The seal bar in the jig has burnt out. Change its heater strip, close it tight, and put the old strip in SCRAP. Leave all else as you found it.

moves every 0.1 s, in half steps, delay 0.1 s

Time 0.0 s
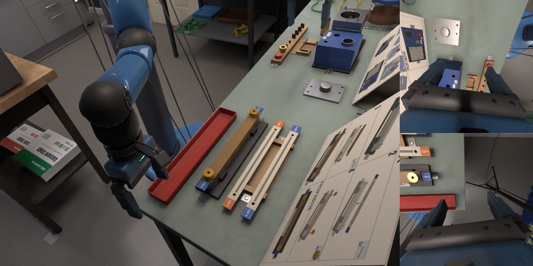C545 R453617327504599489458492410094e446575412 L570603463501599489421508561094e511565520

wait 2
R503500503 B500499499
R506500506 B500498498
R506500506500498500500 B500497498
R508500507 B501496497
R513500511 B501495496
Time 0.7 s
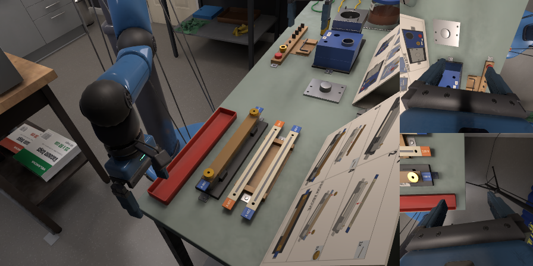C545 R453617327504599489458491410094e445575412 L570603461501599489421508561094e511565519

R514500514500498500500 B500494495
R516500516 B500493494
R518498517500498500500 B501492494
R519500519500496500500 B501491493
R523500520 B501490492
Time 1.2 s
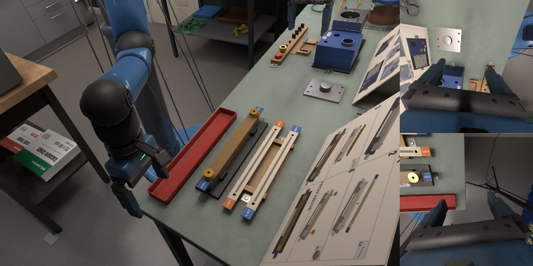C545 R453617327504599489458491410094e444576411 L568603455501599489423508563094e511565514

R524500523500496500500 B501490492
R526500525 B501489491
R527500527501496498500 B501488490
R527500527501496498500 B501487490
R529502527502496501500 B501487490
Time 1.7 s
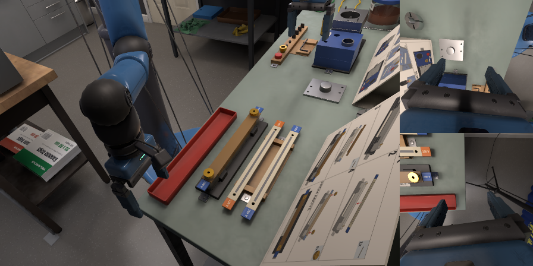C545 R453617327504599488458491410094e442579411 L566603444501599489425508566094e510565505

R532500528500496500500 B501486489
R535500532500494500500 B501486488
R534500534 B501485488
R535500534500496500500 B502485488
R535498533500494500500 B502484488
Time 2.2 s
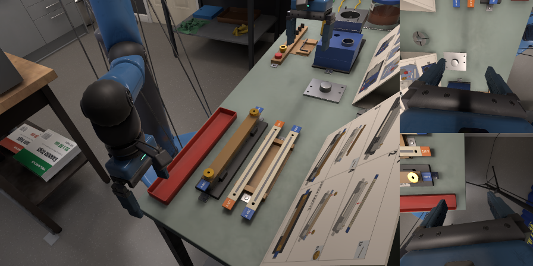C545 R453617327504599489458491410094e438581410 L561603430500599489428508569094e508565494

R537500535500494498500 B501484487
R537500535500494498500 B501484487
R537500537 B501484487
R537498536500496500500 B501483487
R537500538500494500500 B501483486
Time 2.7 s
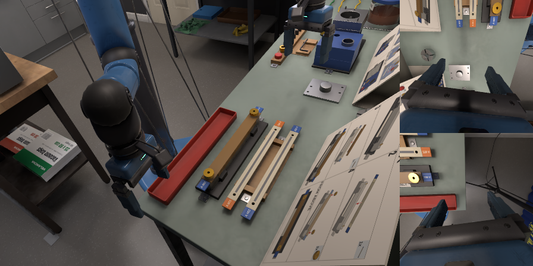C545 R453617327504599488458491410094e433582408 L555603415500599489432508573094e506565482

R538500538502494500500 B502483486
R538500537502494500500 B502483487
R539500535500494498500 B502483487
R539500536500494498500 B501484487
R537500538500494500500 B501484487
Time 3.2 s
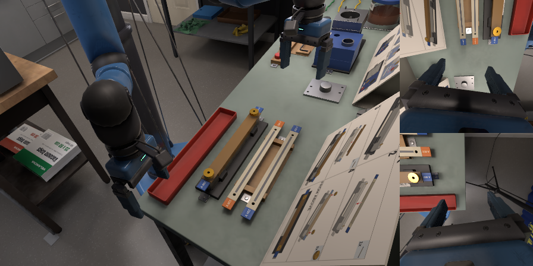C545 R453617327504599489458492410094e426583406 L549603399499599489436507576094e503565469

R535498537500496500500 B501484487
R534498534500496500500 B501484487
R535500532500494500500 B501485488
R535502532 B502485488
R533500531500496498500 B502485488
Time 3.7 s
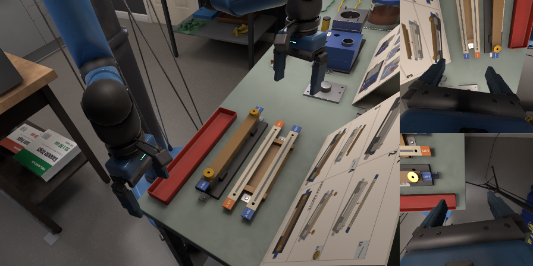C545 R453617327504599488458491410094e419584403 L542603386499599489439508579094e499565457

R534498531500494498500 B501486489
R530500530 B501487490
R526500530502496500500 B501488490
R526498528500496500500 B501488490
R527498525500496500500 B501489491
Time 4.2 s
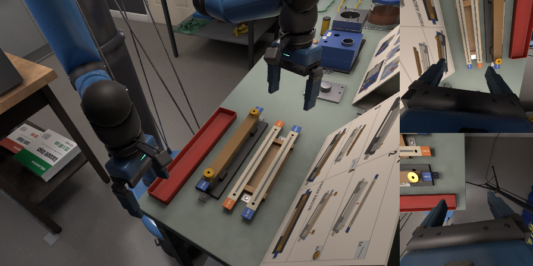C545 R453617327504599489458491410094e413584399 L535603374498599489443508582094e496565447

R525500523 B501489491
R523500521500496498500 B501490492
R520500519 B501491493
R518500516500498500500 B501492494
R516498516500498500500 B500493494
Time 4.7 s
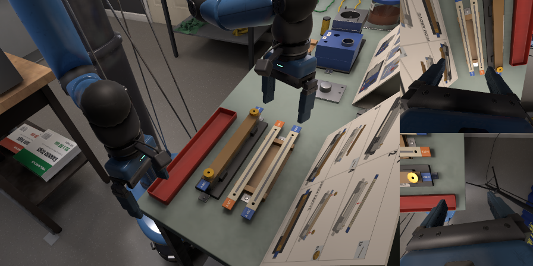C545 R453617327504599488458491410094e407584396 L530603365498599490445508583094e493565439

R514498514 B500494495
R512500512502498500500 B500495496
R510500510 B501496497
R508498508500498500500 B501497497
B500498498
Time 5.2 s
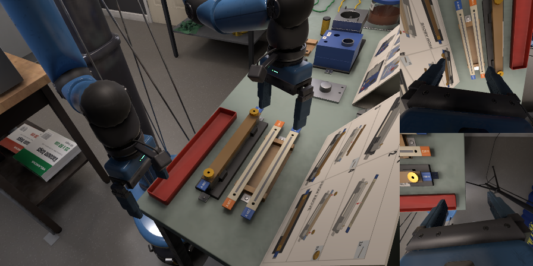C545 R453617327504599489458492410094e405584394 L527603361498599490447508584094e491565435

R502500502
hold
hold
hold
hold
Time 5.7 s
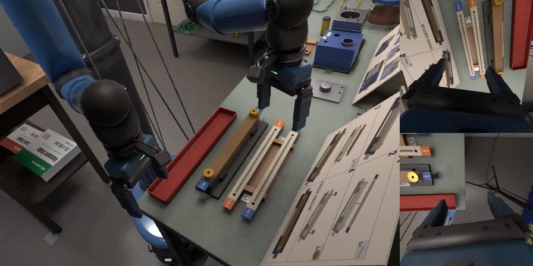C545 R453617327504599489458492410094e404584394 L527603361497599489447508584094e491565434

R500500500
hold
hold
R502500504 L498502506500516498500
R506502506 L498506512500536496500
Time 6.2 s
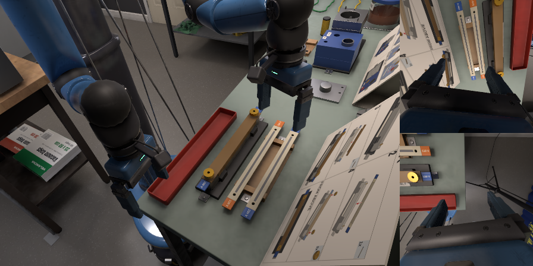C545 R453617327504599489458492410094e404584394 L527603361498599490448508585094e491565435

R508502506500498500500 L496510518500552494500
R510502506502498500500 L496510522500566494500
R514502510502498502500 L494514526500586492500
R518504514502498502500 L492518530500602490500
R522508518502496500500 L492520534500606490500
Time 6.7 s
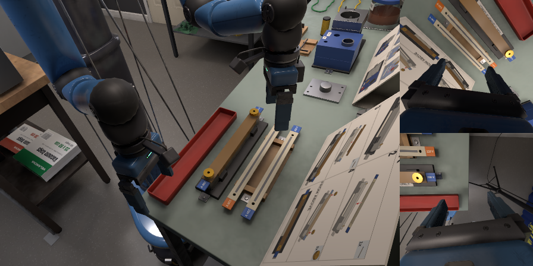C545 R456618329503599490459492409094e404584393 L526607366498600491511509599094e489568438

R526508520502496500500 L492518534500608490500
R530508522504496502500 L492520534502608492500
R534510524504494502500 L492520534502610492500
R536510524504494502500 L494518532500608492500
R536510524504496502500 L494520534502608492500
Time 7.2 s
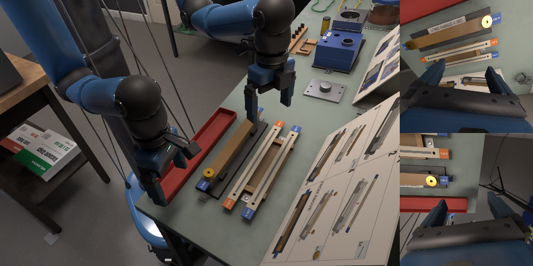C545 R464621335502600493464494407094e406584392 L524612376498600493592504540094e486573446

R534510526504496500500 L494520534502608492500
R534510526504494500500 L492518534502608494500
R534508524504494500500 L492518534502608496500
R532508522504496500500 L492520534502608496500
R528508520504496502500 L492520534500610496500
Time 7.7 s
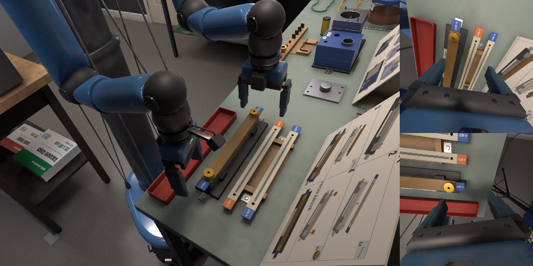C545 R474624342501600497468497405094e410584390 L522618385499600496581499441094e482577453

R526508518502496502500 L492520532502610496500
R522506518502496500500 L494518532502608496500
R518504516 L494518534502608496500
R516504512502498500500 L492518532502604496500
R514504510502498500500 L492518530502596498500
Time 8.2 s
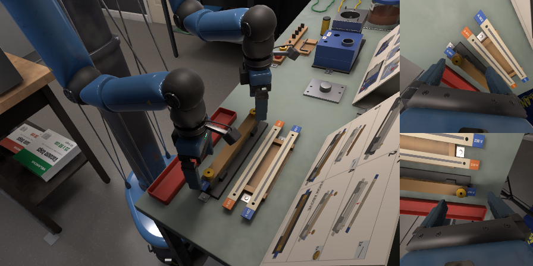C545 R480626347500600499471499404094e413583388 L520623394500600499490499401094e478580461

R512502508502498500500 L494514526502580500500
R508502506 L498510518500562500500
R506502504 L498508512500542500500
L498504508502526500500
R502500502
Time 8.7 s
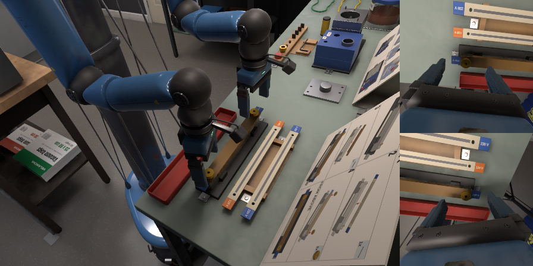C545 R483626349500600500472500404094e415583388 L519626400500600500434500424094e476581466

L498500500500502500500
hold
hold
R498508500500498500460 L500508500500500500460
R498518500500498500460 L500518502500500500460
R500528500500500500460 L500528502500500500460
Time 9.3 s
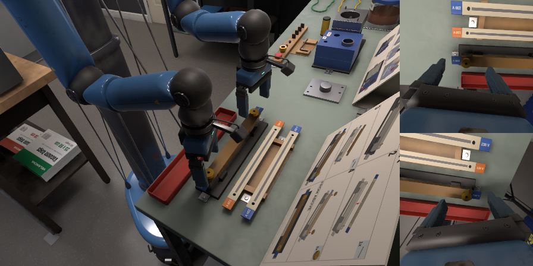C545 R483627349500600500473500404094e415583388 L519627400500600500432500426094e475582466

R500534500 L500534500
R500528502500500500460 L500528500500500500460
R500516500500500500469 L498516500500500500464
R500506500 L498506500
L500502500
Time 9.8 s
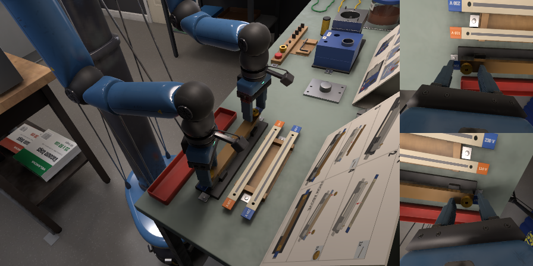C545 R483634349500600500473500404044e414583388 L519634400500600500432500427050e475582467

R500500500500500500460 L500500500500500500460
R500500500500500500460 L500498500500500500460
R500500500500500500473 L500498500500500498472
hold
hold
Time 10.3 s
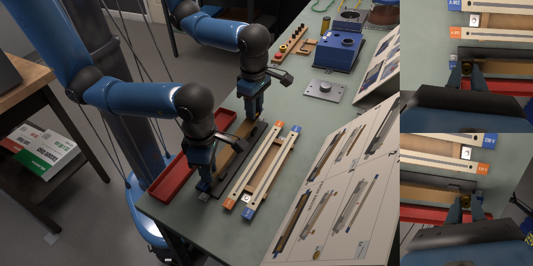C545 R483635349500600500473500404023e414583388 L518635400500600500432500427025e475582467

L500498500500500500500
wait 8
R500498500500454500500 L500496500500454500500
R500498500500408500500 L500496500500408500500
R500498500500394500500 L500496500500394500500
R500498500500394500500 L500496500500392500500
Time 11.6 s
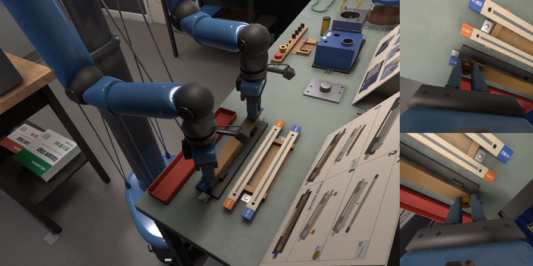C545 R483635349500600500518500402023e414583388 L518635400500600500471500404024e475582467

R500498500500392500500 L500496500500392500500
R500498500500392500500 L500496500500392500500
R500498500500392500500 L500496500500392500500
R500498500500392500500 L500496500500392500500
R500498500500394500500 L500496500500392500500
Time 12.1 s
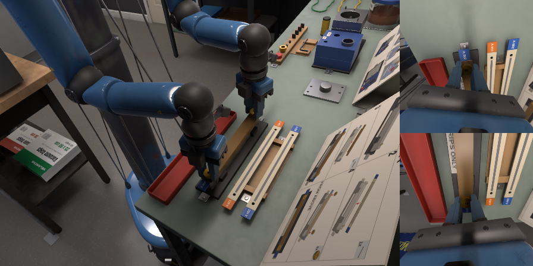C545 R483635349500600500594500465023e414583388 L518635400500600500567500426024e475582467

R500498500500392500500 L500496500500392500500
R500498500500392500500 L500496500500394500500
R500498500500392500500 L500496500500392500500
R500498500500392500500 L500496500500392500500
R502498500500392500500 L500496500500394500500
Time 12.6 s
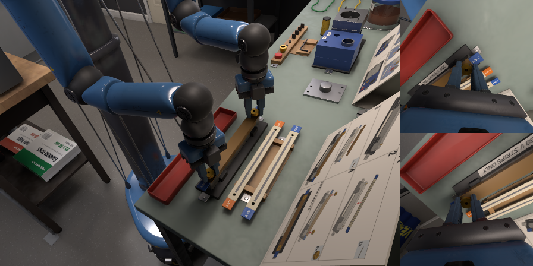C545 R483635349500600500578500562023e413583389 L518635400500600500598500520024e475582467

R502498500500392500500 L500496500500392500500
R502498500500392500500 L500496500500392500500
R502498500500394500500 L500496500500392500500
R502498500500392500500 L500496500500392500500
R502498500500392500500 L500496500500394500500
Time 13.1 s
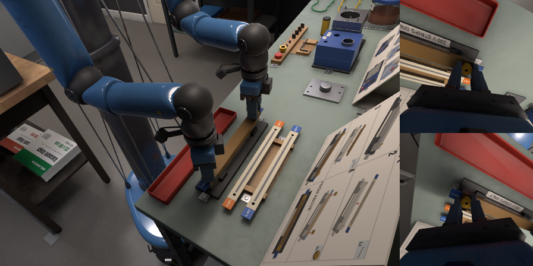C545 R483634349500600500487500599023e414583388 L519634400500600500533500595024e475582467

R502498500500392500500 L500496500500392500500
R502498500500392500500 L500496500500392500500
R502498500500392500500 L500496500500392500500
R502498502500392500500 L500496500500392500500
R502498502500392500500 L500496500500392500500
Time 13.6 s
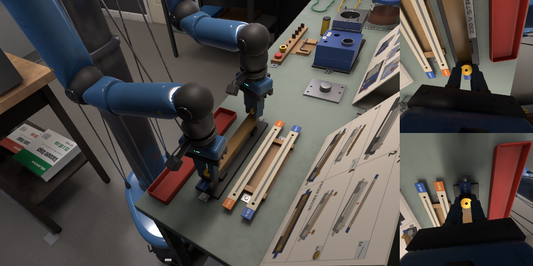C545 R483634349500600500408500539023e414583388 L519634400500600500435500576024e475582467

R500498502500392500500 L500496500500392500500
R500498502500392500500 L500496500500392500500
R500498502500392500500 L500496500500394500500
R500498502502400500513 L500496500500400500512
R500498502502438500500 L500496500500438500500
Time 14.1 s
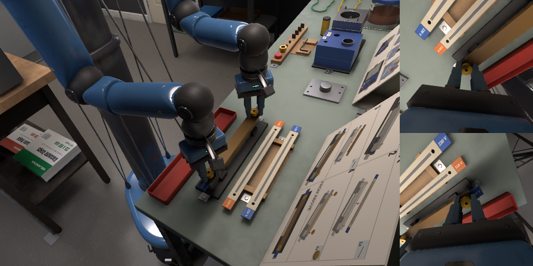C545 R483634349500600500419500441023e414583388 L518634400500600500401500485024e475582467

L500496500500480500500
hold
R500500500500500500500
hold
hold
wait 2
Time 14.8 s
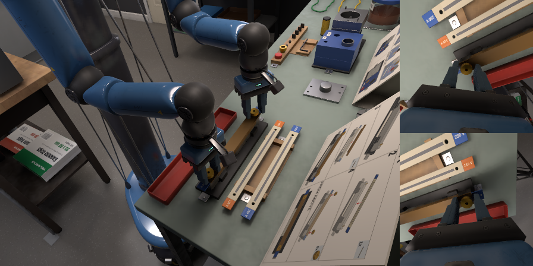C545 R483634349500600500431500428036e414583388 L519634400500600500405500467036e475582467

hold
L500502502
hold
L500500500
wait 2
R500500500500546500500 L498500500500546500500
R500500500500594500500 L500500500500592500500
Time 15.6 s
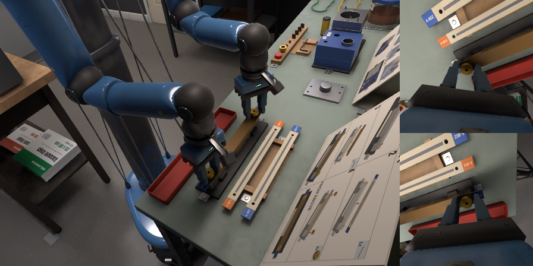C545 R483634349500600500428500431036e414583388 L519634400500600500404500472036e475582467

R498498500500608500500 L500498500500606500500
R498498500500608500500 L500498500500608500500
R500500500500608500500 L500500500500610502500
R500500500498608500500 L500500500500608502500
R500498502500610500500 L500498500500608500500
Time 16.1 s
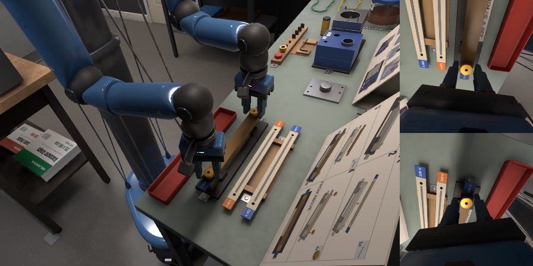C545 R483634349500600500404500527036e414583388 L519634400500600500427500568036e475582467

R500498502500610500500 L498498500500610500500
R500500500500608500500 L498500500500610500500
R500500500500608500500 L500500500500608500500
R500500500500608500500 L500500502500608500500
R500498500500608500500 L500498500500608500500
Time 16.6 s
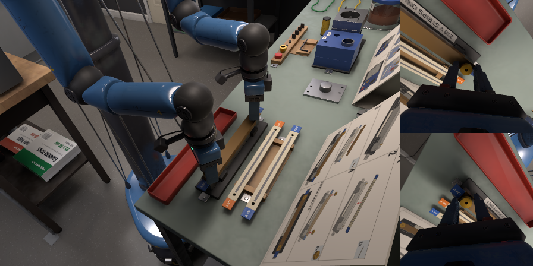C545 R483634349500600500475500597036e414583388 L518634400500600500522500598036e475582467

R500498500500610500500 L500500500500610500500
R500500500500610500500 L500500500500610500500
R500500500500608500500 L500500500500608500500
R500498500500608500500 L500498500500608500500
R500498500500608500500 L500498500500608500500
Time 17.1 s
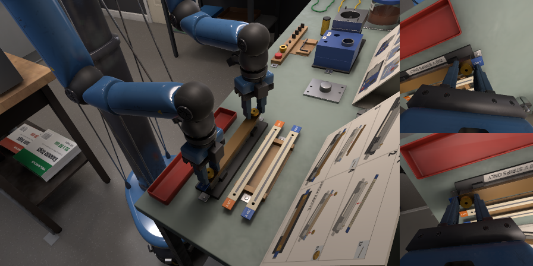C545 R483634349500600500571500570036e414583388 L518634400500600500595500530036e475582467

R500500500500610500500 L500500500500608500500
R498500500500610500500 L500500500500608500500
R498500500500608498500 L500498500500610500500
R500500500500608498500 L500498500500610500500
R500500500500608500500 L500500500500608500500
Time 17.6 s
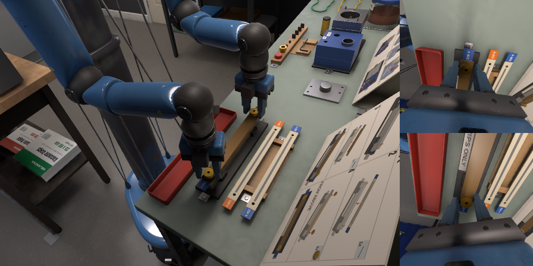C545 R483634349500600500596500473036e414583388 L519634400500600500573500432036e475582467

R500498500500608500500 L500500500500608500500
R500498502500608500500 L500500500500608500500
R500500502500610500500 L500500502500610500500
R500500500500602500500 L498500502500602500500
R500500500500562500500 L498498500498562500500
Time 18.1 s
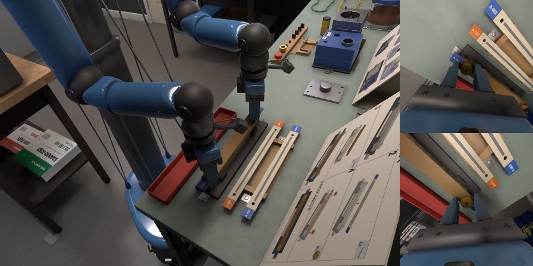C545 R483634349500600500526500403036e414583388 L519634400500600500479500402036e475582467

hold
R500498500500502500500 L500500500500502500500
R500498500500500500464 L500500500500500500464
hold
hold
hold
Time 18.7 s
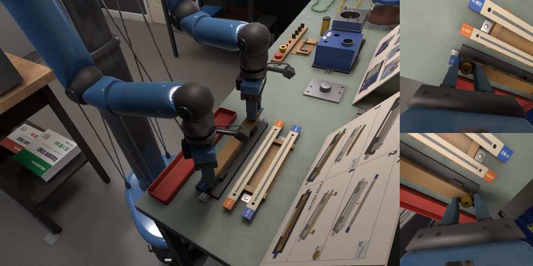C545 R483634349500600500508500400036e414583388 L518634400500600500461500408036e475582467

L500500500
hold
R500500500500492500500 L500500500500492500500
R500500500500454500500 L500500500500454500500
R500500500500412500500 L500500500500412500500
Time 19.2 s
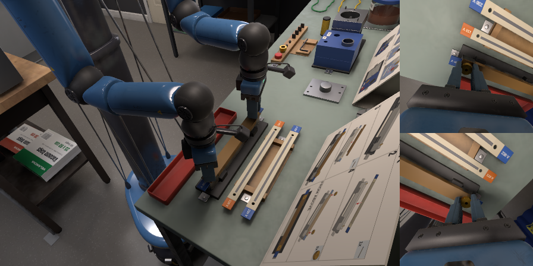C545 R483634349500600500510500401023e414583388 L518634400500600500464500407025e475582467

R500500500500394500500 L500500500500394500500
R500500500500392500500 L500500500500392500500
R500500500500392500500 L500500500502392500500
R500500500500392500500 L500500500502390500500
R500500500500390500500 L500500500500390500500
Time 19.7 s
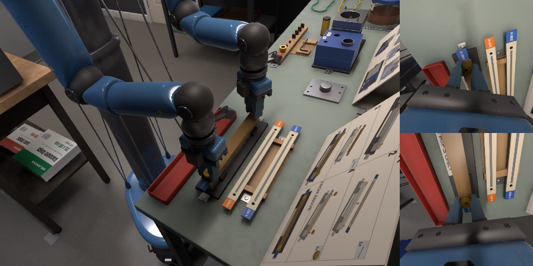C545 R483634349500600500587500451023e414583388 L518634400500600500555500416025e475582467

R500500500500390500500 L500500500500392500500
R500500500500392500500 L500500500500392500500
R500500500500392500500 L500500500500392500500
R500500500500390500500 L500500500500390500500
R500500500500390500500 L500500500500390500500
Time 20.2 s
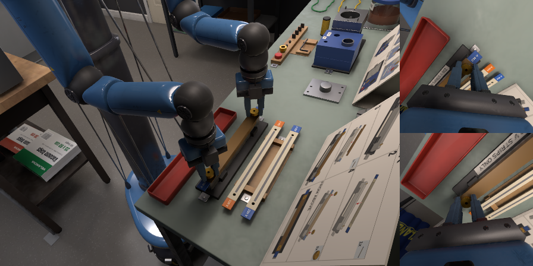C545 R483634349500600500586500550023e414583388 L518634400500600500600500505025e475582467

R500500500500392500500 L500500500500392500500
R500500500500392500500 L500500500500392500500
R500500500500390500500 L500500500500390500500
R500500500500390500500 L500500500500390500500
R500500500500392500500 L500500500500392500500
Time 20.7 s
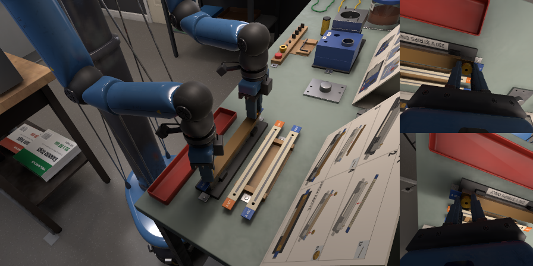C545 R483634349500600500499500600023e414583388 L519634400500600500545500589025e475582467

R500500500500392500500 L500500500500392500500
R500500500500392500500 L500500500500390500500
R500500500500390500500 L500500500500390500500
R500500500500390500500 L500500500500392500500
R500500502500392500500 L500500500500392500500
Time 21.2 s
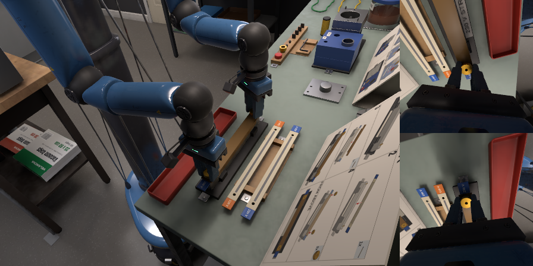C545 R483634349500600500413500550023e414583388 L519634400500600500445500584025e475582467

R500500502500392500500 L500500500500390500500
R500500502500390500500 L500500500500390500500
R500500502500390500500 L500500500500392500500
R500500502500398500513 L500500500500400500511
R500500500500438500500 L500500500500438500500
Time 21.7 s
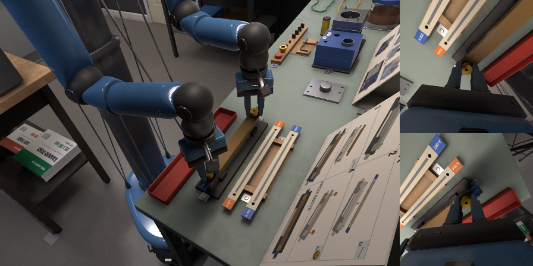C545 R483634349500600500414500450023e414583388 L518634400500600500400500494025e475582467

R500500500500478500500 L500500500500478500500
hold
hold
hold
R500500500500548500500 L500500500500546500500
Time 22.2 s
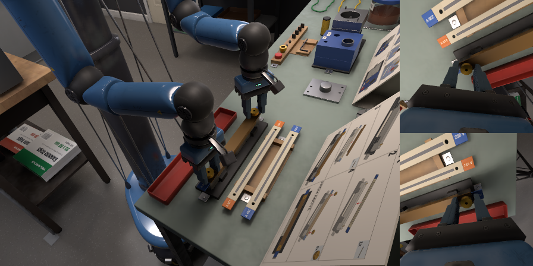C545 R483634349500600500431500427036e414583388 L519634400500600500406500467036e475582467

R498500500500594500500 L500500500500592500500
R500500500500608500500 L500498500500608500500
R500498502500608500500 L498498500500610500500
R500498502500608500500 L500500500500610500500
R500500500500608500500 L500500502500608500500
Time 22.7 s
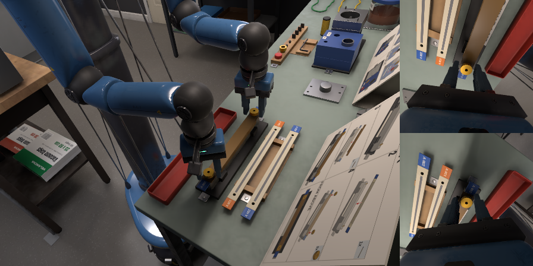C545 R483634349500600500400500506036e414583388 L518634400500600500414500551036e475582467

R500500500500610500500 L500500500500608500500
R500500500500610502500 L500500500500608500500
R500500500500608502500 L500500500500608500500
R500500500500608500500 L500500500500608500500
R498500500500610500500 L500500500500610500500
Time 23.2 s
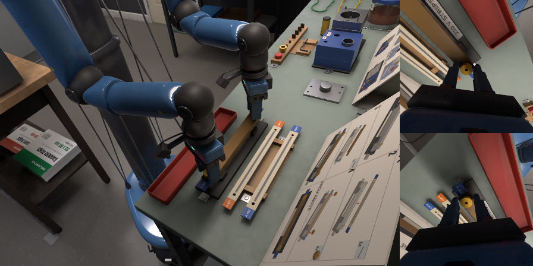C545 R483634349500600500455500589036e414583388 L519634400500600500501500600036e475582467

R498498500500610500500 L498498500500610500500
R500498500500608500500 L498498500500608500500
R500500500500608500500 L500500500500608500500
R500500500500608500500 L500500502500608500500
R500500500500608500500 L500500500500608500500
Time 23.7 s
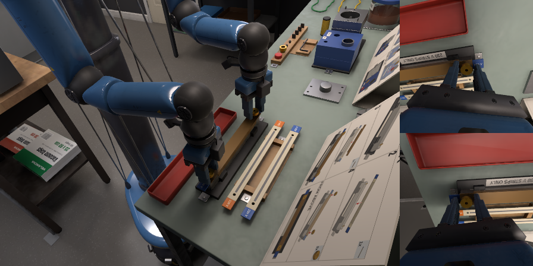C545 R483634349500600500555500583036e414583388 L518634400500600500587500549036e475582467

R500500500500608500500 L500500500500610500500
R500500500500610500500 L500498500500610500500
R500498500500610500500 L500498500500608500500
R500498500500608500500 L500500500500608500500
R500500500500608500500 L500500500500608500500
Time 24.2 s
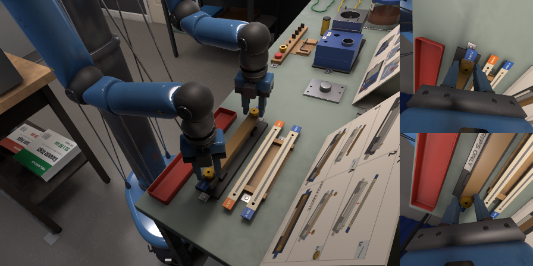C545 R483634349500600500600500494036e414583388 L518634400500600500586500449036e475582467

R500500502500608500500 L500500500500610498500
R500500502500608500500 L500500500500610498500
R500500500500608500500 L500500500500608500500
R500500500500608500500 L500498500500608500500
R500498500498602500500 L500498502500600500500
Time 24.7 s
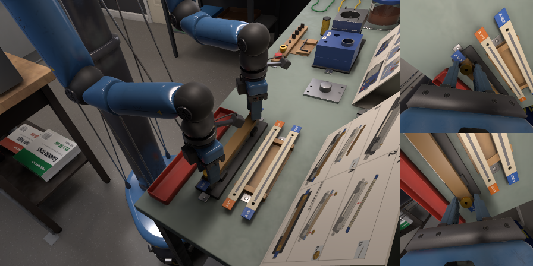C545 R483634349500600500545500411036e414583388 L519634400500600500499500400036e475582467

R500498500498562500500 L500500502500562500500
R500500500500522500500 L500500500500522500500
hold
R498500500500500500464 L498500500500498500464
hold
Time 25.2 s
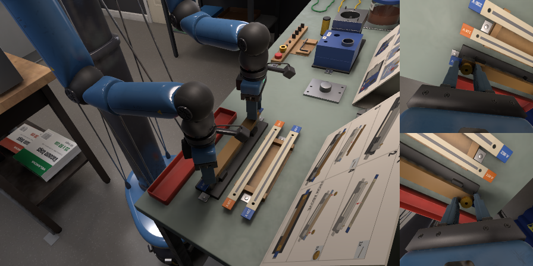C545 R483634349500600500507500400036e414583388 L519634400500600500461500408036e475582467

L500500500500500500500
hold
hold
hold
R500498500500492500500 L500498500500492500500
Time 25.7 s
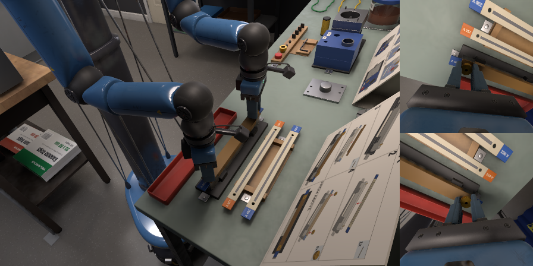C545 R483634349500600500507500400023e414583388 L518634400500600500462500408025e475582467

R500498500500452500500 L500498500500454500500
R500498500500412500500 L500498500500412500500
R500498500500394500500 L500498500500394500500
R500498502500392500500 L500498500500392500500
R500498502500392500500 L500498500500392500500
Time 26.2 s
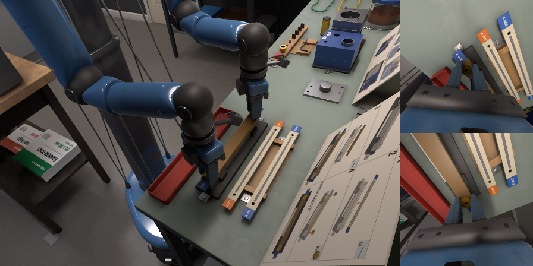C545 R483634349500600500568500426023e414583388 L518634400500600500527500404025e475582467

R500498502500390500500 L500498500500392500500
R500498502500390500500 L500498500500390500500
R500498502500392500500 L500498500500390500500
R500498502500392500500 L500498500500392500500
R500498502500390500500 L500498500500392500500
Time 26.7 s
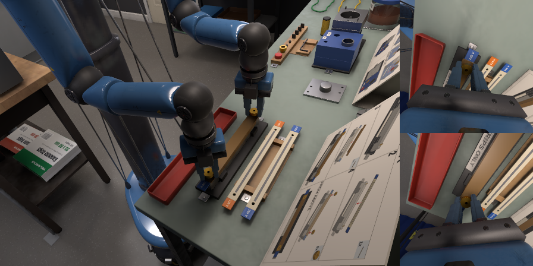C545 R483634349500600500598500521023e414583388 L518634400500600500597500475025e475582467

R500498502500390500500 L500498500500390500500
R500498502500392500500 L500498500500390500500
R498498502500392500500 L500498500500392500500
R498498502500392500500 L500498500500392500500
R498498502500390500500 L500498500500390500500
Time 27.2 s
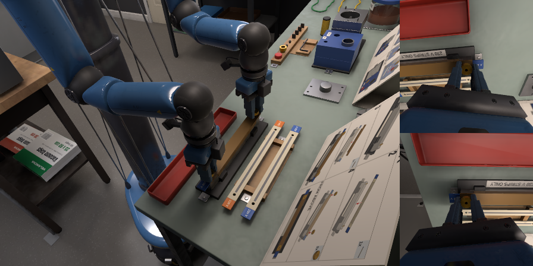C545 R483634349500600500530500595023e414583388 L519634400500600500570500571025e475582467

R498498500500390500500 L500498500500390500500
R498498500500392500500 L500498500500392500500
R498498500500392500500 L500498500500392500500
R498498500500390500500 L500498500500392500500
R498498500500392500500 L500498500500392500500
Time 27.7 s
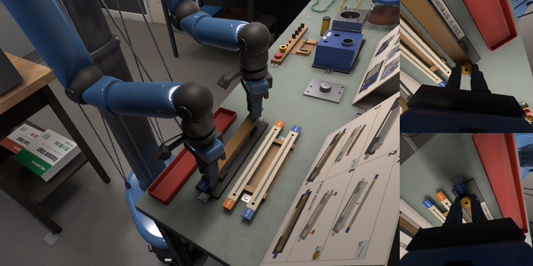C545 R483634349500600500433500574023e414583388 L519634400500600500474500596025e475582467

R500498500500392500500 L500498500500390500500
R500498500500392500500 L500498500500390500500
R500498500500390500500 L500498500500390500500
R500498500500390500500 L500498500500392500500
R500498500500390500500 L500498500500392500500
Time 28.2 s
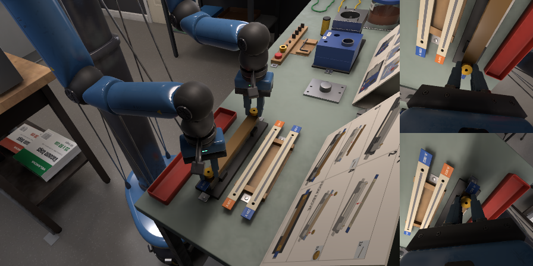C545 R483634349500600500402500479023e414583388 L519634400500600500403500525025e475582467

R500498500500398500513 L500498500500398500511
R500498500500438500500 L500498500500438500500
L500498500500478500500
hold
R500500500500500500500
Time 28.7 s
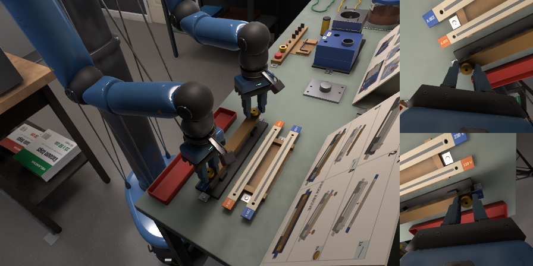C545 R483634349500600500431500428035e414583388 L519634400500600500406500466036e475582467

hold
hold
hold
R500498500500546500500 L498500500500546500500
R500498500500592500500 L500500500500594500500
R500500500500608500500 L500500500500608500500
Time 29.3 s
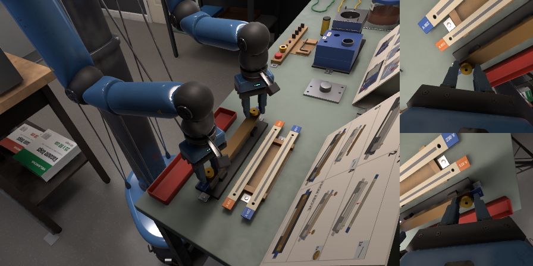C545 R483634349500600500415500447036e414583388 L518634400500600500400500491036e475582467

R500500500500610500500 L500500500500608500500
R498500500500608500500 L500500500500608500500
R498500500500608500500 L500500500500610500500
R500498500500610500500 L500498500500610500500
R500498500500610500500 L500498500500608500500
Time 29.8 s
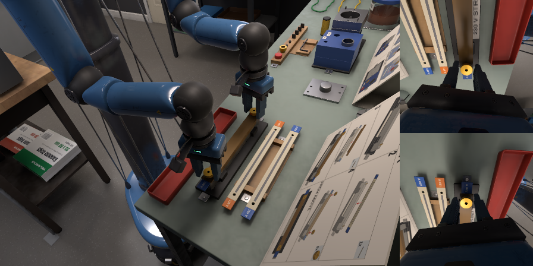C545 R483634349500600500411500546036e414583388 L519634400500600500442500582036e475582467

R500500502500608500500 L500500500500608500500
R500500502500608502500 L500500502500608500500
R500500500500608502500 L498500502500608500500
R500500500500608500500 L500500500500610500500
R500498500500610500500 L500498500500610500500
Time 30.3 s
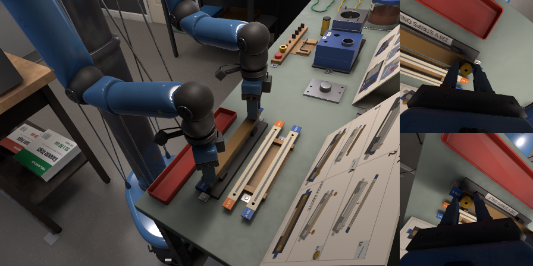C545 R483634349500600500495500600036e414583388 L518634400500600500541500591036e475582467

R500498500500610500500 L500498500500608500500
R500500500500608500500 L500500500500608500500
R500500500500608500500 L500500500500610500500
R500500500500608500500 L500500500500608500500
R500498500500610500500 L500500500500608500500
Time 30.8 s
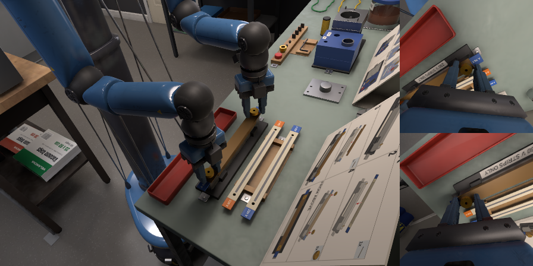C545 R483634349500600500584500554036e414583388 L519634400500600500600500509036e475582467

R500498500500608500500 L500498500500608500500
R500500500500608500500 L498498500500608498500
R500500500500608500500 L498500500500610498500
R498500500500608500500 L500500500500610500500
R500498500500610500500 L500500500500608500500
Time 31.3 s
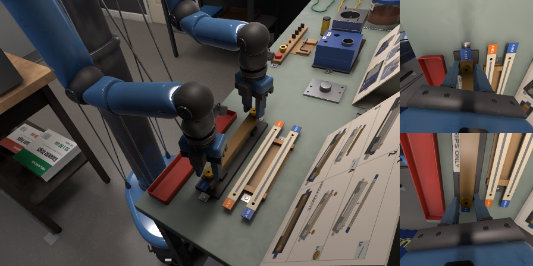C545 R483634349500600500589500454036e414583388 L518634400500600500558500418036e475582467

R500500500500610500500 L500500500500608500500
R500500500498608500500 L500500500500608500500
R500500502498600500500 L500498500500602500500
R500498502500562500500 L500498502500562500500
R500498500500522500500 L500500500500520500500
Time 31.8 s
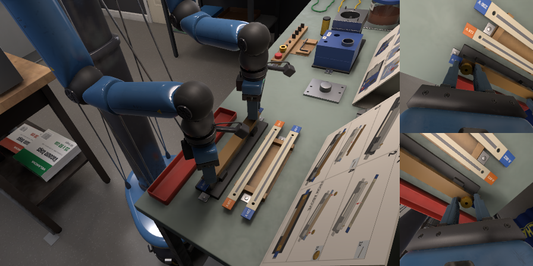C545 R483634349500600500512500401036e414583388 L518634400500600500465500406036e475582467

hold
R500500500500498500464 L500500500500500500464
hold
R500500500500500500500
hold
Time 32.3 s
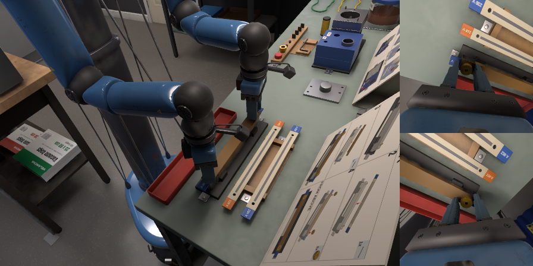C545 R483634349500600500508500400028e414583388 L519634400500600500462500408034e475582467

hold
hold
R498500500500492500500 L498498500500492500500
R498500500500454500500 L498498500500454500500
R500500500500412500500 L498498500500412500500
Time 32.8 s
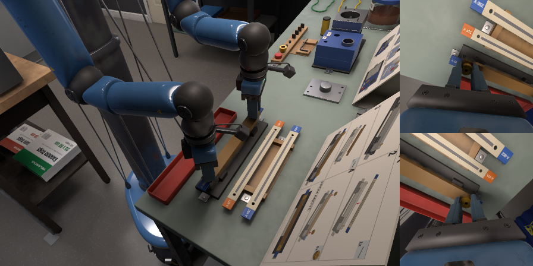C545 R483634349500600500515500401023e414583388 L519634400500600500469500405025e475582467

R500500500500394500500 L500498500500394500500
R500500500500392500500 L500498500500392500500
R500500500500392500500 L500498500500392500500
R500500500500392500500 L498498500500392500500
R500500500500390500500 L498498500500390500500
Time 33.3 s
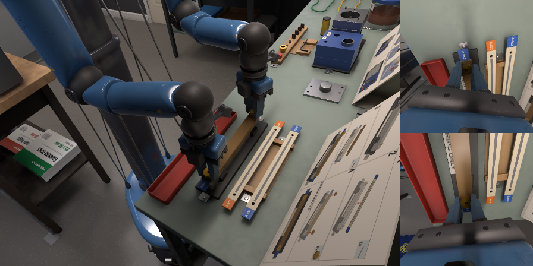C545 R483634349500600500592500460023e414583388 L519634400500600500563500423025e475582467

R500500500500390500500 L498498500500390500500
R500500500500392500500 L500498500500392500500
R500500500500392500500 L500498500500392500500
R500500500500390500500 L500498500500390500500
R500500500500390500500 L500498500500390500500
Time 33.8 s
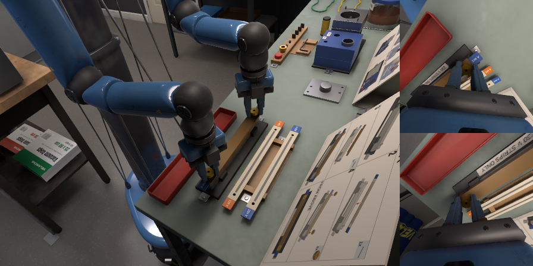C545 R483634349500600500581500559023e414583388 L518634400500600500599500516025e475582467

R500500500500390500500 L500498500500392500500
R500500500500392500500 L500498500500392500500
R500500500500392500500 L500498500500390500500
R500500500500392500500 L500498500500390500500
R500500500500392500500 L500498500500392500500
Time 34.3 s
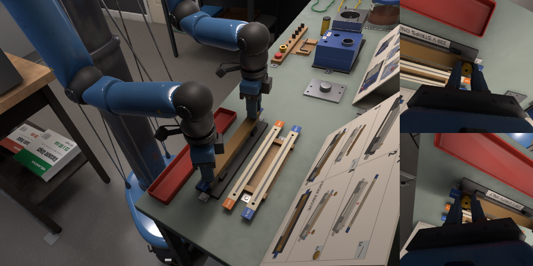C545 R483634349500600500489500599023e414583388 L518634400500600500535500594025e475582467

R500500500500390500500 L500498500500392500500
R500500500500390500500 L500498500500392500500
R500500500500390500500 L500498500500390500500
R500500500500390500500 L500498500500390500500
R500500500500392500500 L500498500500392500500
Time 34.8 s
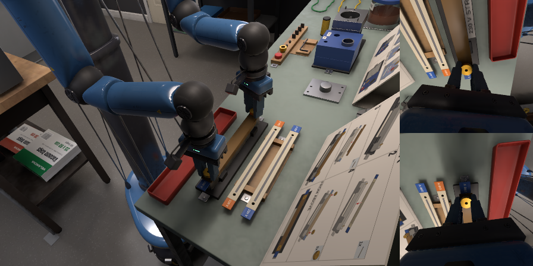C545 R483634349500600500408500540023e414583388 L518634400500600500436500577025e475582467

R500500502500392500500 L500498500500392500500
R500500502500390500500 L500498500500390500500
R500500502500390500500 L500498500500390500500
R500500502500400500513 L500498500500400500511
R500500500500438500500 L500498500500438500500
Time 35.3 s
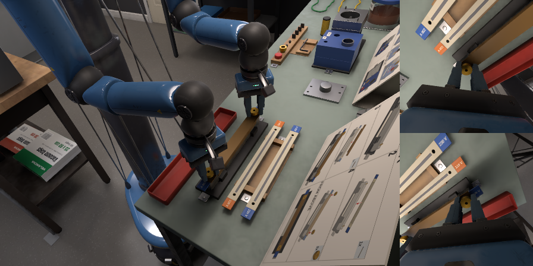C545 R483634349500600500419500441023e414583388 L519634400500600500401500485025e475582467

R500500500500478500500 L500498500500478500500
hold
hold
hold
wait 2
R500498500500546500500 L498500502500546500500
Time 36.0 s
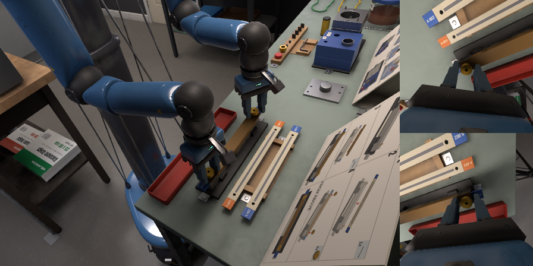C545 R483634349500600500431500428036e414583388 L519634400500600500406500467036e475582467

R500498500500594500500 L498500502500594500500
R500500500500608500500 L500500500500608500500
R498500502500608500500 L500500500500608500500
R498500500500608500500 L500500500500608500500
R500500500500610500500 L500500500500610500500
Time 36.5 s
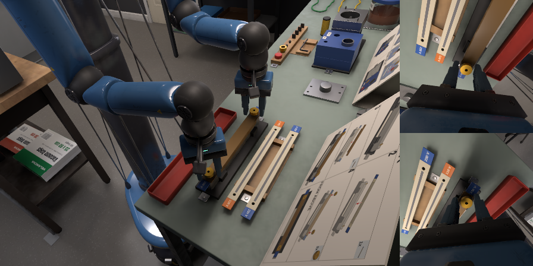C545 R483634349500600500400500496036e414583388 L518634400500600500409500542036e475582467

R500500500500610500500 L500500500500608500500
R500498500500608500500 L500500500500608502500
R500498500500608500500 L500498500500610502500
R500500500500608500500 L500498500500608500500
R500500502500608500500 L500500500500608500500
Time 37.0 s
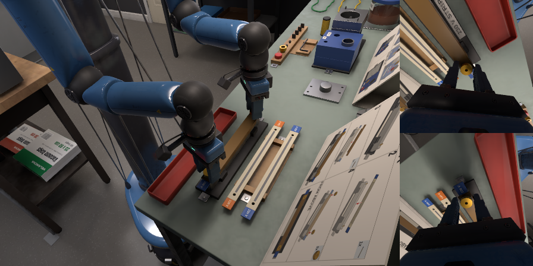C545 R483634349500600500447500585036e414583388 L518634400500600500491500600036e475582467

R500500502500610500500 L500500502500610500500
R500500500500608500500 L500498502500608500500
R500500500500608500500 L498500500500608500500
R500498500500608500500 L498500500500608500500
R500498500500610500500 L500500500500608500500
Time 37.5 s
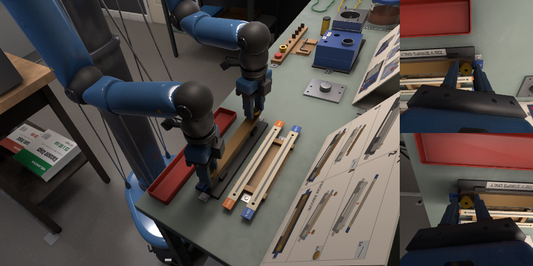C545 R483634349500600500546500589036e414583388 L518634400500600500581500558036e475582467

R500500500500610500500 L500500500500610500500
R500500500500608500500 L500498500500610500500
R500498500500608500500 L500498500500608500500
R498498500500608500500 L500500500500608500500
R498500500500608500500 L500500500500608500500
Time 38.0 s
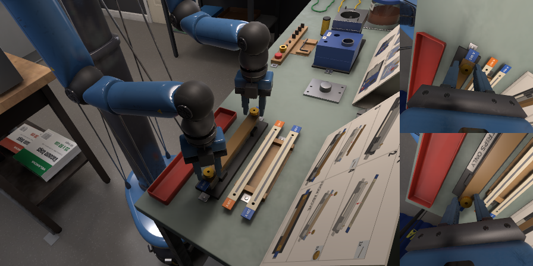C545 R483634349500600500600500504036e414583388 L518634400500600500591500459036e475582467

R500500500500602500500 L500500500500602500500
R500500500500562500500 L500500500500562500500
R500500502500522498500 L500500500500520500500
hold
R500498500500498500464 L500498500500500500464
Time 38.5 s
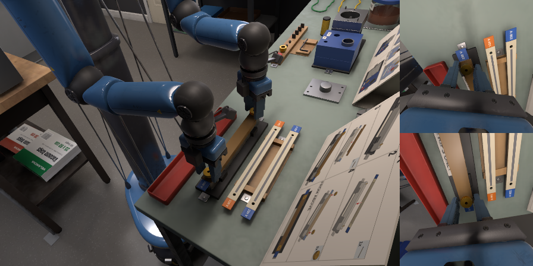C545 R483634349500600500579500439036e414583388 L519634400500600500543500410036e475582467

hold
R500500500500500500500
hold
hold
hold
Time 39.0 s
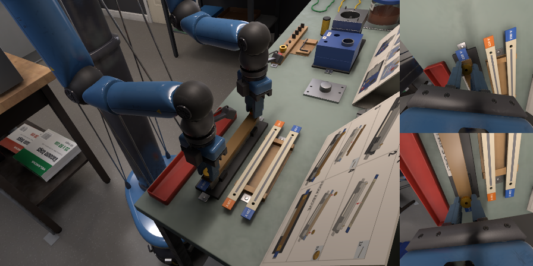C545 R483634349500600500579500439024e414583388 L518634400500600500543500410024e475582467

R500500500500492500500 L500500500500492500500
R500500500500454500500 L500500500500454500500
R500500500500412500500 L500500500500412500500
R500500500500394500500 L500500500500394500500
R500500500500392500500 L500500500500392498500
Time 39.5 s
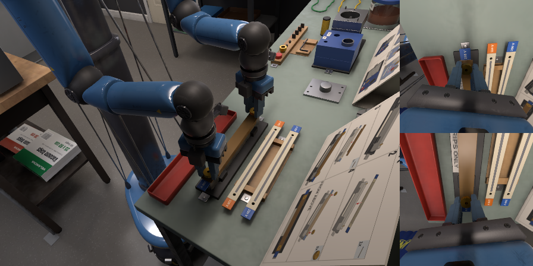C545 R483634349500600500595500470024e414583388 L518634400500600500571500430024e475582467

R500500500500392500500 L500500500500392498500
R500500500500392500500 L500500500500392500500
R500500500500392500500 L500500500500392500500
R500500500500390500500 L500500500500390500500
R500500500500390500500 L500500500500392500500
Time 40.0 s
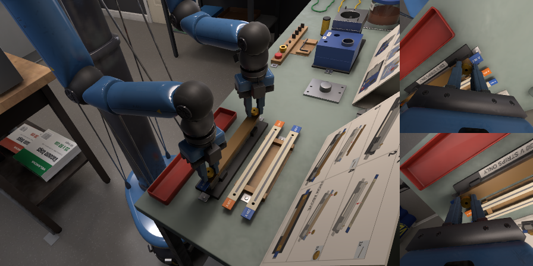C545 R483634349500600500574500567024e414583388 L518634400500600500596500527024e475582467

R500500500500392500500 L500500500500392500500
R500500500500392500500 L500500500500390500500
R500500500500392500500 L500500500500392500500
R500500500500392500500 L500500500500392500500
R500500500500390500500 L500500500500390500500
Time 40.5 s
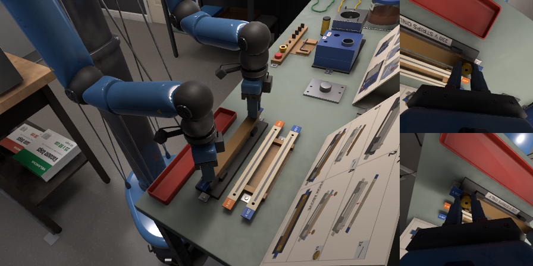C545 R483633349500600500479500598024e414583388 L518633400500600500526500597024e475582467

R500500500500390500500 L500500500500390500500
R500500500500392500500 L500500500500392500500
R500498500500392500500 L500498500500392500500
R500498500500390500500 L500498500500390500500
R500496500500390500500 L500498500500390500500
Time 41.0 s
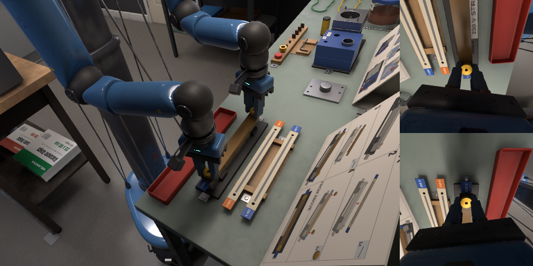C545 R483633349500600500405500531024e414583388 L519633400500600500429500570024e475582467

R500496502500392500500 L498496500500392500500
R500496502500392500500 L498496502500392500500
R500498500500398500500 L500496502502398500500
R500498500500438500500 L500498500502438500500
R500498500500480500500 L500498498500480500500
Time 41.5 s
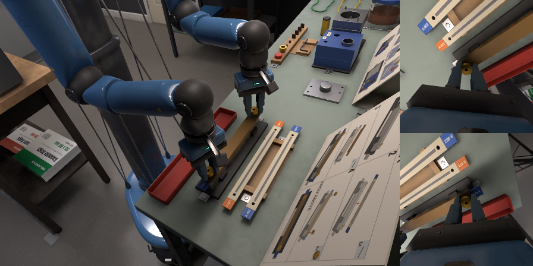C545 R483633349500600500425500434024e414583388 L518633400500600500403500476024e475582467

hold
R498500500 L500500500
hold
hold
R500492500500500500507 L500490502500500500507
R498484496500504500500 L504484506500504500500
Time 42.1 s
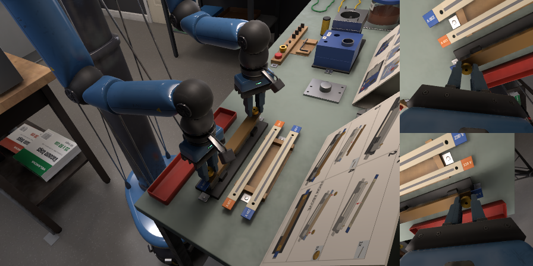C545 R483633349500600500431500428024e414583388 L518633400500600500406500467024e475582467

R492486488500514500500 L510486518500514500500
R484490478500526500500 L516492532500524500500
R472494462500546500500 L520496546500534500500
R462500450500562500500 L518500560500544500500
R458506450500572500500 L502504572500548498500
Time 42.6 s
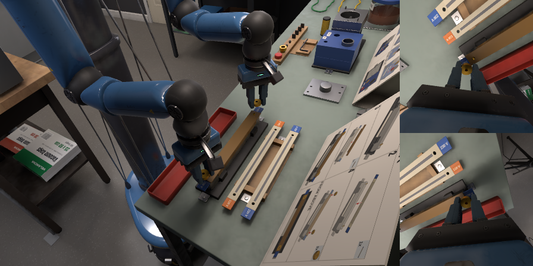C545 R479630343500600500417500444024e413583388 L522630407499600500401499484024e474582470

R460512454500576500500 L482510578500548498500
R466520464498570500500 L470516572502546500500
R476528476498564502500 L470524560502542500500
R486542486500560502500 L476538542500540500500
R494554492500554500500 L484552528500540500500
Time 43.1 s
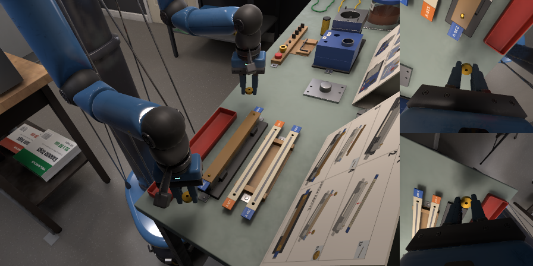C545 R470635332500600500400500509024e412583387 L518634426500600500404500528025e463584484

R496552496498544500500 L494554514500534500500
R498542498498534500500 L498548504500528500500
R500528500500522500500 L498534500500520500500
R500516502500514500516 L500520500500512500516
R500506502 L500508500
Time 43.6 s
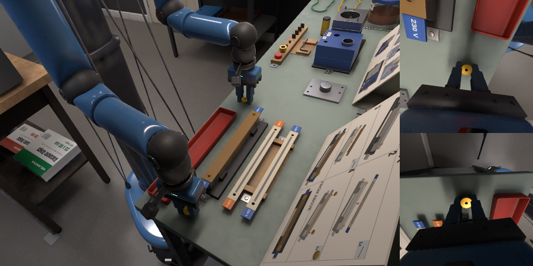C545 R469647331500600500411500545024e411583387 L515647430500600500417500555025e460584487

hold
R500500500
L500500500
hold
hold
hold
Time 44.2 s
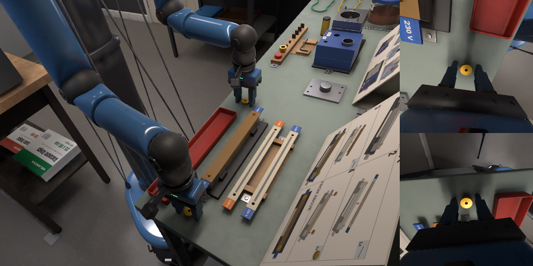C545 R469648331500600500412500548040e411583387 L516648430500600500418500557041e460584487

R500488500500512498500 L500496500
R500476500500530498500 L500490500
R498456500500554500500 L500480500
R500438502500576500500 L500472500
R508434510504592500500 L500460500500502500500
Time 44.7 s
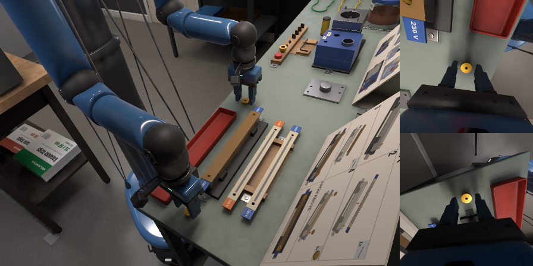C545 R469640331500600499431501573040e411584387 L516645430500600500418500557041e460584487

R514442522506602500512 L500454500
R526460534510606498500 L502454496496502500500
R536476548514606496500 L506456492494502500500
R542488556518602498500 L508464488492500500500
R546498562520600500500 L510472486488500498500
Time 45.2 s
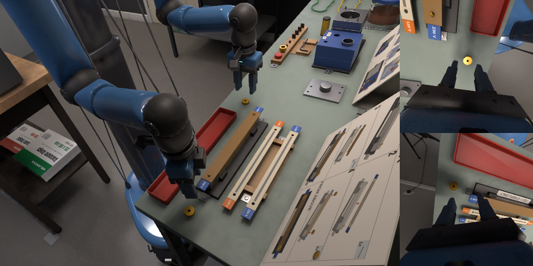C545 R475629340505600506522493597052e412583387 L516633428500600496419502558041e460584487

R548500564522600502500 L514480482484502498500
R548500564524600504500 L516482478482502498500
R548500564526598506500 L516484476480502498500
R548500564528598508500 L518488474480502498500
R548500564530598510500 L518492474480502498500
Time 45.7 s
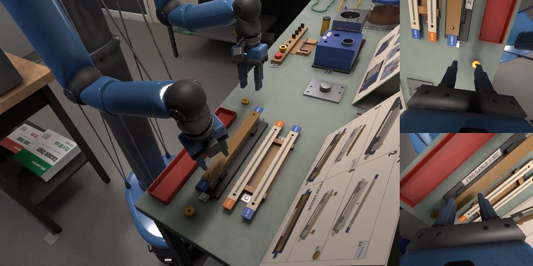C545 R488629358513597520591481536052e413583388 L520627423502598480420513558041e460584487

R548500564532598514500 L518494476480502498500
R546500560532592516500 L516494478482500498500
R538504550528576514500 L514494482484500500500
R528514538522556512500 L512494484486502500500
R516528524514534506500 L510496488488500498500
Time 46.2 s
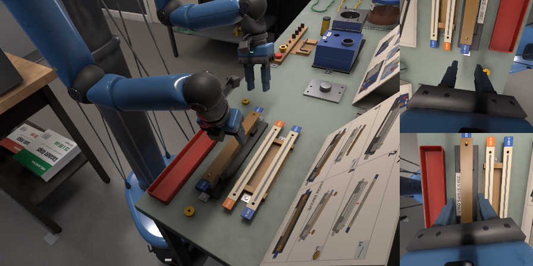C545 R500630374521592531588496453052e415583389 L525626417502593464421523556041e461584486

R508538510506516502500 L506498490492500498500
R502532504502506500500 L502498494
R500520500500502500460 L502498496496500500500
R498510500500500500460
R500502500500500500460
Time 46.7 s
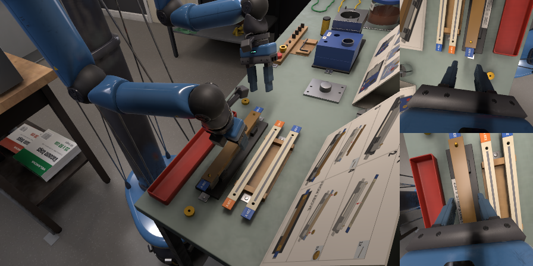C545 R502637376523592533582500443052e415583389 L526625415503591458421528555041e461584486

R500500500500500500460
R500500500500500500468
hold
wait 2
R500490500
R500480500
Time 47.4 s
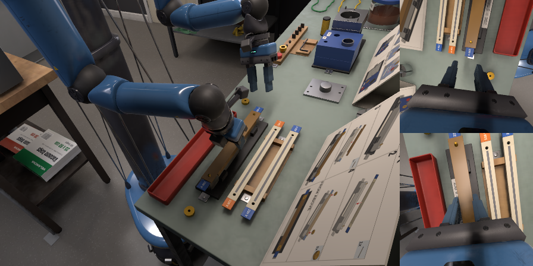C545 R502637376523592533582500443030e415583389 L526625415503591458421528555041e461584486

R500472500
R498466498
R490462494500500498500
R480462488 L498498498
R462474478498500496500 L494500492
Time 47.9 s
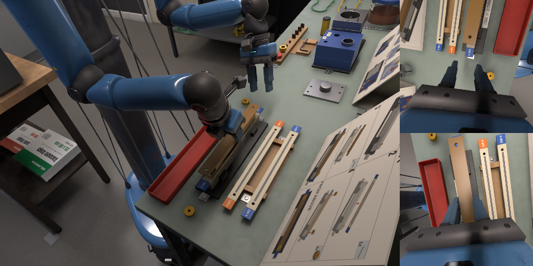C545 R500628375524591533582499443030e415583389 L526625415503591458421528555041e461584486

R448482468494500494500 L488502482502500504500
R432486458494500492500 L476502464502502508500
R424488452494498490500 L466504448502502510500
R420490450492500490500 L456506434502500514500
R420488450492500492500 L450506422504500516500
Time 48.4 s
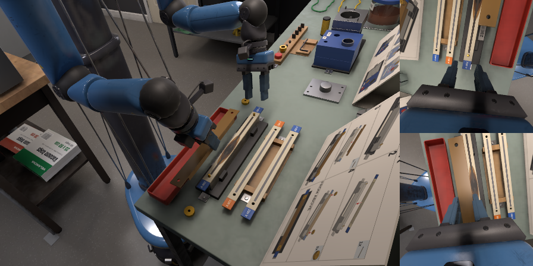C545 R483624364531591529582490443030e404584394 L520626405497591460420522556041e464584484

R426488454494500492500 L448506420504502518500
R432490458494500494500 L448506420502502518500
R444492464494500496500 L450506422502500518500
R458494472496500496500 L452506424502500516500
R472496482 L460508438502502512500
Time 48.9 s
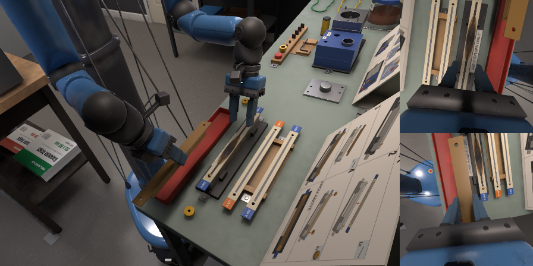C545 R465621353537590524581481444030e398583403 L506628383482591463418506556041e472583472

R484498490498500498500 L470512456502502510500
R492498496 L482522474
L492530486500500504500
R500498500 L498526496
L500516500
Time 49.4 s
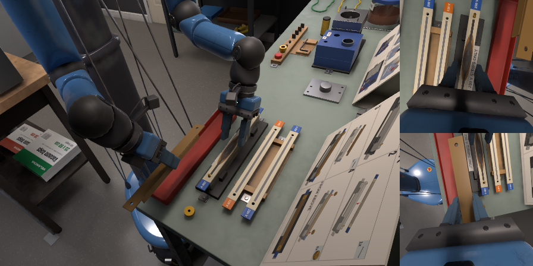C545 R462620351538590523580480444030e398583404 L500634374475590465418500557041e475581464

L500508500
hold
hold
L500500502500500500460
L500500502
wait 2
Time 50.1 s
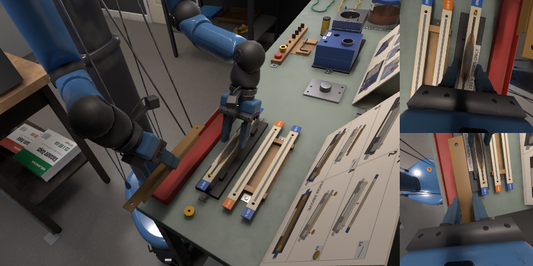C545 R462620351538590523580480444030e398583404 L500636374475590465418500557041e475581464

hold
hold
hold
hold
L500488500
L500478500
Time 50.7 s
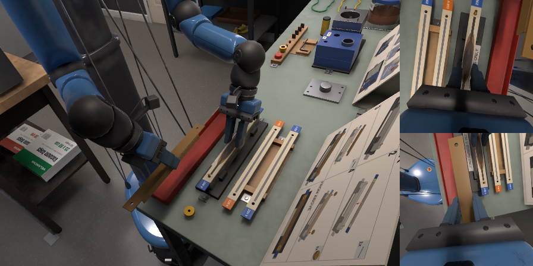C545 R462620351538590523580480444030e398583404 L500636374475590465418500557023e475581464

L502470504
L506470512
L516478528
L528490546
L540496566
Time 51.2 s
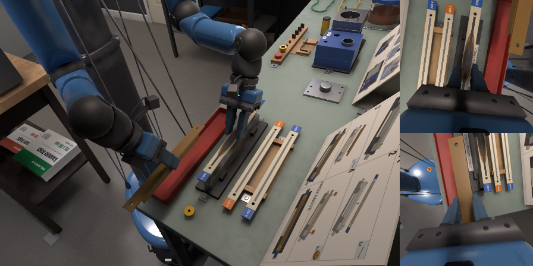C545 R462620351538589523580480444030e398583404 L502629377475590465418500557023e475582466

L550500582
L554500588
L554500590
L554500590
L556500590
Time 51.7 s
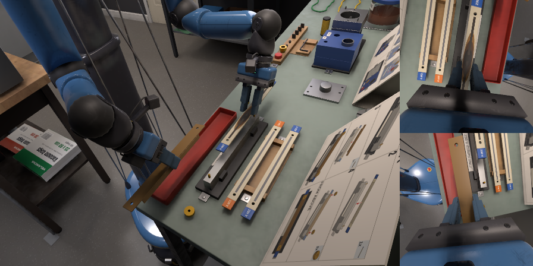C545 R462620351538590523580480444030e398583404 L515629399475590464418500557023e473583475

L556500590
L556500590
L557500592
L557500592
L556500590
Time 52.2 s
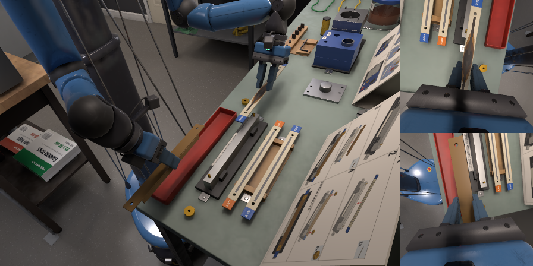C545 R462620351538589523580480444030e398583404 L531629424475590464418500557023e474583479

L556500586
L548510576
L538522562
L526542542
L516556524
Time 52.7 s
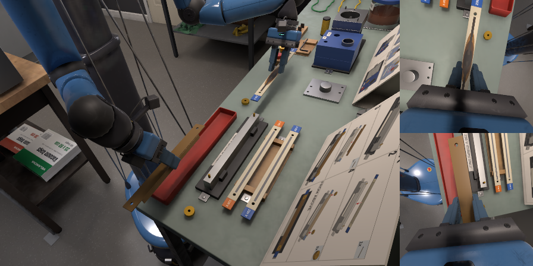C545 R462620351538590523580480444030e398583404 L544631446475590464418500557023e480583481

L508560512
L502556504
L500540500
L500522500500500498513
L500510500
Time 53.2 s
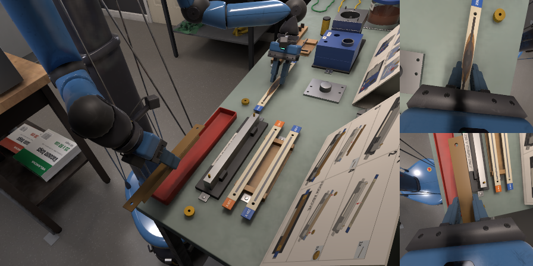C545 R462620351538590523580480444030e398583404 L546646449475590465418499557023e483582481

hold
hold
hold
hold
hold
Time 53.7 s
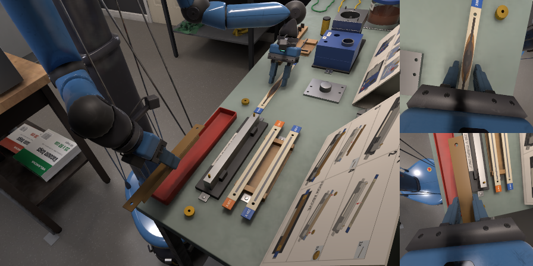C545 R462620351538590523580480444030e398583404 L546647449475590465418500557036e483582481

hold
L498488498
L498474494
L496456484
L494440474
L490440460
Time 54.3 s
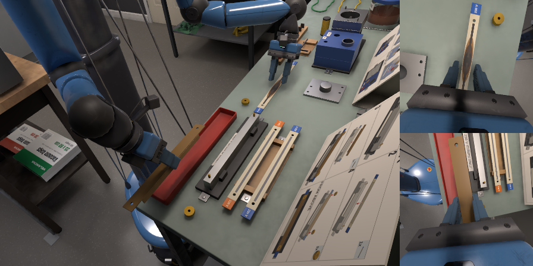C545 R462620351538590523580480444030e398583404 L546642447475590465418500557036e481582481

L486450442
L482468424498500502500
L480484410
L477494404
L477498402
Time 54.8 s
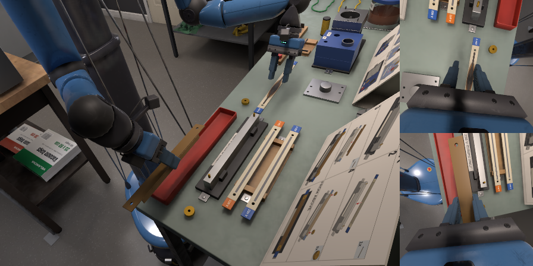C545 R462620351538590523580480444030e398583404 L542630429475590464418500557036e481582477

L477498400
L475500400
L475500400
L477498400498500502500
L477498400
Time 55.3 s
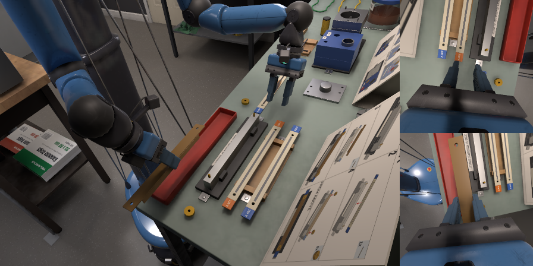C545 R462620351538590523580480444030e398583404 L535630402475590464418500557036e485580469

L477500398
L477500400
L477502402
L479510406
L482518416496500500500
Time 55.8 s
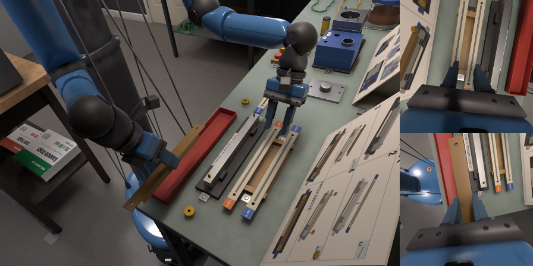C545 R462620351538590523580480444030e398583404 L529630374474590464418499558036e490575454

L486524434
L490528454
L496524472
L498516486
L500510494
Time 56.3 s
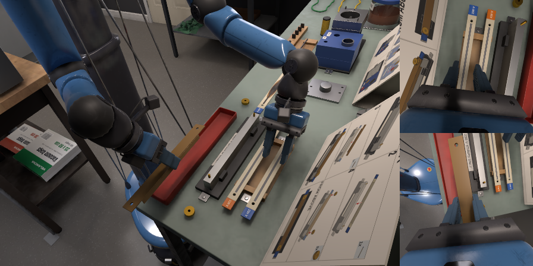C545 R462620351538590523580480444030e398583404 L525637357473589463418499558036e494568442

L500508500
hold
hold
hold
L500506502
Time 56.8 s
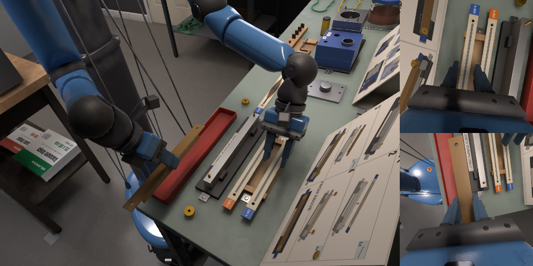C545 R462620351538590523580480444030e398583404 L525639356474589463418500558036e495568441

L500512502
L500518500
L500522500
L500518500500498500500
L500512500
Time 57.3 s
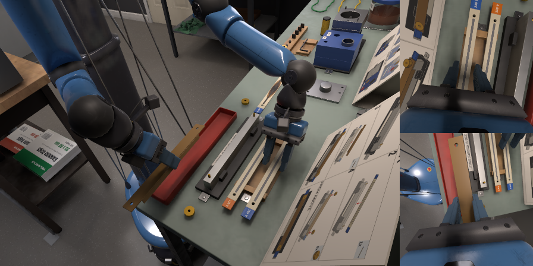C545 R462620351538590523580480444030e398583404 L525643357474589463418500558036e495567440

hold
hold
L500498500500500500485
L500500500
hold
hold
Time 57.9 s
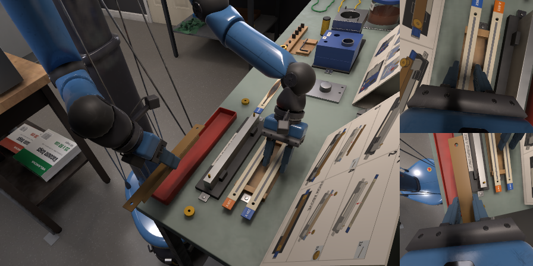C545 R462620351538590523580480444030e398583404 L525644357474589463418500557036e496566440

hold
hold
hold
L500498500500500500496
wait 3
L500490502
L500476502
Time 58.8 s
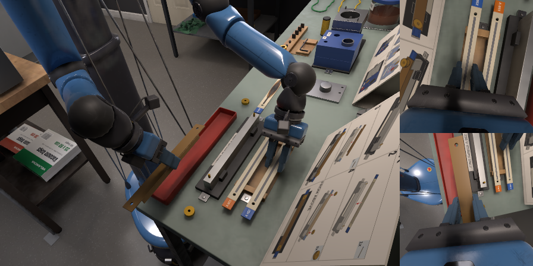C545 R462620351538590523580480444030e398583404 L525644357474589463418500557023e496566440

L498458502
L494444504
L484450512
L472464518
L454482530
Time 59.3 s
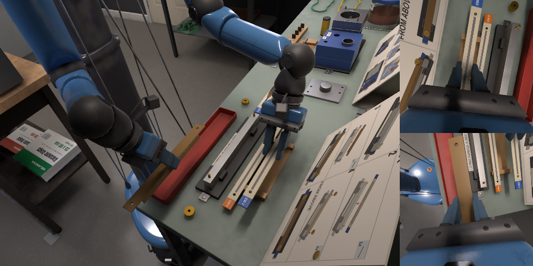C545 R462620351538590523580480444030e398583404 L523632358474589463418500557023e492570444

L440496540
L432504546
L432506546
L442506540
L456504532
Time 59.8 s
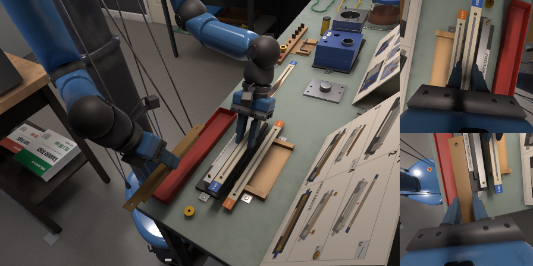C545 R462620351538590523580480444030e398583404 L506632370474589462418500557023e480579458

L472502520
L484502510
L492502504
hold
hold
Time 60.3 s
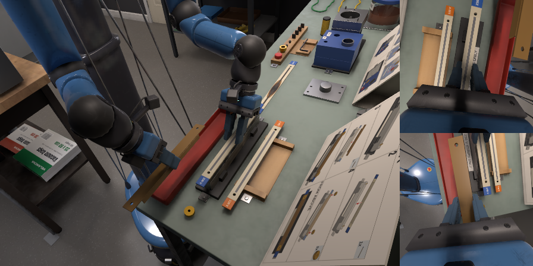C545 R462620351538590523580480444030e398583404 L500633374474589463418500557023e475581465

L500502500
L500506500
L500508500
L500508500
L500510502
L500512502
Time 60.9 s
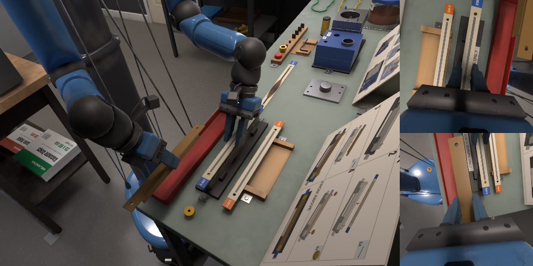C545 R462620351538590523580480444030e398583404 L500634373474589463418500557023e475581464

L500510500
L502506498
L502504500
L500502502
hold
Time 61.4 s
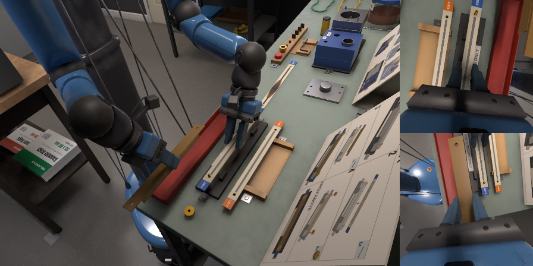C545 R462620351538590523580480444030e398583404 L500637374474589463418500557023e475581464

hold
L500500500500500500519
hold
hold
hold
hold
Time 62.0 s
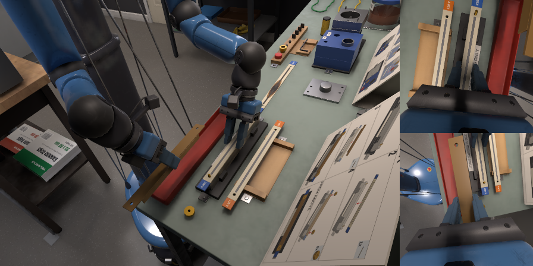C545 R462620351538590523580480444030e398583404 L500637374474589463418500557033e475581464

hold
hold
L500490500
L500478502
L500466506502498500500
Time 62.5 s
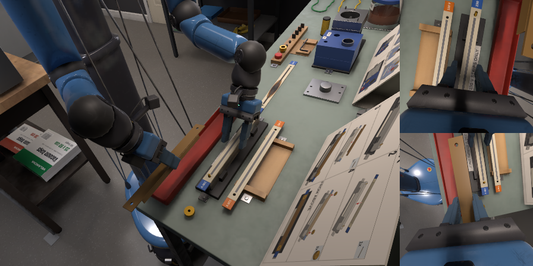C545 R462620351538590523580480444030e398583404 L500635374474589462418500557042e475581464

L502460510504496500500
R508502506 L506468526508490500500
R520504514502500502500 L512482544514480502500
R538506526504500506500 L518494566520470502500
R556510534504500508500 L524500584526462500500
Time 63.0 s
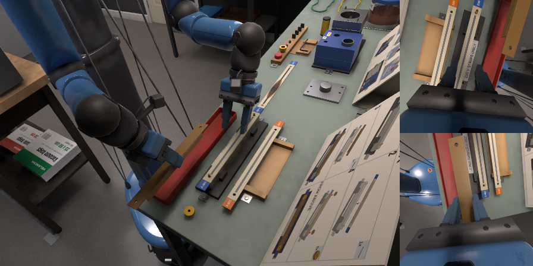C545 R465621353537590524581482444030e397583404 L502628381478592467412495546042e474582467

R572514544506500508500 L527504596528458500500
R580514550508500508500 L527504600528454498500
R584516554508500508500 L529502602528452496500
R582516552506500508500 L529502600526454494500
R578516550506500508500 L527502594524456492500
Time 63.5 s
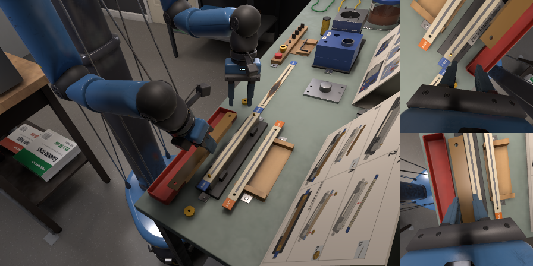C545 R486626366529591529582492443030e403584395 L510628408490598484401490503042e468584478

R572514546508500508500 L524502584522458492500
R556518536506500506500 L520500570518466492500
R540522524504500504500 L514500554514474494500
R522520512 L510500536508482496500
R508516504 L504500522504490496500
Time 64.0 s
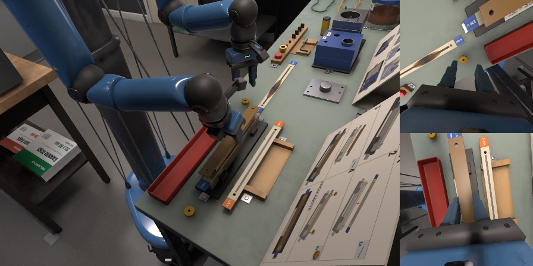C545 R502631376523592533582500443030e415583389 L515628428499600498405498470042e462584485

L502500510
L500500502
L500500500502500500500
hold
R500500500
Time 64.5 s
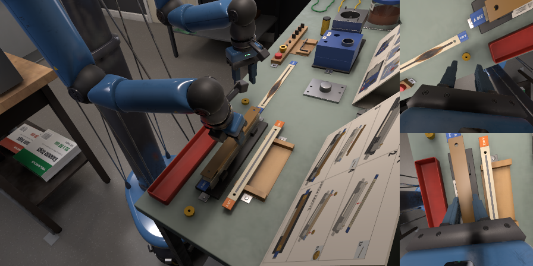C545 R502633376523591533582500443030e415583389 L516629430500600500406500467042e461584486

hold
R498506500
R498510500
R500510500
R500510500
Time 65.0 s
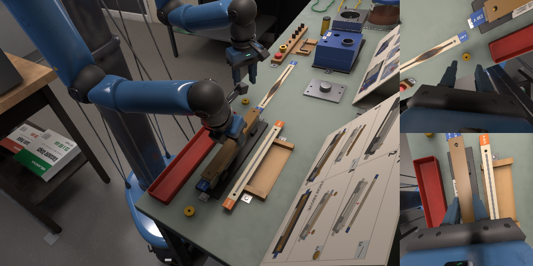C545 R502635376523591533582500443030e415583389 L516629430500600500406500467042e461584486

R500508500
R500506500
R500506500
R500506500
R500504500
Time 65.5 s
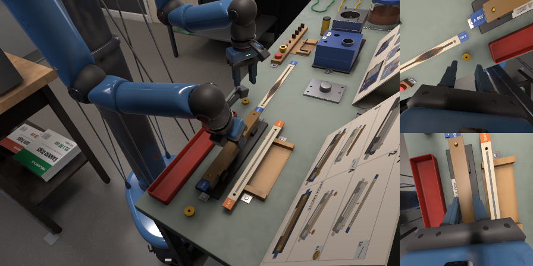C545 R502637376523591533582500443030e415583389 L516629430500600500406500467042e461584486

hold
hold
R500502502500500500515
hold
R498502500
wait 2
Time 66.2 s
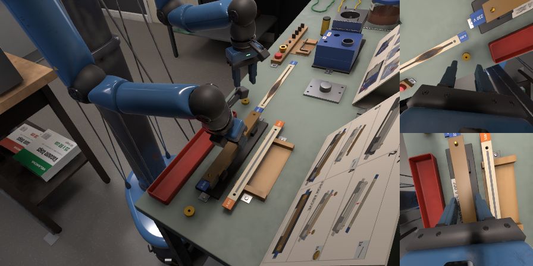C545 R502638376523592533582500443045e415583389 L516629430500600500406500467042e461584486

hold
R500492500
R500480500 L500500500
R498468498500496500500 L500502500
R496460494496490498500 L500504500
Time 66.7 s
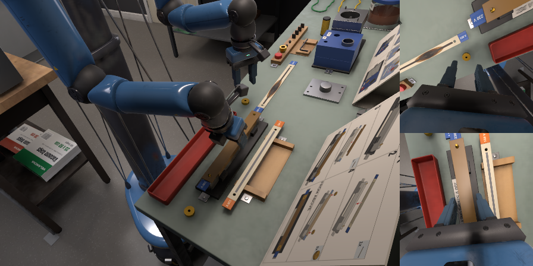C545 R502635376523592533582500443045e415583389 L516629430500600500406500467042e461584486

R488464484490474494497 L500508500
R478478472484454490500 L500510500
R468492458476432486500 L498510500
R460500446472414482500 L498510500
R456502442470404482500 L500512500
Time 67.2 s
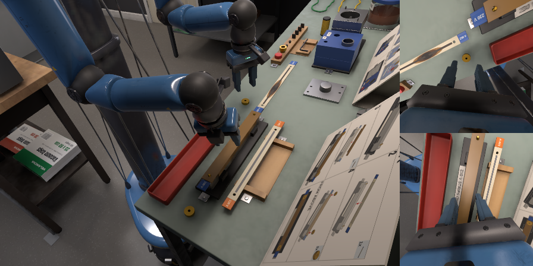C545 R496628368519594528598485485042e415583388 L516631430500600500406500467042e461584487

R456502440470402484500 L500516500
R456502440470400488500 L500516500
R456500440472400490500 L500514500
R458500442476400492500 L500514502
R458500442478400496500 L500512502
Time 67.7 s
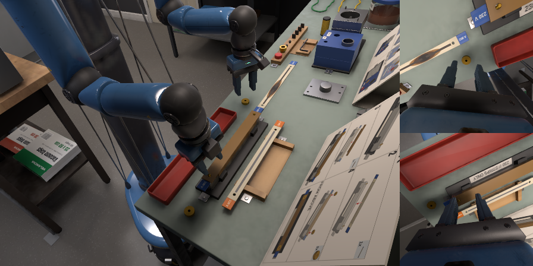C545 R484629352511598516565481574042e413583388 L516635430500600500406500467042e461584487

R458500442478402498500 L500510500
R458502442480398500500 L500510500
R458504442482396502500 L498510500
R464514450484398502500 L498508500
R474526462488400502500 L500506500
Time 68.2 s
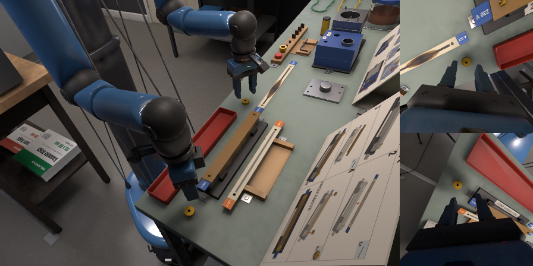C545 R472630336503600504475497597042e412583387 L515639430500600500406500467042e460584487

R484534478492412502500 L500506500
R492536490496430502500 L500504500
R496530496498452502500 L500502500
R500518498500470500500 L500502500
R500510500500486500500
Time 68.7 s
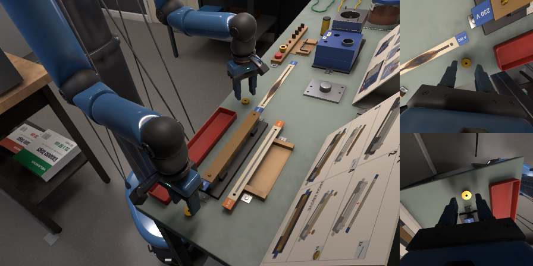C545 R469638331500600500420500560042e411583387 L516640430500600500406500467042e460584487

R500508502
hold
hold
R500500500
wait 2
R500506500 L500506500
R500514500 L500514502
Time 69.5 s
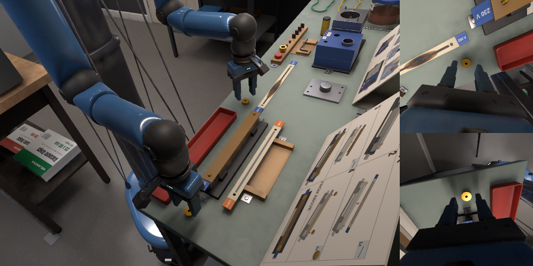C545 R469640331500600500418500558042e411583387 L516640430500600500406500467042e460584487

R500524500 L500526502
R500532500 L500534500
R500530502 L500528500
R500520500 L500518500
R500508500 L500508500498500500500
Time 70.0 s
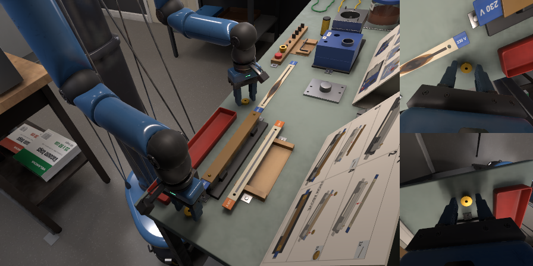C545 R469647331500600500418500558042e411583387 L516647430500600500406500467042e460584487

hold
hold
R498500500500498498460 L500500500500500500460
R500500500500498500460 L500500500500500500460
R500500500500500500460 L500500500500500500460
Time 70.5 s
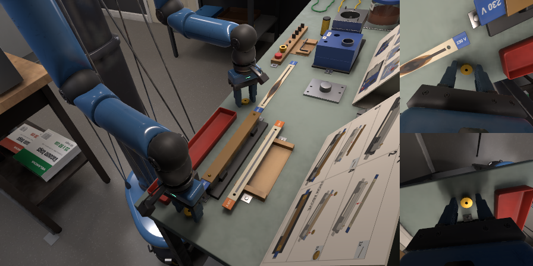C545 R469648331500600500418500557042e411583387 L516648430500600500406500467042e460584487

R500500500500500500466 L500500500500500500468
hold
hold
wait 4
R500490500500492500507 L498488500500500500507
R500476500500480500500 L498474500
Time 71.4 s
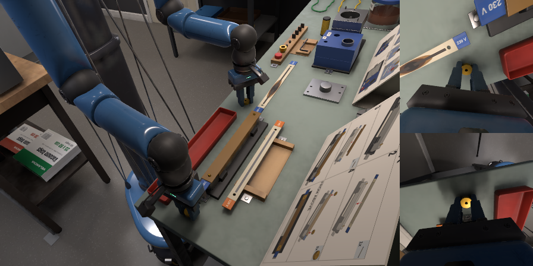C545 R469648331500600500418500557023e411583387 L516648430500600500406500467023e460584487

R500456500500462500500 L500452500
R500442502500446500500 L500436498
R504442506500438500500 L502438488
R510452514500434500500 L504452474
R520466524500432500500 L506470452
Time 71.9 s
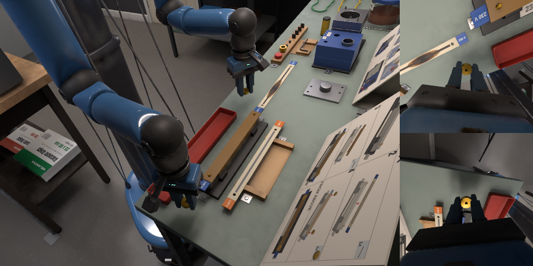C545 R469636332500600500402500520023e411584387 L516635429500600499406500467023e461584487

R530480534500430500500 L506486434
R538492544502426500500 L508498420
R542500552502424500500 L510502414
R538504548500434500500 L508502424
R532502538500448500500 L504500442
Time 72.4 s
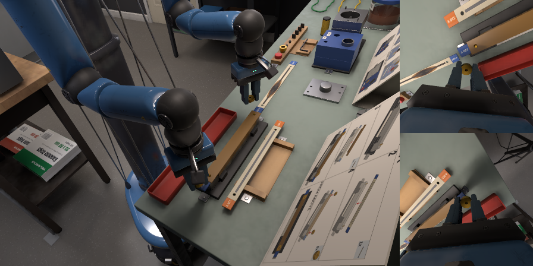C545 R478631342500600500412500452023e413583388 L518631410500600500406500467024e471583474

R520500526500464498500 L502500462
R512500516500478498500 L502500478
R504500508502490500500 L500500490
hold
L500498500
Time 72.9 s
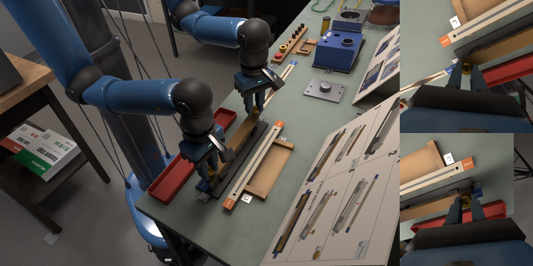C545 R483632349500600500431500427023e414583388 L518632400500600500406500467024e475582467

hold
R500500500500500500490 L500500500500500500490
R500504500 L500504500
R500508500 L500508502
R498510500 L500510502
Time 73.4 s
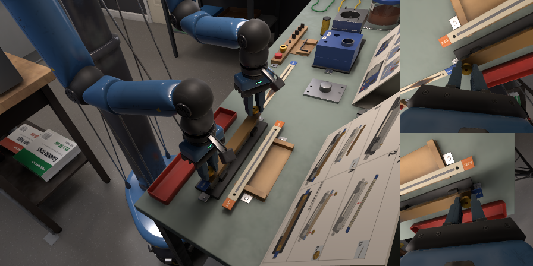C545 R483632349500600501431501427023e414583388 L519632400500600500406500467024e475582467

R498508500498508500500 L500508500500508500500
R500504500498546500500 L500504500500546500500
R500502500500588500500 L500502500500586500500
R500502500500604500500 L500502500500604500500
R500502500500608500500 L500502500500608500500
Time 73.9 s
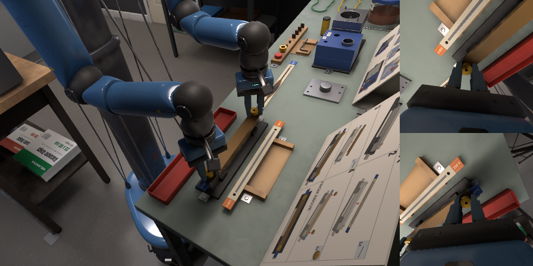C545 R483634349500600500406500465023e414583388 L518634400500600500401500511023e475582467

R500502500500608500500 L500502500500608500500
R500502500500608500500 L500502500500608500500
R500502500500608500500 L500502500500608500500
R500502500500608500500 L500502500500608500500
R500502500500608500500 L500502500500608500500
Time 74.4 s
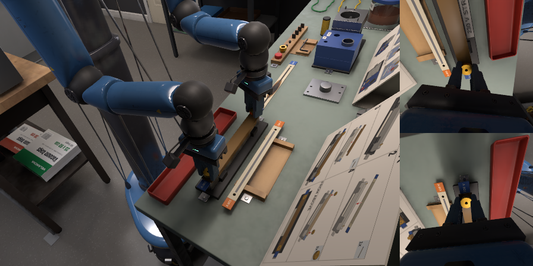C545 R483634349500600500422500562023e414583388 L518634400500600500458500591023e475582467

R500502500500608500500 L500502500500608500500
R500502500500608500500 L500502500500608500500
R500502500500608500500 L500502500500608500500
R500502500500608500500 L500502500500608500500
R500502500500608500500 L500502500500608500500
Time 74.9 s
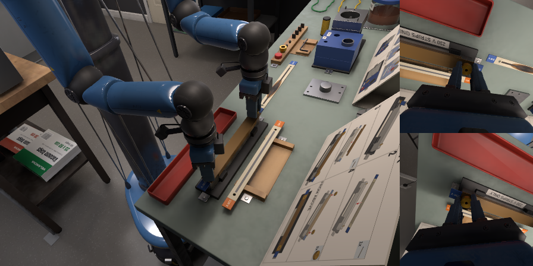C545 R483634349500600500514500599023e414583388 L518634400500600500557500582023e475582467

R500502500500608500500 L500502500500608500500
R500502500500608500500 L500502500500608500500
R500502500500606500500 L500502500500608500500
R500502500500608500500 L500502500500608500500
R500502500500608500500 L500502500500608500500
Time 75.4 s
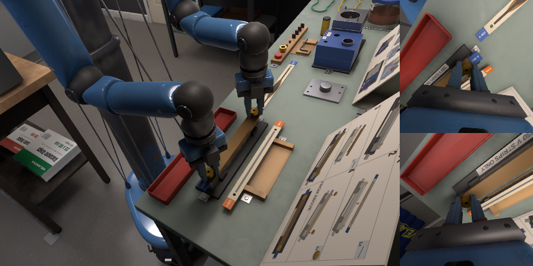C545 R483634349500600500592500539023e414583388 L519634400500600500600500493023e475582467

R500502500500608500500 L500502500500608500500
R500502500500608500500 L500502500500608500500
R500500500500608500500 L500500500500608500500
R500500500500608500500 L500500500500608500500
R500498500500608500500 L500498500500608500500
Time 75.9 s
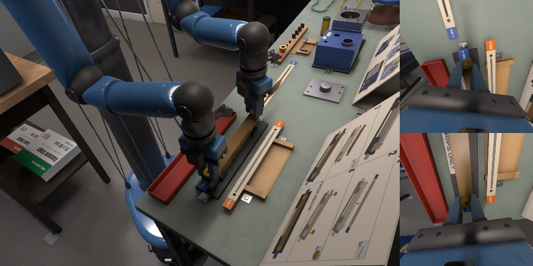C545 R483634349500600500580500440023e414583388 L519634400500600500545500411023e475582467

R500498500500606500500 L500498500500608500500
R500496500500606500500 L500496500500608500500
R500496500500608500500 L500496500500608500500
R500494500500602500500 L500494500500600500500
R500494500500562500500 L500494500500560500500
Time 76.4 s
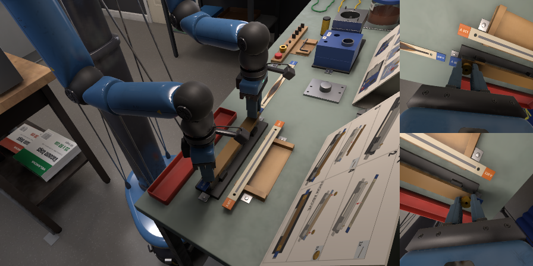C545 R483634349500600500491500400023e414583388 L519634400500600500446500416023e475582467

L500494500500520500500
hold
R500494500500500500500
R500494500500500500513 L500494500500500500513
hold
hold
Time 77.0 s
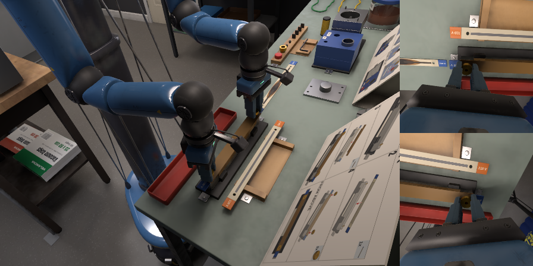C545 R483634349500600500473500404023e414583388 L519634400500600500432500426024e475582467

hold
hold
hold
hold
hold
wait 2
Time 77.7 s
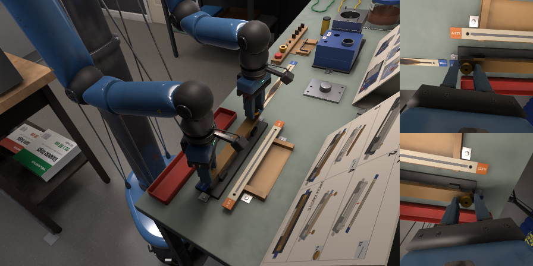C545 R483633349500600500473500404036e414583388 L519633400500600500432500426036e475582467

hold
R500500500500454500500 L500500500500454500500
R500500500500408500500 L500500500500408500500
R500500500500392500500 L500500500500392500500
R500500500500392500500 L500500500500392500500
R500500500500392500500 L500500500500392500500
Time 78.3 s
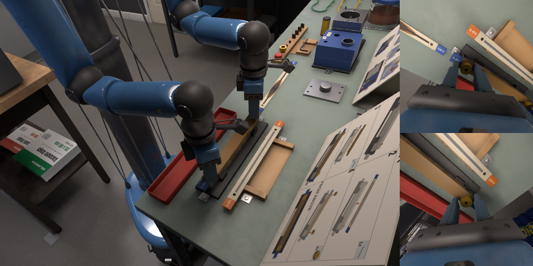C545 R483633349500600500538500407036e414583388 L519633400500600500492500400036e475582467

R500500500500390498500 L500500500500390500500
R500500500500390500500 L500500500500390500500
R498500500500392500500 L498500500500392500500
R500498500500392500500 L498500500500392502500
R500498500500392500500 L500500502500392502500
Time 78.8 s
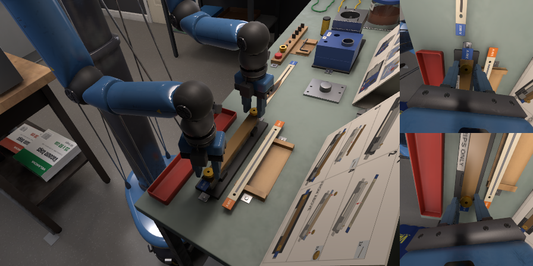C545 R483633349500600500599500487036e414583388 L518633400500600500582500443036e475582467

R500500500500392500500 L502498502500392500500
R500500500500390500500 L500498500500390500500
R500500502500392500500 L498500500500392500500
R500500502500392500500 L500500500500392500500
R500500500500390500500 L500500500500390500500
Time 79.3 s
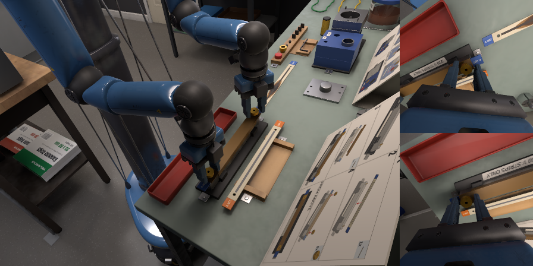C545 R483633349500600500562500579036e414583388 L518633400500600500591500542036e475582467

R500500500500390500500 L500500500500390500500
R500500500500392500500 L500500500500392500500
R500500500500392500500 L500500500500392500500
R500500500500392500500 L500500500500392500500
R500500500500392500500 L500500500500392500500
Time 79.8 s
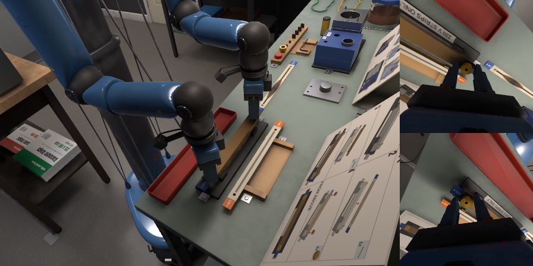C545 R483634349500600500462500593036e414583388 L519634400500600500508500600036e475582467

R500500500500392500500 L500500500500392500500
R500500500498390500500 L500500500500390500500
R498500500498390500500 L500500500498390500500
R498500500500392500500 L500500502498390500500
R500498500500392500500 L498500502500392500500
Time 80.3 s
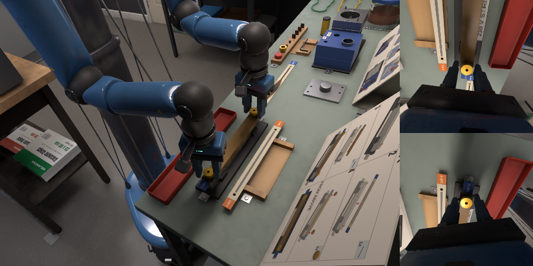C545 R483634349500600500401500514036e414583388 L519634400500600500418500557036e475582467

R500498500500398500500 L498500500500400500500
R500500500500438500500 L500500500500438500500
R500500500500480500500 L500498500500478500500
hold
R500500500500500500464 L500500500500502500464
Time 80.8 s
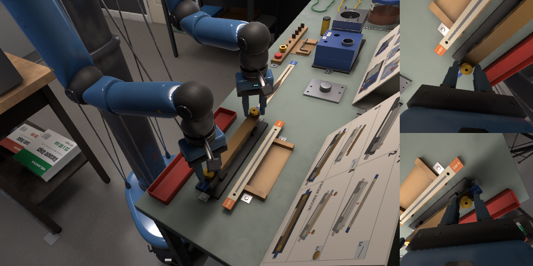C545 R483634349500600500410500456036e414583388 L519634400500600500400500501036e475582467

L500500500
L500500500500500500500
hold
hold
hold
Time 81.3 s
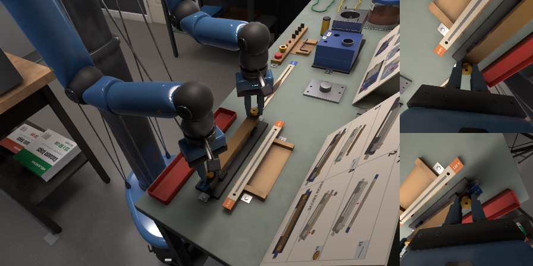C545 R483634349500600500410500456024e414583388 L518634400500600500400500502023e475582467

R500498500500508500500 L500500500500508500500
R500498500500546500500 L500500500500546500500
R500498500500588500500 L500500500500588500500
R500500500500606500500 L500500500500606500500
R500500500500608500500 L500500500500608500500
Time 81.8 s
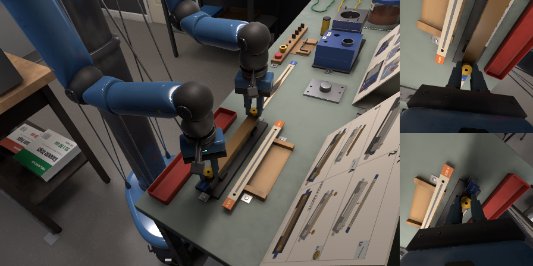C545 R483634349500600500400500500023e414583388 L519634400500600500411500545023e475582467

R500498500500608500500 L500500500500608500500
R500498500500608500500 L500500500500608500500
R500498500500610500500 L500500500500610500500
R500498500500608500500 L500500500500610500500
R500500500500608500500 L500500500500608500500
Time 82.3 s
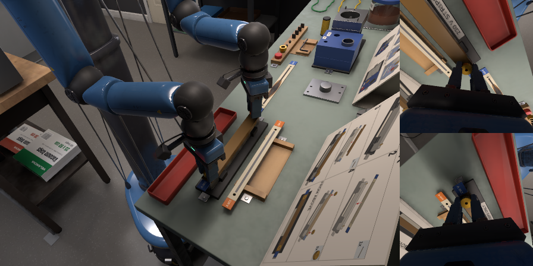C545 R483634349500600500450500587023e414583388 L519634400500600500495500600023e475582467

R500500500500610500500 L500500500500608500500
R500498500500610500500 L500500500500608500500
R500498500500608500500 L500500500500610500500
R500498500500608500500 L500500500500610500500
R500498500500608500500 L500500500500608500500
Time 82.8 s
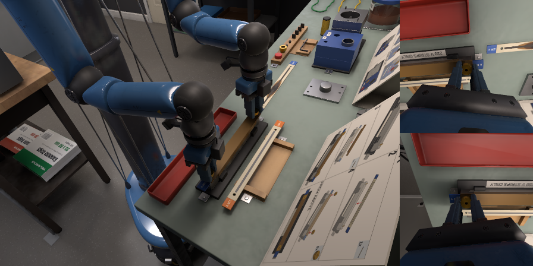C545 R483634349500600500549500587023e414583388 L519634400500600500584500555023e475582467

R500500500500610500500 L500500500500610500500
R500500500500610500500 L500500500500610500500
R500498500500608500500 L500500500500608500500
R500498500500608500500 L500500500500608500500
R500498500500610500500 L500500500500608500500
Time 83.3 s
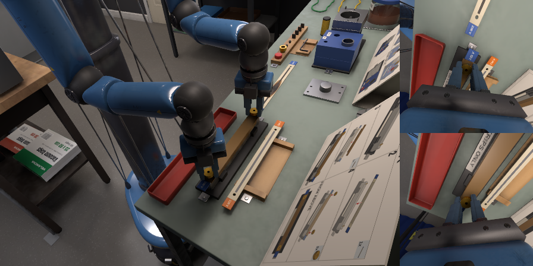C545 R483634349500600500600500501023e414583388 L518634400500600500589500455023e475582467

R500498500500610500500 L500500500500608500500
R500500500500608500500 L500500500500608500500
R500500500500608500500 L500500500500610500500
R500498500500608500500 L500500500500610500500
R500498500500608500500 L500500500500608500500
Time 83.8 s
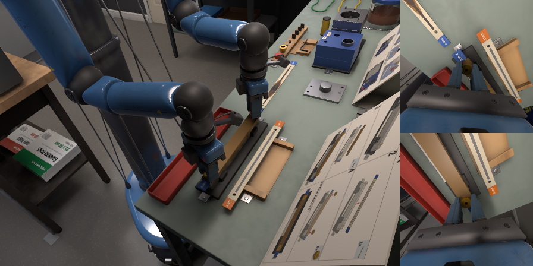C545 R483634349500600500551500414023e414583388 L518634400500600500506500400023e475582467

R500498500500610500500 L500500500500608500500
R500498500500602500513 L500500500500602500513
R500498500500562500500 L500500500500564500500
R500498500500522500500
hold
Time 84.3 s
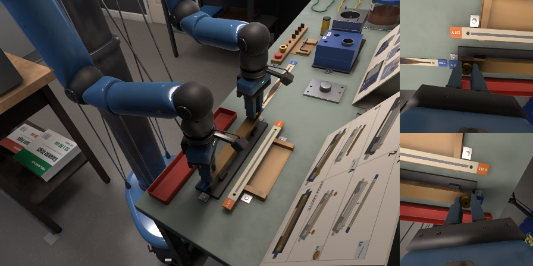C545 R483634349500600500473500404027e414583388 L518634400500600500432500426024e475582467

L500500500500500500500
hold
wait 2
R498500500500452500500 L500498500500454500500
R498500500500406500500 L500498500500406500500
R500500500500394500500 L500500500500392500500
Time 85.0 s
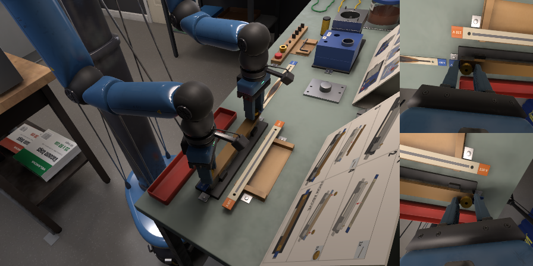C545 R483634349500600500487500401036e414583388 L519634400500600500443500418036e475582467

R500500500500392500500 L500500500500392500500
R500500500500392500500 L500500502500392500500
R500500502500392500500 L500500500500392500500
R500500502500390500500 L500500500500392500500
R500498500500390500500 L500498500500392500500
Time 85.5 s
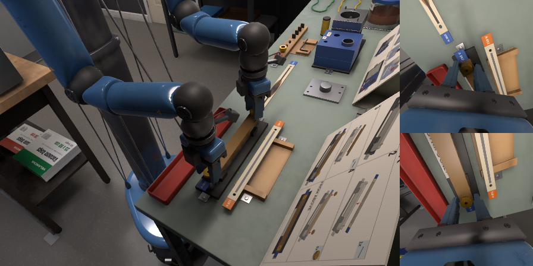C545 R483634349500600500579500438036e414583388 L519634400500600500543500409036e475582467

R500498500500392500500 L500498500500390500500
R500500500500392500500 L500500500500390500500
R500500500500390500500 L498500500500392502500
R500500500500392500500 L498500500500392502500
R500500500500392500500 L500498500500392500500
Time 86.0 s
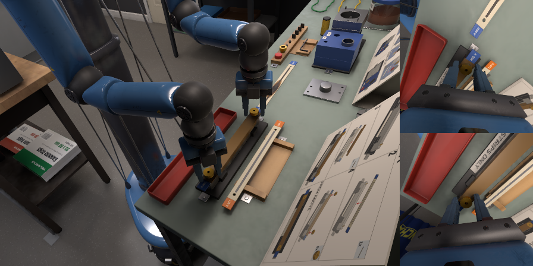C545 R483634349500600500592500538036e414583388 L518634400500600500600500492036e475582467

R500500500500392500500 L500498500500392500500
R500498500500392500500 L500500500500390500500
R498498500500390500500 L500500502500390500500
R500500500498390500500 L500500500500392500500
R500500500498392500500 L500500500500392500500
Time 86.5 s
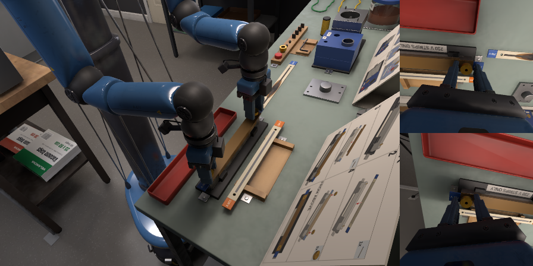C545 R483634349500600500514500599036e414583388 L519634400500600500557500582036e475582467

R500500500500392500500 L500498500500392500500
R498500500500392500500 L500498500500390500500
R500498500500390500500 L500500500500390500500
R500498500500390500500 L500500500500392500500
R500500500500392500500 L500500500500392500500
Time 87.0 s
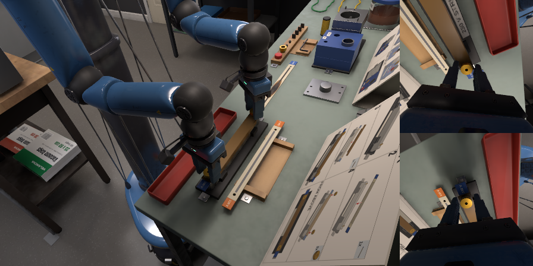C545 R483634349500600500421500561036e414583388 L519634400500600500457500590036e475582467

R500500502500392500500 L500500500500392500500
R500500502500392500500 L498500502500392500500
R500500500500398500500 L498498502500398500500
R500500500500438500500 L500498500500438500500
R500498500500480500500 L500500500500480500500
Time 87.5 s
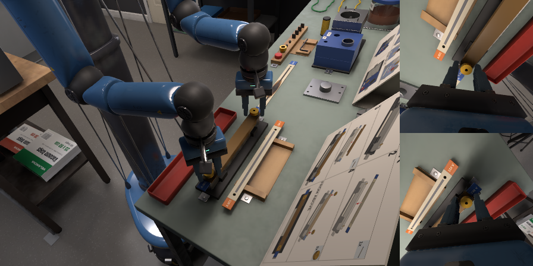C545 R483634349500600500407500464036e414583388 L518634400500600500401500511036e475582467

L500500500
R500500500500500500464 L500500500500500500464
hold
hold
hold
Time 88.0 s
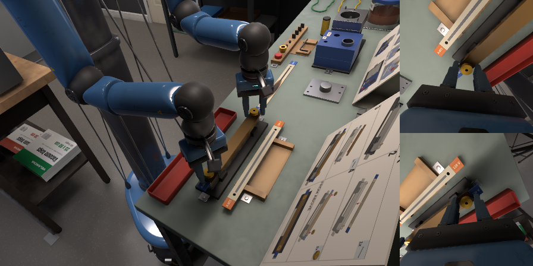C545 R483634349500600500410500456036e414583388 L519634400500600500400500502036e475582467

hold
R500498500
hold
hold
R500498500500508500500 L500500500500508500500
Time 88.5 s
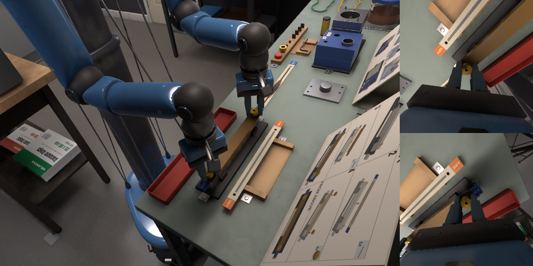C545 R483634349500600500410500456023e414583388 L518634400500600500400500502023e475582467

R500498500500546500500 L500500500500546500500
R500498500498588500500 L500500500498588500500
R500498500498606500500 L500500500498606500500
R500498500500608500500 L500500500500608500500
R500498500500608500500 L500500500500608500500
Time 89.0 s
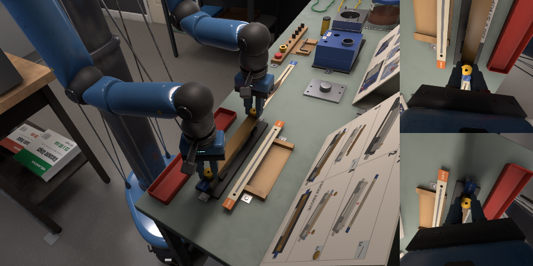C545 R483634349500600500402500521023e414583388 L518634400500600500422500563023e475582467

R500498500500608500500 L500500500500608500500
R500498500500610500500 L500500500500610500500
R500498500500610500500 L500500500500610500500
R500498500500608500500 L500500500500608500500
R500498500500608500500 L500500500500608500500
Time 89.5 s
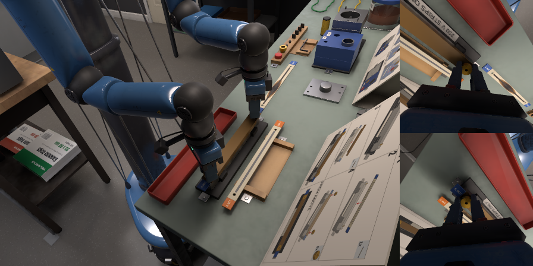C545 R483634349500600500469500595023e414583388 L518634400500600500515500599023e475582467

R500498500500610500500 L500500500500610500500
R500498500500610500500 L500500500500610500500
R500498500500608500500 L500500500500608500500
R500498500500608500500 L500500500500608500500
R500498500500608500500 L500500500500608502500
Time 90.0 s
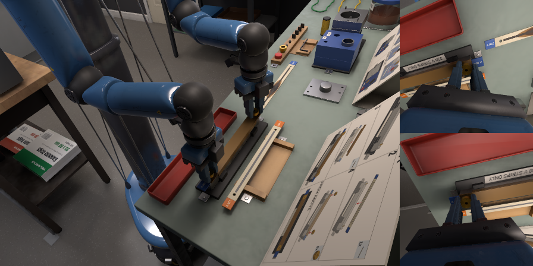C545 R483634349500600500567500575023e414583388 L518634400500600500593500536023e475582467

R500498500500608500500 L500500500500608500500
R500498500500610500500 L500500500500610500500
R500498500500610500500 L500500500500610500500
R500498500500610500500 L500500500500608500500
R500498500500608500500 L500500500500608500500
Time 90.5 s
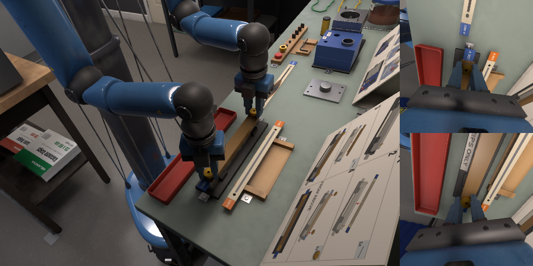C545 R483634349500600500598500479023e414583388 L519634400500600500578500437023e475582467

R500498500500608500500 L500500500500610500500
R500498500500610500500 L500500500500610500500
R500498500500608500500 L500500500500608500500
R500498500500608500500 L500500500500608500500
R500498500500610500500 L500500500500610500500
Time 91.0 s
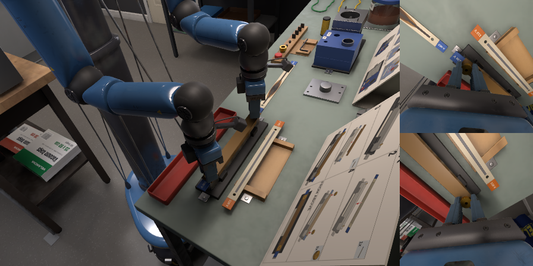C545 R483634349500600500532500405023e414583388 L519634400500600500485500401023e475582467

R500498500500602500513 L500500500500602500513
R500498500500562500500 L500500500500562500500
R500498500500522500500 L500500500500522500500
hold
hold
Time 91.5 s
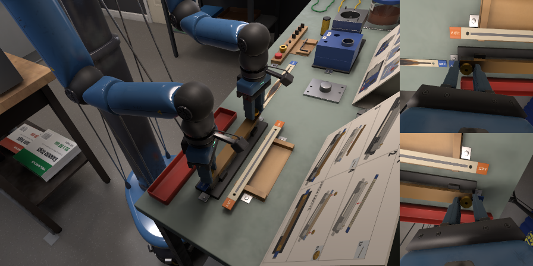C545 R483634349500600500473500404036e414583388 L519634400500600500432500427036e475582467

hold
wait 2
R500500500500454500500 L500498500500454500500
R500500500500406500500 L500498500500406500500
R500500500500392500500 L500500500500392500500
R500500502502392500500 L500500502500392500500
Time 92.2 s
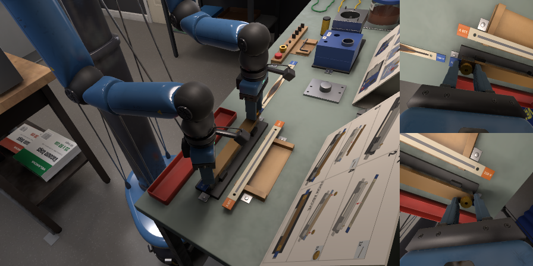C545 R483634349500600500508500400036e414583388 L519634400500600500462500408036e475582467

R498500502502392500500 L500500502500392500500
R498500500500392500500 L500498500500392500500
R500500500500390500500 L500500500500390500500
R500498500500390500500 L498500500500390500500
R500498500500392500500 L498500500500392500500
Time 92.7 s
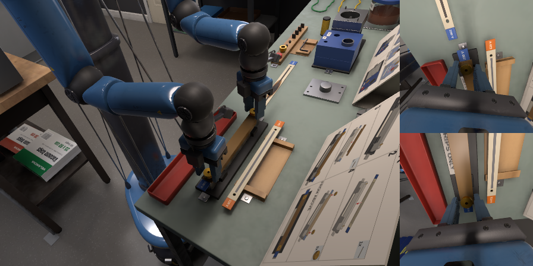C545 R483634349500600500590500457036e414583388 L519634400500600500561500421036e475582467

R500500500500392500500 L500498500500392500500
R500500500500392500500 L500498500500392500500
R500500500500392500500 L500500500500390500500
R500500500500392500500 L500500500500392502500
R500500500500390500500 L500500500500392502500
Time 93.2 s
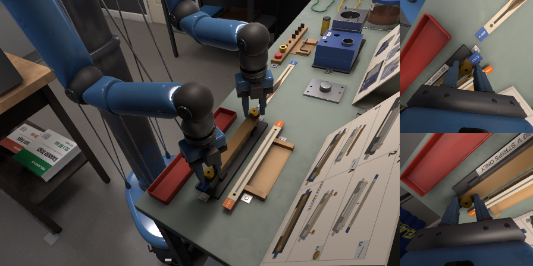C545 R483634349500600500583500556036e414583388 L518634400500600500599500513036e475582467

R500498500500390500500 L500498500500392500500
R500498500500392500500 L500498500500392500500
R498500500500392500500 L500500500500390500500
R500500500500392500500 L500500500500390500500
R500500500500392500500 L500500500500392500500
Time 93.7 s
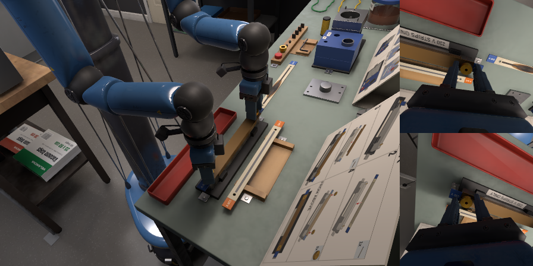C545 R483634349500600500493500600036e414583388 L519634400500600500539500592036e475582467

R500498500500390500500 L500500500500392500500
R500500500500390500500 L500500500500392500500
R500500500500392500500 L498498500500392500500
R500500502500392500500 L498498500500390500500
R500498502498390500500 L500500502500390500500
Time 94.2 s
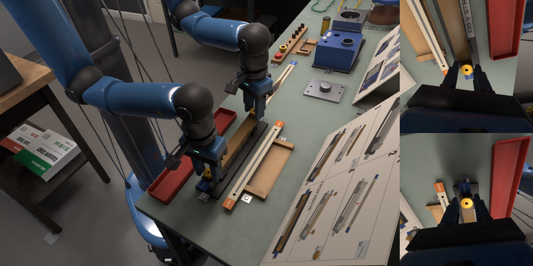C545 R483634349500600500410500544036e414583388 L519634400500600500440500580036e475582467

R500498500500390500500 L500500502500392500500
R500500500500400500500 L500500500500398500500
R500500500500438500500 L500500500500436500500
R498500500500478500500
hold
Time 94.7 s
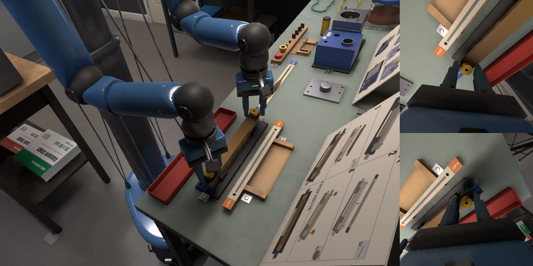C545 R483634349500600500410500457036e414583388 L519634400500600500400500502036e475582467

R500500500500502500464 L500498500500500500464
hold
hold
hold
hold
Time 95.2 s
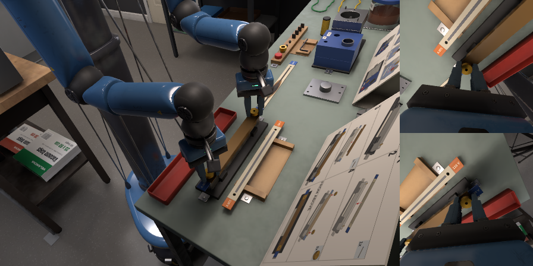C545 R483634349500600500410500456024e414583388 L518634400500600500400500501024e475582467

L500500500
R500498500500508500500 L500500500500508500500
R500498500500546500500 L500500500500548500500
R500498500500586500500 L500500500500588500500
R500498500500606500500 L500500500500606500500
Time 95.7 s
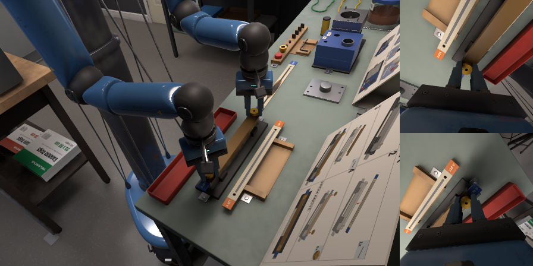C545 R483634349500600500402500480023e414583388 L519634400500600500404500527023e475582467

R500498500500608500500 L500500500500608500500
R500498500500608500500 L500500500500608500500
R500498500500610500500 L500500500500608500500
R500498500500610500500 L500500500498610500500
R500498500500608500500 L500500500498610500500
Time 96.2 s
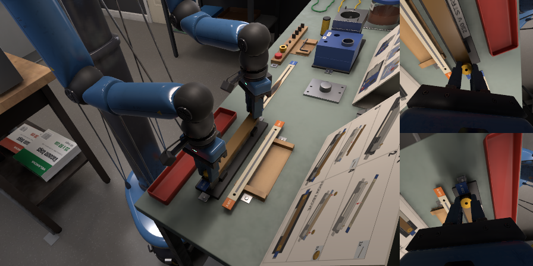C545 R483634349500600500433500574023e414583388 L519634400500600500474500596023e475582467

R500498500500608500500 L500500500500608500500
R500498500500608500500 L500500500500608500500
R500498500500610500500 L500500500500608500500
R500498500500610500500 L500500500500610500500
R500498500500608500500 L500500500500610500500
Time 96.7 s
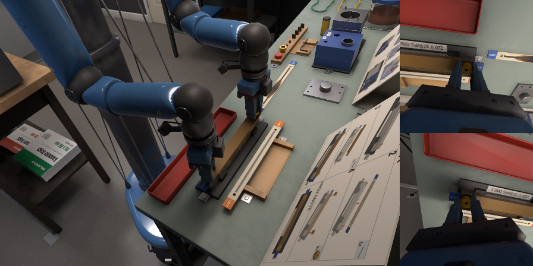C545 R483634349500600500531500595023e414583388 L519634400500600500570500571023e475582467

R500498500500608500500 L500500500500608500500
R500498500500610502500 L500500502500608500500
R500498500500608502500 L500500502500608500500
R500498500500608500500 L500500502500610500500
R500498500500610500500 L500500502500610500500
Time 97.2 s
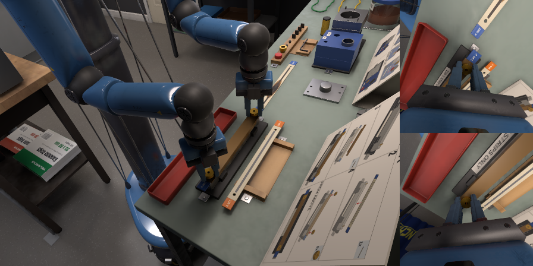C545 R483634349500600500598500522023e414583388 L518634400500600500597500475023e475582467

R500498500500610500500 L500500500500610500500
R500498500500610500500 L500500500500608500500
R500498500500608500500 L500500500500608500500
R500498500500608500500 L500500500500610500500
R500498500500608500500 L502500500500608500500
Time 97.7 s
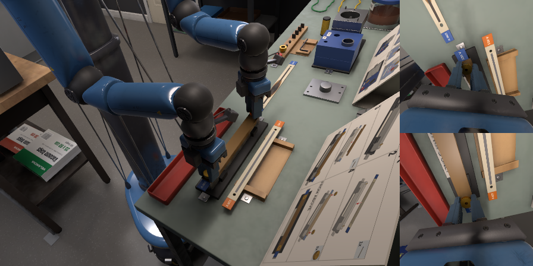C545 R483635349500600500567500426023e414583388 L518634400500600500526500403023e475582467

R500498500500608500500 L502500500500608500500
R500498500500610500500 L502500500500610500500
R500498500500602500513 L502500500500602500513
R500498500500562500500 L502500500500562500500
R500498500500522500500 L500500500500520500500
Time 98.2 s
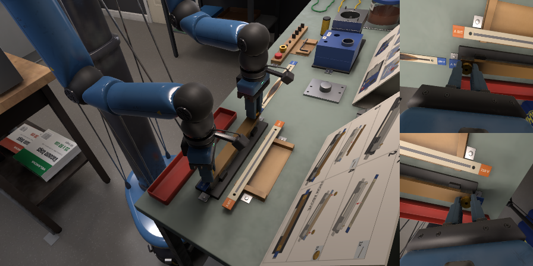C545 R483635349500600500477500403023e414583388 L518634400500600500435500424024e475582467

L500500500
L500500500500500500500
hold
hold
R498500502500452500500 L500498500500454500500
R500500502500406500500 L500498500500406500500
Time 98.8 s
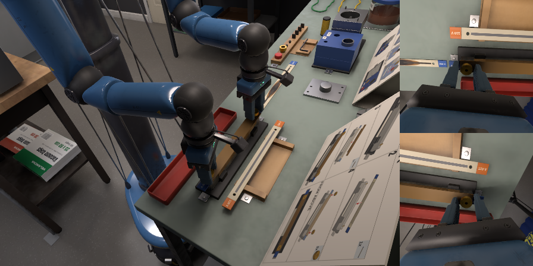C545 R483634349500600500478500403036e414583388 L519634400500600500436500423036e475582467

R500500500500394500500 L500500500500392500500
R500500500500392500500 L498500500500392500500
R500500500500390500500 L498500500500392500500
R500500500500390500500 L500500500500390500500
R500498500500392500500 L500500500500390500500
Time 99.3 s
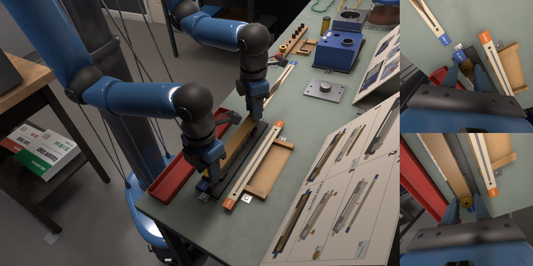C545 R483635349500600500572500431036e414583388 L518634400500600500533500406036e475582467

R500498500500392500500 L500498500500392500500
R500500500500392500500 L500498500500392500500
R500500500500392500500 L500500500500392500500
R498500500500392500500 L500500500500392500500
R498500500500392500500 L500500500500392500500
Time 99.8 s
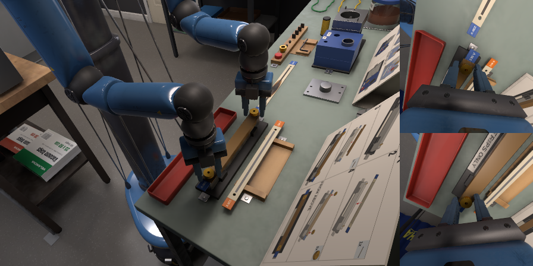C545 R483634349500600500596500528036e414583388 L519634400500600500598500481036e475582467

R500500500500390500500 L500498500500390500500
R500498500500390500500 L500498500500390500500
R500498500500392500500 L500500500500392500500
R500500500500392500500 L498500502500392500500
R500500500498390500500 L498500502500392500500
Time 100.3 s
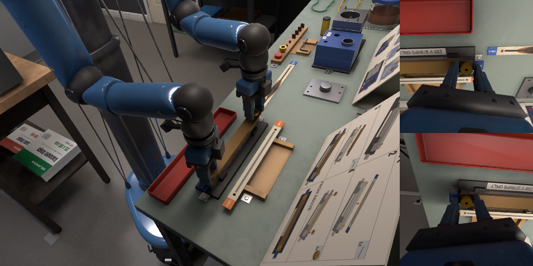C545 R483634349500600500524500597036e414583388 L519634400500600500565500576036e475582467

R500500500498392500500 L500500500500392500500
R500500502500392500500 L500500500498390500500
R500500500500390500500 L500498500498390500500
R500498500500392500500 L500498500500392500500
R500498500500400500500 L500500500500400500500
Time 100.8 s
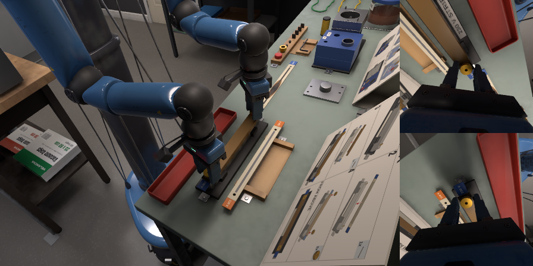C545 R483635349500600500428500569036e414583388 L519634400500600500467500594036e475582467

R500500500500438500500 L500500500500438500500
R498500500500478500500 L500500500500478500500
hold
R500500500500500500464 L500500500500502500464
hold
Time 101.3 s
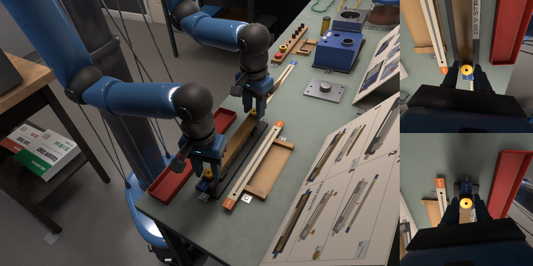C545 R483635349500600500407500537036e414583388 L519634400500600500434500575036e475582467

L500498500500500500500
hold
hold
hold
R500498502500508500500 L500498500500508500500
R500498502500546500500 L500498500500546500500
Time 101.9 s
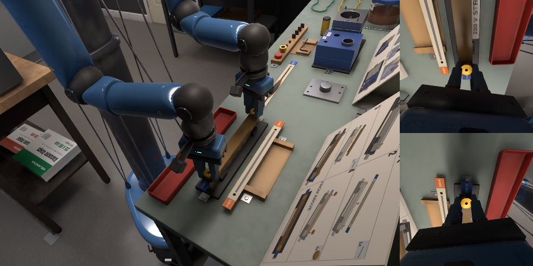C545 R483635349500600500407500537024e414583388 L519634400500600500434500575024e475582467

R500498502500586500500 L500498500500584500500
R500498502500602500500 L500498500500600500500
R500498500500604500500 L500498500500604500500
R500498500500604500500 L500500500500606500500
R500498500500606500500 L500500500500606500500
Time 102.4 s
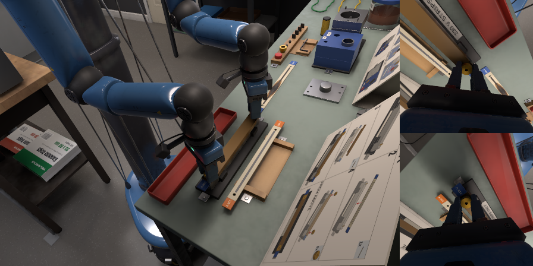C545 R483635349500600500457500590024e414583388 L519634400500600500502500600024e475582467

R500498500500606500500 L500498500500604500500
R500498500500604500500 L500498500500604500500
R500498500500604500500 L500498500500606500500
R500498500500606500500 L500498500500606500500
R500498500500606500500 L500500500500604500500
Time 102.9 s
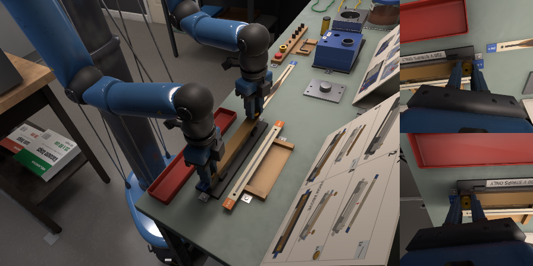C545 R483635349500600500553500585024e414583388 L519634400500600500586500551024e475582467

R500498500500604500500 L500500500500604500500
R500498500500604500500 L500498500500606500500
R500498500500606500500 L500498500500606500500
R500498500500606500500 L500498500500606500500
R500498500500606500500 L500498500500606500500
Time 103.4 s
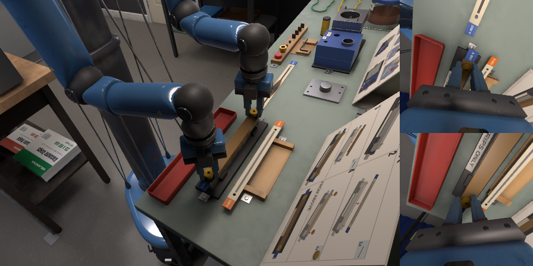C545 R483635349500600500600500500024e414583388 L518634400500600500589500454024e475582467

R500498500500606500500 L500498500500604500500
R500498500500598500500 L500498500500598500500
R500498500500562500500 L500498500500564500500
R498498500500524500500
R498500500500508500500
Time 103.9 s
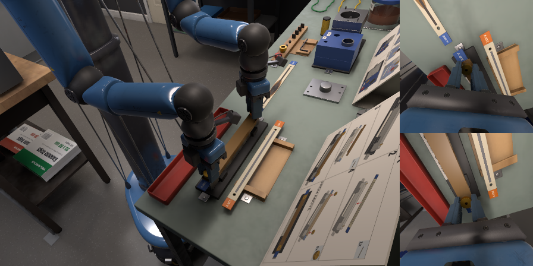C545 R483635349500600500566500425025e414583388 L519634400500600500524500403025e475582467

hold
hold
hold
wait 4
R500500500500532500500
R500500500500558500500
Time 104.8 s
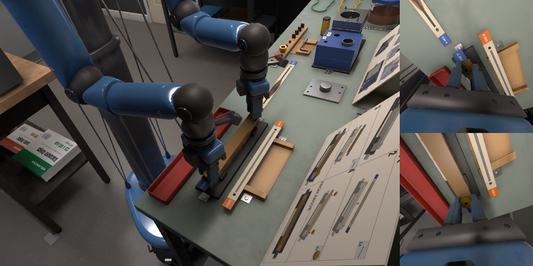C545 R483635349500600500564500423024e414583388 L519634400500600500523500403025e475582467

R500498500500544500500
hold
L500498498500502500500
hold
hold
hold
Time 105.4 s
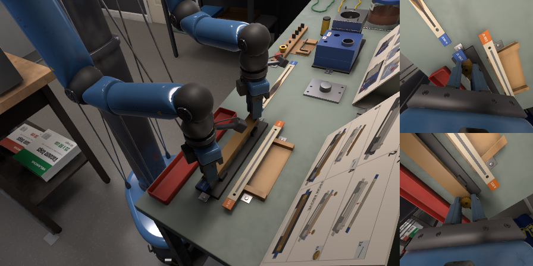C545 R483635349500600500540500408024e414583388 L519634400500600500522500403025e475582467

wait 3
R500496500500530500500
R500496500500556500500
R500498500500542500500
hold
hold
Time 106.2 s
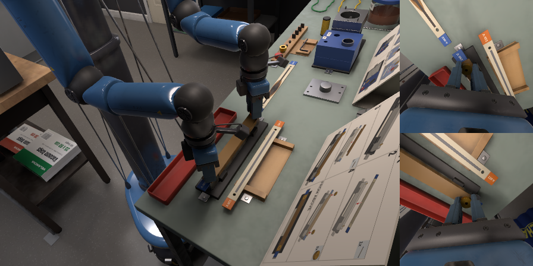C545 R483635349500600500515500401023e414583388 L519634400500600500522500403025e475582467

R498498500500504500500
R498498500500504500519 L500498500500502500516
hold
hold
hold
hold
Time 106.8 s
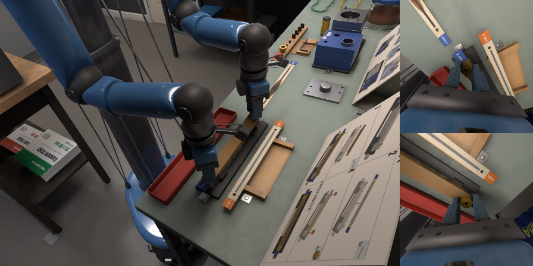C545 R483634349500600500514500401039e414583388 L519634400500600500522500402036e475582467

hold
R500498502 L500500500500498500500
R500490502 L500494500500488500500
R500480500 L498486500500472500500
R500464498 L500474502500448500500
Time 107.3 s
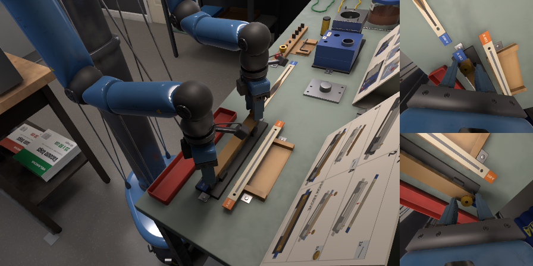C545 R483633349500600500513500401042e414583388 L519633400500600500528500404041e475582467

R496450496498496498500 L502466504500426500500
R488452492494490492500 L508470514498418502500
R480460486490486484500 L514480526496418504500
R474464480486480478500 L522492542496416506500
R468464476482474476500 L530498554494412510500
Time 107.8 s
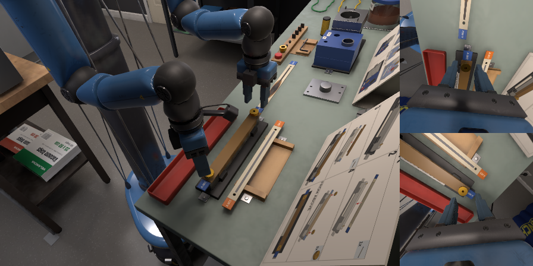C545 R480621346509599495521493403042e410584390 L521627404498600497584500446041e475582468

R468466474480474476500 L534500566494404514500
R470470476480478478540 L540502572496396516500
R476474480482482484540 L542504574498392518500
R482480484486486488540 L544502572498392520500
R488486490490490492540 L542502572500392522500
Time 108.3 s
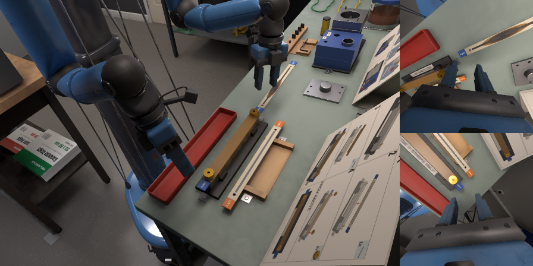C545 R472613340531593482538471412049e397584400 L532627423491599487591514539041e473583476

R492492494494494494538 L542502574502394526500
L542502574504396528500
L540504568506398530500
L532514558508396532500
L526524546510398534500
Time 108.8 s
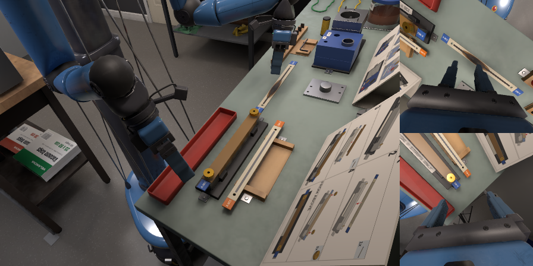C545 R470611339536591480540466415094e395583403 L543628443483595476509526596041e476583480

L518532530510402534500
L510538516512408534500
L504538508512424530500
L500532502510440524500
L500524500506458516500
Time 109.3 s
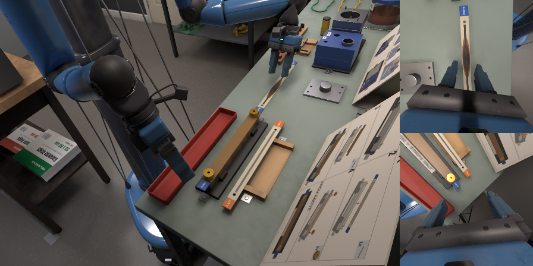C545 R470611339535591480540466415094e395583403 L546638449477592468428506570041e481582481

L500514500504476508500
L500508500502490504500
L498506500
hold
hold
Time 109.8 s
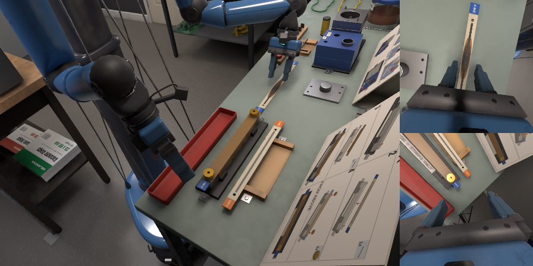C545 R470611339535591480540466415094e395583403 L546641449476591467418500557041e481582481

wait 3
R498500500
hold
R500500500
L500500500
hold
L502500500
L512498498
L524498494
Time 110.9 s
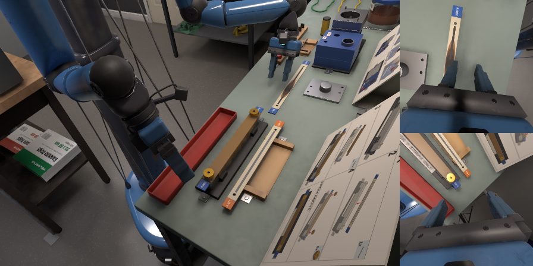C545 R470611339535591480540466415094e395583403 L546641449476591467418500557041e481582481

L540498490
L548496490
L540496492
L526498494
L512502498
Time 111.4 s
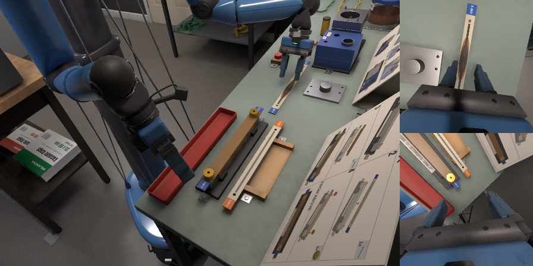C545 R470611339535591480540466415094e395583403 L556641447476591467418500557041e491580479

L502504500
hold
hold
hold
hold
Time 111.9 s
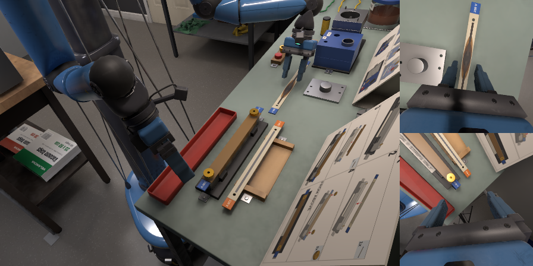C545 R470611339535591480540466415094e395583403 L558641446476591467418500557041e493579479

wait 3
L500500502
hold
L500500500
hold
L500504500
L500508500
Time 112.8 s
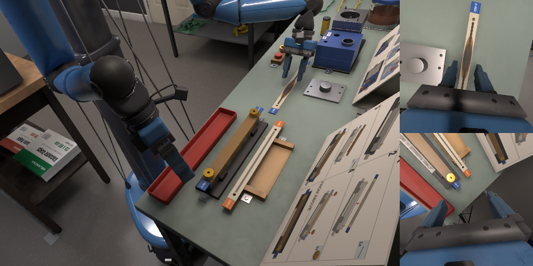C545 R470611339535591480540466415094e395583403 L558641446476591467418500557041e493579479

L500516500
L500522500
L500522500
L500514500
L500508500
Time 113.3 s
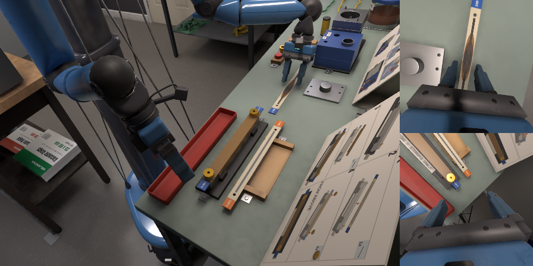C545 R470611339535591480540466415094e395583403 L558646446476591467418500557041e494579479

hold
hold
L498500500500498500460
hold
hold
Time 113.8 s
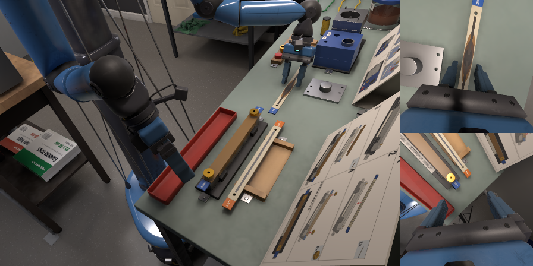C545 R470611339535591480540466415094e395583403 L558647446477591466418500557041e494579479

hold
hold
hold
hold
hold
R498498498 L500490500
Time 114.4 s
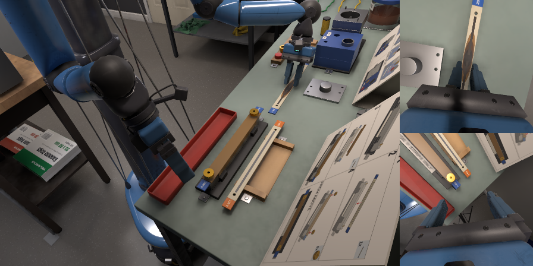C545 R470611339535591480540466415094e395583403 L558647446477591466418500557023e494579479

R496498494 L500474500
R492496490 L500450500
R488494486 L498430498
R486492480 L490422494
R482492474 L480424486
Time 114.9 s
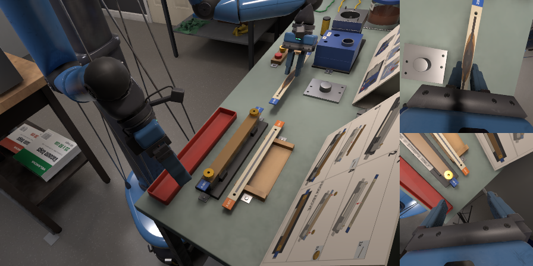C545 R468610336535591480540466415094e396583403 L557635446477591467417500556023e492579479

R480492472 L466440472
R478490470 L454458462
R480490470 L436476450
R482490474 L426490440
R484492478 L420496436
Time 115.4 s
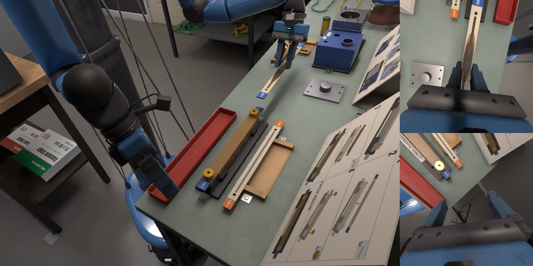C545 R463608328536591480540466415094e399584401 L545622436477592467418500557023e484582478

R486494482 L418498436
R488496484 L418500436
R492496488 L420500436
R494496492 L420500436
R496498496 L420500436
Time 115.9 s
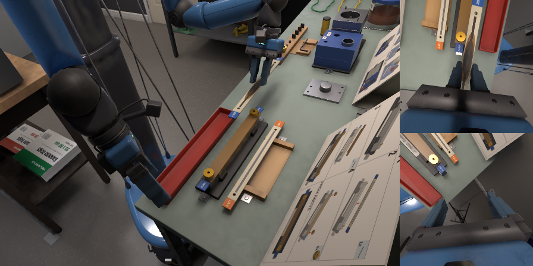C545 R460607324535591480540466415094e401584399 L522622418477592467418500557023e470584480

L420500436
L420500436
L418500436
L420498436
L420498434
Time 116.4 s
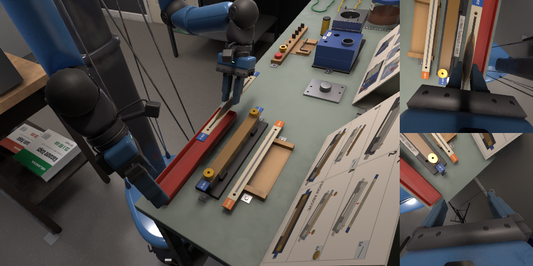C545 R460606323535591480540466415094e401584398 L499622400477592467418500557023e465584482

L420500434
L424500438
L430500444
L442498452
L456498462
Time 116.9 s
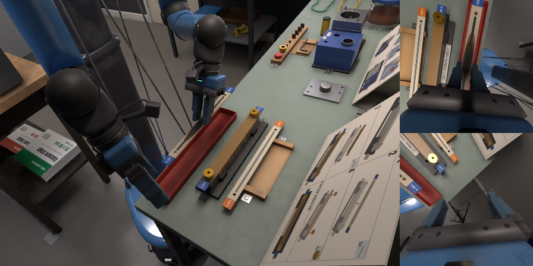C545 R460607323535591480540466415094e401584398 L479622384477592467418500557023e466584478

L470500476
L482500484
L492502492
L498504498
hold
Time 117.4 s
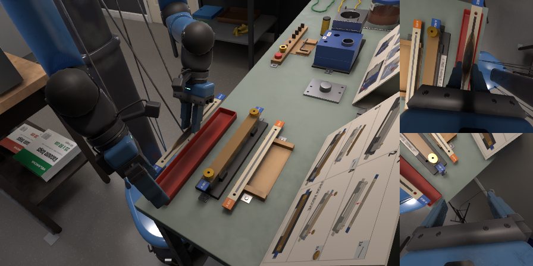C545 R460607323535591480540466415094e401584398 L473623379477591467418500557023e466584475

hold
hold
L500508500
L500520502
L502538502
L502554502
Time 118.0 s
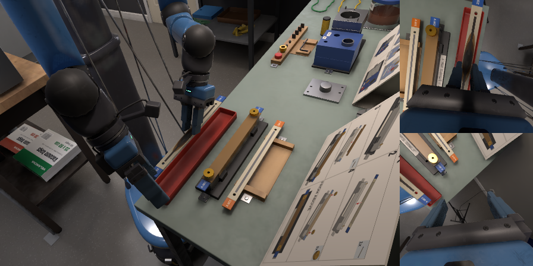C545 R460607323535591480540466415094e401584398 L473625379477591467418500557023e466584475

L502562500
L502564502
L502556502
L500544502
L500528500
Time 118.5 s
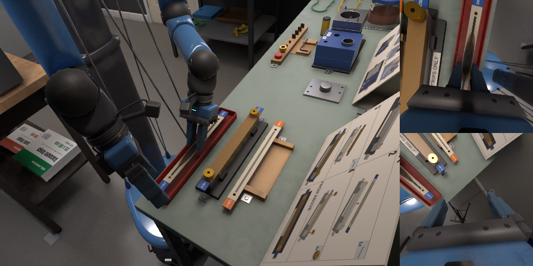C545 R460607323535591480540466415094e401584398 L473642379477591467418500557023e466584476

L500516500500500498510
L500506500500500500507
L500502500500500500500
hold
hold
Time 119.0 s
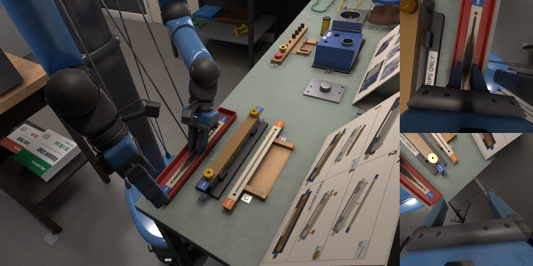C545 R460606323535591480540466415094e401584398 L473646379477591466418500557023e466584476

hold
hold
hold
L500488502
L500472502
L500454504498502498500
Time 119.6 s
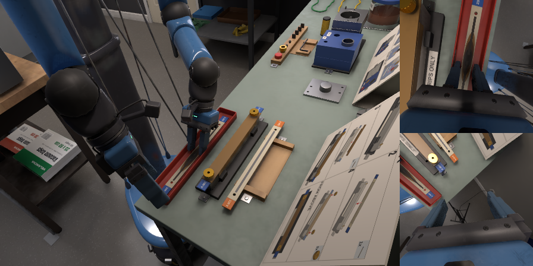C545 R460607323535591480540466415094e401584398 L473645379477591467418500557030e466584476

L502438512498506494500
L504430530494512482500
L508428546492518472540
L508428554490522466540
L508428554492524464540
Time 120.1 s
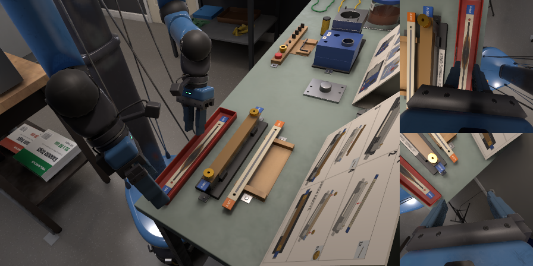C545 R460607323535591480540466415094e401584398 L475628385486592464424513563030e464584484

L508440548494520470540
L508454536496514476540
L506470524498510484537
L502482514500506490500
L500492506
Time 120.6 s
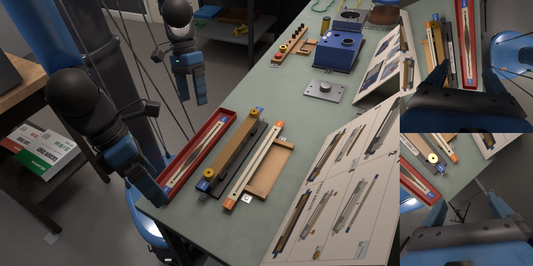C545 R460606324535591480540466415094e401584398 L476613397503591460441534573086e462583496

L500498502500502498500
hold
hold
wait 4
L500498500
hold
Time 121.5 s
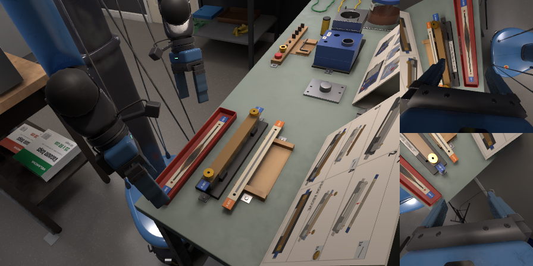C545 R460607323535591480540466415094e401584398 L477613398505591460443536574094e462583497

hold
hold
hold
hold
hold
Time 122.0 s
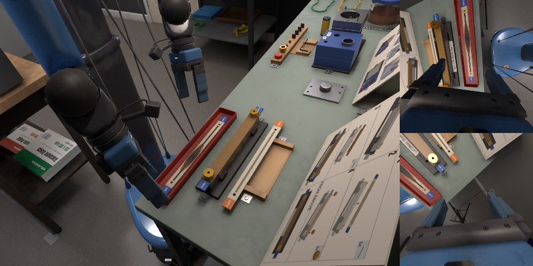C545 R460607323535591480540466415094e401584398 L477612398505591460443536574094e462583497

hold
hold
hold
hold
hold
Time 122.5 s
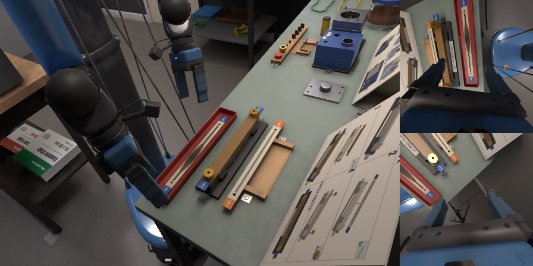C545 R460607323535591480540466415094e401584398 L477612398505591460443536574094e462583497

done
